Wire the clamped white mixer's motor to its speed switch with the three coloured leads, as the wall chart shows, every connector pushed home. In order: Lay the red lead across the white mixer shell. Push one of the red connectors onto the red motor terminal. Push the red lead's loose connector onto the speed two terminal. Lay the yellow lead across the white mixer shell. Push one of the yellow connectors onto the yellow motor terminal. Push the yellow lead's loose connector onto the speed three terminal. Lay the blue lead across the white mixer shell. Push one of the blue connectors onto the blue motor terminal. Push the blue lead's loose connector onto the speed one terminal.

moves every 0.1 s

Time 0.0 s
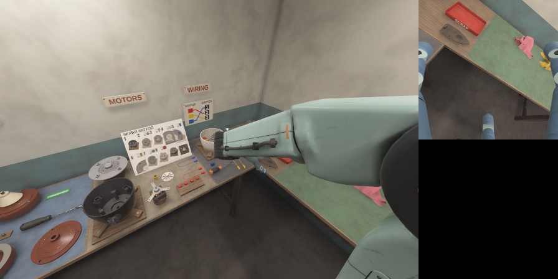C534 R556592362569549553561499421142t500418647i571541647m429541647e543516261

Rt500501500i499500500m501500500
R494500498500501506500t500512500i490494500m510494500
R485499495500503516500
R476498493500505525500t500510499i491495499m509495499
R470498491500508532500t500507499i491495499m509495499
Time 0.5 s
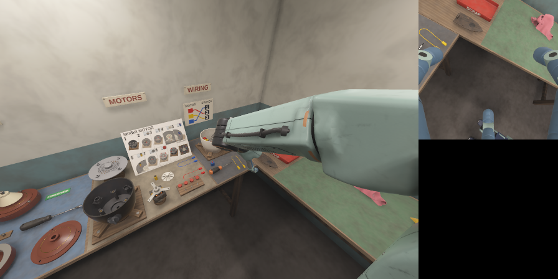C534 R548592359556566550555516418121t500431647i559534647m441534647e545516257

R466499489499511537500t500506500i490495500m510495500
R463500489497512538500t500505500i490494500m510494500
R462503489496515537500t500506500i489494500m511494500
R462510489494518535500t500507500i490494500m510494500
R461519489493522532500t500508500i490494500m510494500
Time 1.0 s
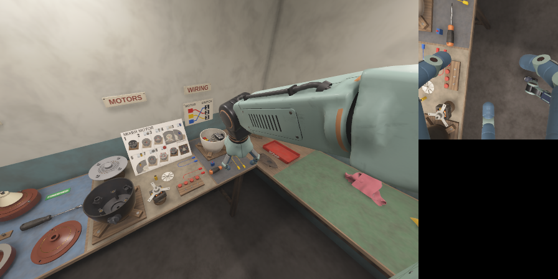C534 R526596353513593535510534406090t500442646i544525647m456525647e547516251

R461528489491527528500t500509500i490494500m510494500
R461538489490530522500t500509500i490494500m510494500
R462547489489532516500t500509500i490494500m510494500
R465552489490533510500t500511500i490494500m510494500
R466555489490534506500t500512500i489494500m511494500
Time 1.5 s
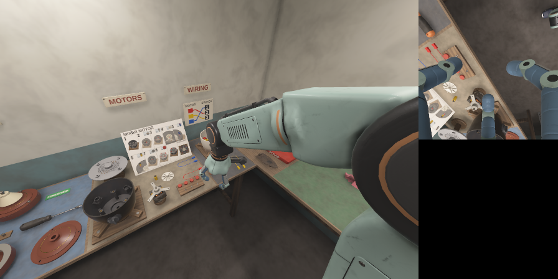C534 R506619346497599517448513416057t500457647i529517647m471517647e542517264

R468556490490533504500t500512500i489494500m511494500
R469555491491532502500t500512500i491495500m509495500
R471550491493530501500t500512500i495497500m505497500
R474545492494528500500t500512500i497498500m503498500
R480535494495522500500t500503499i494497498m506497498
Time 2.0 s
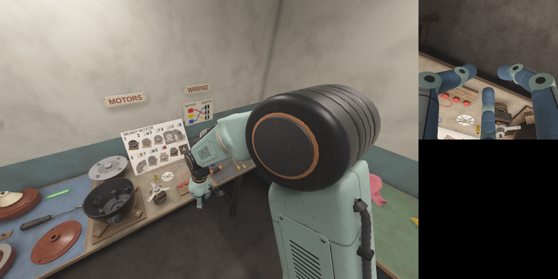C534 R490647341500600503410502456029t500476647i519511647m481511647e528525285

R485527495496516500500t500511495i483490491m517490491
R491516497498510500500t500505499i494497498m506497498
Rt500512496i489493494m511493494
Rt500498503i510505505m490505505
hold
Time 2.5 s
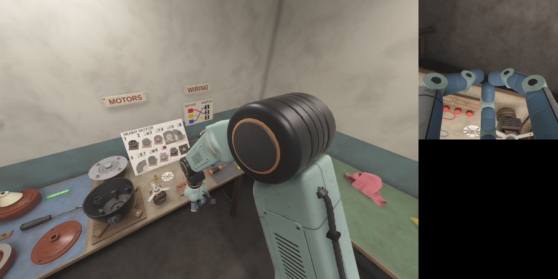C534 R486652340500600500406501467012t500483645i511506644m489506644e523529290

hold
B502499501
B508495502
B516489504
B525484506
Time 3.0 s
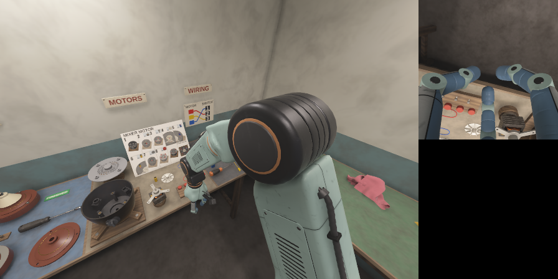C534 R487652341500600501406501467025t500480647i518510647m482510647e523529289

B532480508
B538476510
B543472512
B548469513
B552466514
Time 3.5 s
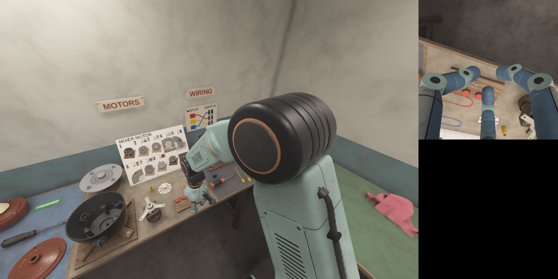C534 R486652341500600501406501467025t500480647i518510647m482510647e522529287

B555465515
B556465515
B555465515
B554465514
B551467513
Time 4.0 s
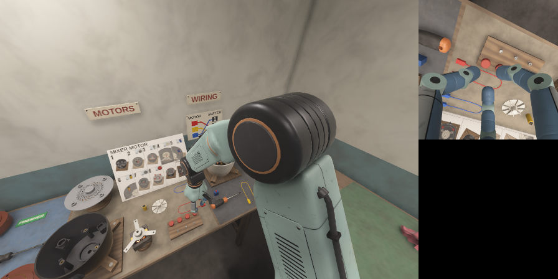C534 R486652340500600501406501467025t500480647i518510647m482510647e522529287

B549469513
B544473512
B538476511
B531480508
B524484506
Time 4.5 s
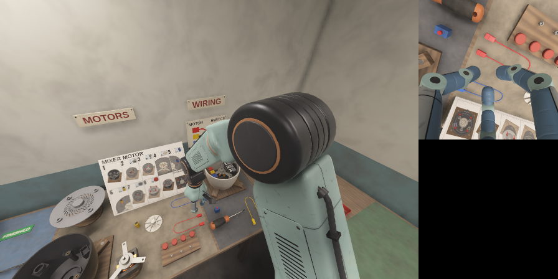C534 R486652340500600500406500467025t500480647i518510647m482510647e522529288

B517489505
B508495503
hold
hold
hold
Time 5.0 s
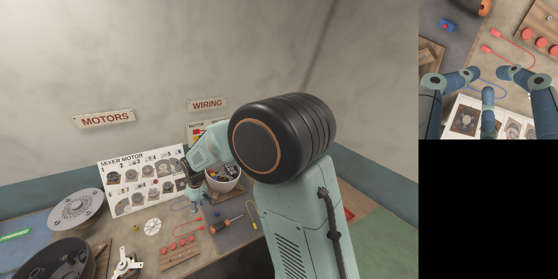C534 R487652341500600501406501467025t500480647i518510647m482510647e523529291

hold
hold
hold
hold
R503510499507500504500
R506521498513501508500
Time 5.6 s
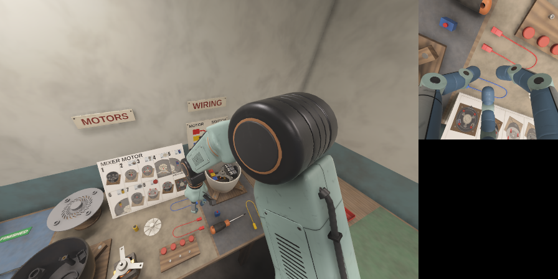C534 R487654340498600504406500467025t500480647i518510647m482510647e523528289

R507530498512501509500
R506535499508501506500
R503533500499501499500
R501529500490501494500
R500523501488500493500
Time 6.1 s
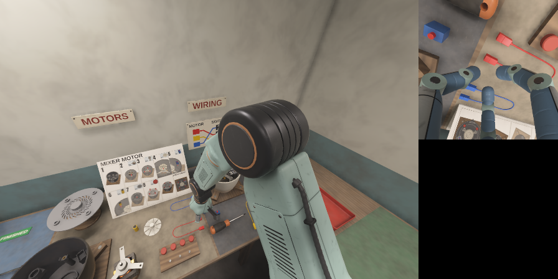C534 R489671340494599509405497469025t500480647i518510647m482510647e519535297

R499517501490500494500
R499509500494500496500
hold
hold
hold
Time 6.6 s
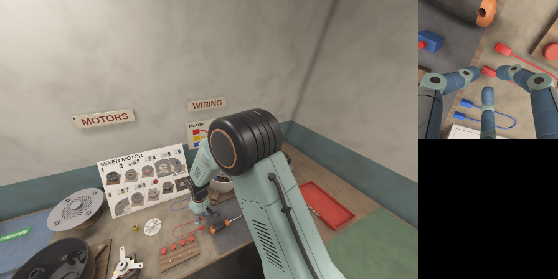C534 R489676340500600500405500469025t500480647i518510647m482510647e515540303

R500508502500499500500
R499515504501498500500
R499516504
R499513502500499500500
R500511500
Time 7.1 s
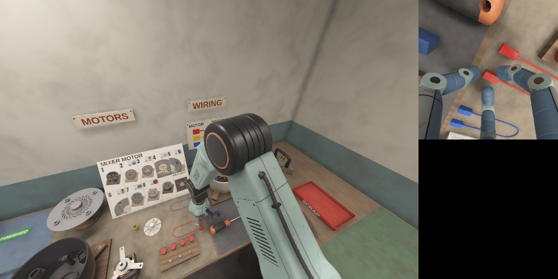C534 R489682341500600500406500466025t500480647i518510647m482510647e513544306

R500510500
R500506500
hold
hold
Rt500505500i495498500m504498500
hold
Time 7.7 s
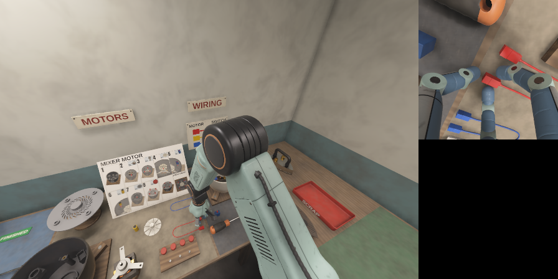C534 R489684341500600500406500466024t500480647i518510647m483510647e512545307

Rt500505500
Rt500505500i495497500m505498500
Rt500505500i495497500m504498500
Rt500506500i495497500m504497500
Rt500502499i498499499m501499499
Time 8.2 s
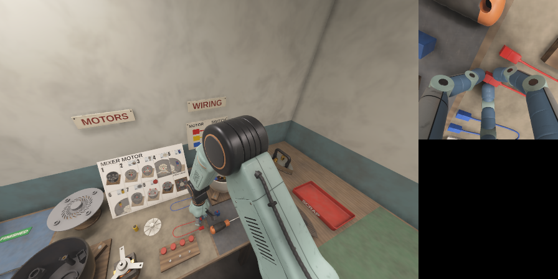C534 R489684341500600500406500466013t500487647i513508648m487507647e512545308

Rt500505497i493496496m506497496
Rt500509495i488493493m511494493
Rt500511494i485491491m514492492
Ri486492492m513493493
hold
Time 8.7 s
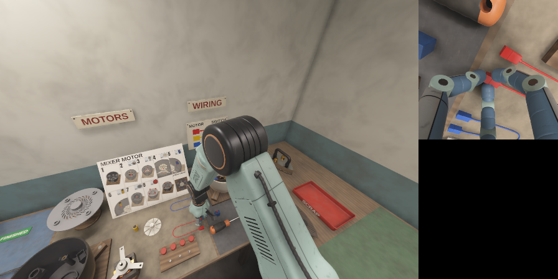C534 R489684341500600500406500466009t500488646i512507646m489506646e512545308

hold
R500490500
R499476500
R498461499
R497452499
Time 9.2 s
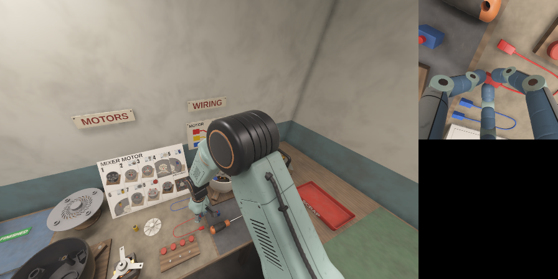C534 R488674341500600500406500466009t500488646i512507646m489506646e516539302

R497447499
R496443500501500501500
R497442503502501502500
R499442507504501502500
R501442511506502503500
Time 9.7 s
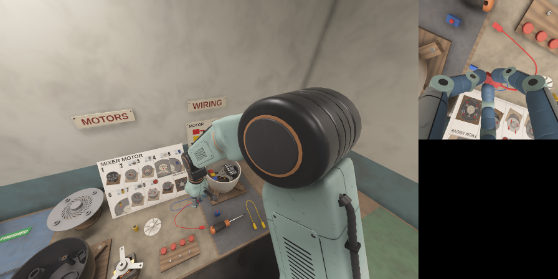C534 R487643342498600505405499467009t500488646i512507646m489506646e527525285

R503442514507503504500
R504444516508503505500
R504442518509503506500
R505444519508504505500
R505448522507504504500
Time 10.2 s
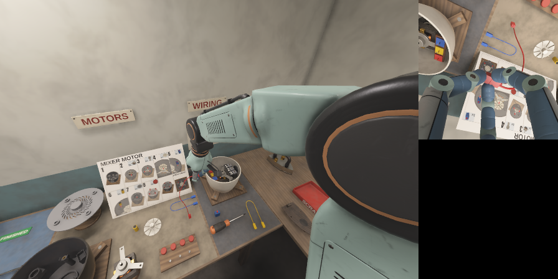C534 R489611352489597520404495473009t500488646i512507646m489506646e538519270

R507458531503503502500i486494493m514494493
R510469539497503500500
R511483543493503497500
R511494545490503495500
R512500544489502494500
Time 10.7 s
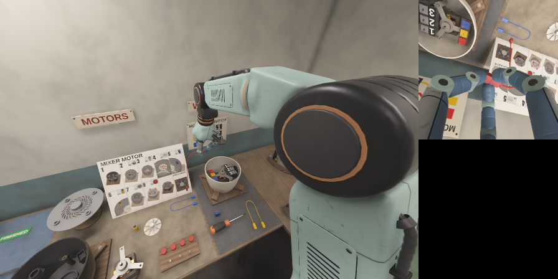C534 R494596371492599514402495479009t500489646i512507646m489506646e533523284

R514503542489502494500
R521506534492502495500
R528510525495501497500
R533512516
R536514510499500500500
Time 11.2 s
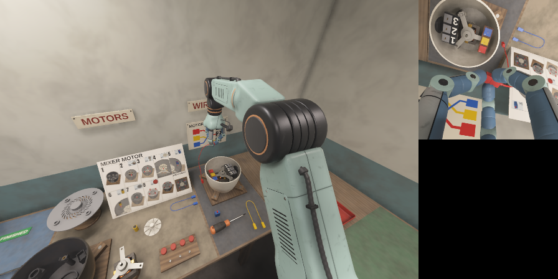C534 R508600387499600500402499482009t500489646i512507646m489506646e532535304

R538516507500500501500
R540520507500500503500
R541522507499500505500
R541525507499500506500
R539529507499501508500
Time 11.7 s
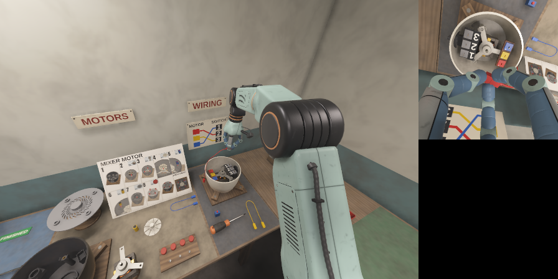C534 R529611391492600499402492482009t500489646i512507646m489506646e540536307

R536531507499501509500
R534532507498500510500
R532534506498500511500
R528534505498500511500t500508496i485493492m514494492
R524533504499500511500
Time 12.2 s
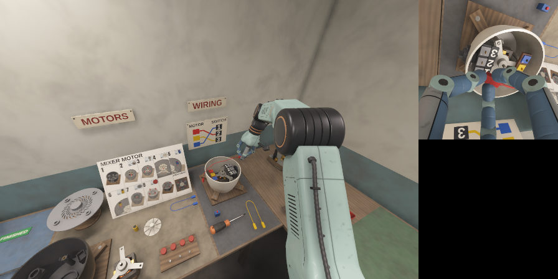C534 R547629395473596495406472483009t500489646i512507646m489506646e552544316

R520534504499500511500
R517534503498500511500
R513532503498500510500
R509531502499500509500
R504527501499501508500
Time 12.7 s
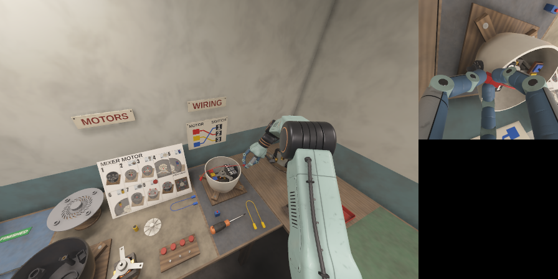C534 R555647396454588492413453484009t500489646i512507646m489506646e562556325

R501521500499501507500
R500512500
hold
hold
R500500499
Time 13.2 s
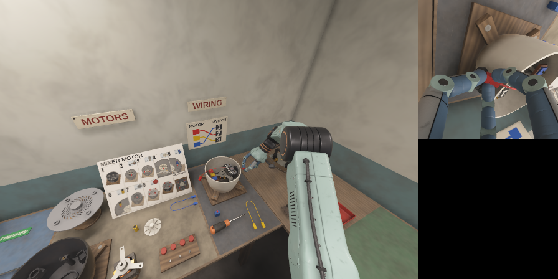C534 R555653396449585491416448485009t500489646i512507646m489506646e564561328

hold
R500500500
hold
hold
Rt500507497i486494493m513495493
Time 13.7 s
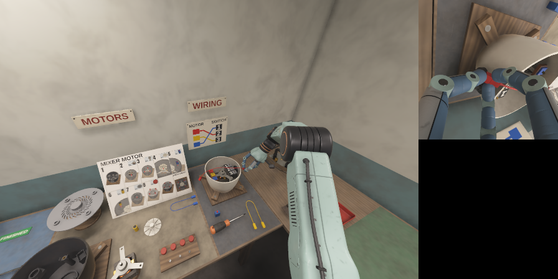C534 R555653396449585491416448485009t500489646i512507646m489506646e564561328

Rt500503499i494497497m506498497
Rt500499500i501500500m499500500
Rt500498500i502501500m498501500
Rt500496500i503502500m496502500
Rt500493500i505503500m495503500
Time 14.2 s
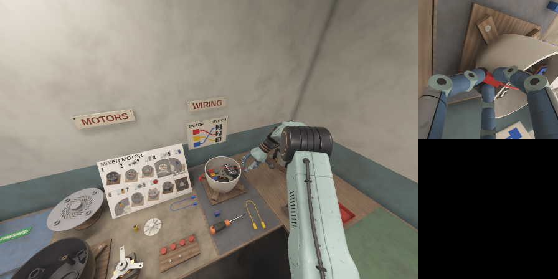C534 R555653396449585491416448485015t500486646i514508647m487508646e564561328

Ri504502500
Ri502501500
hold
hold
hold
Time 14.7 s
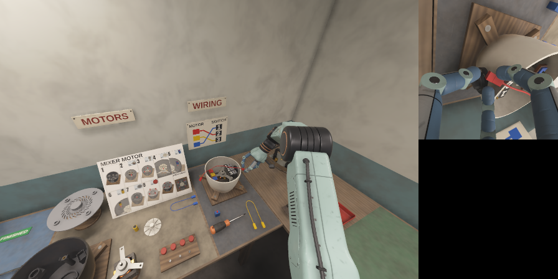C534 R555653396449585491416448485024t500480646i518510647m482510646e564561328

R501490500
R503475500
R503463499500500499500
R500458499501502498500
R483462496503509493500
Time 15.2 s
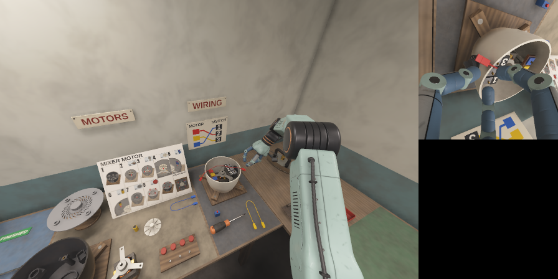C534 R556639396450586493415449485024t500480646i518510647m482510646e563554323

R462471491506516486500
R446479488510521482500
R443487487511523482500
R450492489509520486500
R462497493505515491500
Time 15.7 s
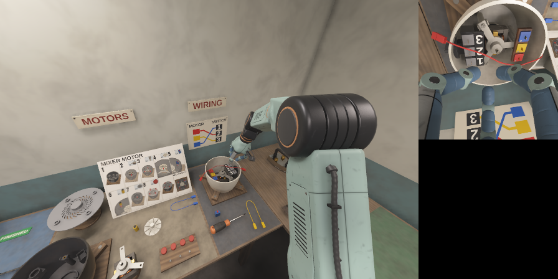C534 R531629392478595521404475513024t500480646i518510647m482510646e544531301

R470500495503512494500
R471501495503512495500
R472502495501511496500
R472504495500511497500
R473506496499511498500
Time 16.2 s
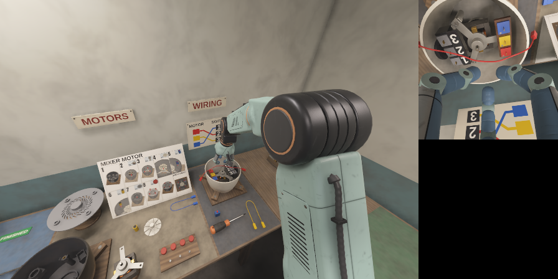C534 R515629389493596528407483533024t500480646i518510647m482510646e536529296

R473507496498510498500
R465510494496513498500
R456515493493517498500
R450519492492519498500
R452520493492518498500
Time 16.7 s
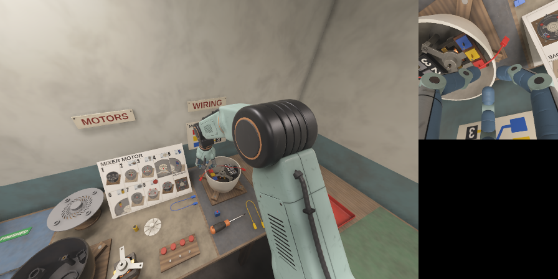C534 R494636385503598520419491558024t500480646i518510647m482510646e524536302

R464524496494515499500
R482529500496509500500
R495527502498504500500
R502523503
R503514502
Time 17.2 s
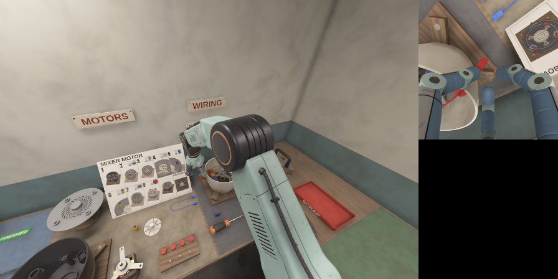C534 R485650385507599512429497571024t500480646i518510647m482510646e516546310

R502506501
hold
hold
R502508499501500496500
R504516498502501492500
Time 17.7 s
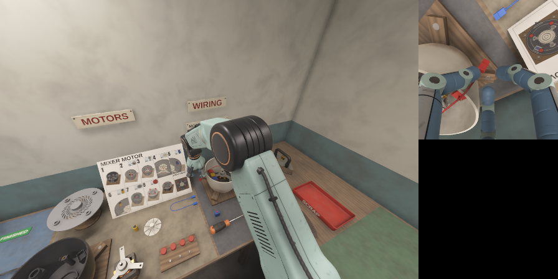C534 R485653385509599513429498570024t500480646i518510647m482510646e515547311

R504517499502501493500
R504515500501500496500
R504513501
R504511502
hold
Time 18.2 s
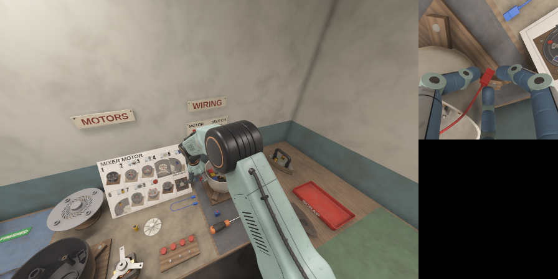C534 R488661385516598515429501571024t500480646i518510647m482510646e513551314

hold
R500500500
hold
hold
Rt500504500i496498500m504498500
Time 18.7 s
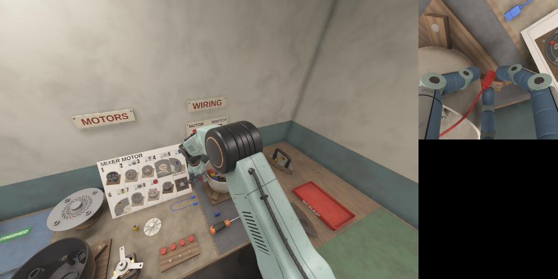C534 R488661385516598515429501571024t500480646i518510647m482510646e513551314

hold
Rt500504500i496498500m504498500
Rt500504500i495497500m504498500
Rt500504500m504498500
Rt500504501i495497500m504497500
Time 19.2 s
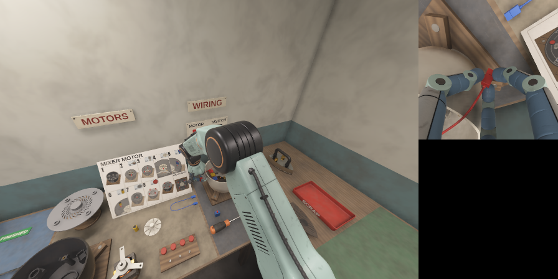C534 R488661385516598515429501571013t500486646i513507647m487508647e513551314

Rt500501499i497498498m502498498
Rt500504497i493496496m506496496
Rt500507495i490494493m510494493
Rt500508496m511494494
Rm510494495
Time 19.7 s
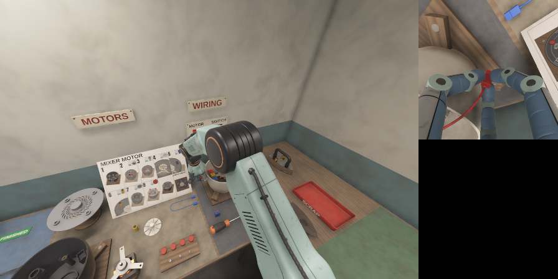C534 R488661385516598515429501571009t500487646i510506646m489506645e513551314

hold
Rm509495496
hold
hold
R496487498
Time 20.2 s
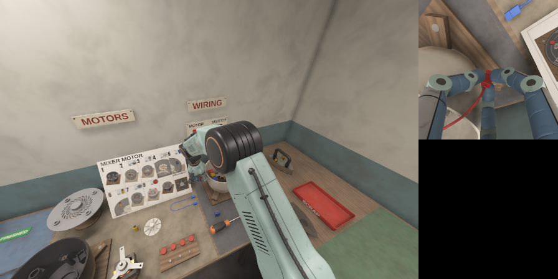C534 R488661385516598515429501571009t500487646i510505646m489506646e513551314

R493475495502501502500
R494470494507505511500
R497470495510510519500
R504470500508516523500m509494495
R512474506502520522500
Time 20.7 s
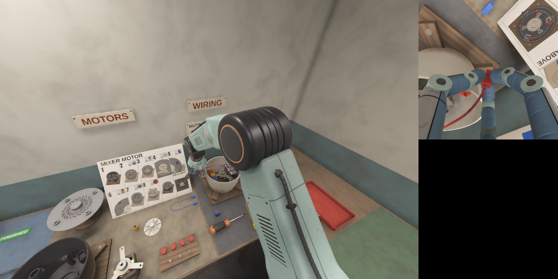C534 R486646384496597525443477579009t500487646i510505646m489506646e521538304

R522483516492522514500
R529491523484522506500
R531495525481521501500
R528498522482519499500
R521506516487514498500
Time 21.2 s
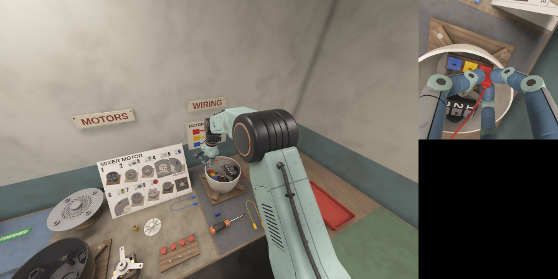C534 R500640394490599504482495598009t500487646i510505646m489506646e528545314

R513515510492508498500
R506518504496504499500
R502517501
R500510500
hold
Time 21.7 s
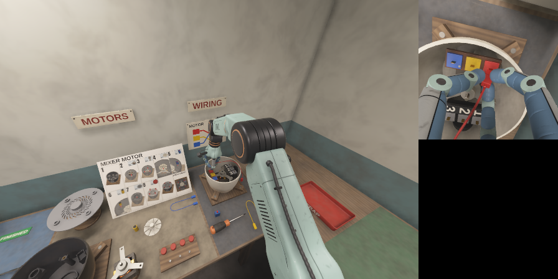C534 R504648396492600496491503600009t500487646i510505646m489506646e528552321

Rt500508496i491496495m508493495
R500500500
hold
hold
hold
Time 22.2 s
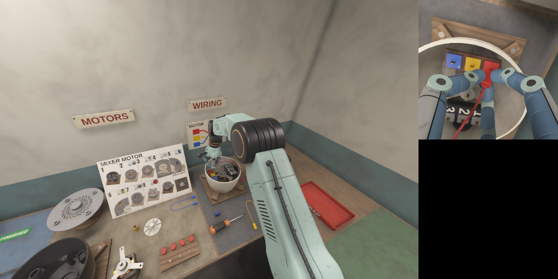C534 R504648396492600497490503600009t500487645i510506646m488505646e528552321

Rt500505498i495496497m507496497
Rm506496497
hold
R502502501500498500500t500504498i497498498m505497497
R505505503501493500500t500503499i498499499m504497498
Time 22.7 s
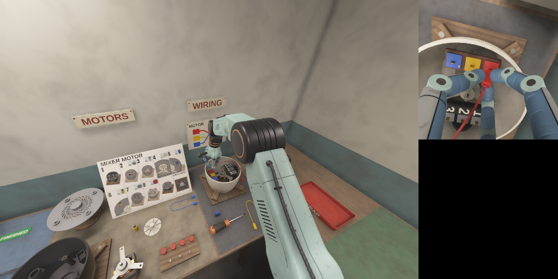C534 R504648396492600497489502599010t500487646i510505646m488506646e529552321

R506507503501492500500m503498498
R504507502501495500500t500502499i499499500
R502507501t500503499
R500506500
R498505500i498499499m503498499
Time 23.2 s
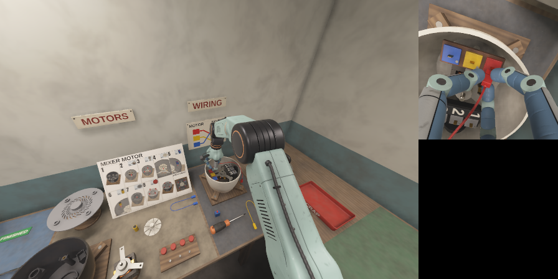C534 R506652397492600497481501598011t500486646i511506647m488506646e529554322

R497503500
R496503500
R496503500
R497502500
R498501500
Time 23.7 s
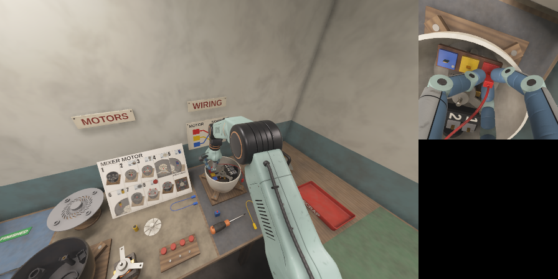C534 R504653397492600497481501598009t500487646i511506647m489506646e528555323

R499501500
hold
hold
hold
hold
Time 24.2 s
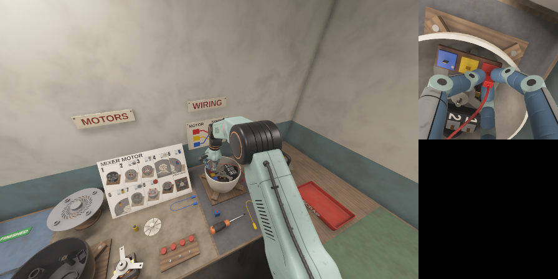C534 R504653397492600497481501598009t500487646i511506647m489506646e528555323

hold
hold
Ri497499498m502500499
hold
hold
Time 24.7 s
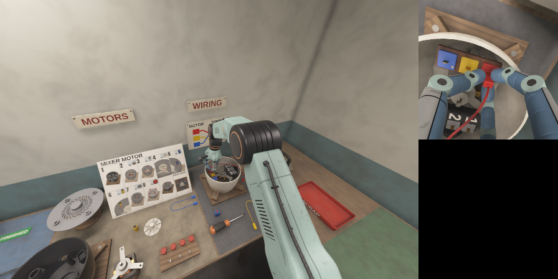C534 R504653397492600497481501598009t500487646i511506646m489506646e528555323

R500497500t500504498i495497497m504498498
R500494499t500510494i486492492m513493493
R500492499t500514492i481489488m518490489
R499493499m518490489
R498495500
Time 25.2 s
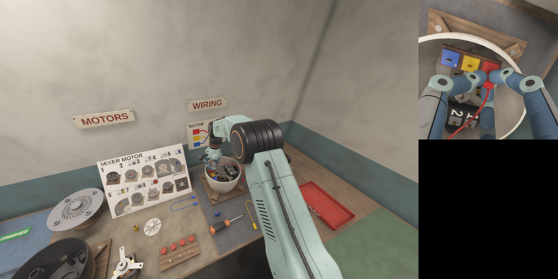C534 R504651397492600497481501598005t500490644i509504645m489505645e528553322

R498498499500501500500i484491490m519492489
R497500499i484491489m520492488
R497501499500501500500t500513493i483491489
Ri482490488m521491487
Rt500513492
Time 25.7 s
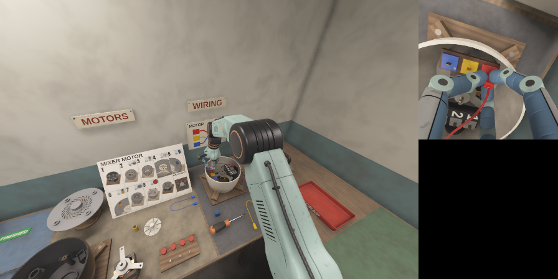C534 R503651396492600498483501598005t500490644i509505645m489505645e528553321

Ri481490487m522490486
Rt500514492
Ri480489486m523490485
Rt500514491i479489485m524490484
R500502500t500515491
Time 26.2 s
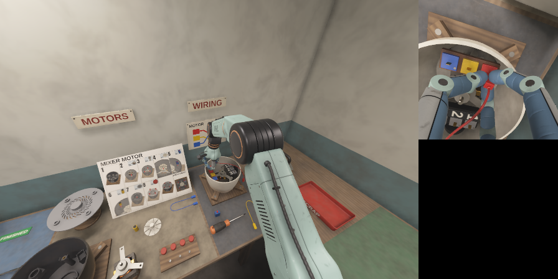C534 R503650396492600498483501598005t500491644i509505645m489505645e528553321

R500504500i478488484m525489483
R500505500m526489482
R500505500t499516490i477488483
R500507499i476487482m527488481
R500509499t499516490
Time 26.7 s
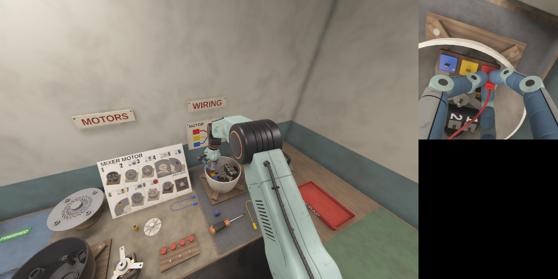C534 R503652397492600498483500599004t500491643i509505645m490505645e527554322

R500511500
R500513500
Ri475487481m525486481
R499509499
hold
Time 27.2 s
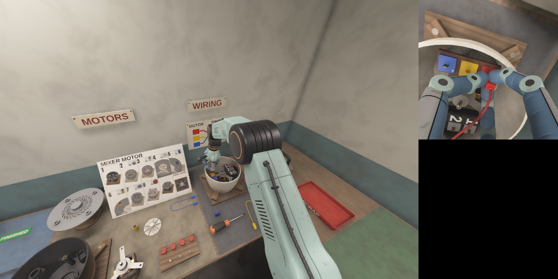C534 R503653397492600498483500598003t500492643i509504645m490505644e527554322

hold
R499511499
R499513499
hold
hold
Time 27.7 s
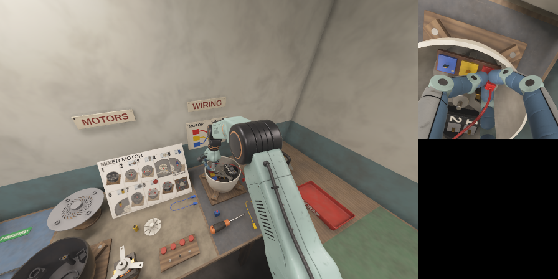C534 R503653397491600499483500598003t500492643i509504644m490504644e527554323

R499507499t500512494i481490487m519490488
R499501499t500504498i493496496m507496496
R499501499t500501500i499500500m501499500
R500501499499499500500
R500500499500493500500t500502499
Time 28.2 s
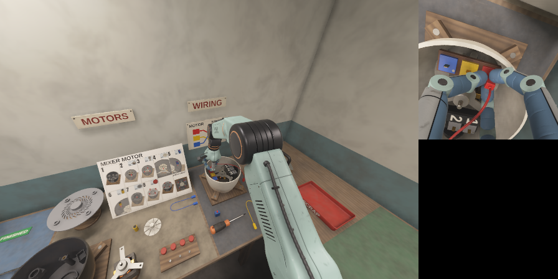C534 R503653396492600498482501598007t500490644i510505645m488506645e528554322

R501499499501487500500
R501499499501486500500i498498499
R501498499500488500500i497498498m504498498
R500498499500493500500i497497498
Rt500503498i496497498m505497498
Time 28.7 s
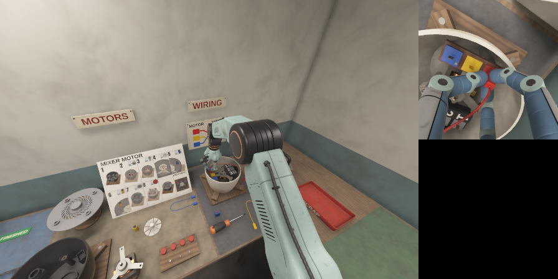C534 R503652396492600497462500593007t500490644i510505645m488506646e528553321

Rm506497497
Ri496497498
Rt500503498m507497496
Rt500496502i498500500m503500499
Rt500498501i495499498m505499498
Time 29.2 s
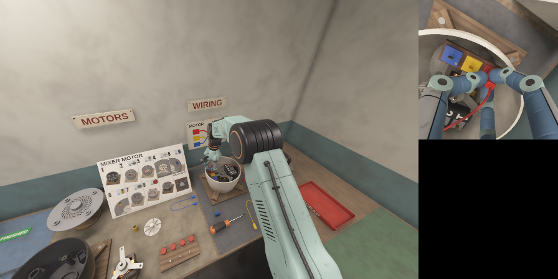C534 R503652396492600497462500593007t500490644i510504646m488505645e528553321

Rt500501500i492498496m507497497
Rt500502500i494498497m506498498
Ri494498497m507497497
hold
Rt500501499i493498497
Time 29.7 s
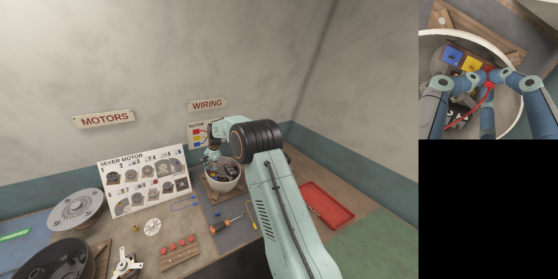C534 R503652396492600497462500593006t500490645i509504645m488505646e528553321

Rt500502499
Rm508497496
Ri493498496
hold
R500501500t500504498i490496494m511496494
R500503500t500511494i482491488m519491488
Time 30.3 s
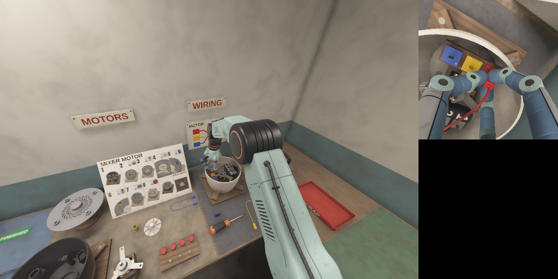C534 R503652396492600497462500593005t500490644i509503645m489505645e528553322

R500505500t500517490i475488481m526487481
R500507500t500516490i475488481
R500509500
R500510500
R500512500i475490482m525489482
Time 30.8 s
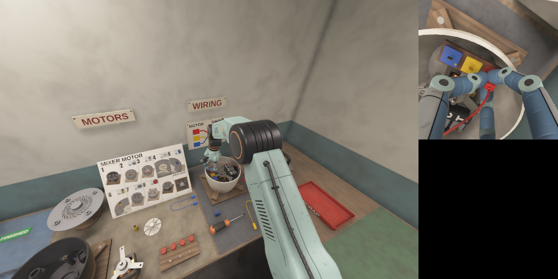C534 R503654397492600498462499593002t500492643i508502644m490504644e527554322

hold
Ri476489482m525488482
hold
hold
hold
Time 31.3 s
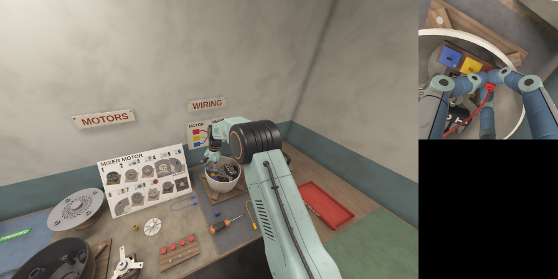C534 R503654396492600498462499593002t500492643i508501644m490504644e527554323

hold
R499510500
R499512500
hold
hold
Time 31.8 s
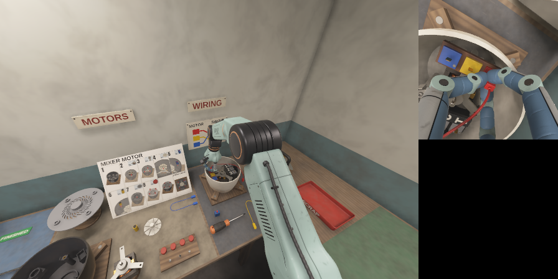C534 R503654397492600498462499593002t500492643i508501643m490504644e527554323

R500514499
R500515499
hold
R499515500
hold
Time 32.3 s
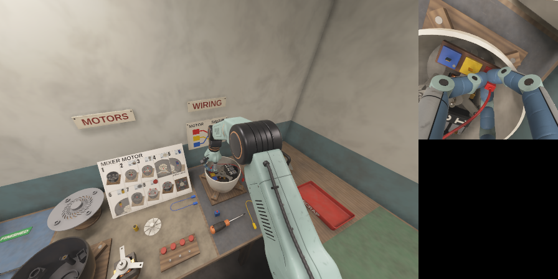C534 R503655397491600498463498593002t500492643i508501643m490504644e527554323

hold
R499512499
R499508499
R499505499
R499502499
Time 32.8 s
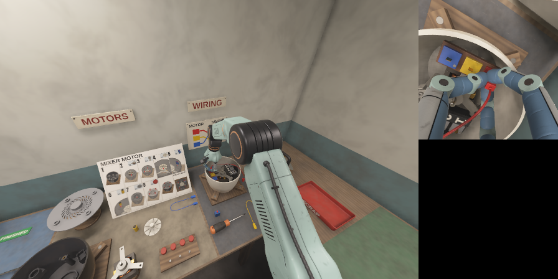C534 R503654396492600498463499593002t500493643i509501644m490504644e528554322

R499500499
R499497499
hold
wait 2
R500500499
R500503499
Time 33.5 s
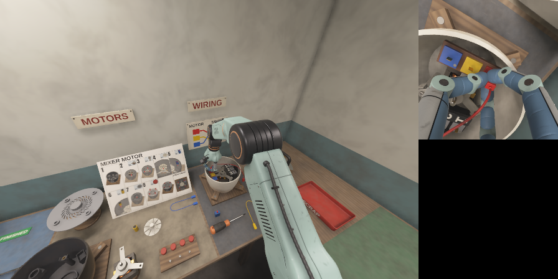C534 R503654396492600497462500593002t500492643i509501644m490505644e528554322

R499506499
R499508499
R499511499
R499513499
R499513499
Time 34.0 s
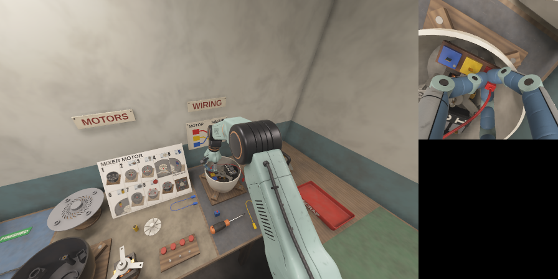C534 R503655397492600498463498593002t500493643i509501644m490504644e527554323

hold
hold
R500507500t500507496i487495492m513493493
R500501500t500501500i499500500m501500500
R500500500t500498500i501501500m499501500
R500500499
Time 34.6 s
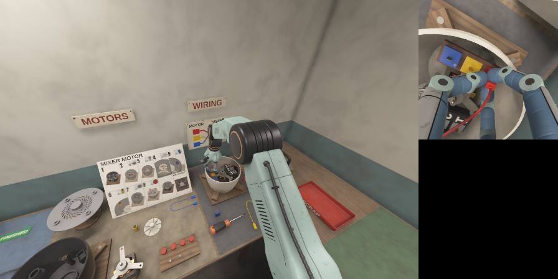C534 R504654396492600497462500593006t500490643i510502644m489506645e528554322

R500498500
R499497500
Ri499499499m501499499
R500498500m501499499
hold
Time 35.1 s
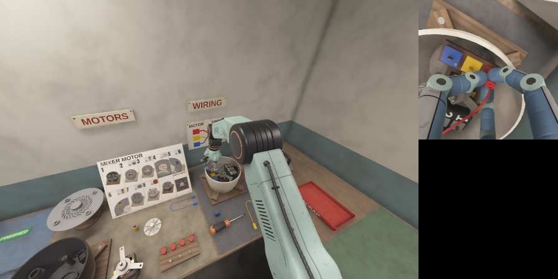C534 R503653396492600497462500593007t500490643i511502644m488506644e528554322

Rt500501500m502499499
R500498500m502499499
R500488499i498499499
R500476499t500501499m503499499
R499473499500504500500t500501499i498500499m503499499
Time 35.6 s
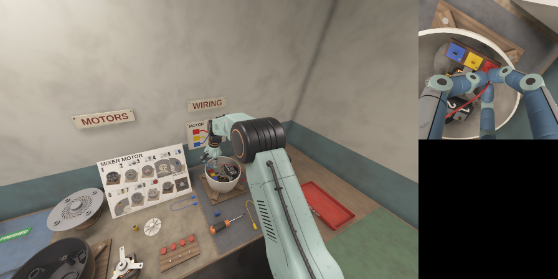C534 R503646396492600497463500593005t500491643i510501644m489505644e528551320

R499476500499511499500t500497501i502504501m500501501
R499485500498519499500t500495503i504505502m498502502
R499492500498525498500t500494503i504505502m497503502
R499495500499528497500i503504502m497502502
R499495500499529497500t500497501
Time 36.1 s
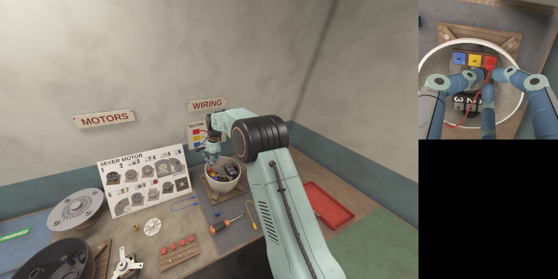C534 R503639396495600498505502600015t500485646i514507646m487507646e528549318

R499495500499529498500m498501501
R499496500499529498500
R499496500499529498500
R499495500499529498500
R499495500500529498500
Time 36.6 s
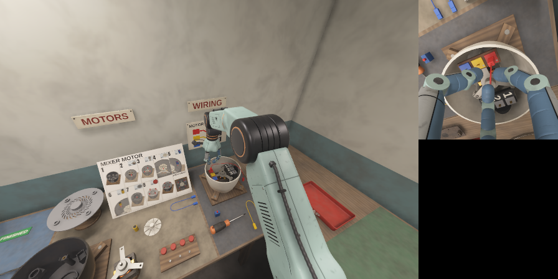C534 R503637396497600499557503582017t500483646i514508646m485508647e527548317

R499495500500529498500
R499495499500529498500
R499496500500529498500
R499501500500524499500
R499507500500518499500
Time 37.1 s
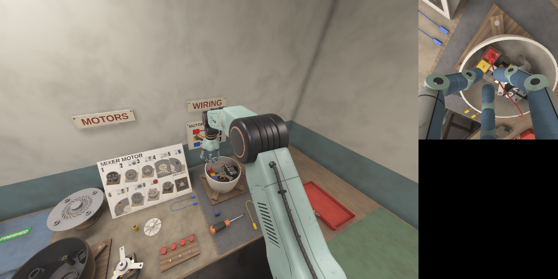C534 R502635396499600500590501544017t500483646i514508646m485508647e527547316

R500516500500511499500
R500522500
R500523500
R500520500
R500512500
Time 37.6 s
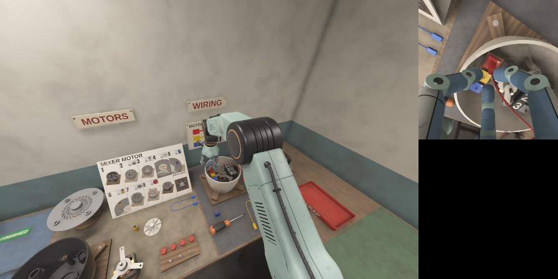C534 R502646396500600500592500539017t500483646i514508646m485508647e526551319

hold
hold
R500500500t500504500i496498500m505497500
hold
Rt500504500i496498500m505497500
Ri497498499m503498499
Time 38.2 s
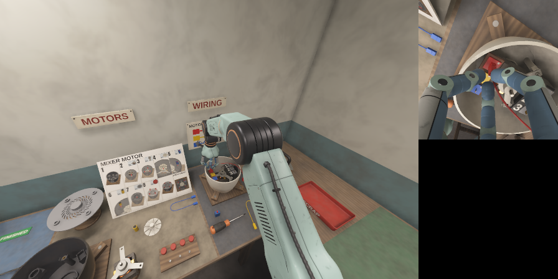C534 R502646396500600500592500539008t500488646i510506647m490505647e526551319

Rt500509496i489493494m512493493
Rt500503499i495497498m506497497
Rt500508496i489494493m512493493
Rt500501500i498499499m503499499
Rt500507496i490495494m510495494
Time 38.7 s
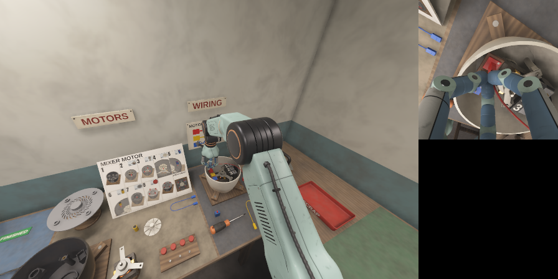C534 R502646396500600500592500539000t500491645i507503645m494503645e526551319

R499503501500501500500t500497501i502502501m498502501
R498507501t500498502i502502502m497503502
R498508501m496503502
R498508501t500500501i502502502
R499507501m498502501
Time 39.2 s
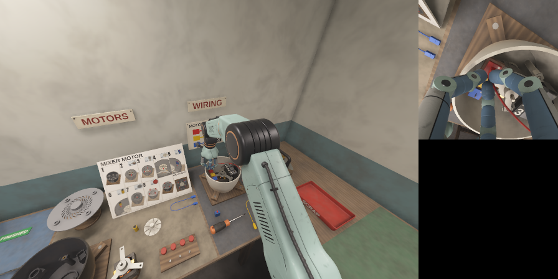C534 R501649397500600500593500538004t500489647i508505646m491505646e525552320

R500509500
R500509500
R499508500
R499502500i502502502
R499496500
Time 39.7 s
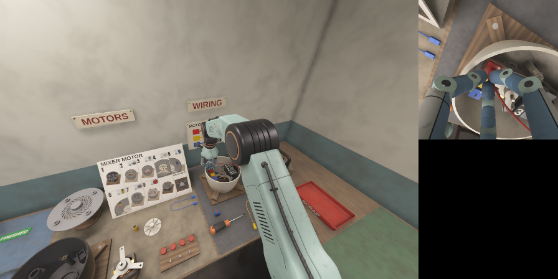C534 R501649397500600500593500538005t500490647i509506647m490506647e525553320

R500495500m499501502
Ri501500500
Ri499499499m501499499
Rm502499499
R500498500t500506500i495496500m507496499
R500485500i495497500m505497500
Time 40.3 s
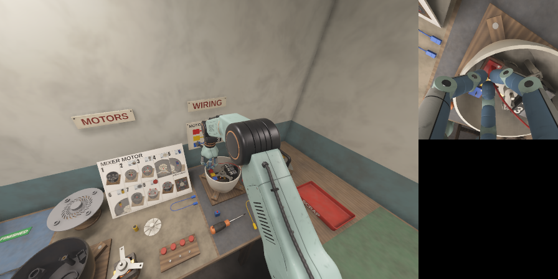C534 R501647396500600500592500538003t500491647i508505647m491505647e525552319

R501471501t500506499i495497499m506496499
R508465504t500507499i493496499m507496499
R518467508t500505498i494496497m506496497
R531481513t500513493i484490490m516490489
R540497516t500502498i497498497m503498497
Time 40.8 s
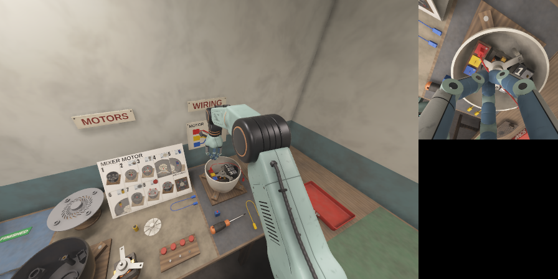C534 R509632400500600500592500538000t500494648i506504649m494504649e529548318

R544505518t500502499i497498498m503498498
R544506518t500504498i495497497m505497497
R543508517i494496497m506496497
R539510516
R527518511
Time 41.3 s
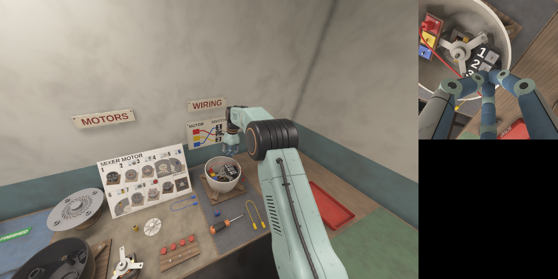C534 R532636409500600500593500538000t500493648i507504648m493504648e539555325

R514525506i495497497
R505526501t500504498m505497497
R503523498
R504514493
R507505489
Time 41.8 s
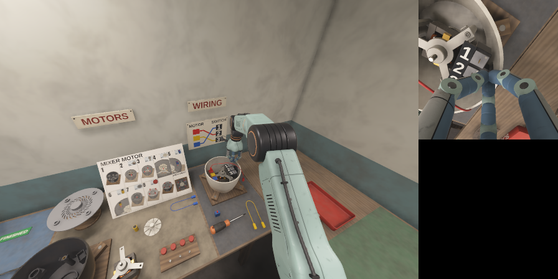C534 R537648409500600500592500538000t500493648i507504648m493504648e541558327

R507500486
R507500486
R506499486
R505500485
R504500485
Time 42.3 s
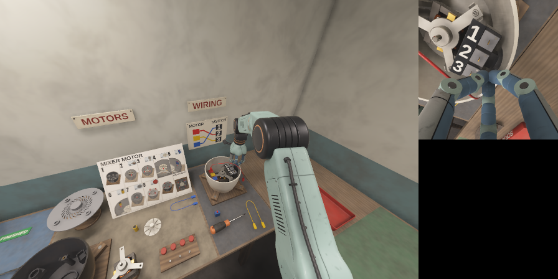C534 R541648401500600500592500538000t500493648i507504648m493504648e542550322

R503499485
R501500485t500515492i481489488m519489488
R500499485t500523486i472484478m528483478
R499495485t500527482i468481472m532481472
R499488486
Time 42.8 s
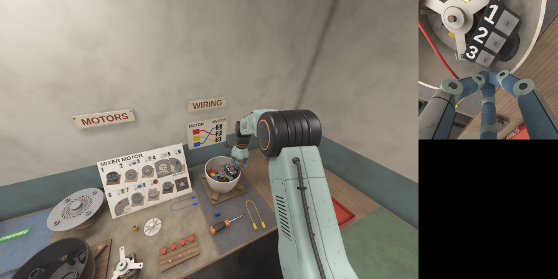C534 R541647393500600500592500538000t500495647i505504648m495504648e542544316

R499479492t500526483i469481473
R500472497
R500472500
R500477500
R500487500
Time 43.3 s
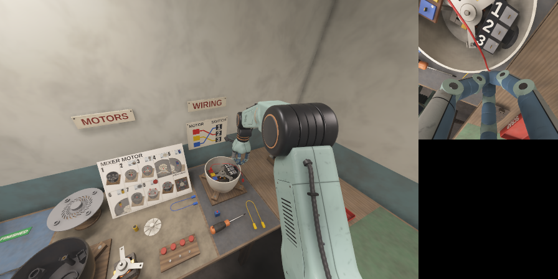C534 R541634391500600500592500538000t500496647i505504648m495504648e542539310

hold
R500499501t500506496i491494494m509494494
Rt500503497i494496496m506496496
Rt500502498i496498497m504498497
Ri495497497m505497497
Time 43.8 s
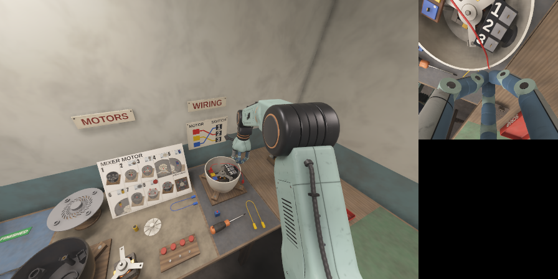C534 R541633391500600500592500538000t500493647i506504648m494504648e542538310

Rt500504497i494497496m506497496
hold
hold
hold
R512495497509498500500
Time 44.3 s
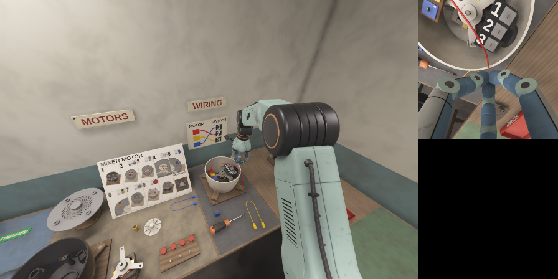C534 R541633391500600500592500538000t500493646i506504647m494504647e542538310

R526490493518496501500t500502499i497498498m503498498
R540491489520494505500t500493500i504503499m496503499
R548500489516492510500t500486500i511507500m489506500
R546516494504491518500t500486500i512507500m488507500
R536529498493490523500
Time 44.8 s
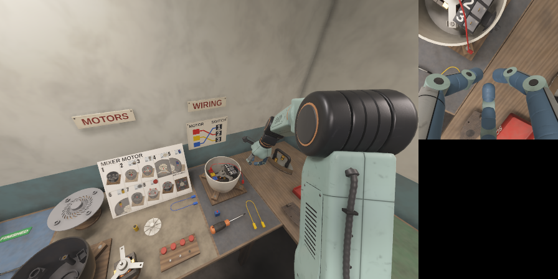C534 R561633388483596524587504548019t500481646i514509647m486509647e552530300

R521537501491491521500t500497500i504502500m496502500
R508539501493493516500
R496535501496496509500
R490531502498498504500t500501500
R487527503i500499500m500499500
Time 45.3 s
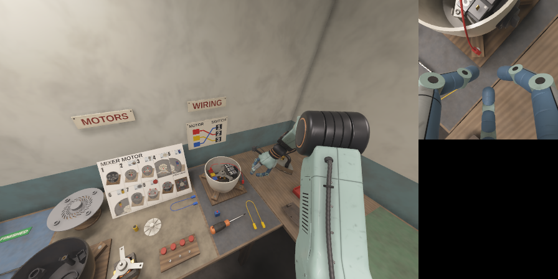C534 R564652387457590509577531556027t500478646i518511647m482511647e564545316

R486525503
R487523502
R490519501
R494511501
hold
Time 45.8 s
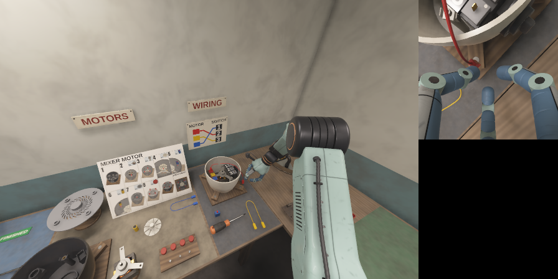C534 R558663388457590509577531556026t500479646i518511647m482510647e562550320

R500500500
hold
R499499499
R496493493500499499500
R493489487501497499500
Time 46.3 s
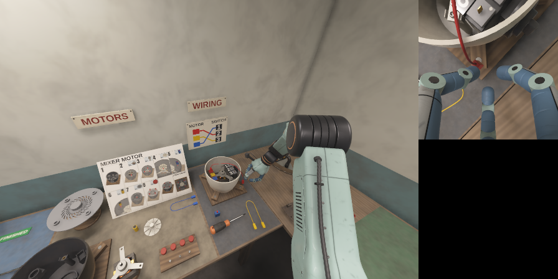C534 R557661386458590509577530557026t500479646i518511647m482510647e562549319

R491496488501497500500
R489506493500498500500
R490512499
R492513501500499500500
R493512501
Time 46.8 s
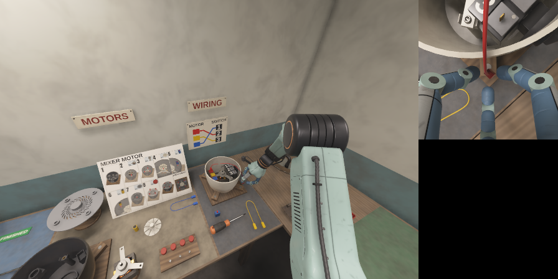C534 R552665384458590509575530559026t500479646i518510647m482510647e559548319

R494510501
R496506501
hold
R500500500
hold
Rt500504500i496498500m505498500
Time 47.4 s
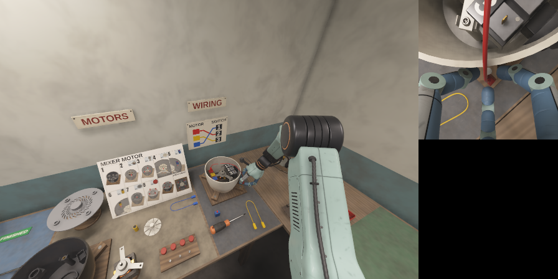C534 R550667385458590509575530559026t500479646i518510647m482510647e559549321

hold
Rt500504500i495497500m505497500
Rt500504500i495497500m505497500
Rt500504500i495497500m505497500
Rt500504500i495497499m505497499
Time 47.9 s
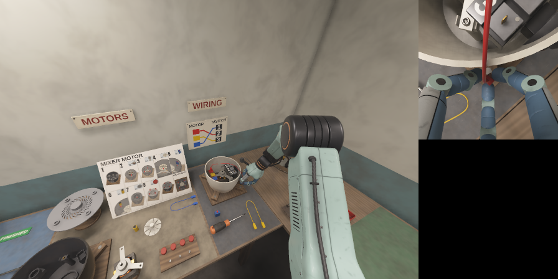C534 R550667385458590509575530559012t500486646i512507647m488507648e559549320

Rt500505500i499500499m501499499
Rt500501499i496498498m504498498
Rt500504498i492495496m509496496
Rt500506496i487492493m512494493
Rt500507496
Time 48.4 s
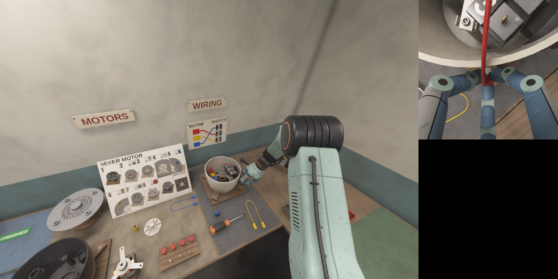C534 R550667385458590509575530559007t500488646i511505647m491504646e559549320

hold
Ri487495493
hold
hold
R507488498501500499500m511496495
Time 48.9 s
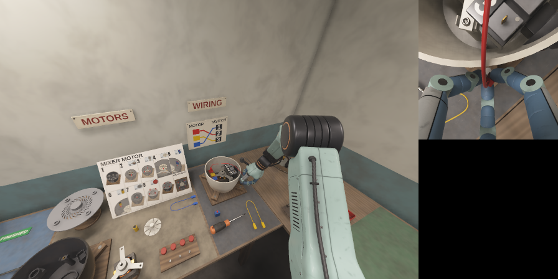C534 R551667384458590509575529559007t500489645i511505646m490504646e559549320

R514476497502498497500
R515470496508492490500
R514470495514486482500
R512470495517482476500
R510471496516480473500
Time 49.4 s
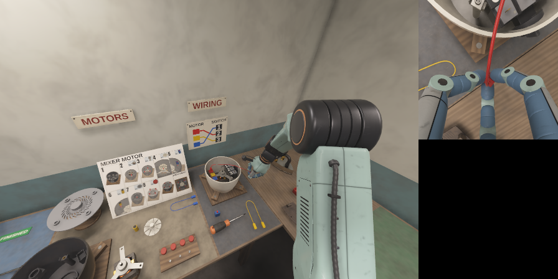C534 R559650383482596523563493578007t500489645i511505646m490505646e554535307

R505473500512477474500
R496477506507474476500
R483485516499471482500m512497494
R471492523491469489500
R466496526487468493500
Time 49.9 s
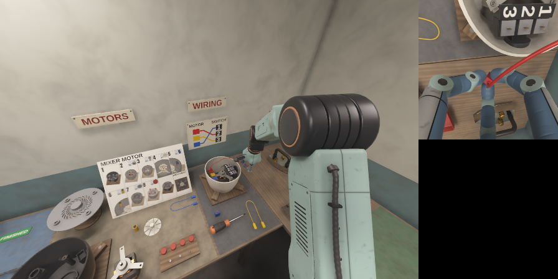C534 R552641390502598521508479597007t500489645i511505646m491505646e546532302

R465497526486468495500
R466498524488470497500
R469499522489473499500
R478506516492479501500
R485514511495486501500
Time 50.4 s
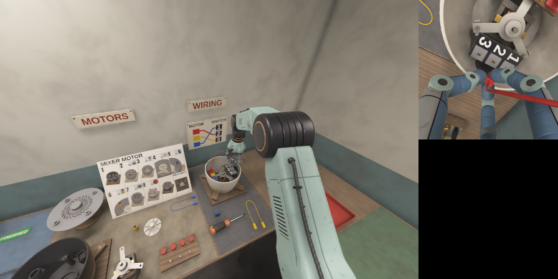C534 R536642400500600501460499592007t500489645i511505646m491505646e541546318

R493518505498494501500
R498518502499498500500
R500511500500500500500
R500504500
hold
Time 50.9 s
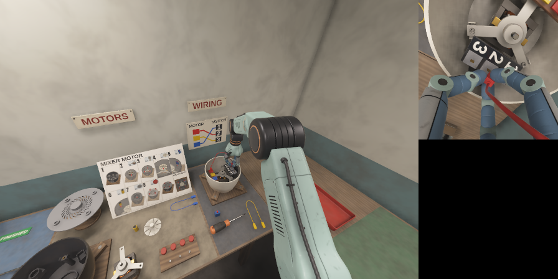C534 R535648401500600500457501590007t500489645i511505646m491505646e540551322

hold
R496503499500499500500t500503499i489496495m510498496
R493505498500498500500t500502499i490497495m509499496
R494506498500498500500t500501500i491497496m508499497
R497506499i492498496m507500497
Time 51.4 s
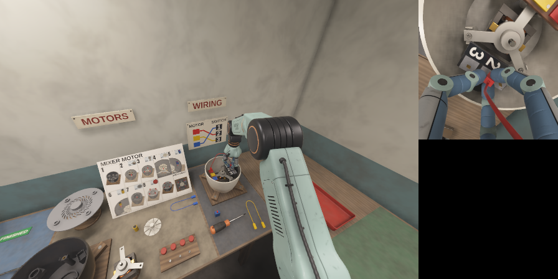C534 R533650401500600500455500589008t500488646i511506647m490505647e539551322

R500506500m506500497
R500506500t500501500i493498497
R500505501m506499498
R500503502m505499498
R501503503
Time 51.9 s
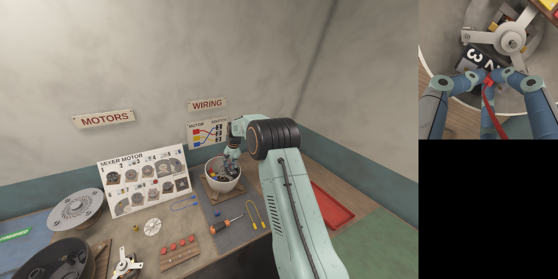C534 R533653401500600499455501589008t500487646i511506647m490505647e539553323

R501502503
R500501502
Ri494499498
R500501500
hold
hold
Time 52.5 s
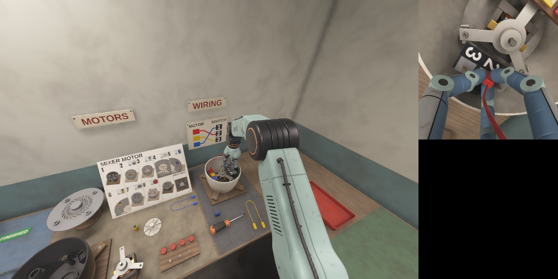C534 R533653402500600500455500589008t500488646i511505646m490505647e539553324

R500502500t500500499
R500504500i495499498
hold
Rt500501499i496498498m505498497
Rt500501500
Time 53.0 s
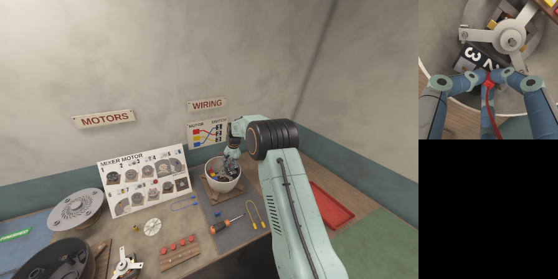C534 R533654402500600500455500589008t500488645i511505646m490505647e539554324

Rm505498498
hold
hold
R500498499t500504498i492497496m509497496
R499495499t500505498i490496496m510496495
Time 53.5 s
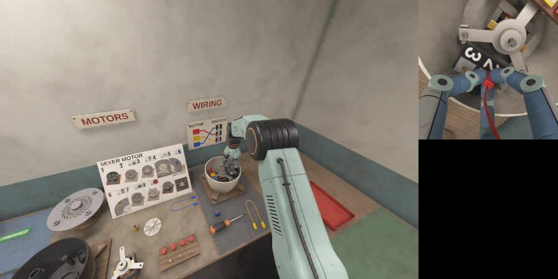C534 R533653402500600500455500589007t500488646i511505646m490504646e539553324

R499493500i491497496m509497496
R500493500t500503499i493498497m507498497
R503496501497500499500
R505499501494500498500
R505501501493500497500
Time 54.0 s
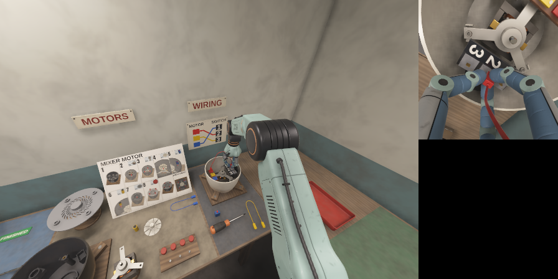C534 R534651402502600495455505589007t500488646i511505646m490504647e539555325

R505501501493500497500
hold
hold
hold
R501500500
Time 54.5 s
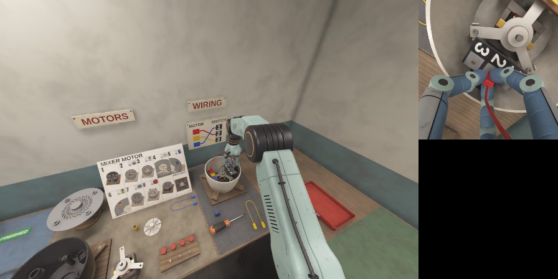C534 R535651402504599489455512589007t500488646i511505646m490504647e539559328

hold
R501502500
R501503500
R500504500
R500504500
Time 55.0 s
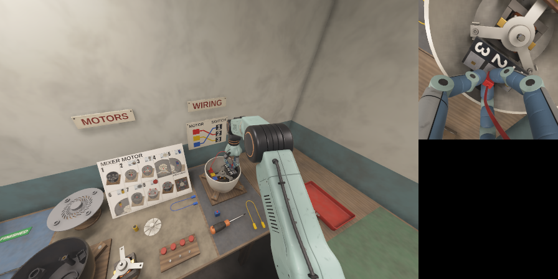C534 R535652402504599489455512589007t500488646i510504646m490504646e539559328

R500505500t500504498i492499497m509498496
R500506500i491498496m510497495
Rt500505497i490498496
Rm510497495
hold
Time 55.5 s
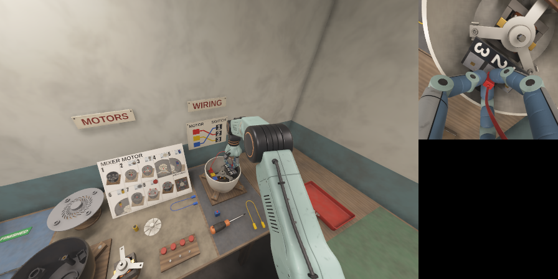C534 R535653402504599489455511589006t500489645i510504646m490504646e539559328

hold
R500502499t500503499i492498497m508498497
R499501499t500501500i497499499m503499499
Rt500499500i501500500m499500500
R500501499500501500500
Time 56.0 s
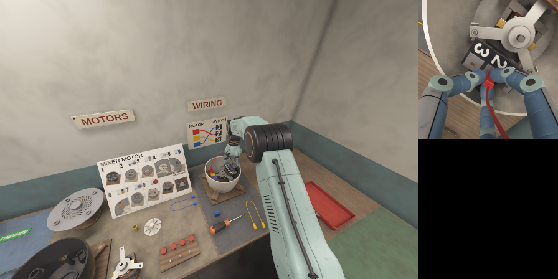C534 R535652402504599489456511589008t500488645i511505646m489504647e539559328

R500501498503503501500
R500500497506504502500
R501499497507504502500t500501500
R501499497506504502500
hold
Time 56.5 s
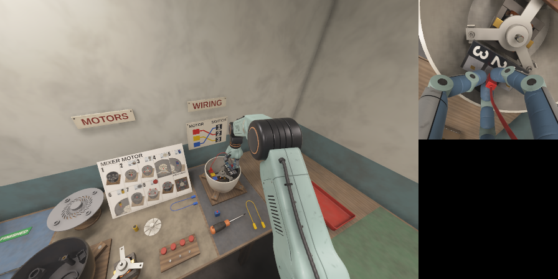C534 R535652401501600499462501592008t500489645i512505646m488505647e540553324

R500499500501501501500i499500499m502500499
hold
hold
Rt500502502i500502501m501502500
hold
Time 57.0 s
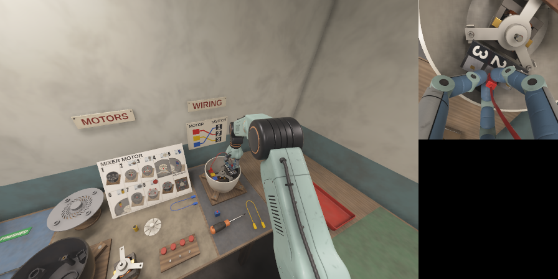C534 R535652401500600499462501592008t500490646i512506646m489506646e540552323

Rt500503501
Rt500505500i500501500
Rt500502499i497499499m502499499
Rt500504497i493496496m506497496
Ri492495496m508496496
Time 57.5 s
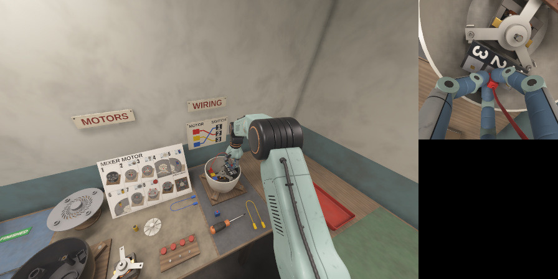C534 R535652401500600499462501592005t500493646i511506646m489506646e540552323

Rt500504498
Ri493497497
hold
Rt500504498
R500500500t500506497i490495495m510495495
R500503500t500512493i483491490m517491490
R500506500t500517489i477488484m523488484
R500508500t500518488i475488482m524487482
R500510500t500519487i474487480m526486480
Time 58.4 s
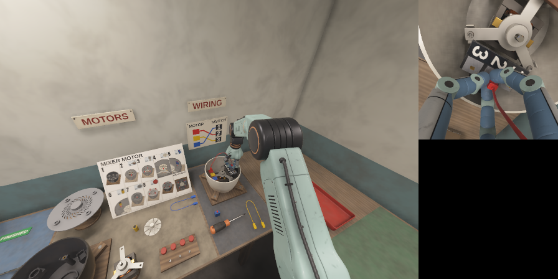C534 R535653401500600499462500592001t500495645i510504645m491504645e540553324

hold
R499507500m527487480
hold
hold
R499503500t500510494i486493492m515493491
R499501499t500499500i499500500m501500500
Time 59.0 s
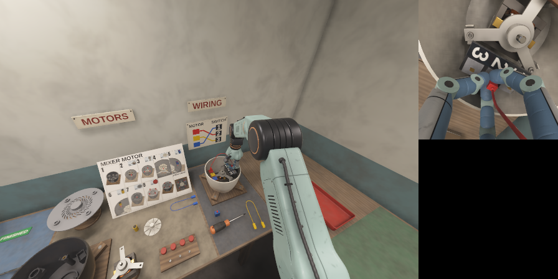C534 R535654401500600500462500592001t500495645i509504645m490504645e540553324

R499500499t500498500i502501500m498501500
R500499499t500496500i503502500m497502500
R500498499t500496500i503502500
R500496500t500497500m498501500
Ri500499500
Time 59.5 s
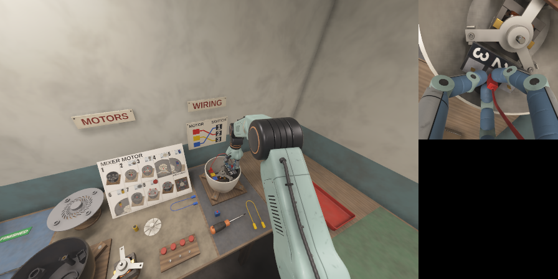C534 R535653400500600499462501592011t500489645i513507645m486506646e540552323

R500499500t500497500i499499500m500501500
Rt500496501i500501501
Rt500496501i501502501m500501501
R500498500t500493501i505504501m496503501
R500486500
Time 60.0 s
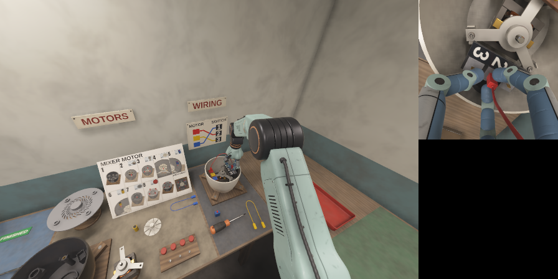C534 R535653400500600499462501592016t500484646i514508646m485508646e540552323

R500471500m497503500
R500462500
R501460498501500500500
R506468487504501500500
R512478473507503500500
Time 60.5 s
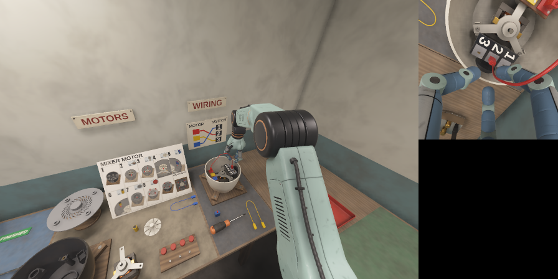C534 R537635398500600502463498593024t500480646i518510647m482510646e541543315

R518498461510504500500
R522517453512505500500
R524526450511505500500
R523527449509505501500
R523526451505505501500
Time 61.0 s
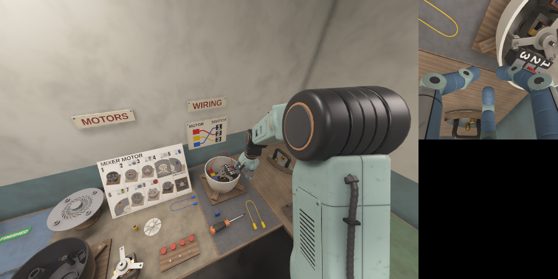C534 R548642375500597522471479593025t500480646i518510647m482510646e544527293

R522525453501505501500
R521524455496505501500
R521524456493504500500
R521524457491504500500
R521524458489505500500
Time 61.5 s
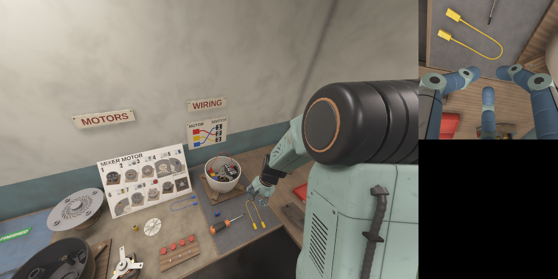C534 R560655349500599516479484596025t500480646i518510647m482510646e548524289

R520525460488505500500
R517526465489504500500
R511529476492502500500
R506530489496501500500
R502527495
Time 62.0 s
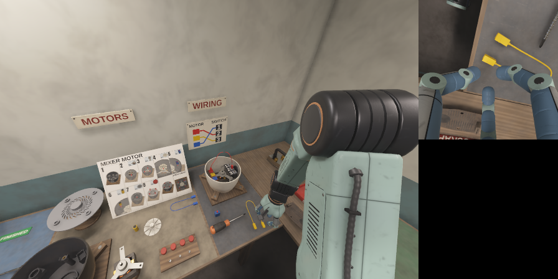C534 R567671334500600500485500599025t500480646i518510647m482510646e553530299

R500522498
R500512500
hold
R500500500
hold
R499501500
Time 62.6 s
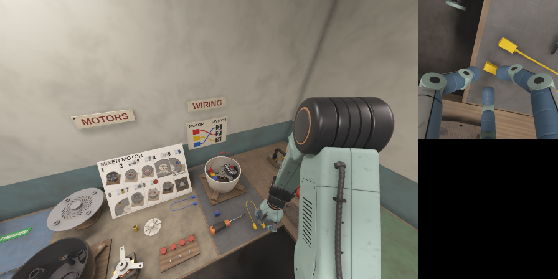C534 R568677333500600500485500599025t500480646i518510647m482510646e554533304

R497506499
R496512498500499500500
R497513499
R499511499
R500509500
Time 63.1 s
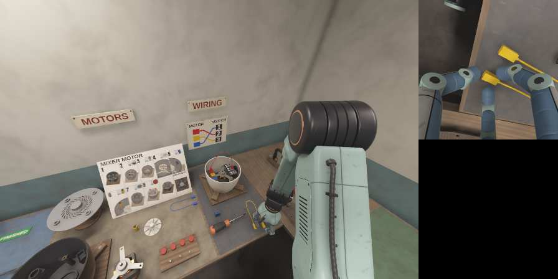C534 R566682332500600500484500599025t500480646i518510647m482510646e554537308

R500509500
hold
R500502500
hold
hold
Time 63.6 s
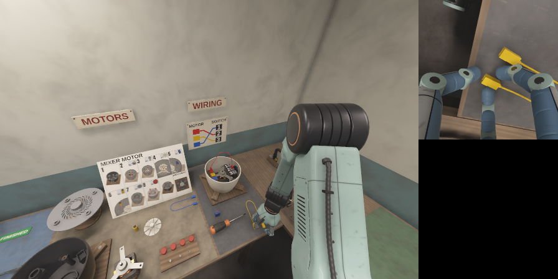C534 R566684333500600500484500599024t500480646i518510646m483510646e555538310

R500502500
R500504500
Ri500501501m499500501
Rt500499501
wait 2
Rt500504501i496498501m503498501
Rt500505500i496498500
Rt500506500i495498500m504497500
R500505500499500500500t500507499i494497499m506497499
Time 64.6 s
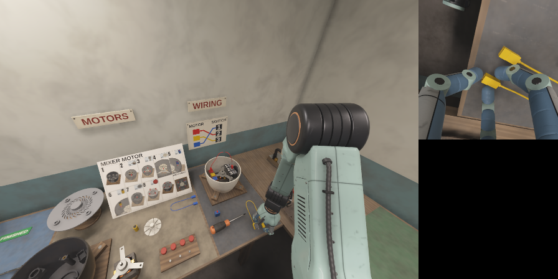C534 R566684333500600501484499599019t500484647i516508647m484509647e555538310

Rt500505500
Rt500505500i495498500m505498500
Rt500505500i496498500m505498500
Rt500505500i495497500m505497500
Rt500503498i496498498m504498498
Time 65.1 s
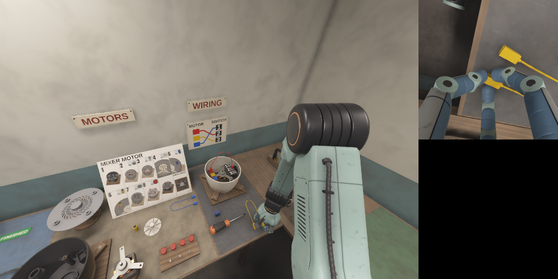C534 R567684333501600501484499599010t500491647i511506647m485508647e555538310

Rt500506496i491495495m509495495
Rt500509494i487493492m514492492
Rt500509495i487492492m514492492
Rm514493493
Ri488493493
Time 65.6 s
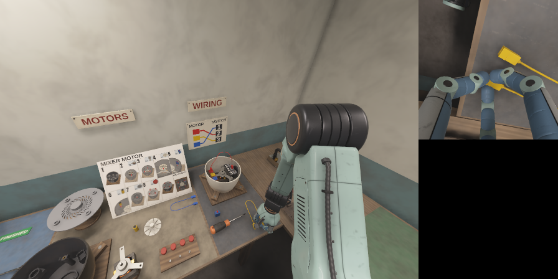C534 R566684333500600500484500599006t500493645i510505646m487507646e555539311

hold
hold
R499491498
R499476499
R500461501
R500451503t500505497i486496493
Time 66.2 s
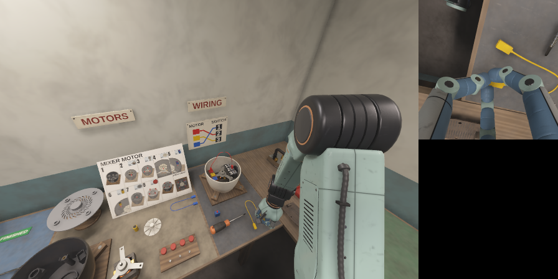C534 R566672333500600500484500599003t500496644i510502645m487506645e553532302

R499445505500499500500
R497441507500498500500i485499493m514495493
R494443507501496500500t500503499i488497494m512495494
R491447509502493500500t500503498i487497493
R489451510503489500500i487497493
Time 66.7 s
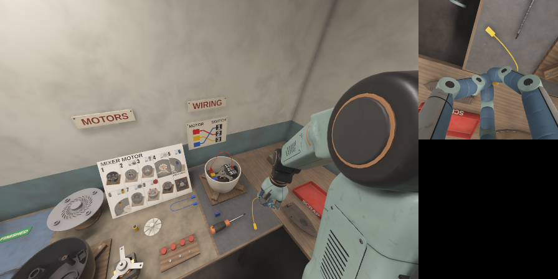C534 R563641337501600503476497597000t500498643i510501646m490504645e546520276

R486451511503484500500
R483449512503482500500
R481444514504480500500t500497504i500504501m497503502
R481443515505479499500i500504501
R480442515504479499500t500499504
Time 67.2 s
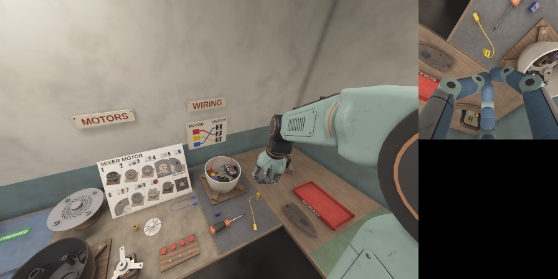C534 R554611344500599511443491582005t500495646i511505647m488506646e543516259

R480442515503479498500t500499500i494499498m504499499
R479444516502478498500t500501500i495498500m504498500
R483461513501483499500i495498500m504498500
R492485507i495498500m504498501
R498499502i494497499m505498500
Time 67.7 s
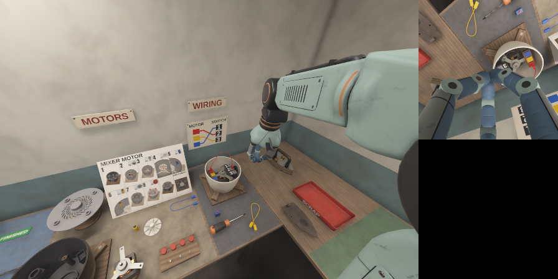C534 R546591349500599513423491564001t500495647i509504648m491505647e543516256

Rm505497499
R500500500500500500500t500504498i494497496m504498497
Rt500505497i492496495m506497496
hold
R501506498500505501500t500503498i494497496m504497497
R502517495499513501500t500496499i501501498m498501499
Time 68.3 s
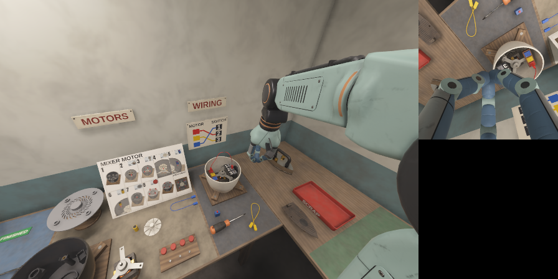C534 R546592349499599513425491566000t500495647i507504648m492505647e543516256

R503529492498521502500t500487500i508505499m492505500
R503539490497527503500t500485500i510507499m490506500
R504543489497531503500t500489500i509505500
R504545488497533503500
R504546487497534502500t500499500
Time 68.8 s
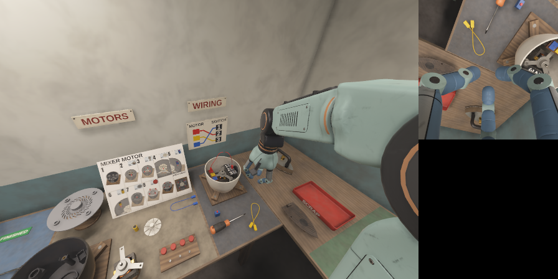C534 R548613344500600508468492594024t500479646i517510646m483510646e543516259

R504545488497533502500
R504545488497533502500
R505544488497533501500
R505545487497533501500
R504546487497534500500
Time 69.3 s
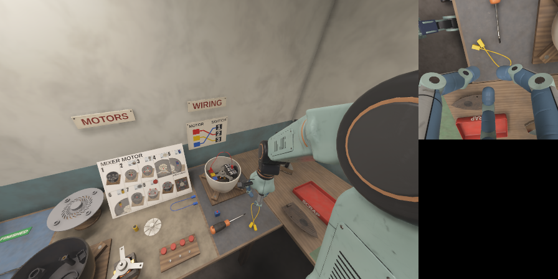C534 R550638337500600503530498595025t500479646i518510646m482511646e544518271

R504545489498530500500
R503546491499524500500
R502543494499517500500
R501537497499509500500
R501533499500504500500
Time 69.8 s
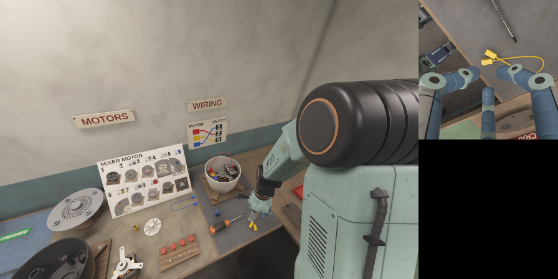C534 R552662333500600499565501576026t500479646i518510646m482511646e545525289

R500531499
R500528499
R500524500
R500517500
R500507500
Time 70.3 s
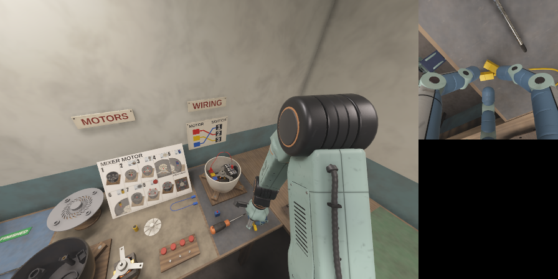C534 R552676333500600500566500575026t500479646i518510646m482511646e546532303

hold
hold
R494504494
R488508489500500499500
R487510490
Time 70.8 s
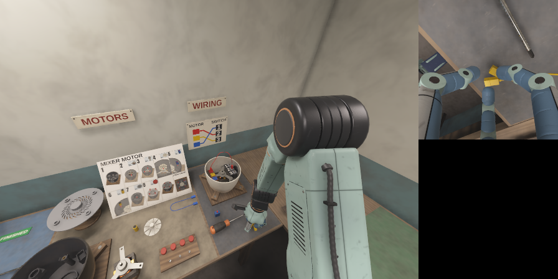C534 R549678330500600500566500576026t500479646i518510646m482511646e544533304

R490511492
R495511496
R500510501
R504506505
R506501508
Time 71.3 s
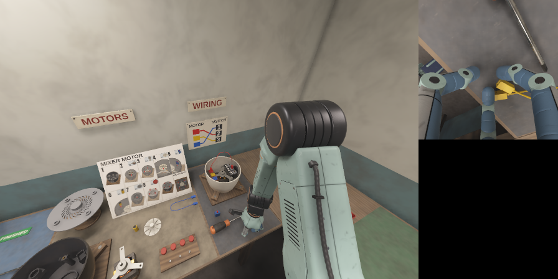C534 R547684329501600500566500576025t500479646i518510646m482511646e543537308

R507500508
R507501508
R506503507
R504504505
R502503502m500501501
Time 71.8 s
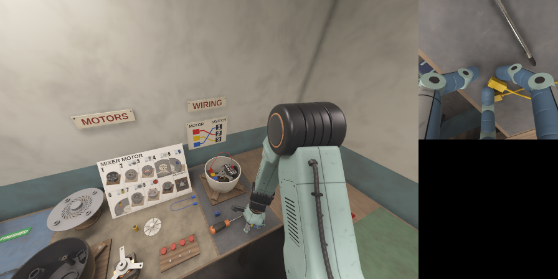C534 R550684333500600500566500576025t500479646i518509646m482510646e545538310

Ri500501501
Ri499501500
Rt500505498i495498498m505497498
Rt500506498i493497497m507497497
R500500500t500502499i497499499m503499498
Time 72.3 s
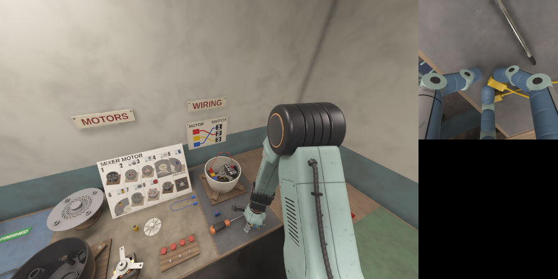C534 R551685333500600500566500575016t500483645i513507644m487508644e545538310

R499497499t500494501i506504501m494504501
R500498498t500489501i511507502m489506502
R502499498t500490501i510506502m490506502
R503500498
R504500498
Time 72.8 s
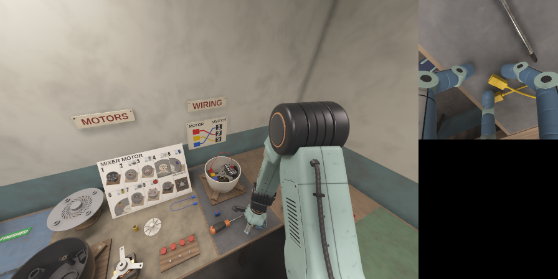C534 R551684332500600500565500576040t500471646i524514646m476514646e545538309

hold
hold
hold
R500500502500501500500t500510500i496498500m504498500
R501500505500502500500
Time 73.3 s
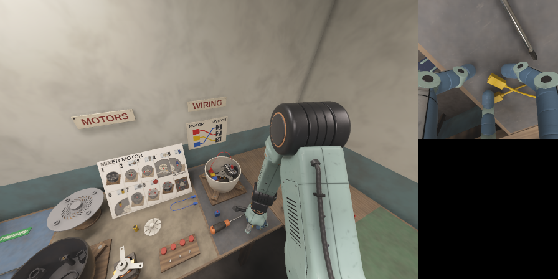C534 R552684333500600500566500575035t500476647i523513647m477514647e546538310

R502500505t500505500i496498500m504497500
R502500504t500503500i496497500m504497500
R501501502i496497500m504497500
R500502501i498499499m502499499
R500502500t500506498i493496497m507496497
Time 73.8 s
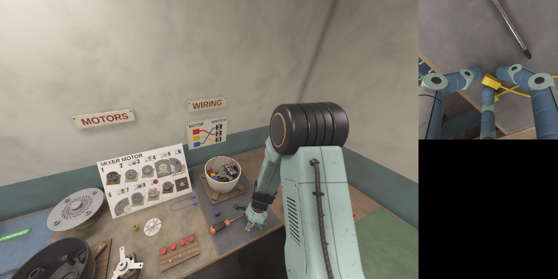C534 R552684334500600500567500574023t500481646i518510646m482510646e546538310

R500502500t500502499i497499499m503499499
R500502500t500505498i493496498m507496498
Rt500497502i502501502m498501502
Rt500496502
Rt500494502i504503502m496503502
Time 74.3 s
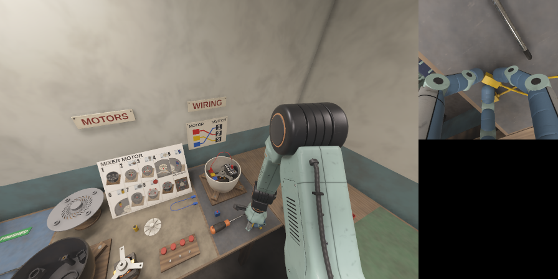C534 R552684334500600500567500574016t500484646i514508646m486508646e546538311

Rt500494502i504503502
Ri504503502m496503502
Rt500503501i498499501m502499501
Rm503498501
Rt500504500i497498500m504498500
Rt500506500i495497500m505497500
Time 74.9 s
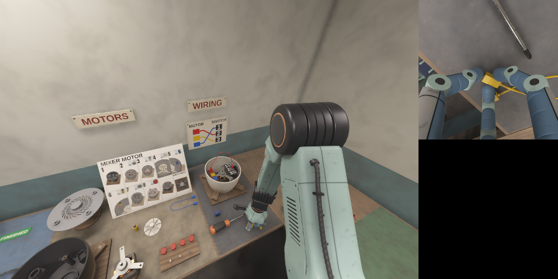C534 R553684334500600500567500574015t500485647i513508647m486508647e546538310

Rt500506500m505497500
Rt500501499i499500499m502499499
Rt500504497i494497496m507496496
Rt500508495i489494493m512493493
Rt500510495i486492492m515491492
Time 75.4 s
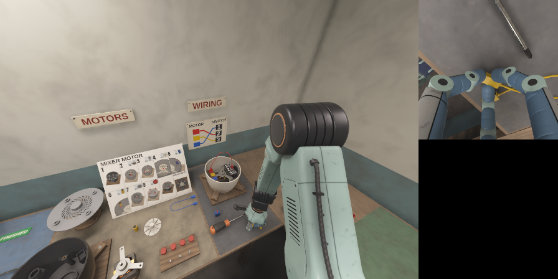C534 R553684334501600500567499574010t500488646i511506646m487507646e546538310

Rm514492492
Ri487494493
Rm513493493
hold
hold
R500489501
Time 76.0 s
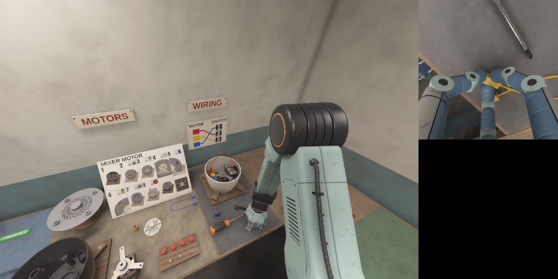C534 R553684334501600500567500574009t500488646i511506646m488507646e546538310

R500475501
R501461501
R501451502
R502445504500499500500
R501441505500497500500
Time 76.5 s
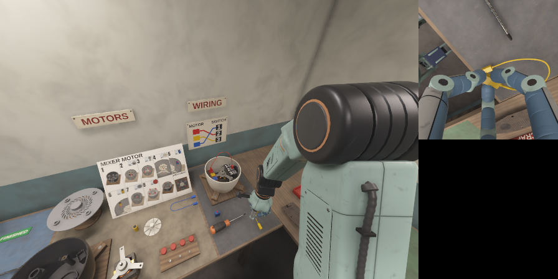C534 R553659335501600501566499575009t500488646i511506646m488507646e545525290

R498441506501491501500
R495439508503484501500
R491441510504478500500
R488443511505473499500
R486445511505470499500
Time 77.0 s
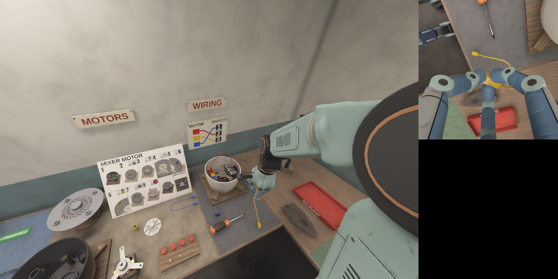C534 R549626340500600508533492594009t500488646i511506646m488507646e543517265

R486445512505469499500
R486446512506469498500
R486445512506469497500
R486445511506470497500
R486446511506470496500
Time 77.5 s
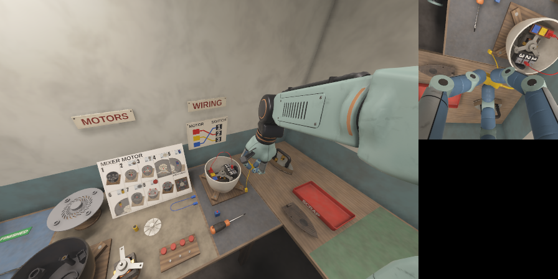C534 R541596346498598518476482595009t500488646i511506646m488507646e543516251

R486448512506470495500
R485449514506470495500i487495493m514494493
R482455516504470495500
R477461520502470494500
R472468524500470493500
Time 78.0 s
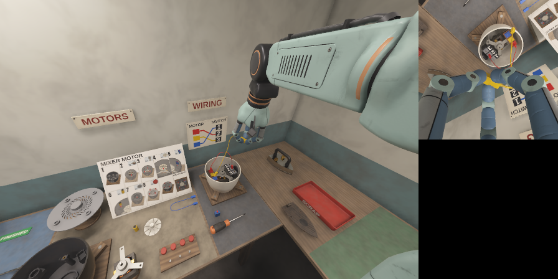C534 R531571355497597524427482566009t500489646i511506646m488507646e544516253

R469476527498470493500
R466484530496470493500
R462491533495471494500
R460496536493471495500
R458500538491471496500
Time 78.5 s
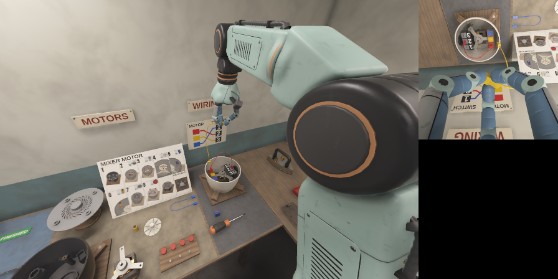C534 R511563372499599512401497517009t500489646i511506646m488507646e538521280

R460506536492474497500
R464510533492476497500
R474520524494481498500
R484535516496488500500
R495540507498495501500t500508496i487495493m515493492
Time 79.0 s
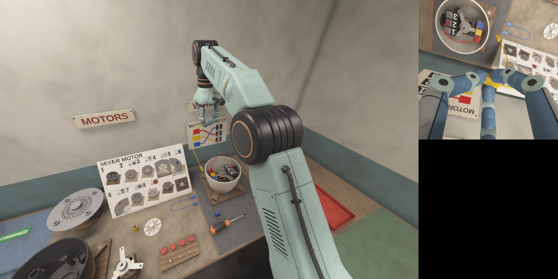C534 R497574384501600500402501482009t500489646i511506646m488507646e526539307

R501541502
R503540501
R504541501
R510537502
R517531503
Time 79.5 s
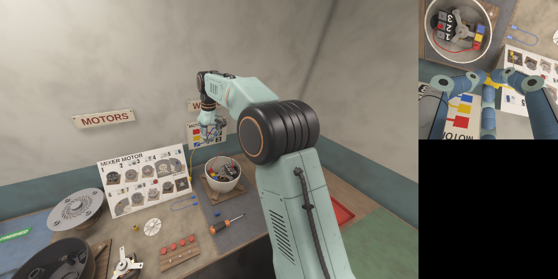C534 R501596385500600500402500482009t500489646i511506646m488507646e529536303

R526524505
R533517506
R538516507500500501500
R541518507500500502500
R542521508500500504500
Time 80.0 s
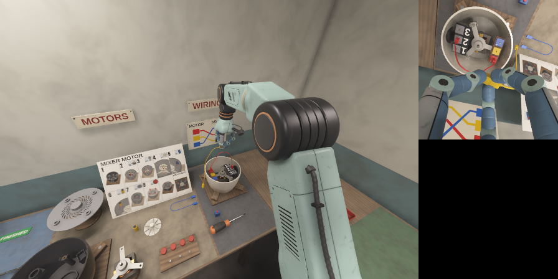C534 R520606389498600499402498482009t500489646i511506646m488507646e535534304

R542523508499500505500
R540527507499500507500
R539530507499500509500
R537532507498500510500
R535533507498500511500
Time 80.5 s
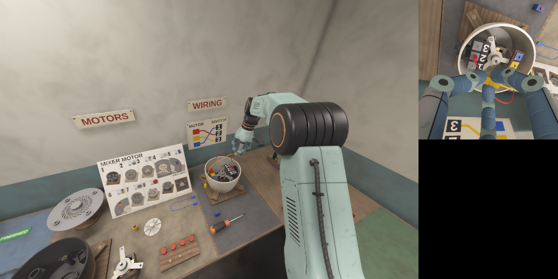C534 R541622393482598496403481482009t500489646i511506646m488507646e546538310

R532535506498500512500
R527535505498500512500
R522534505498500511500t500507496i486496493m516494491
R519535504499501510500
R515534503499501510500
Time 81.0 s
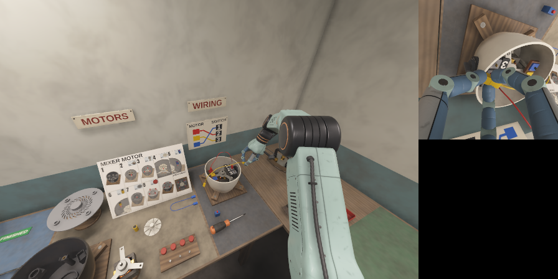C534 R553641395461592493410460483009t500489645i511506646m488507646e558550321

R511532501498500510500
R507529501498500509500
R502524501499500508500
R499515500500500505500
hold
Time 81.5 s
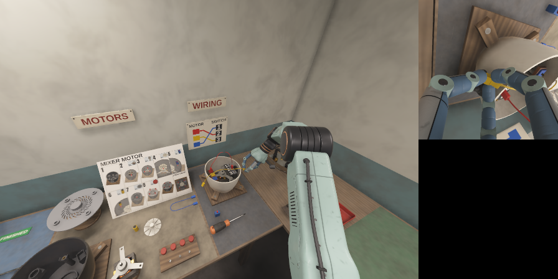C534 R555654395449585490416448484009t500489645i511506646m488508646e564560328

hold
hold
hold
hold
hold
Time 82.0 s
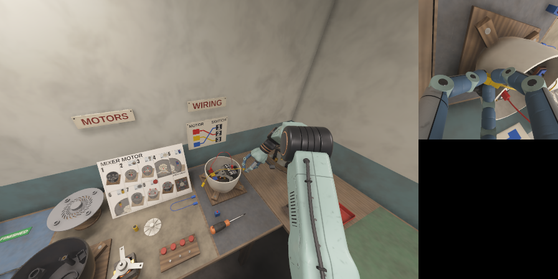C534 R555654395449585491416448484009t500489645i511506646m488508646e564560328

hold
Rt500506497i487496493m514494492
Rt500503499i494498497m507497497
Rt500499500i501500500m499500500
Rt500497500i502501500m498501500
Rt500496500i503502500m496502500
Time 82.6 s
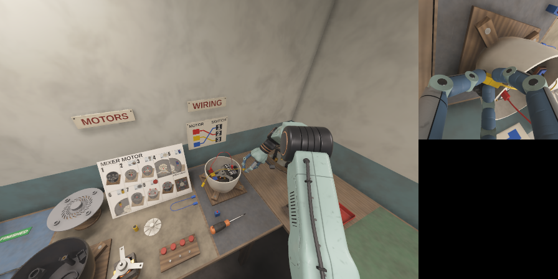C534 R555654395449585491416448484013t500487646i513507646m486508647e564560328

Rt500494500i505503500m496503500
Rt500494501m496502500
Rm498501500
hold
hold
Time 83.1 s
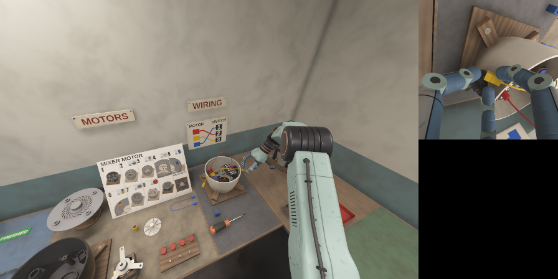C534 R555654395449585491416448484024t500480646i517510646m482511646e564560328

Rt500499500
R502490500
R504475500
R503463499500501499500
R500458498501502498500
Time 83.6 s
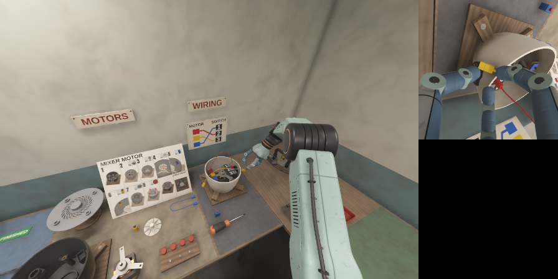C534 R556644395449586491416449485025t500479646i518510646m482511646e564556325

R483463493505506492500
R463472486509511485500
R449479480512514481500
R445486478513516481500
R451492482511514485500
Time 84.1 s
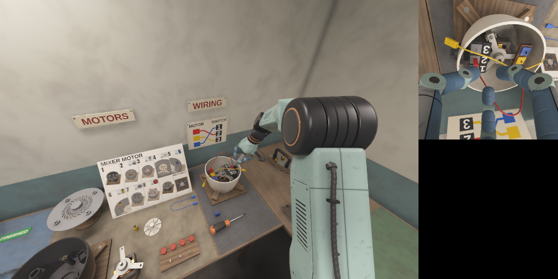C534 R537630388474595516403474497025t500479646i518510646m482510646e547531301

R464498487506510490500
R471501491504509493500
R472501491503508494500
R465504488501509494500
R455509485499512494500
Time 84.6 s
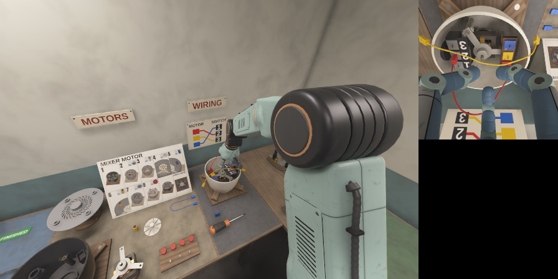C534 R519630382492596527402489513025t500479646i518510646m482510646e537526292

R451515484496514495500
R451518484493514496500
R454520486492513497500
R457522487492512497500
R470525492494509498500
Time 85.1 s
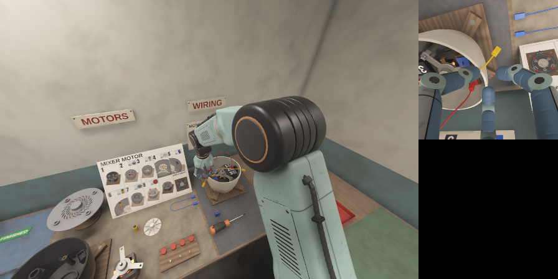C534 R493640374506598516407500538025t500479646i518510646m482510646e524533298

R485528498496505499500
R497527502
R503523504
R503515502
R501506501
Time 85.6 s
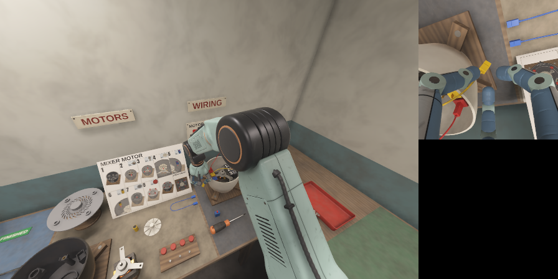C534 R490653374508599512409502542025t500479646i518510646m482510646e519540305

hold
hold
R503504500505499504500
R506509499509497508500
R508510498510496509500
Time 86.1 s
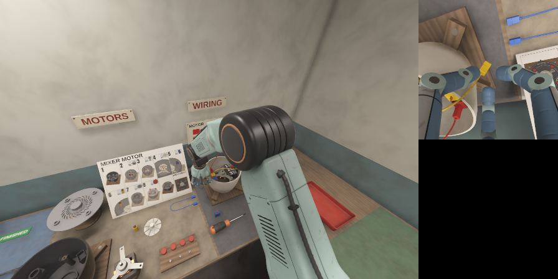C534 R491655374502598519408494540025t500479646i518510646m482510646e521538303

R507509499510496508500
R504510501507497505500
R502510503503499502500
R501511504
R501510504
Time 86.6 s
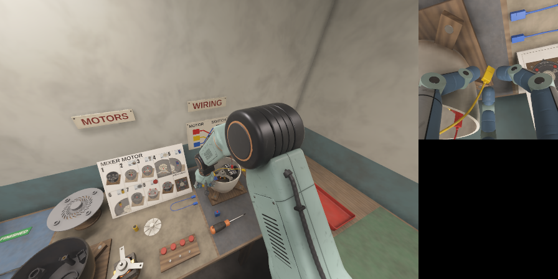C534 R493660375493596529408483535025t500479646i518510646m482510646e523537303

R500506502
hold
hold
R500500500
hold
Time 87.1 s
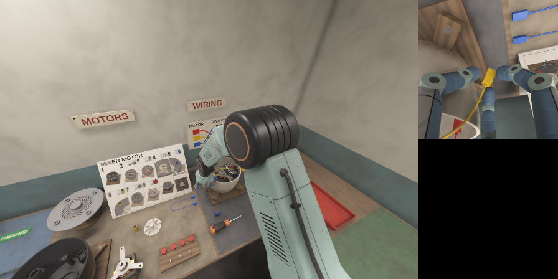C534 R493662376493596529408483535025t500479646i518510646m482510646e523538305

R500502501500498500500
R500503501500496499500
hold
R500501500
hold
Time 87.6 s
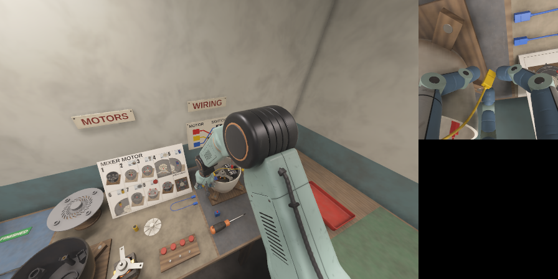C534 R493663376493596528406484531025t500479646i518510646m482510646e522539305

hold
Rt500504500i496498500m504497500
hold
Rt500504500m504497500
Rt500504500i496498500m504498500
Rt500504500i496498500m504498500
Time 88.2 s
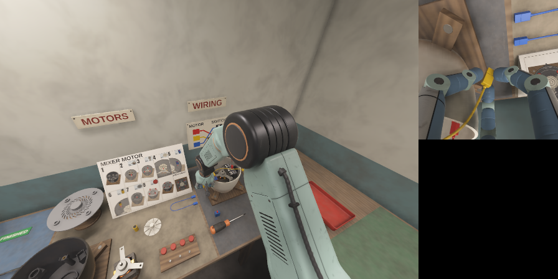C534 R493663376493596528406484531015t500484646i514508646m487507647e522539305

Rt500504500i496498500m504498500
Rt500501500i499500500m501499500
Rt500503498i495497497m505497497
Rt500506497i491495495m509495495
Rt500508495i489493493m511494493
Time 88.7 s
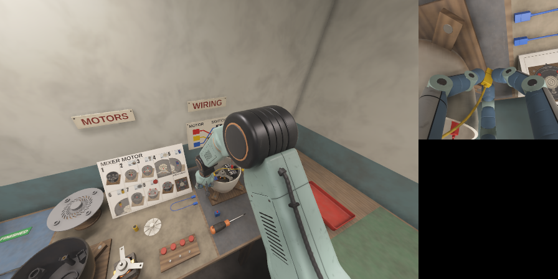C534 R493663376493596528406484531010t500487646i512507646m489506646e522539305

Rt500508496i490494494m510494494
Rm509495495
hold
hold
hold
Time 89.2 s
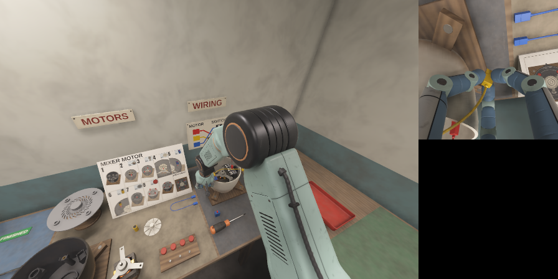C534 R493663376493596528406484531008t500487646i511506646m490506645e522539305

hold
R500487495500501501500
R500474491500503502500
R501464488500511506500
R503463489499520510500
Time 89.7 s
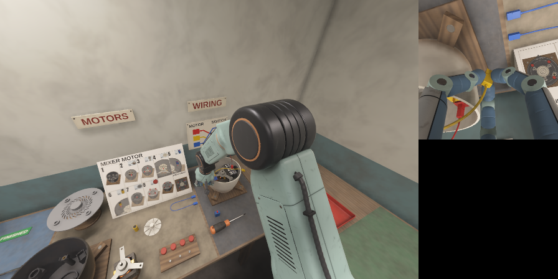C534 R493653373491595529410479538008t500487646i511506646m490506645e526533298

R508467500495527510500
R514475512490530508500
R518484525485530504500
R520492533483529500500
R520497534484526497500
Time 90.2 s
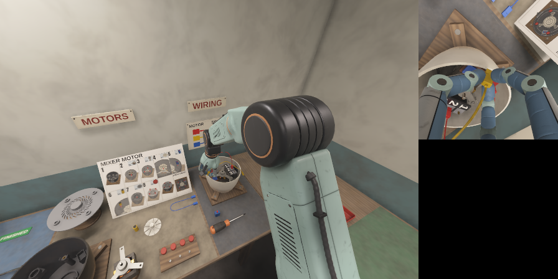C534 R501641380493599515446484582008t500487646i511506646m490506645e529534301

R518499530487523496500i490494494m507495496
R513507521491517497500
R508515512494510498500
R504519506497505499500
R501518502
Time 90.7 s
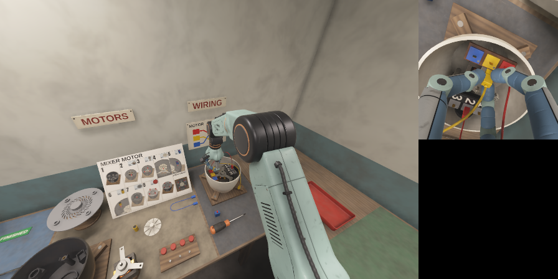C534 R507646390499600499470500596008t500487646i511506646m490505645e528546315

R500511499
R499504499
R499500500
hold
hold
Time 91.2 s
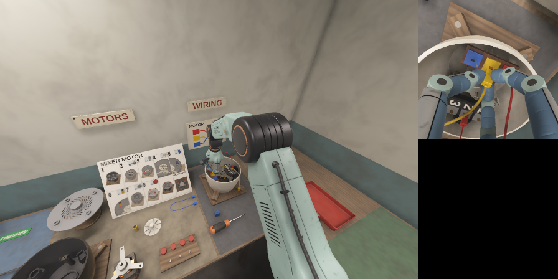C534 R507649390499600500470500596008t500487646i511506646m490505645e528547316

hold
hold
hold
hold
hold
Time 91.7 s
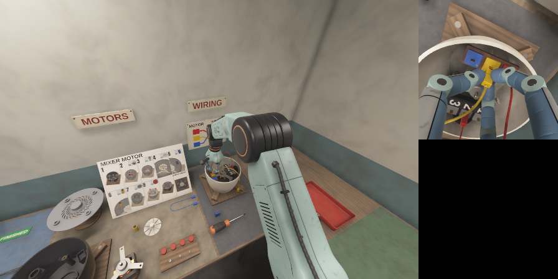C534 R507649390499600500470500596008t500487646i511506646m490505645e528546316

hold
hold
hold
hold
hold
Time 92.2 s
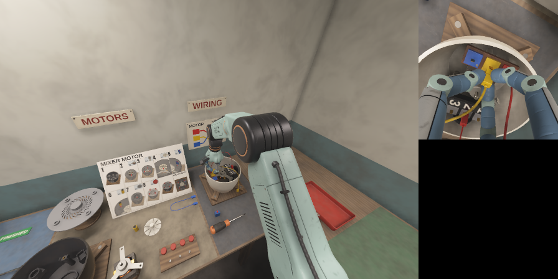C534 R507649390499600500470500596008t500487646i511506646m490505645e528546316

hold
hold
hold
R502504502500499499500t501506497m506496497
R504508503t501505498i492495496m504497499
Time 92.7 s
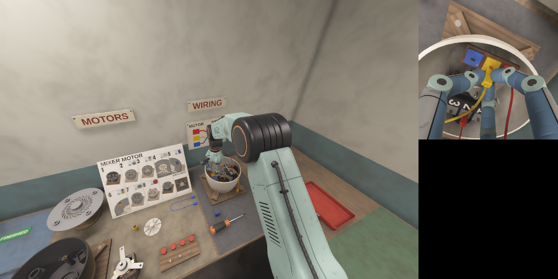C534 R508650391500600500470500595009t500487646i511506646m490505646e528547316

R503509503500499500500t501504498i493496496m503498499
R501507501i494497497m503498499
R500506499t500503499i495497497m503498499
R499505499m502499499
R497504500
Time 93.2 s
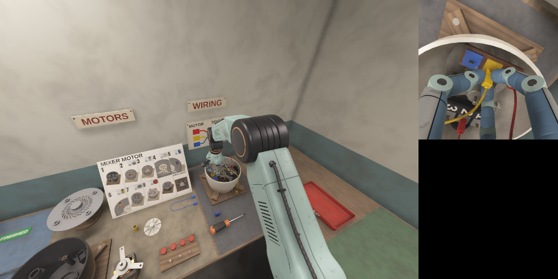C534 R508653391500600500469500595009t500487646i511506646m488505647e528549318

R497503500i496497498
R498503500t500502499
Rm502500499
Ri497497498
hold
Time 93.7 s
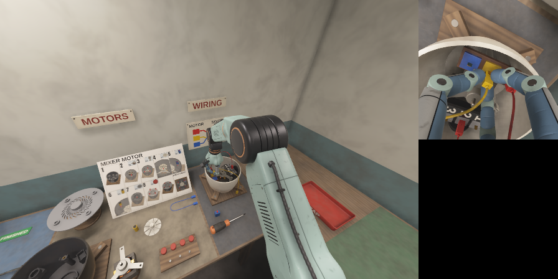C534 R507654391500600500469500595009t500487646i511506646m489505646e527549318

hold
hold
hold
hold
hold
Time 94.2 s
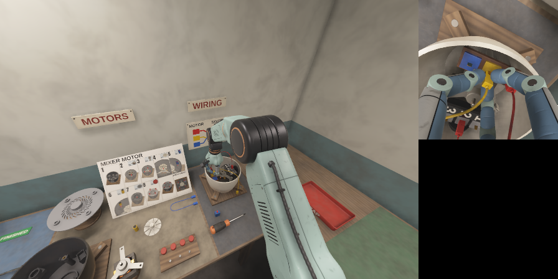C534 R507654391500600500469500595009t500487646i511506645m489505646e527549318

hold
hold
R500498500
R500494499t500507497i492493495m510497496
R499493499t500515492i483488488m519492488
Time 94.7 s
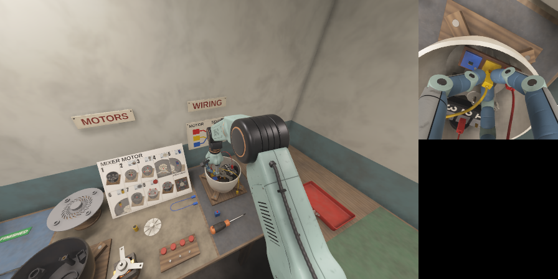C534 R507652390500600500469500595007t500488645i511505645m490505646e528548317

R499493499t500521487i474485480m527485479
R498496499500498500500t500520488
R497498499500496500500
R496500499500496500500
R497501499500496500500
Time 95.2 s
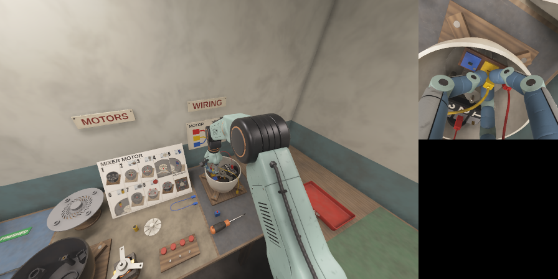C534 R506651390500600500464500593004t500490645i510504645m491504645e527547316

R498501499
hold
hold
hold
hold
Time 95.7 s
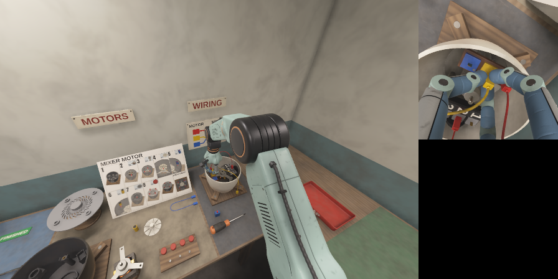C534 R505651390500600500463500593004t500490645i510504645m491504645e527547316

hold
hold
R502500500501500500500
hold
R502501501501500501500
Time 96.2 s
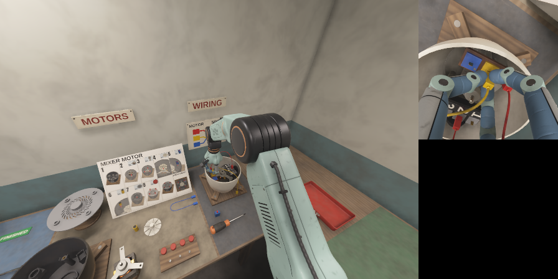C534 R506651390500600501463499593004t500490645i510504645m491504645e527547316

R501503501
R500505500
R499506499
R500507500
R500508500
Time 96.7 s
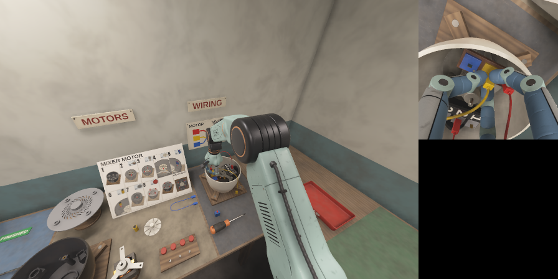C534 R506653390499600502463498593004t500490644i510504644m491504645e527548317

R500510500
R500511500
R500510500
hold
hold
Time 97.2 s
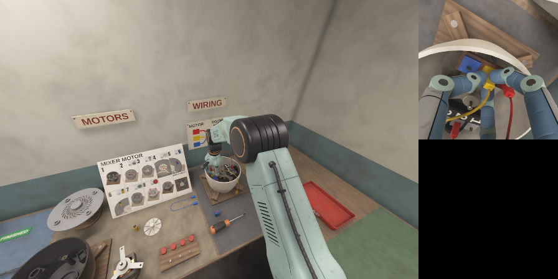C534 R506654390499600502463498593004t500490644i510504644m491504644e527548317

R500504500t500516491i477488484m523488484
R500501499t500507496i487494493m512494493
R499500499t500497501i500501500m500501500
R500499499t500493502i505504502m495504502
R500498499t500493502m495504501
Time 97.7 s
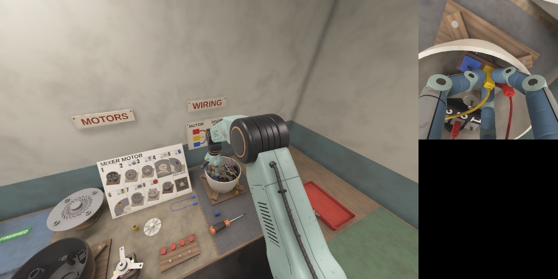C534 R506654390499600501463498593012t500486646i512507646m488507646e527548317

R500497500i505503501m495504501
Ri502501501m498501501
Rt500500501
R500499500t500501500i499500500m501499500
hold
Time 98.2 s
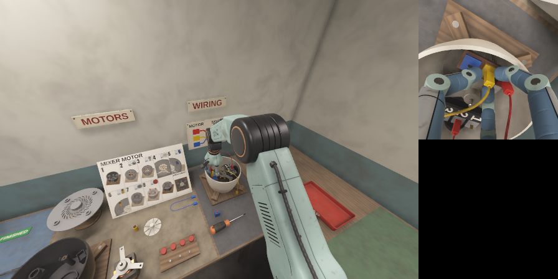C534 R506653390499600501463498593018t500483647i515509647m485509647e527547316

hold
hold
R500485500t500496500i503502500m497502500
R500469500
R502459496501503500500i503501500
R506459491503509500500
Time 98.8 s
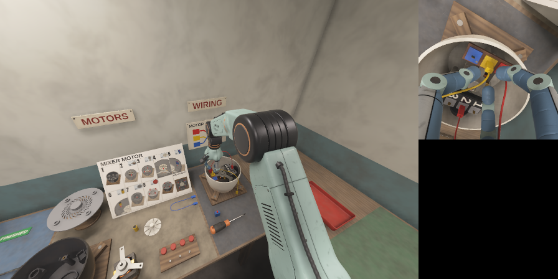C534 R506642389499600502465498593024t500480647i517510647m483510647e529543312

R514471480506520502500
R520487470508529504500
R523496466509533506500
R523499466509534507500
R524500468508534508500
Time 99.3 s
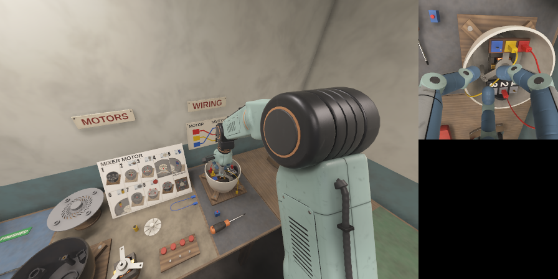C534 R516634375495598519516482597025t500479647i518510647m482510647e536526291

R526500469507534509500
R529501475505533509500
R532501480503534509500
R536501486501534509500
R539501490499535509500
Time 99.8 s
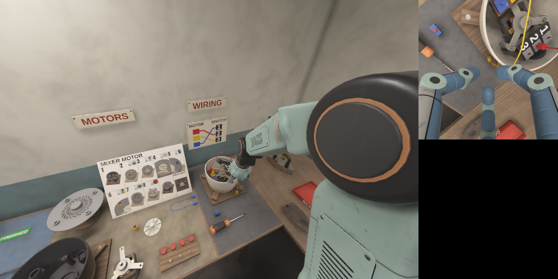C534 R533634362494595532574483565025t500479647i518510647m482510647e542520276

R539503490499533512500
R536506490500531515500
R527508490500524515500
R517509492501515514500
R513509492501512513500
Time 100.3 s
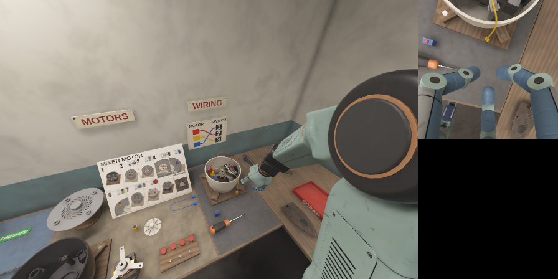C534 R549637357485592535598508521025t500479647i518510647m482510647e545519274

R511510493501512513500
R509520497501513516500
R505529502501512516500
R499530509501508510500
R494529512501504504500
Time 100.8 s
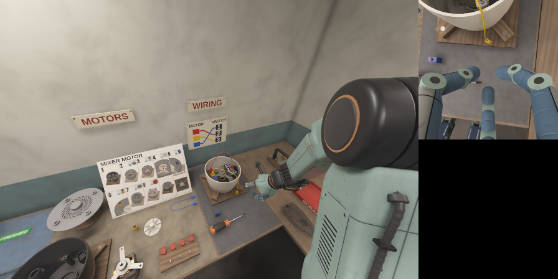C534 R552649357470586541595532501025t500479647i518510647m482510647e551523286

R491526512500501501500
R490524512
R490523513
R491523512
R491522511
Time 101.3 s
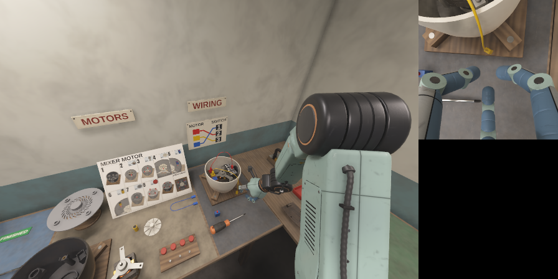C534 R547663364470586541594533500025t500479647i518510647m482510647e552531301

R493518510
R495511506
hold
hold
hold
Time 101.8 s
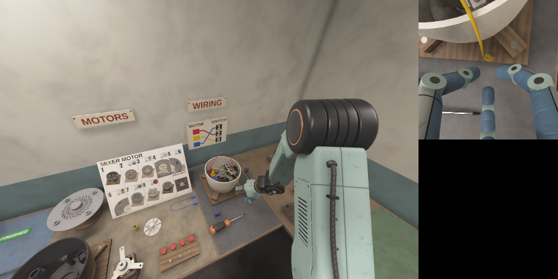C534 R545668367470586541594533500025t500479647i518510647m482510647e552535306

R498507507500497503500
R495515513500495506500
R494517513500496506500
R494514510500498504500
R494512507
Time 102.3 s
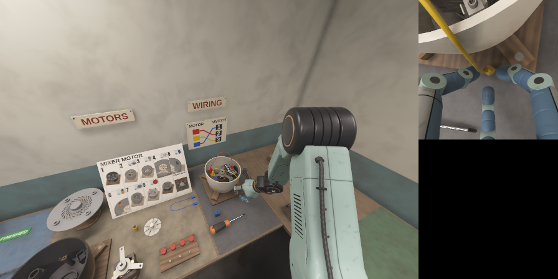C534 R542674371461583539591540505025t500479647i518510647m482510647e555542314

R494510506
R496506503
hold
R500500500
hold
hold
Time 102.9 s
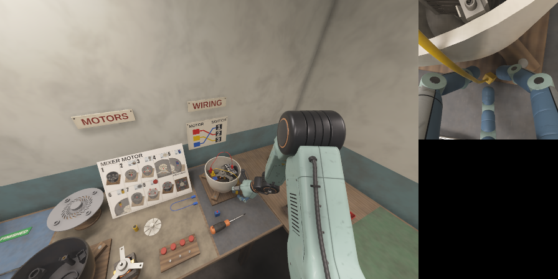C534 R541677373461583539591541505025t500479647i518510647m482510647e554545317

R500502500500499499500
R500503500501498499500
R500502500
hold
hold
Rt500505500i495497500m505497500
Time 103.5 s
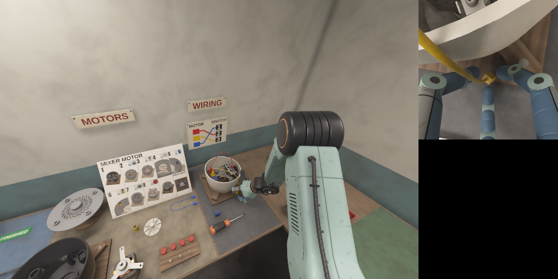C534 R541678373461583539591540507025t500480647i518510647m482510647e554545318

hold
Rt500505500i495497500m505497500
Rt500505500i495497500m505497500
Rt500505500i495497500m505497500
Rt500505500i494497500m506497500
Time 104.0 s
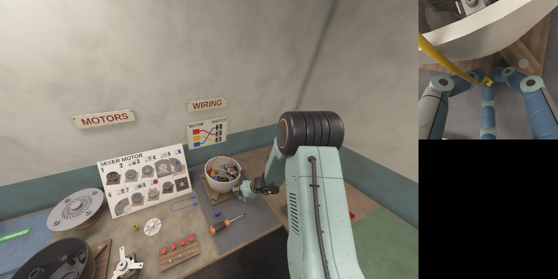C534 R541678373461583539591540507010t500487647i512506648m489507648e554545318

Rt500502499i496498498m504498498
Rt500505497i492495495m508495495
Rt500508495i488493492m512493492
hold
Ri488494493
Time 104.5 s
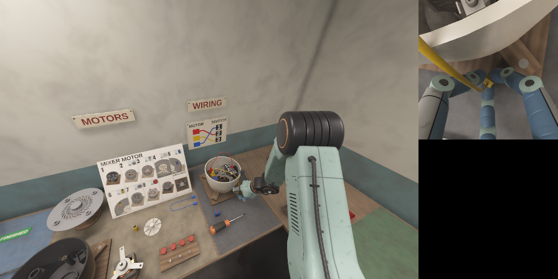C534 R541678373461583539591540507007t500489646i510505647m490505647e554545318

hold
hold
R506489494m512495493
R512478487500498498500
R515471483502490490500
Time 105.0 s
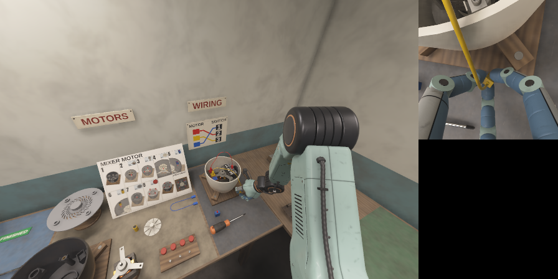C534 R544671369462584538592537511007t500489646i510505647m490505647e555541313

R515467484505482481500
R515465484505477476500
R514466484504475475500
R512472487502479479500
R509479490500484484500
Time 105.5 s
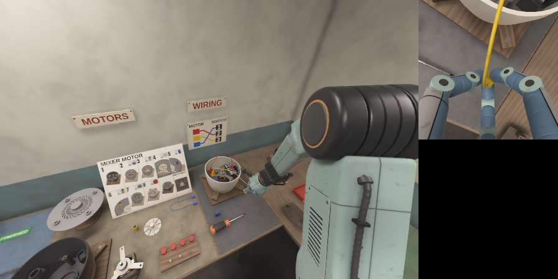C534 R552654361484592534588497548007t500489646i510505647m490505647e549526293

R508482492500485486500
R507483493500486487500
R506484496499485488500
R504486498498485489500
R503487500498485489500
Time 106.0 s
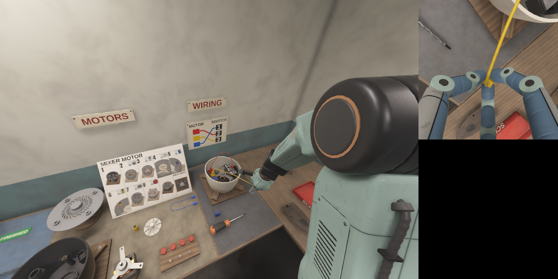C534 R556646359496595531568480570007t500489646i510505647m490505647e546522283

R501488503497483489500
R494490515495477490500
R486493529492471490500
R481496537491468492500
R479497540491467494500
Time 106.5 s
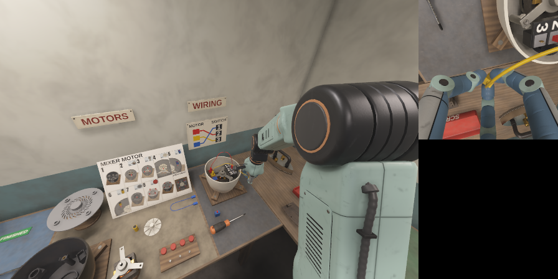C534 R550641371501598518522482596007t500489646i510505647m490505647e545525290

R479497540491467496500
R479497540491467497500
R480498537492469498500
R483500533493473499500
R487507525495479500500
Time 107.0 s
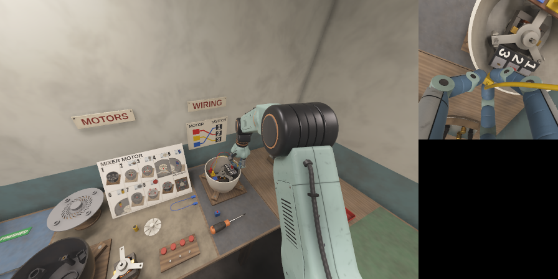C534 R540641391501600502466498594007t500489646i510505647m490505647e542538310

R492515516497487501500
R496518508499493501500
R499518503t500506497i488495493m512496493
R500511500
hold
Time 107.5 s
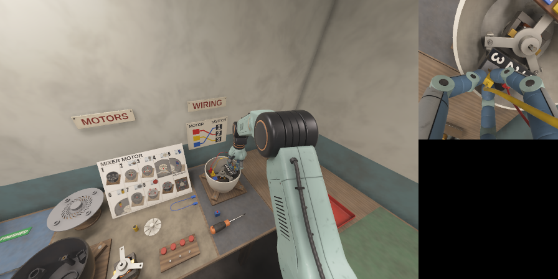C534 R538648394500600500457500590007t500489646i510505647m490506647e541545317

hold
R497502496500501500500
R494504494500502500500t500503498i490496495m510497495
R495505495t500502499i491497496m508498496
R498506497i492497496
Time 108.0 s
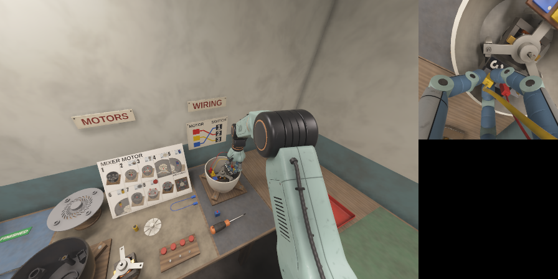C534 R536650392500600500458500591008t500488646i510506647m490506647e540545317

R499506499t500502500m507498497
R500506500i493498497
R500505502t500501500
R500503503i494498497m506499497
R500502503
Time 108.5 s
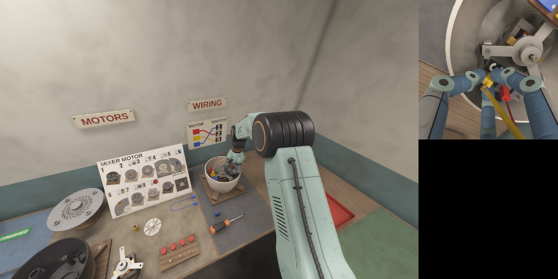C534 R536653393500600500458500591008t500488647i511506647m489506647e540546318

R500502503
hold
hold
hold
R500501502
R500501504m505500498
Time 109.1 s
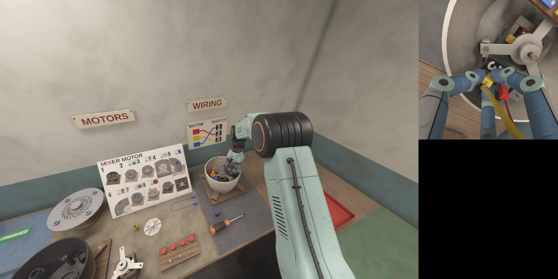C534 R536653394500600500458500591008t500488647i511505647m490506646e540547319

R500502504
R500502504
hold
hold
Rm505499498
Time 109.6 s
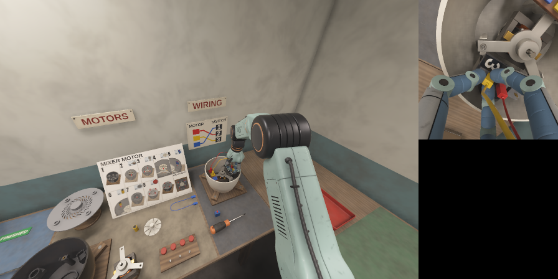C534 R536653395500600500458500591008t500488647i511505646m489506646e540548320

hold
Rt500502499
Ri495499498
R500499500t500503498i493498497m507498497
R500496500t500506497i489496495m511496495
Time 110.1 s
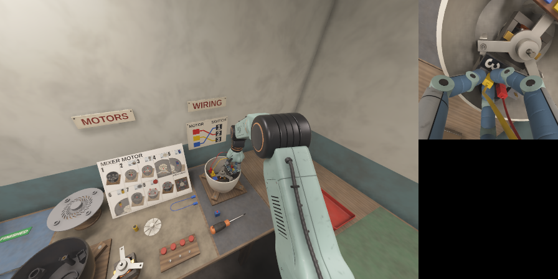C534 R536653395500600500458500591008t500488646i510505646m489506647e540548319

R500493499
R500493499
R500494500499500500500i489496494m511496494
R502496501494501499500
R504499501489502498500
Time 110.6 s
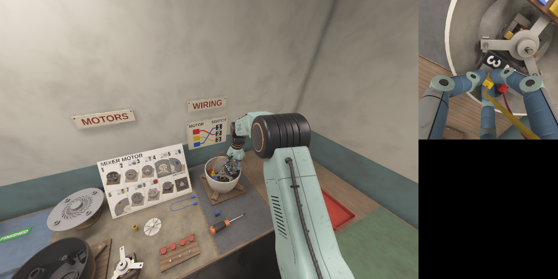C534 R537650395501600494460506591007t500489646i510505646m490506646e540548320

R504501502486502498500
R504502502487502498500
R502501501492502499500t500506497i490495495m510494494
R501500500
hold
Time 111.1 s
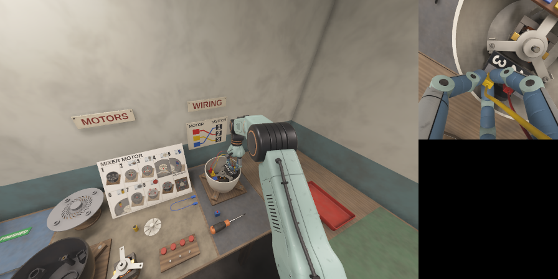C534 R538650395502598479463520591006t500489646i510505646m489505646e541558327

hold
R499502500
R499504500
R500505500
R500505500
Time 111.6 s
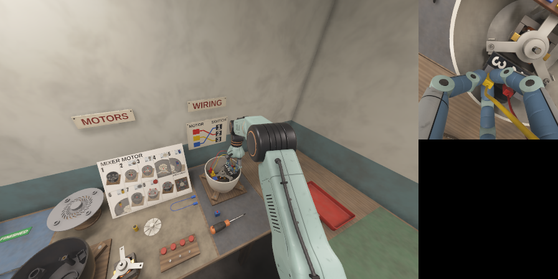C534 R538652395502598479463520591006t500489646i510505646m489504646e540558327

R500504500
R500504500t500503499i493497497m508497497
R500504500t500504498i492497496m508497496
Rt500505498i491496496m509496496
Rt500506497i490496495m511496495
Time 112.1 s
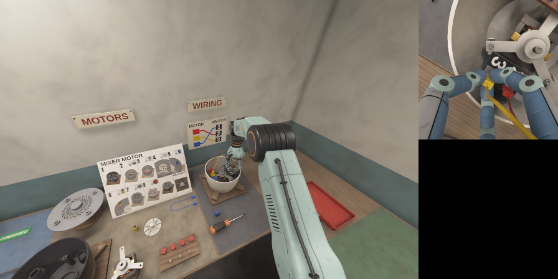C534 R538653395502598480463520591006t500489646i510504646m489504646e540559328

hold
Rt500504498i493497496m508497496
R500501499t500501500i498499499m503499499
R500500499t500499500i501501500m499501500
R500500499t500498500i501501500m498501500
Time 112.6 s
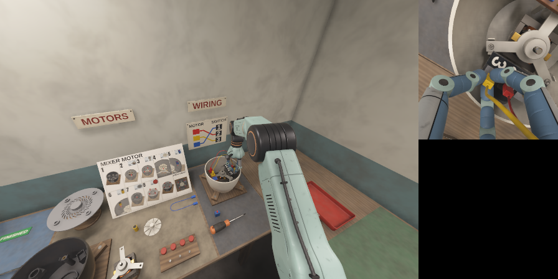C534 R538652395502598479463520591009t500488646i511505646m488505646e540558327

R500500499501500500500
R500499498507499501500
R501499496513499502500
R502498495514500502500
R501498496512500501500
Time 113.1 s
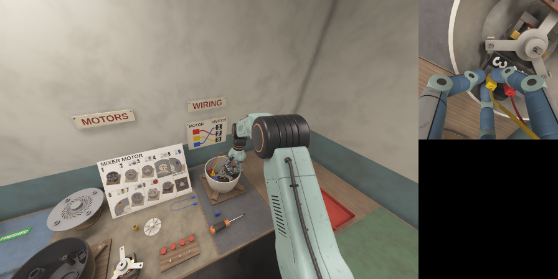C534 R538652394500600497461503592010t500487646i512506646m487505646e541549321

R500499499507500500500
R500500500
hold
hold
hold
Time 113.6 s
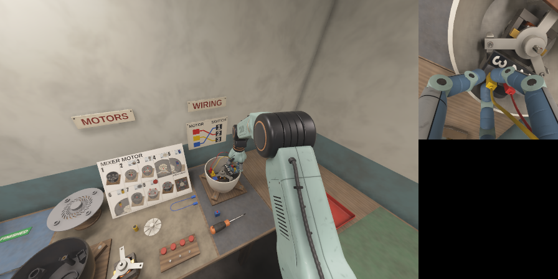C534 R538652394500600501461500592010t500487646i511506646m487505646e541546318

Rt500503501i496499500m505499500
hold
Rt500504500i500501500m501501500
Rt500505500
Rt500505500
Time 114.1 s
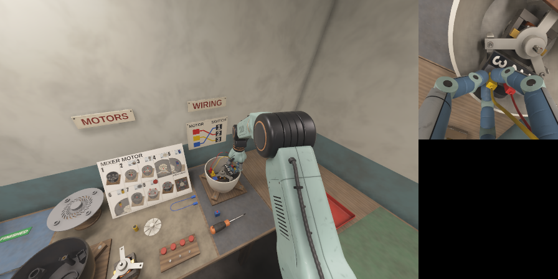C534 R538652394500600500461500592007t500492647i511506647m488506647e541546318

Rt500504500
Rt500501499i497499499m504499499
Rt500504497i492496496m509496496
Rt500507496i489494495m512494494
Ri490494495
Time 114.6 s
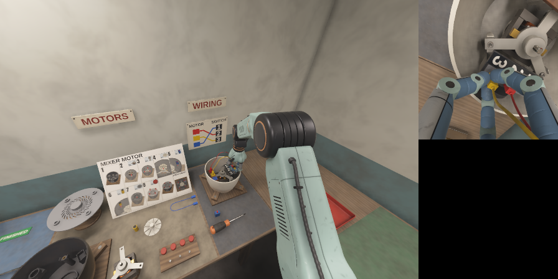C534 R538652394500600500461500592003t500495646i510505646m489505646e541546318

hold
hold
R500503500t500512493i484491490m517491489
R499506500t500519488i475486482m526486481
R499509499t500521486i473485479m528485479
R499510499
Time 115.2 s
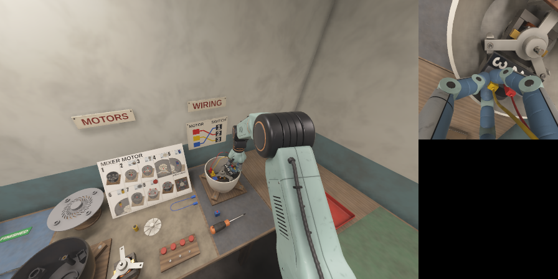C534 R538653394500600501461499592000t500496645i509504645m490504645e541547319

R499509500
hold
hold
hold
R500502500t500517488i476488482m525488482
R500500499t500506495i487494492m514494491
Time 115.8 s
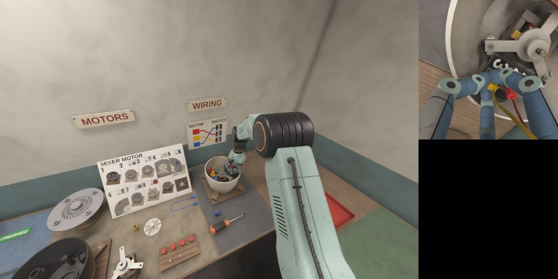C534 R538654394500600501461499592000t500496645i509504645m490504645e541547319

R500499499t500492500i501501499m501502499
R500498499t500487502i506504501m496504501
R500496499t500487502i506504501m496505501
R500495500t500493502i505504502m496504501
Ri502502501
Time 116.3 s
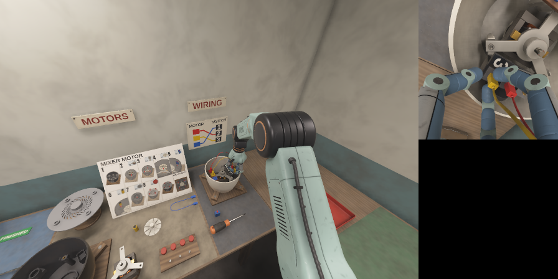C534 R538653393500600500461500592018t500482647i515508646m486509647e541546318

Rt500501500m499500500
Ri499500500m501499500
hold
R500497499t500497500i503501500m498501500
R500485500t500496500
R500471500t500497500
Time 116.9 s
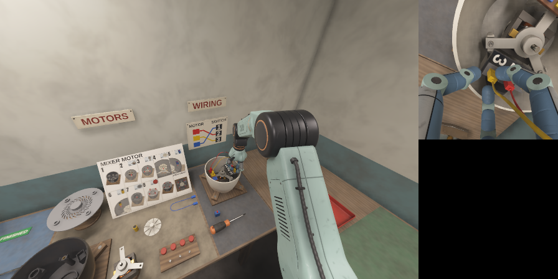C534 R538648393500600501461500592023t500480647i517510647m483510647e541545317

R500461500
R497458499500498501500
R487459495503492501500
R474465490506485502500
R460477484510477502500
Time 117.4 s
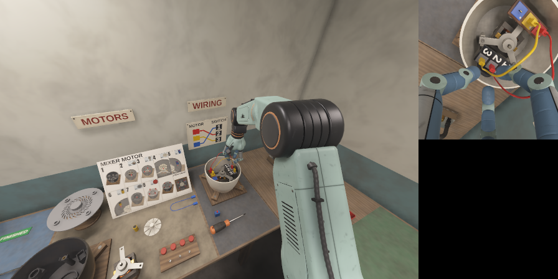C534 R530627390497600507447493584025t500480647i518510647m483510647e540536307

R450488481513471502500
R446495480514469500500
R447499480513469499500
R449506481510468497500
R451515482506467494500
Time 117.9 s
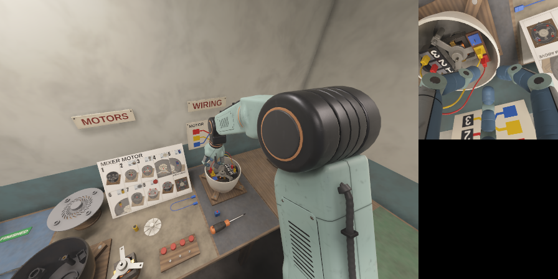C534 R501627380491596526409481536025t500480647i518510647m483510647e533527292

R458526486500468492500
R462535488495468491500
R468541491491469491500
R473544492489471491500
R478545493490476493500
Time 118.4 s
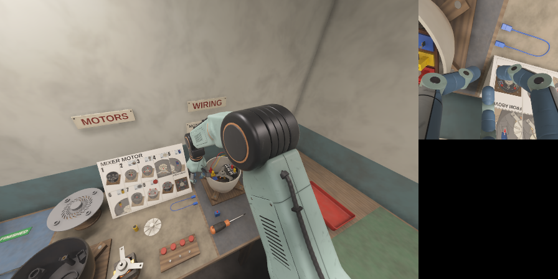C534 R483648374497600508402499481025t500480647i518510647m483510647e521537303

R483544495491481496500
R489540497494488498500
R495535499497494499500
R498533499
R500531500
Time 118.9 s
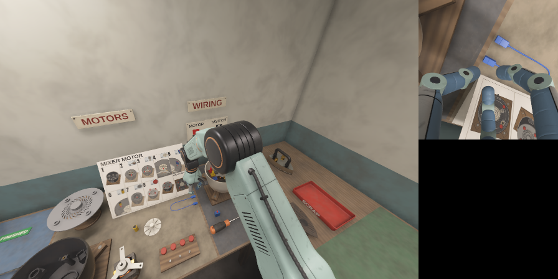C534 R479669372500600500406500465025t500480647i518510647m483510647e513551313

R501527500
R501522500
R500513500
hold
hold
hold
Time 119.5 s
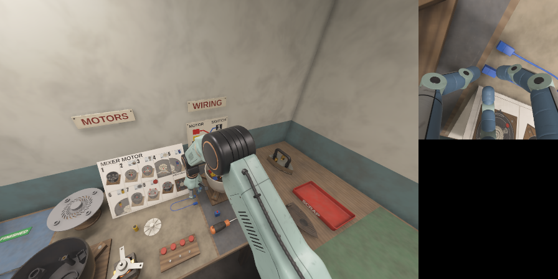C534 R479677372500600500406500465025t500480647i518510647m483510647e511556317

R499506500500499500500
R498513501
R498515501
R499512500
R500510500
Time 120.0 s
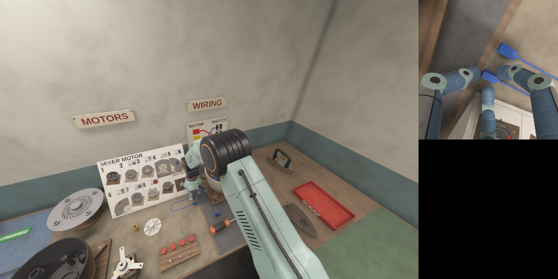C534 R478682373500600500407500464025t500480647i518510647m483510647e510559318

R500509500
R500506500
hold
Rm499501500
Ri499501500
Rt500505500i495498500m504498500
hold
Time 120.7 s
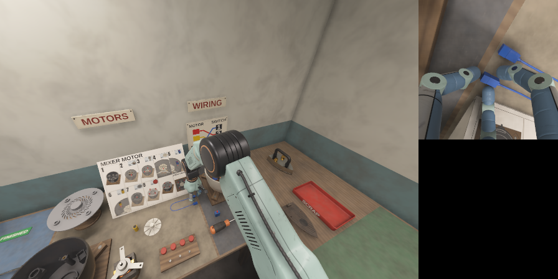C534 R478684373500600500407500464024t500480647i518510647m483510646e509561319

Rt500505500
Rt500506500i495497500m504497500
Ri495497500m504497500
Rt500506500i495497500m504497500
Rt500504498i497498498m503499498
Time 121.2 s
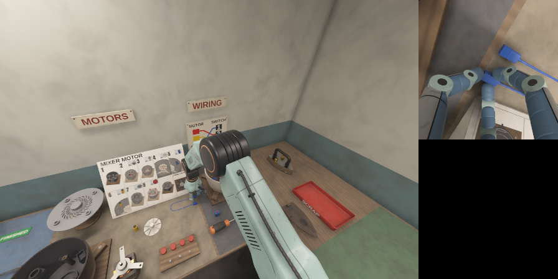C534 R478684373500600500407501464014t500484648i513508648m488507648e509560319

Rt500508496i491495495m508496495
Rt500511494i487492492m512493492
Rt500512494i485492491m514492492
hold
Ri486493492m513493493
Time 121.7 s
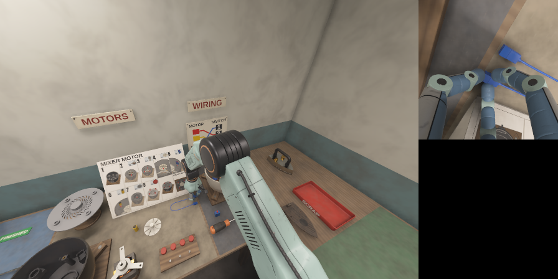C534 R478684373500600500407500464010t500486646i512507646m489506646e509561319

hold
hold
R499490499
R499475499
R498460499
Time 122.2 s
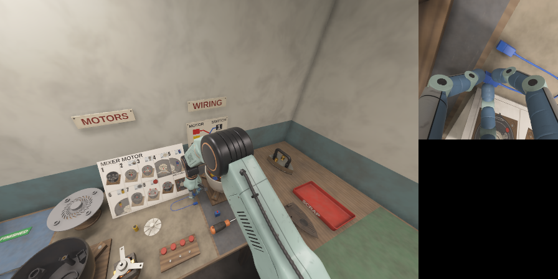C534 R478677372500600500407500464010t500487646i512507646m489506646e510557317

R497449499
R496442499
R497441499501500501500
R499437500504501502500
R502439501505502503500
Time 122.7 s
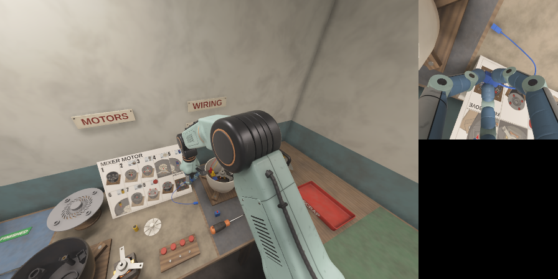C534 R477644372498600505406499465010t500487646i512507646m489506646e517542306

R505438502508503504500
R508439504510504505500
R509438504510505507500m514494492
R510439505510505507500
R513442507508505505500
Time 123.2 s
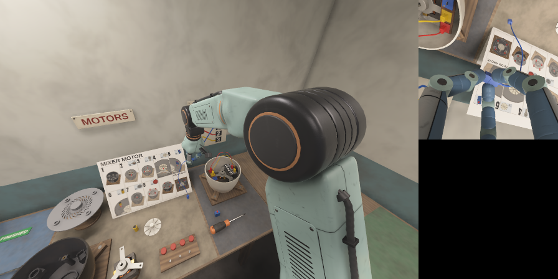C534 R481610375488596523404494473010t500487646i512507646m489506646e528527289

R517446510504505503500
R526464516494504498500
R534484522484504493500
R537499523482503491500
R538507519485502492500
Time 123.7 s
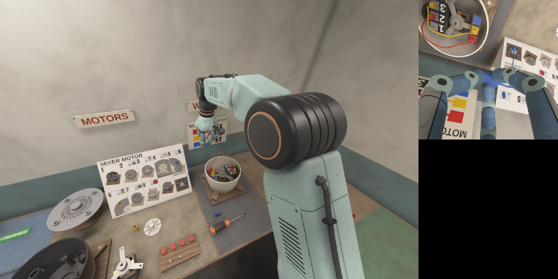C534 R498598383497600506402498481010t500487646i512507646m489506646e530530296

R538510513491501496500
R538512509
R540516508499500500500
R541519508499500501500
R542522509499500503500
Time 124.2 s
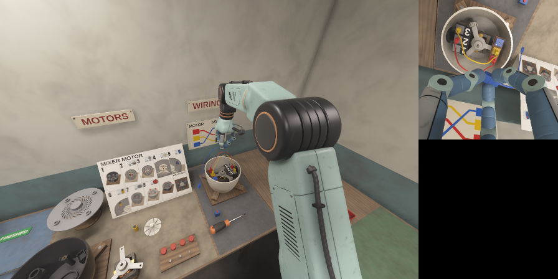C534 R520606389497600499402497481010t500487646i512507646m489506646e536534304

R542525508499500505500
R540528507499500507500
R539531507499500509500t500509496i485494492
R537534507498500511500
R535535507498501512500
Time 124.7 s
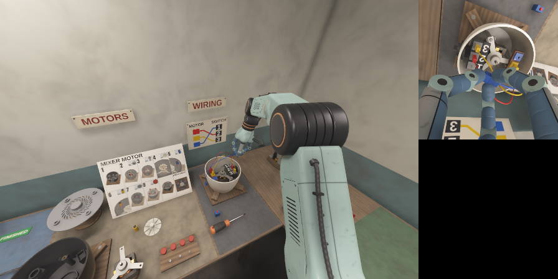C534 R541623393480598496404480482010t500487646i512507646m489506646e546538310

R531536507498501512500
R526535505499500511500
R522535504499500511500
R518534503498500511500
R514534503498500511500
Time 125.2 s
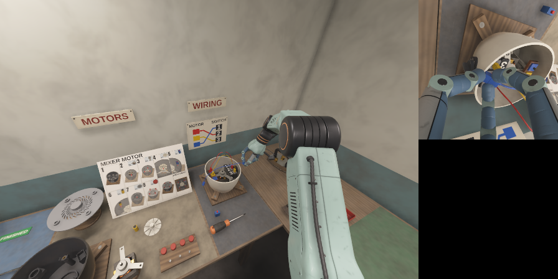C534 R553642395460591492410459483010t500487646i512507646m489506646e558550321

R510533502498500510500
R505528501499500508500
R501523501499501507500
R500512500
R500504500500500501500
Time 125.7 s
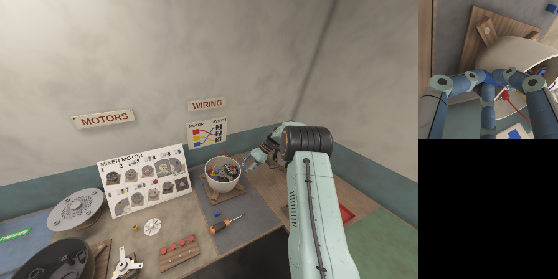C534 R555653395449585491416448484010t500487646i512507646m489506646e564560327

hold
hold
hold
hold
hold
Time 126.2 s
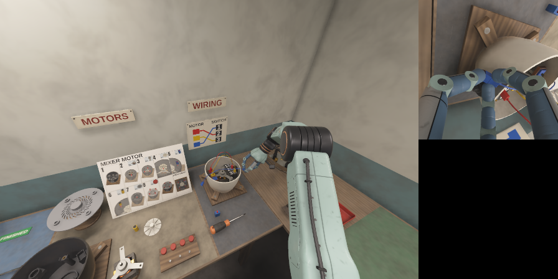C534 R555654395449585491416448484010t500487646i512507646m489506646e564560328

hold
Ri486494493m514494492
Rt500504498i493497497m507497497
Rt500499500i500500499m499500500
Rt500497500i502501500m498501500
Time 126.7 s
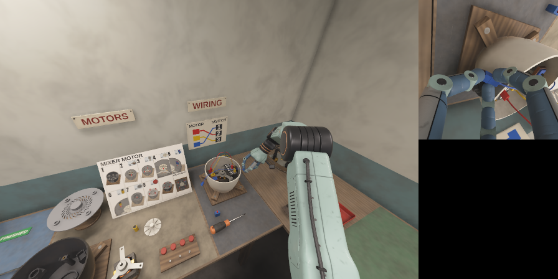C534 R555654395449585491416448484013t500486646i513508647m487507647e564560328

Rt500496500i503502500m497502500
Rt500494500i505503500m495503500
Ri504502500
hold
Ri501500500
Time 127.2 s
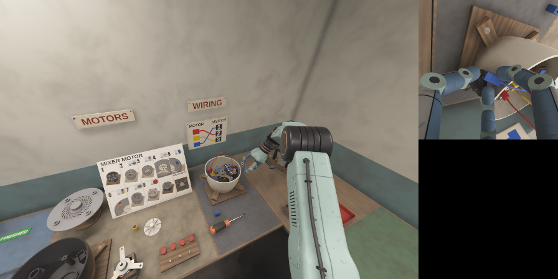C534 R555653395449585491416448484025t500479646i518511647m483510647e564560328

hold
hold
R501491500
R503476500
R504464498501500499500
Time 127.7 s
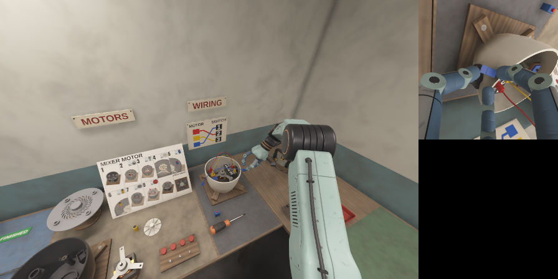C534 R556647395449586491416448484025t500479647i518510647m482510647e564558326

R504457497502501497500
R497463491507504490500
R488476482513508481500
R478486473517512476500
R471492469519514475500
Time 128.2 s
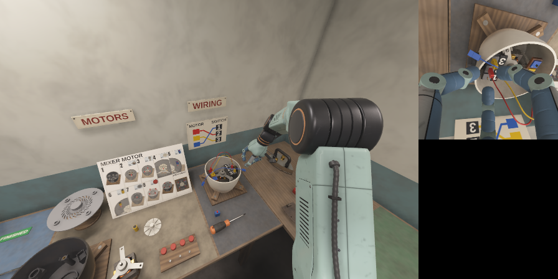C534 R550633387477596517403478489025t500479647i518510647m482510647e553535306

R462495469516514480500
R453498470511515489500
R447499471506515498500
R445500474501514505500
R444501477497514507500
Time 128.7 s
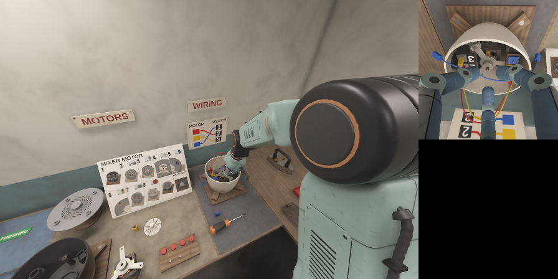C534 R524631372493594534402488514025t500479647i518510647m482510647e540522282

R443503480495514508500
R443507488493514505500
R445513499490515500500
R449519510489515496500
R454523517488513493500
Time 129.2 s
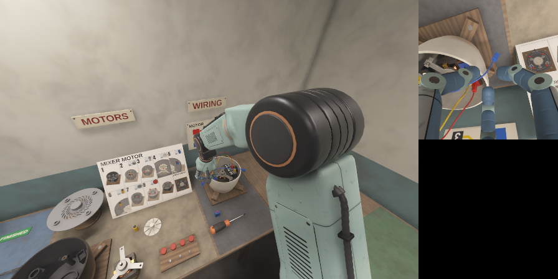C534 R494638370500598520409492541025t500479647i518510647m482510647e529527290

R468526516491510494500
R484530513495506496500
R497528509498503499500
R503524506
R504516503
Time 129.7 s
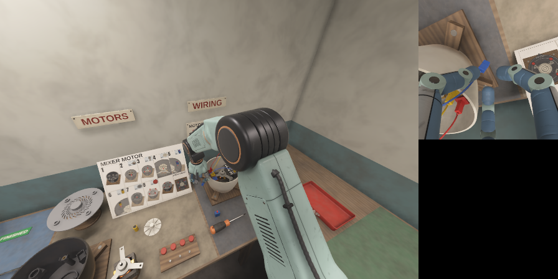C534 R489652375507599512413500549025t500479647i518510647m482510647e519540305

hold
hold
hold
hold
R504507501503498505500
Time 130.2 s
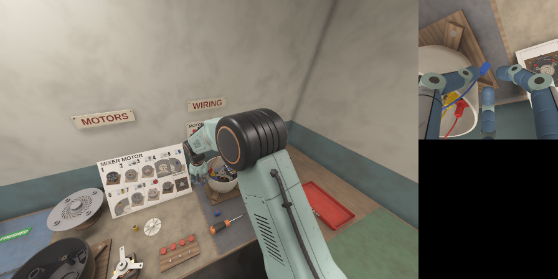C534 R489653376506599513413498549025t500479647i518510647m482510647e519541306

R508514502505496509500
R508515503505497508500
R505514503503498504500
R502513503
R501512503
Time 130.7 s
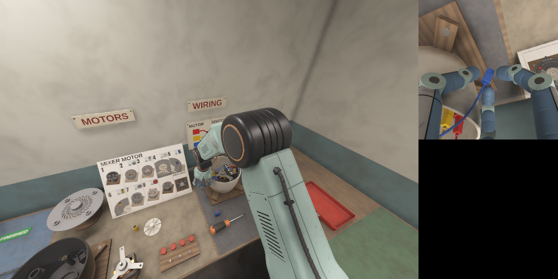C534 R492661377496598519411488544025t500479647i518510647m482510647e522541307

R501507502
hold
hold
hold
Rt500505500i496497500m504498500
hold
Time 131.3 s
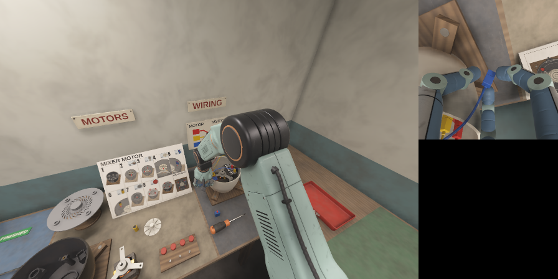C534 R492662378496598519411488544021t500482647i516509647m484509647e521542308

Rt500505500i496497500m504498500
Rt500505500i495498500m505497500
Rt500505500i495498500
Rt500505500i495498500m505497500
Rt500501499i498498498m503498498
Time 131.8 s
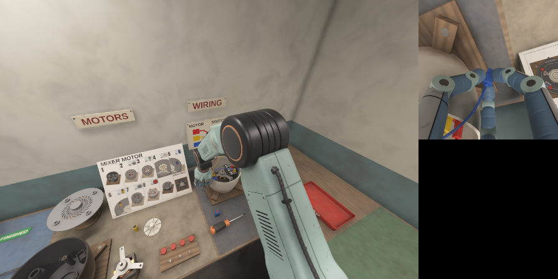C534 R492662378496598519411488544011t500487647i512507648m488507648e521542308

Rt500504497i494496496m507496496
Rt500507496i490494494m511494494
Rt500509496i489494494m511494494
hold
hold
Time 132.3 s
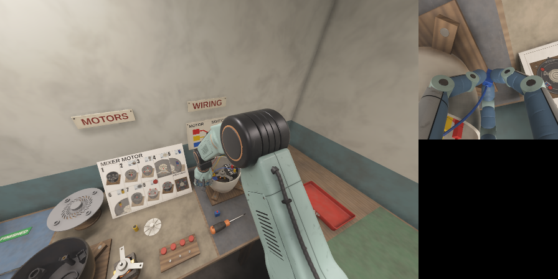C534 R492662378496598519411488544008t500489646i511506646m489506646e521542308

R499486497500501501500
R498471493501504502500
R500462491504513507500
R503460491505523511500
R510462496501529511500
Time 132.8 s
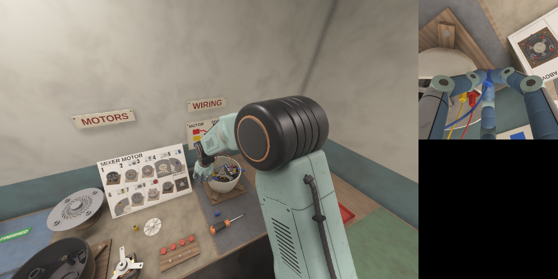C534 R492645374490596526427475564008t500489646i510505646m489506646e526532298

R517469503495532509500
R525480512488532504500
R530490518483529499500
R528498519483525496500
R524504515486521495500
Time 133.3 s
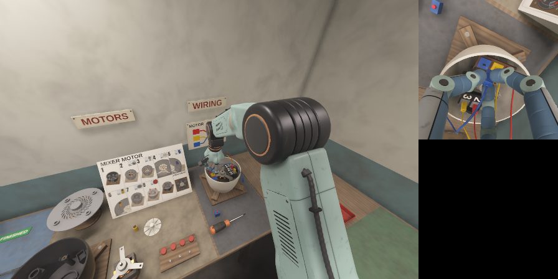C534 R507638381497600506473493596007t500489646i510505646m489506646e530534301

R516513509491513496500i490496495m510494494
R508520504496506498500
R502522501
R500519500500500500500
R500512500
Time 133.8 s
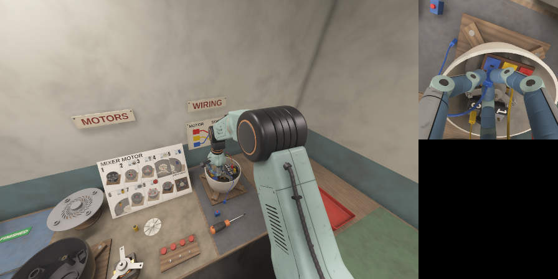C534 R510647382500600500481500598007t500489646i510505646m489506646e530540310

hold
hold
hold
hold
hold
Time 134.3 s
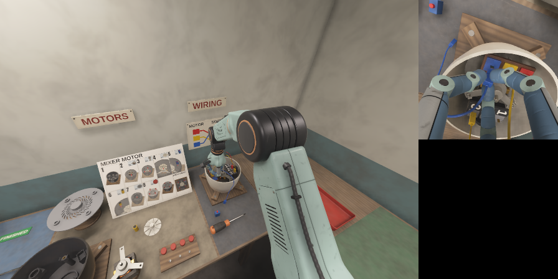C534 R510648382500600500481500598007t500489646i510505646m489506646e530541310

R502504502500497500500
R504508504500495500500t500505497i492498496m508495495
R503508503t500504498i493499497m507495496
R501507501500498500500t500503498i494499497m506496496
R500506500t500503499i495499498m506497497
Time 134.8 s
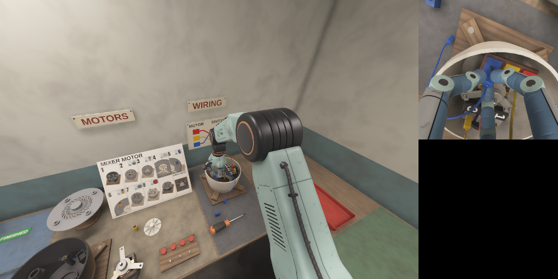C534 R511651383500600500476500597008t500488646i510506646m488506646e530542312

R500506500t500502499i496499498
R499504500m506498498
R498503500i497499498m505498498
R497503500t500502499
R497503500
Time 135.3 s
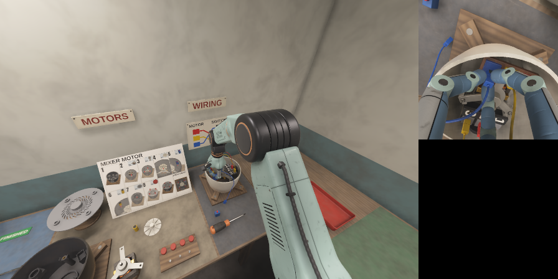C534 R510653383500600500476500597008t500489646i510506646m489506646e529543313

R498502500
Rt500501500
hold
hold
hold
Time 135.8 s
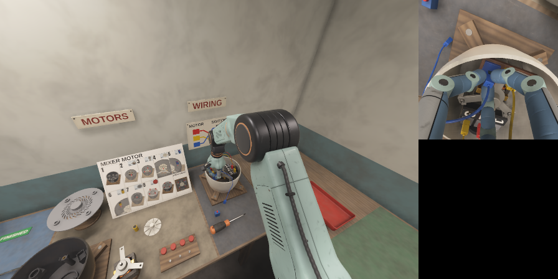C534 R510653383500600500476500597008t500488646i510506646m489506646e529544313

Ri497499499m504499499
Rt500502499i495498498m506498498
R499498500t500509495i487494493m514494493
R499495499t500516491i478488485m523488485
R500493500t500520487i473486479m527486479
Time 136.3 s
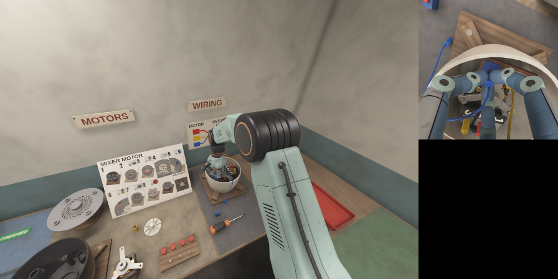C534 R510652383500600500476500597005t500491645i509505646m490505646e529543313

R500493500t500519488
R498495499500499500500
R497497499500497500500t500516490i476487482m526488481
R497499499500496500500t500512494i482490488m519490488
R497501498500496500500
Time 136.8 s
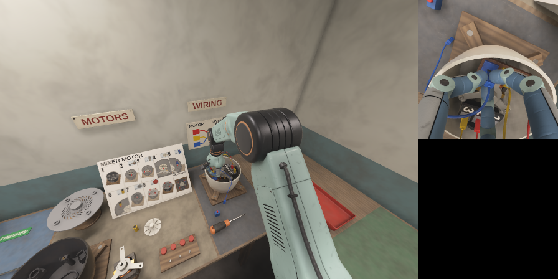C534 R509650383500600500471500596005t500491645i509505645m490505645e529542312

Rt500512493
Rt500513492
hold
hold
R501500500501500500500
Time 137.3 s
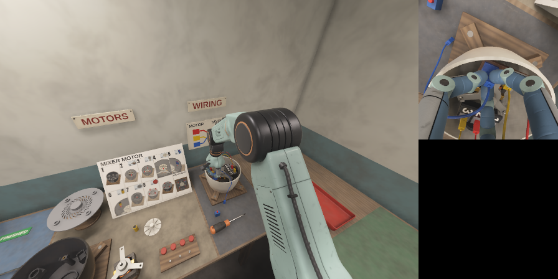C534 R508650382500600500470500595005t500491645i509505645m490504645e529542311

R502500500502500501500
R501501499502500501500
R500503500
R500505500
R500506500
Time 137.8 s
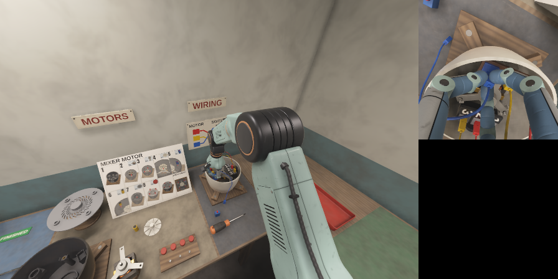C534 R509652382499600502470497595005t500491645i509505645m490504645e529542311

R500507500
R500508499t500514492i480489486m521489486
R500509499t500516491i478487484m524488484
R500510500t500518489i476486481m526486481
Ri475485480m527486480
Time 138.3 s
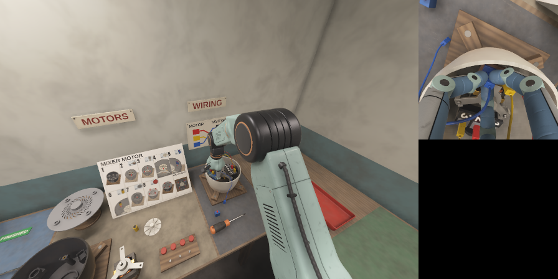C534 R509654383499600503470497595004t500491644i509505645m490504645e528542312

Rt500518489
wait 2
R500504499t500510495i486492492m514493492
R499501499t500499500i499500500m501500500
R499500499t500498500i502501500m498501500
R499499499t500497500
R500498499i501500499
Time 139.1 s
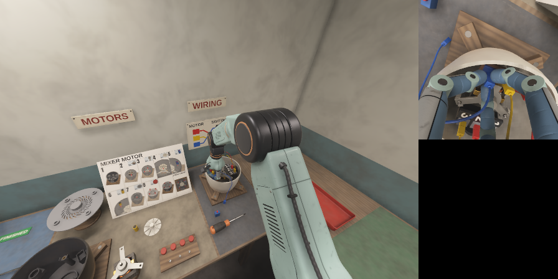C534 R508653382499600502470498595009t500489645i511506645m487506646e528542311

R500496500t500499500
hold
hold
Rm501500499
hold
R500497500t500496500i504503500m498502499
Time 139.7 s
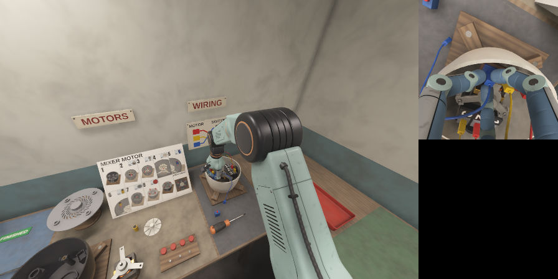C534 R508652382499600502470498595010t500488645i511506645m487506645e529542311

R500484500t500494501i506503501m496504500
R500470500t500494502i505503502m496504501
R501460498501506500500t500496501i504502501
R503460495501513500500t500497501
R507474491502523501500m499501501
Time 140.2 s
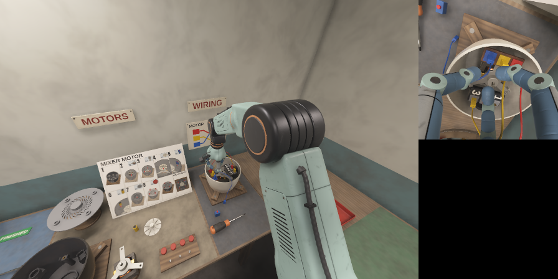C534 R509635381499600504484496599024t500480646i517510646m483510646e531535304

R510491489503532502500i501501501
R510499487504536503500
R510500487504536504500
R511500487503536504500
R511500487503536505500
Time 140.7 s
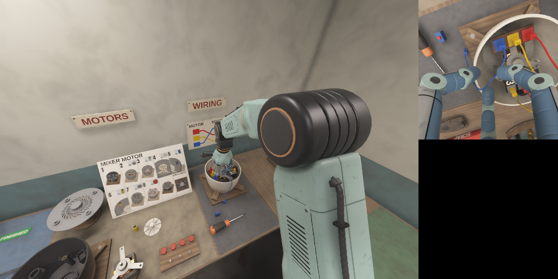C534 R515634374498599512550490586025t500480647i518511647m482510647e534529295

R511500487503537505500
R510500487503537506500
R510500487503536507500
R510500487503536507500
R511500487503536508500
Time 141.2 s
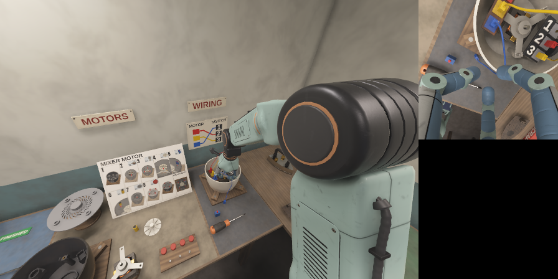C534 R521634367496598521594497533025t500480647i518511647m482510647e538524285

R511500487502536508500
R510500487502535509500
R510500487502535510500
R511500487502536511500
R511501487501535512500
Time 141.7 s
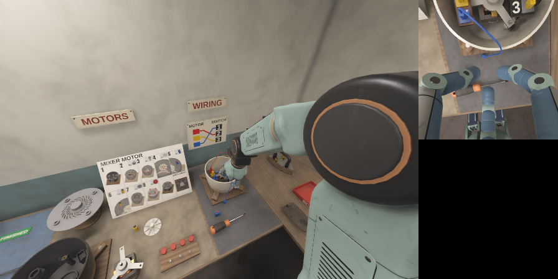C534 R527634360493596529593516468025t500480647i518511647m482510647e541520276

R510502487500534513500
R510502488499534514500
R510503488497534516500
R511504488496533517500
R511504488496532517500
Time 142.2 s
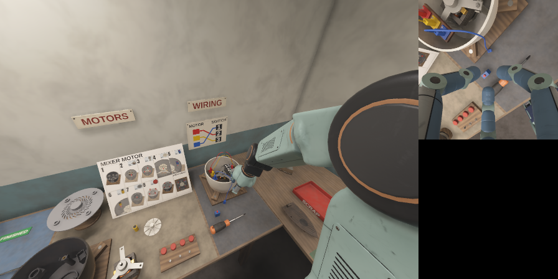C534 R532635354484593532547536419025t500480647i518511647m482510647e543518270

R511504488495532517500
R511504488493533518500
R510504488493532518500
R510504488492532518500
R510503488491531518500
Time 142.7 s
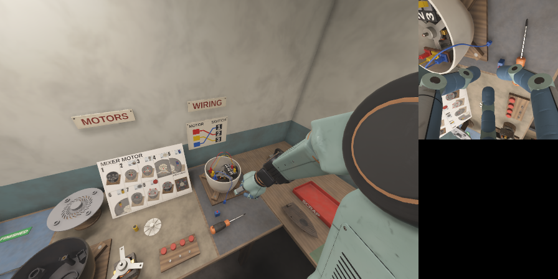C534 R538638347472590533479528406025t500480647i518511647m482510647e544518268

R510504489491531518500
R511504488490531519500
R510504488488530519500
R510504488487530519500
R511504488487530518500
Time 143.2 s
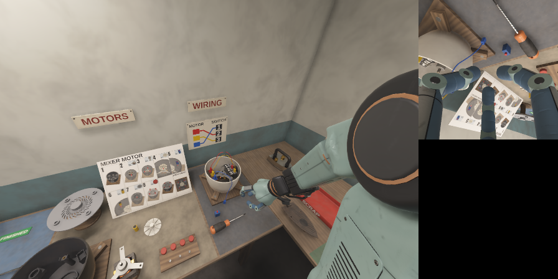C534 R543640340460585535426492433025t500480647i518511647m482510647e546518270

R510506489487528518500
R505511494487526517500
R499517500488522514500
R493523508492514509500
R488525513496506504500
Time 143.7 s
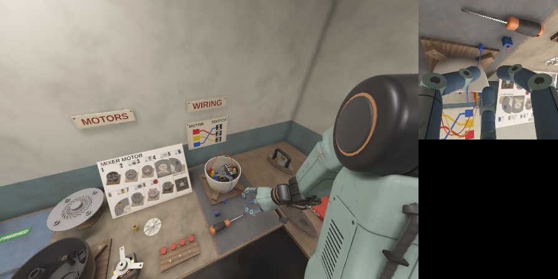C534 R543648340453581535413462470025t500480647i518511647m482510647e551521280

R487524514499502501500
R487523514
R487522514
R486522514
R486522514
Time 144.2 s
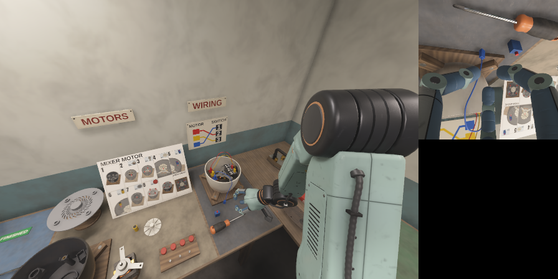C534 R535661348453581535413461471025t500480647i518511647m482510647e552528296

R487521514
R487522514
R488522514
R488520513
R490516511
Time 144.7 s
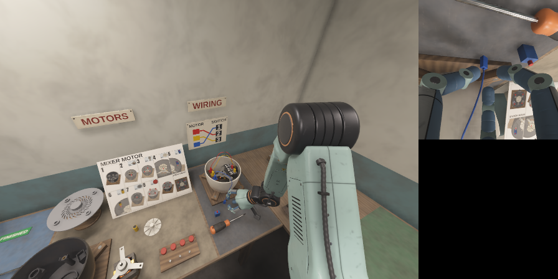C534 R528672355452580535413461471025t500480647i518511647m482510647e550538310

R494510506
hold
hold
hold
R497504503502501494500
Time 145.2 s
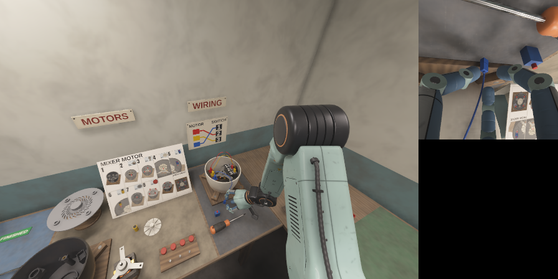C534 R527674357454581536412462471025t500480647i518511647m482510647e549540312

R494508505503502488500
R493509505503502487500
R493509505503501489500
R495510505502500494500
R497509505501500497500
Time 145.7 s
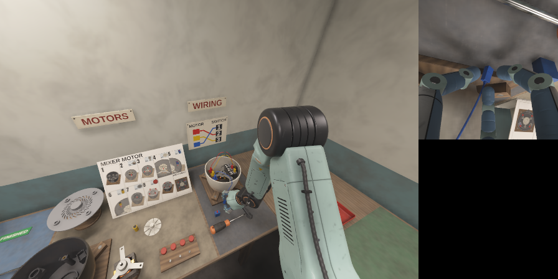C534 R524680360469586541406480471025t500480647i518511647m482510647e541541313

R497509505
R497508505
R498505504
hold
hold
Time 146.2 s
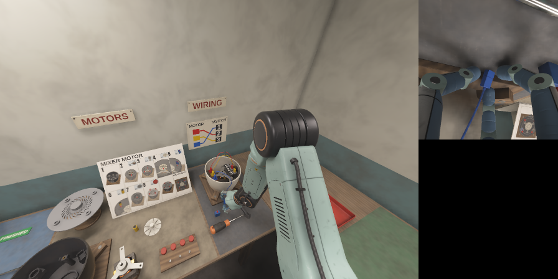C534 R523682362470586541406481471026t500480647i518511647m481511647e540544316

Rm501498500
R500501500499500499500
R499501500496499494500
R498501501493497489500
R498500501492497488500
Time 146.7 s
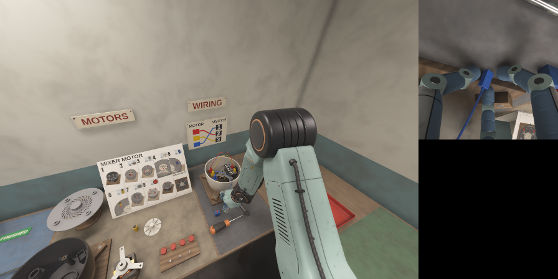C534 R523683362478591534405489470025t500480647i517511647m482510647e537543314

R499500501493497489500
Ri501499500m500501500
R500500500499500498500
R500500500500500499500
hold
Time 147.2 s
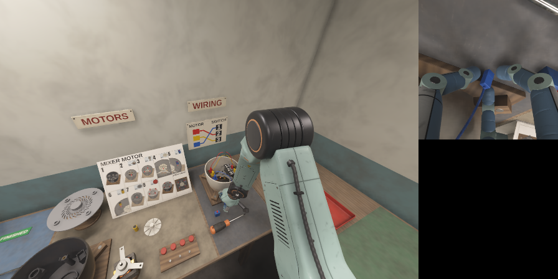C534 R523683362485594530405495469025t500480647i518510647m482510647e535542313

hold
hold
R502499500
R504497500
hold
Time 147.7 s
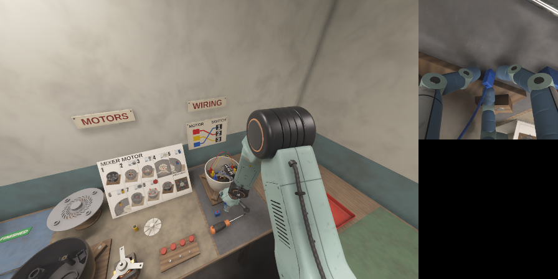C534 R524682362485594530405495468025t500480647i518510647m482511647e535542313

R501499500
hold
hold
Rt500505500i495498500m504497500
hold
Rt500505500i495498500m505497500
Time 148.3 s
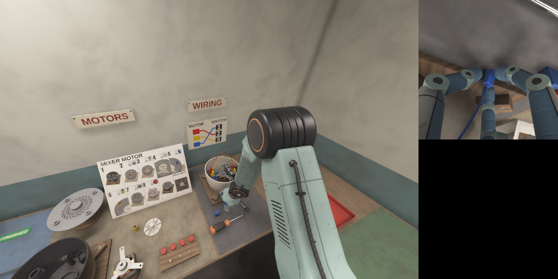C534 R524682362485594530405495468018t500483647i515509647m485509647e535541312

Rt500505500i495497500m505497500
Rt500505500i495497500m505497500
Rt500505500i495497500m505497500
Rt500502499i498499498m503498498
Rt500504497i494496496m507496495
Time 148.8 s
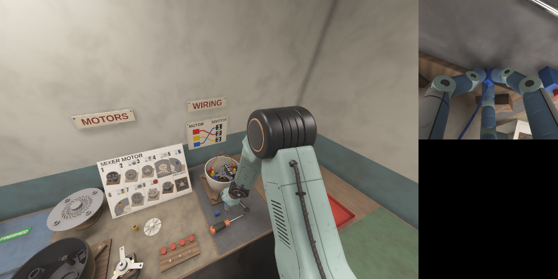C534 R524682362485594530405495468010t500488647i511506648m488507648e535541312

Rt500507496i490494494m511493493
Rt500509495i488494493m512493493
hold
hold
Rm510493494
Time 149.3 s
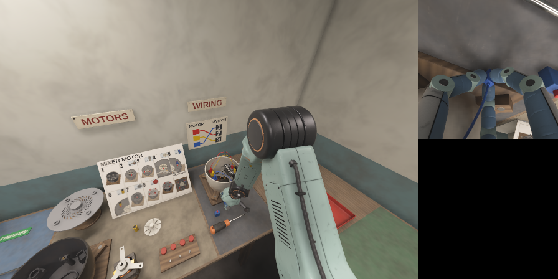C534 R524682362485594530405495468007t500489646i511505646m490506646e535541313

R501493497
R503481492500499500500t500505498i491497496m507495496
R504469490502495501500
R504462491505488504500
R503459493507483507500i490497495
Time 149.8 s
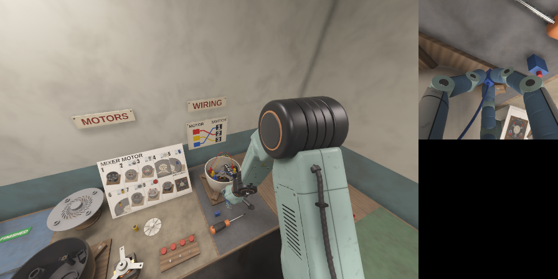C534 R525669358480593532409494460008t500488646i511505647m490506646e539532302

R502456495509480507500t500507497i489497495m508494496
R503455501510477506500i488496494m509494495
R506458510510476504500t500508496i487495493m510493494
R510465521508475501500
R512471530507472499500
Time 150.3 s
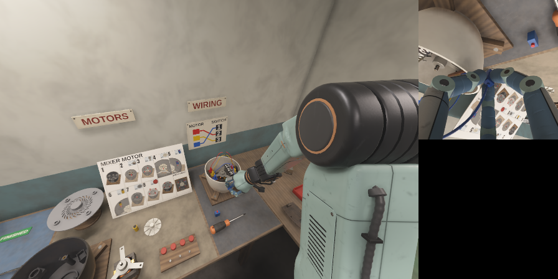C534 R528646362458584534434498425007t500489646i510505647m489506646e546524289

R514475536506470497500t500506497i489496494m509494495
R515476539506470494500t500505498i491497496m507495497
R514475539506469491500i490497495m508495496
R514475539505469489500t500507497i489496494m510494495
R512478536503470486500t500508496i487495493m511493494
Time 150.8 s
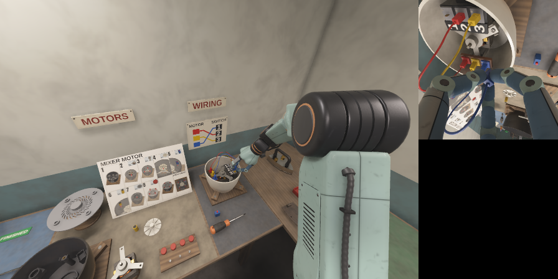C534 R536632382455588515488511401008t500489646i510506647m489506647e550530300

R508482532501471484500
R502486532500473483500
R497489537501476483500
R491493540501478483500
R485499539501480483500
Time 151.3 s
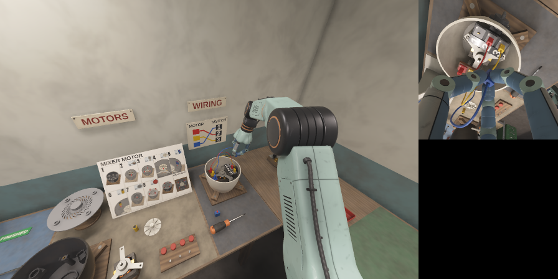C534 R537625400482598499539507408007t500489646i510506647m489506647e545544316

R485507531501484485500
R488515520502489489500
R492520510502494494500
R496521502t500506497i489497494m509494495
R498522498i492496496m508495496
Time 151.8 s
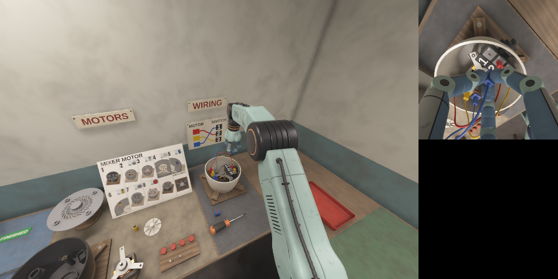C534 R532633410500600499556499417007t500489646i510506647m489506647e539555325

R498523497
R498522497
R498522497t500505497
R498521497
R498520497
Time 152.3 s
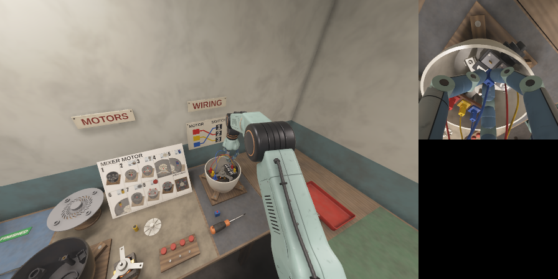C534 R531645408500600499556500417008t500489646i511505647m490506647e538557326

R499515498
hold
R500501500
hold
R500500500
R499502500t500505498i492497496m507496496
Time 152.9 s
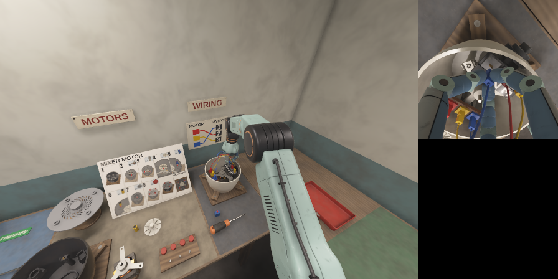C534 R531649408499600500556500417008t500489646i511505647m490506647e538558327

R498506500500501500500t500504499i493497497m506496497
R497508501t500503499i494498497m505497497
R498507501m505497498
R500505500
R501505500
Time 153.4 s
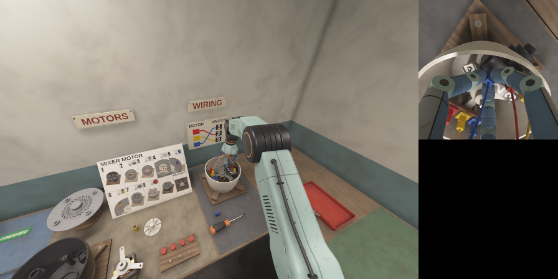C534 R530653408500600500555500417008t500488646i511505647m489507647e538559328

R501505500i495498498
R501506500
R501506500
R501506500
hold
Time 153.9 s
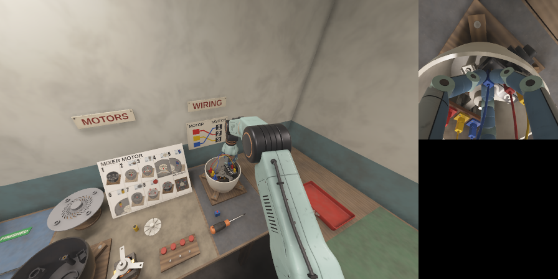C534 R530653408500600500555500417007t500489646i510505646m489506647e538559328

hold
R500501500t500508496i490495495m513494493
R500496500t500516491i481490488m522489485
R501493500t500522486i473485479m529485477
R501492500t500518489i475487482m524487482
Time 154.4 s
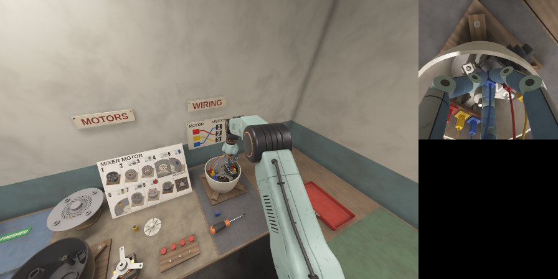C534 R530651408500600500555500417004t500492645i511503646m492506645e538559327

R502495501500501500500t500516490m522487483
R503498503t500517490m522486483
R504500503500501500500m522485483
R504501503500501500500i473488481m523485482
R503501502t500518489i472488480
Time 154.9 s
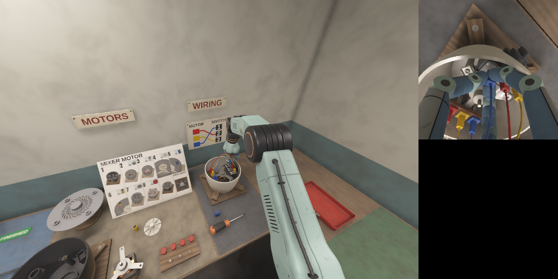C534 R532650409500600500554500416004t500492645i511503646m493506645e539559328

Ri472487480m524484481
Rt500519488i472487479m524484480
Ri471487479m525484480
hold
R500501500
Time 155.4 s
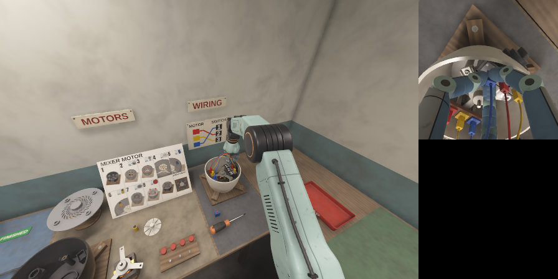C534 R532650410500600500554500416004t500492645i511503646m493506645e539559328

R500502500
R500504500
R500506500
R500507499
R500509499
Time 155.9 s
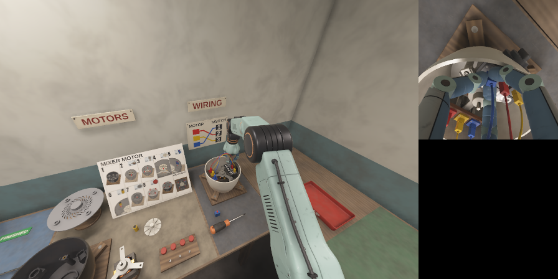C534 R532652410500600500554500416003t500492644i512502646m494506645e539560329

R499512500
R499514499i469488478m523483481
hold
hold
R500509500
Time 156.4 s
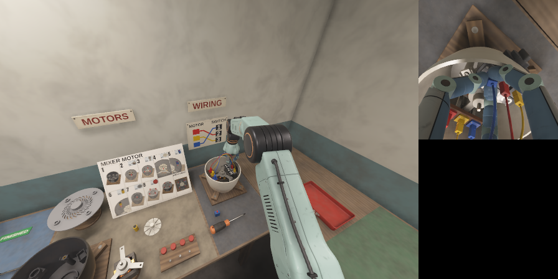C534 R532652410500600501553501415003t500493644i512501646m495507644e539560329

R501505500
R501502500
R500500500499502500500
R500499500500508499500
R499498500501514498500
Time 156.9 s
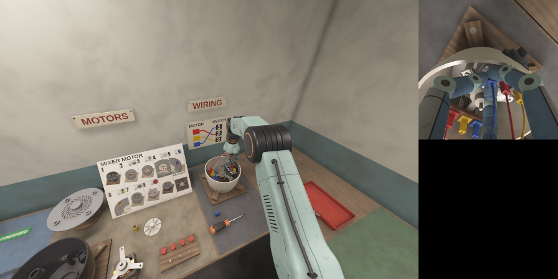C534 R532651410500600500546500411003t500493644i512501646m495507644e539560328

R498498500501516497500t500513493i476492485m517486487
R498499500501515497500t500512493i477493486m515487488
R499500500501510498500t500512493
hold
hold
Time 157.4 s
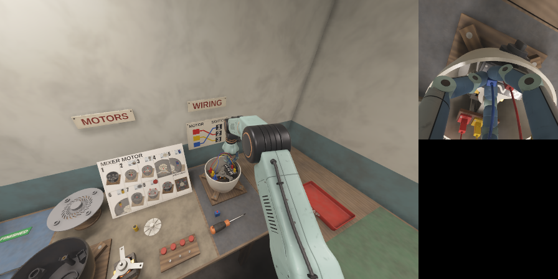C534 R532651410504600501529500404004t500492644i512501646m495507645e537559328

R500501500500501500500
R499502500500502500500
R499503500
R500503500
R500506500t500513492i475492485m517486487
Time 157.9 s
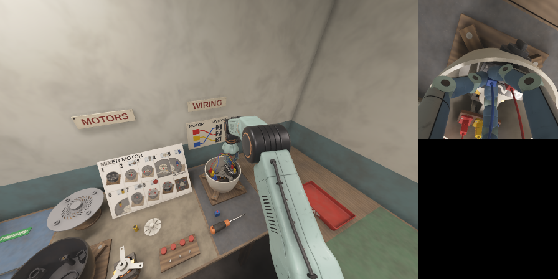C534 R532652410504600501528500404004t500492644i513501646m495507644e537559328

R500508500t500515491i473491483m519485485
R500508500t500518489i471490480m521484482
Ri469489478m522483481
R500507499
Rt500517489m520482483
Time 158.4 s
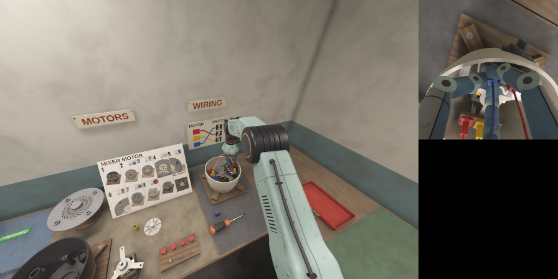C534 R531653410504600501528500404002t500494644i512497645m498509643e537560328

Rt500515491i472494482m517483486
Rt500511494i477497487m512485490
Rt500508496i480499490m509487493
R502506500t500506497i483500492m507488495
R501508500t500505498i484501494m505489496
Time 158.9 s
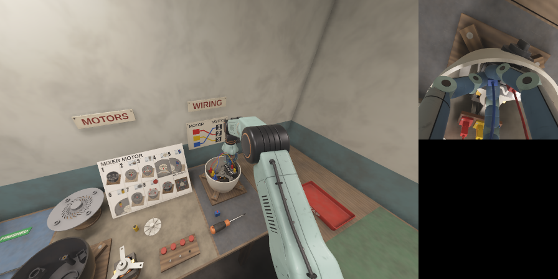C534 R531653410504600502528500404003t500493644i512497645m497509643e537560328

R501509500t500504498i486502494m504490497
R501510500i486502495m503491498
Rt500503499i487503495
R501510499m502492498
Rt500503499i488503496
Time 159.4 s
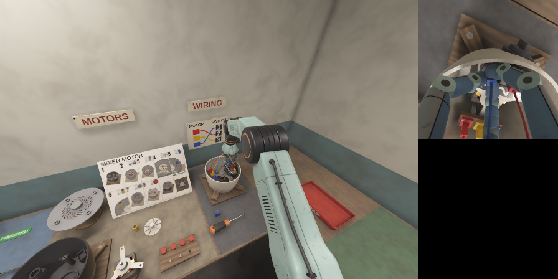C534 R531653410504600502528501404004t500492645i513497645m497508643e537560329

Rm502493499
R501509500i490501496m503495499
R501505500t500501500i492503498m500496501
R501502500t500496501i498506500m495499502
R501502500t500493501i502508501m491501503
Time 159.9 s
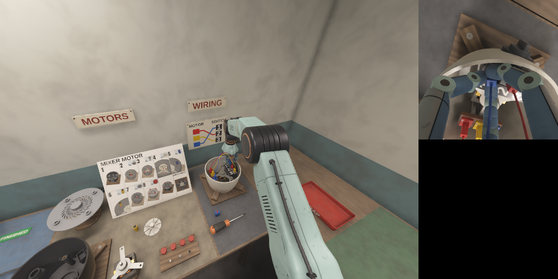C534 R531653410504600501528500404007t500490645i513499645m493508645e537560328

R501502500500499501500t500493501i502509501m491501502
R501501500500493501500i502509502m493500502
R501499500499487501500m497500501
R501499500499481501500i500503500
R501499501499477502500i500501500
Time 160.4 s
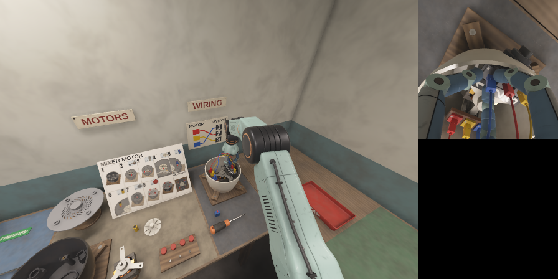C534 R532653410502600500549499413016t500484646i512510646m485508647e538560329

R502499502499478502500m501500500
R502499502499481501500i503499501
R502500501500485501500i505498502
R501501501500488501500
Ri506498502
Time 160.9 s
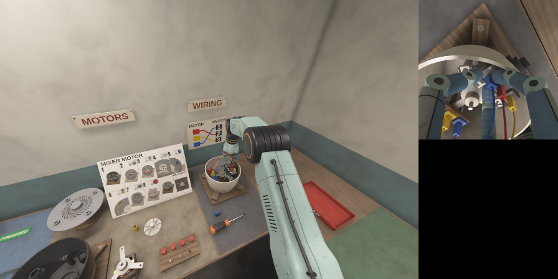C534 R532652410501600500572500430015t500484646i511509646m486508647e538561329

R501502501499498501500i507498502
hold
Ri508498502
R500502501i509498502
R500500501
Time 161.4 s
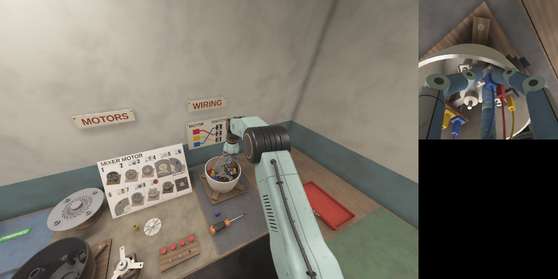C534 R532652410500600499572499431015t500484646i511508646m486508647e539561329

R501499501i510499502
R501499501
Ri509500502
Ri509501502
hold
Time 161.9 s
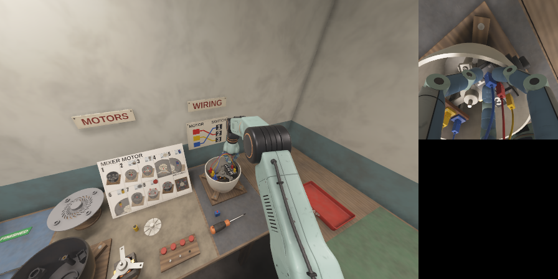C534 R532651410500600499572499431016t500484646i514506646m486508647e539561329

Rt500504500i500499502m504497500
Ri498500501
Rt500504501i496499501m505497500
Rt500504501i495498500m500500499
Rt500505500i499500500m500500499
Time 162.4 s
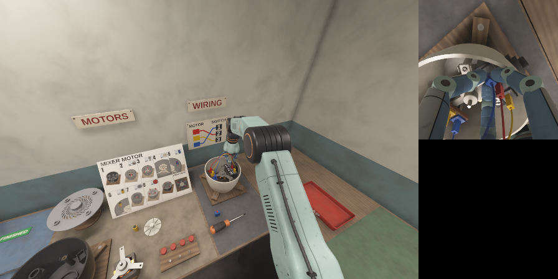C534 R532651410500600499572499431008t500489647i511506648m488506647e539561329

Rt500506499i500501499
Rt500502499i496499498m502499499
Rt500504497i492496496m507496497
Rt500507496i488493494m511494495
Ri490494495m510495495
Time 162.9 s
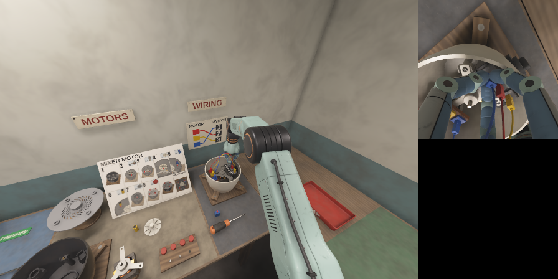C534 R532652410500600499572500431005t500492646i509505646m488506647e539561329

Rt500505498i492496497m508497497
hold
Ri492496496
Ri492495496m508496496
hold
R500500500501501499500
R499501500501509495500
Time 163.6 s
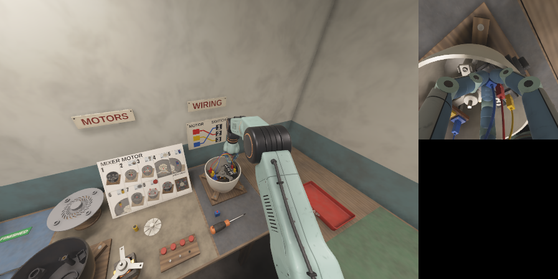C534 R532651410500600500572500430005t500492647i509505647m488506647e539560329

R498501500501517491500
R498501500500520490500
R498502500500519490500t500506497i490495495m509496496
R499503500501511494500t500507496i489495494m510495495
R500504500501504498500i488494493m511494494
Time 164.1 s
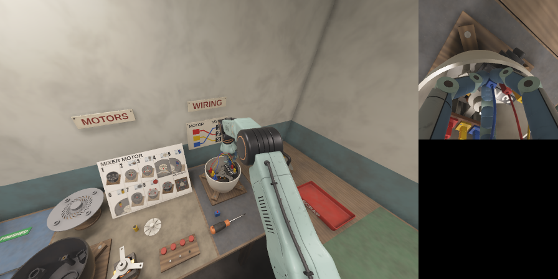C534 R532652410515599499547492412005t500492646i510505647m489506647e534563329

R500505500t500507496
R500507500
hold
hold
hold
R500507500t500511494i483491490m516492491
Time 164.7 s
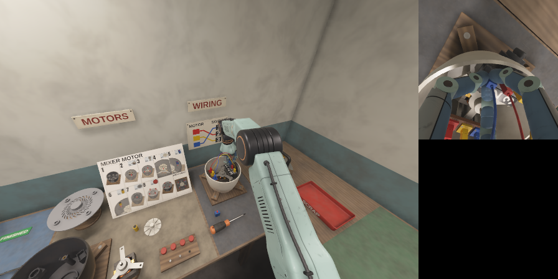C534 R532652410515599499546492412004t500492646i509504646m489505646e534563330

R500509500t500516491i478488485m521489486
R500511500
R501511500i478488485m521488486
R501510500
hold
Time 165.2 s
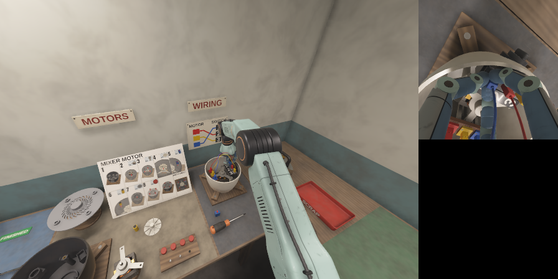C534 R532654411515599499546492412002t500494645i509504646m490506646e534564330

hold
R501505500t500508496i488494493m511494494
R501502500t500499500i499500500m501500500
R501501500t500498500i502501500m498501500
R501500500t500496500i503502500m497502500
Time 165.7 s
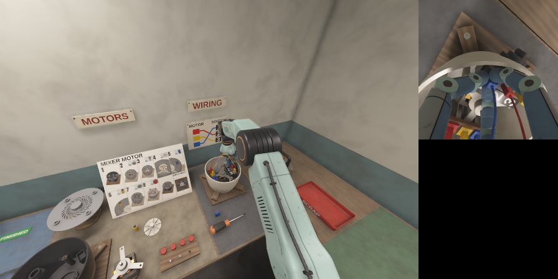C534 R532654410515599499546492412006t500492646i510505647m488507646e534563330

R501499500t500493500i504503500m495503500
R501497500t500492500i504504500m495503500
Rt500495501
Ri501501500m501500500
hold
hold
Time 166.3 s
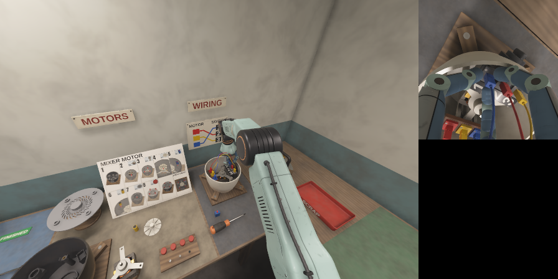C534 R532653410515599499547492412018t500484647i515508646m484509646e534563329

R500484500t500493500i506503500m496503500
R500468500t500481500i516509500m485509500
R500459500t500477500i520512500m480511500
R500458500t500483500
R499456500499499500500m491505500
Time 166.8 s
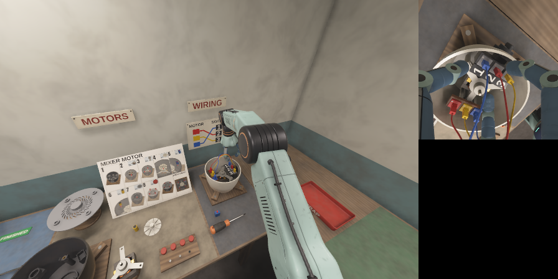C534 R532637410515599499547492412059t500461647i532518647m468518646e535558326

R498456499499495500500
R495466494498485500500
R491475488498474500500
R489485485498467499500
R488492484497466499500
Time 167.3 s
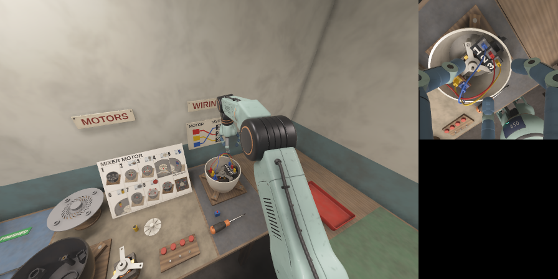C534 R528620406516599502575489434066t500459647i535520646m464520646e534549320

R488495484497465499500
R488496484497464499500
R488495484497464498500
R487495484497464498500
R488495484497465498500
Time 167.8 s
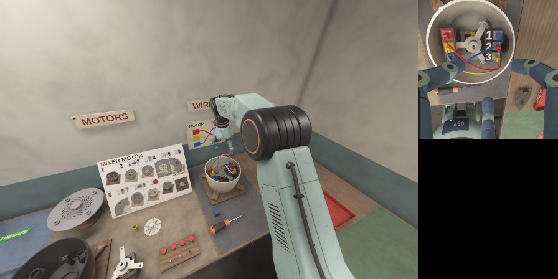C534 R522617397516598507599484496066t500459647i536521646m464520646e532540310

R488495484497465497500
R488494484497464496500
R488494483496464496500
R487495483496464496500
R488495484497464496500
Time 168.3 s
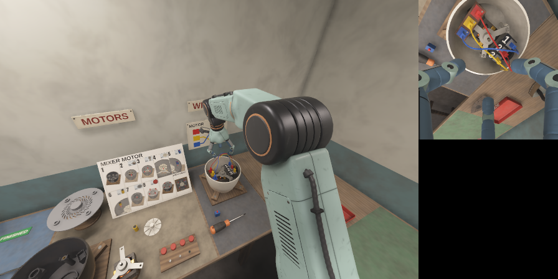C534 R515614388517598513578479560066t500459647i536521646m464520646e530533300

R488495484497465495500
R488495484496465494500
R488495484496465494500
R488494484496464494500
R488495484496465494500
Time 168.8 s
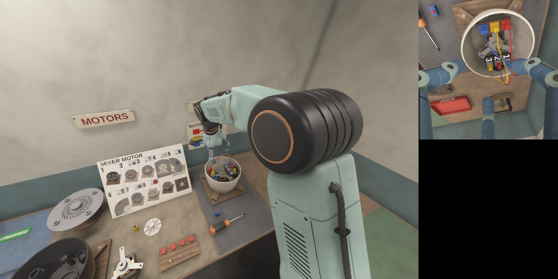C534 R508611379518597518520478596066t500459647i536521646m464520646e530528291

R488495485497467494500
R489495486497470494500
R491496488497474494500
R493497491498479495500
R495498494498486497500
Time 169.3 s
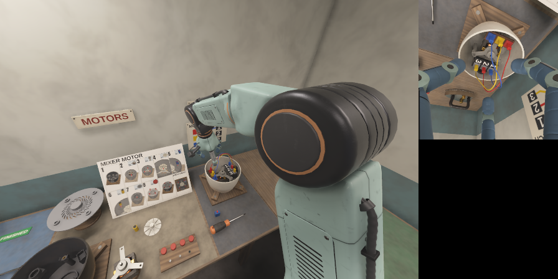C534 R503609373518596523466484593066t500459647i536521646m464520646e531524285

R497499496499493498500
hold
R500500500500500500500
hold
hold
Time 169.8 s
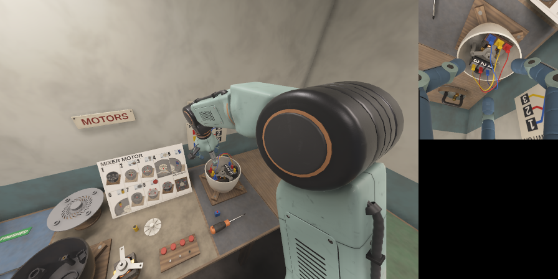C534 R502609372518596523460485590066t500459647i536521646m464520646e531524284

hold
hold
hold
hold
hold
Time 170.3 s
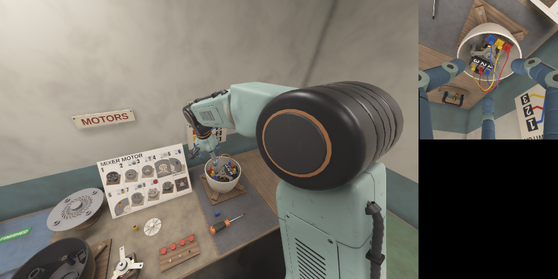C534 R502609372518596523460485591066t500459647i536521646m464520646e531524284

hold
hold
hold
hold
hold
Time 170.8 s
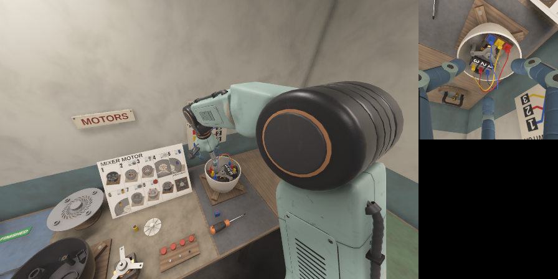C534 R502609372518596523460485591066t500459647i536521646m464520646e531524284

done
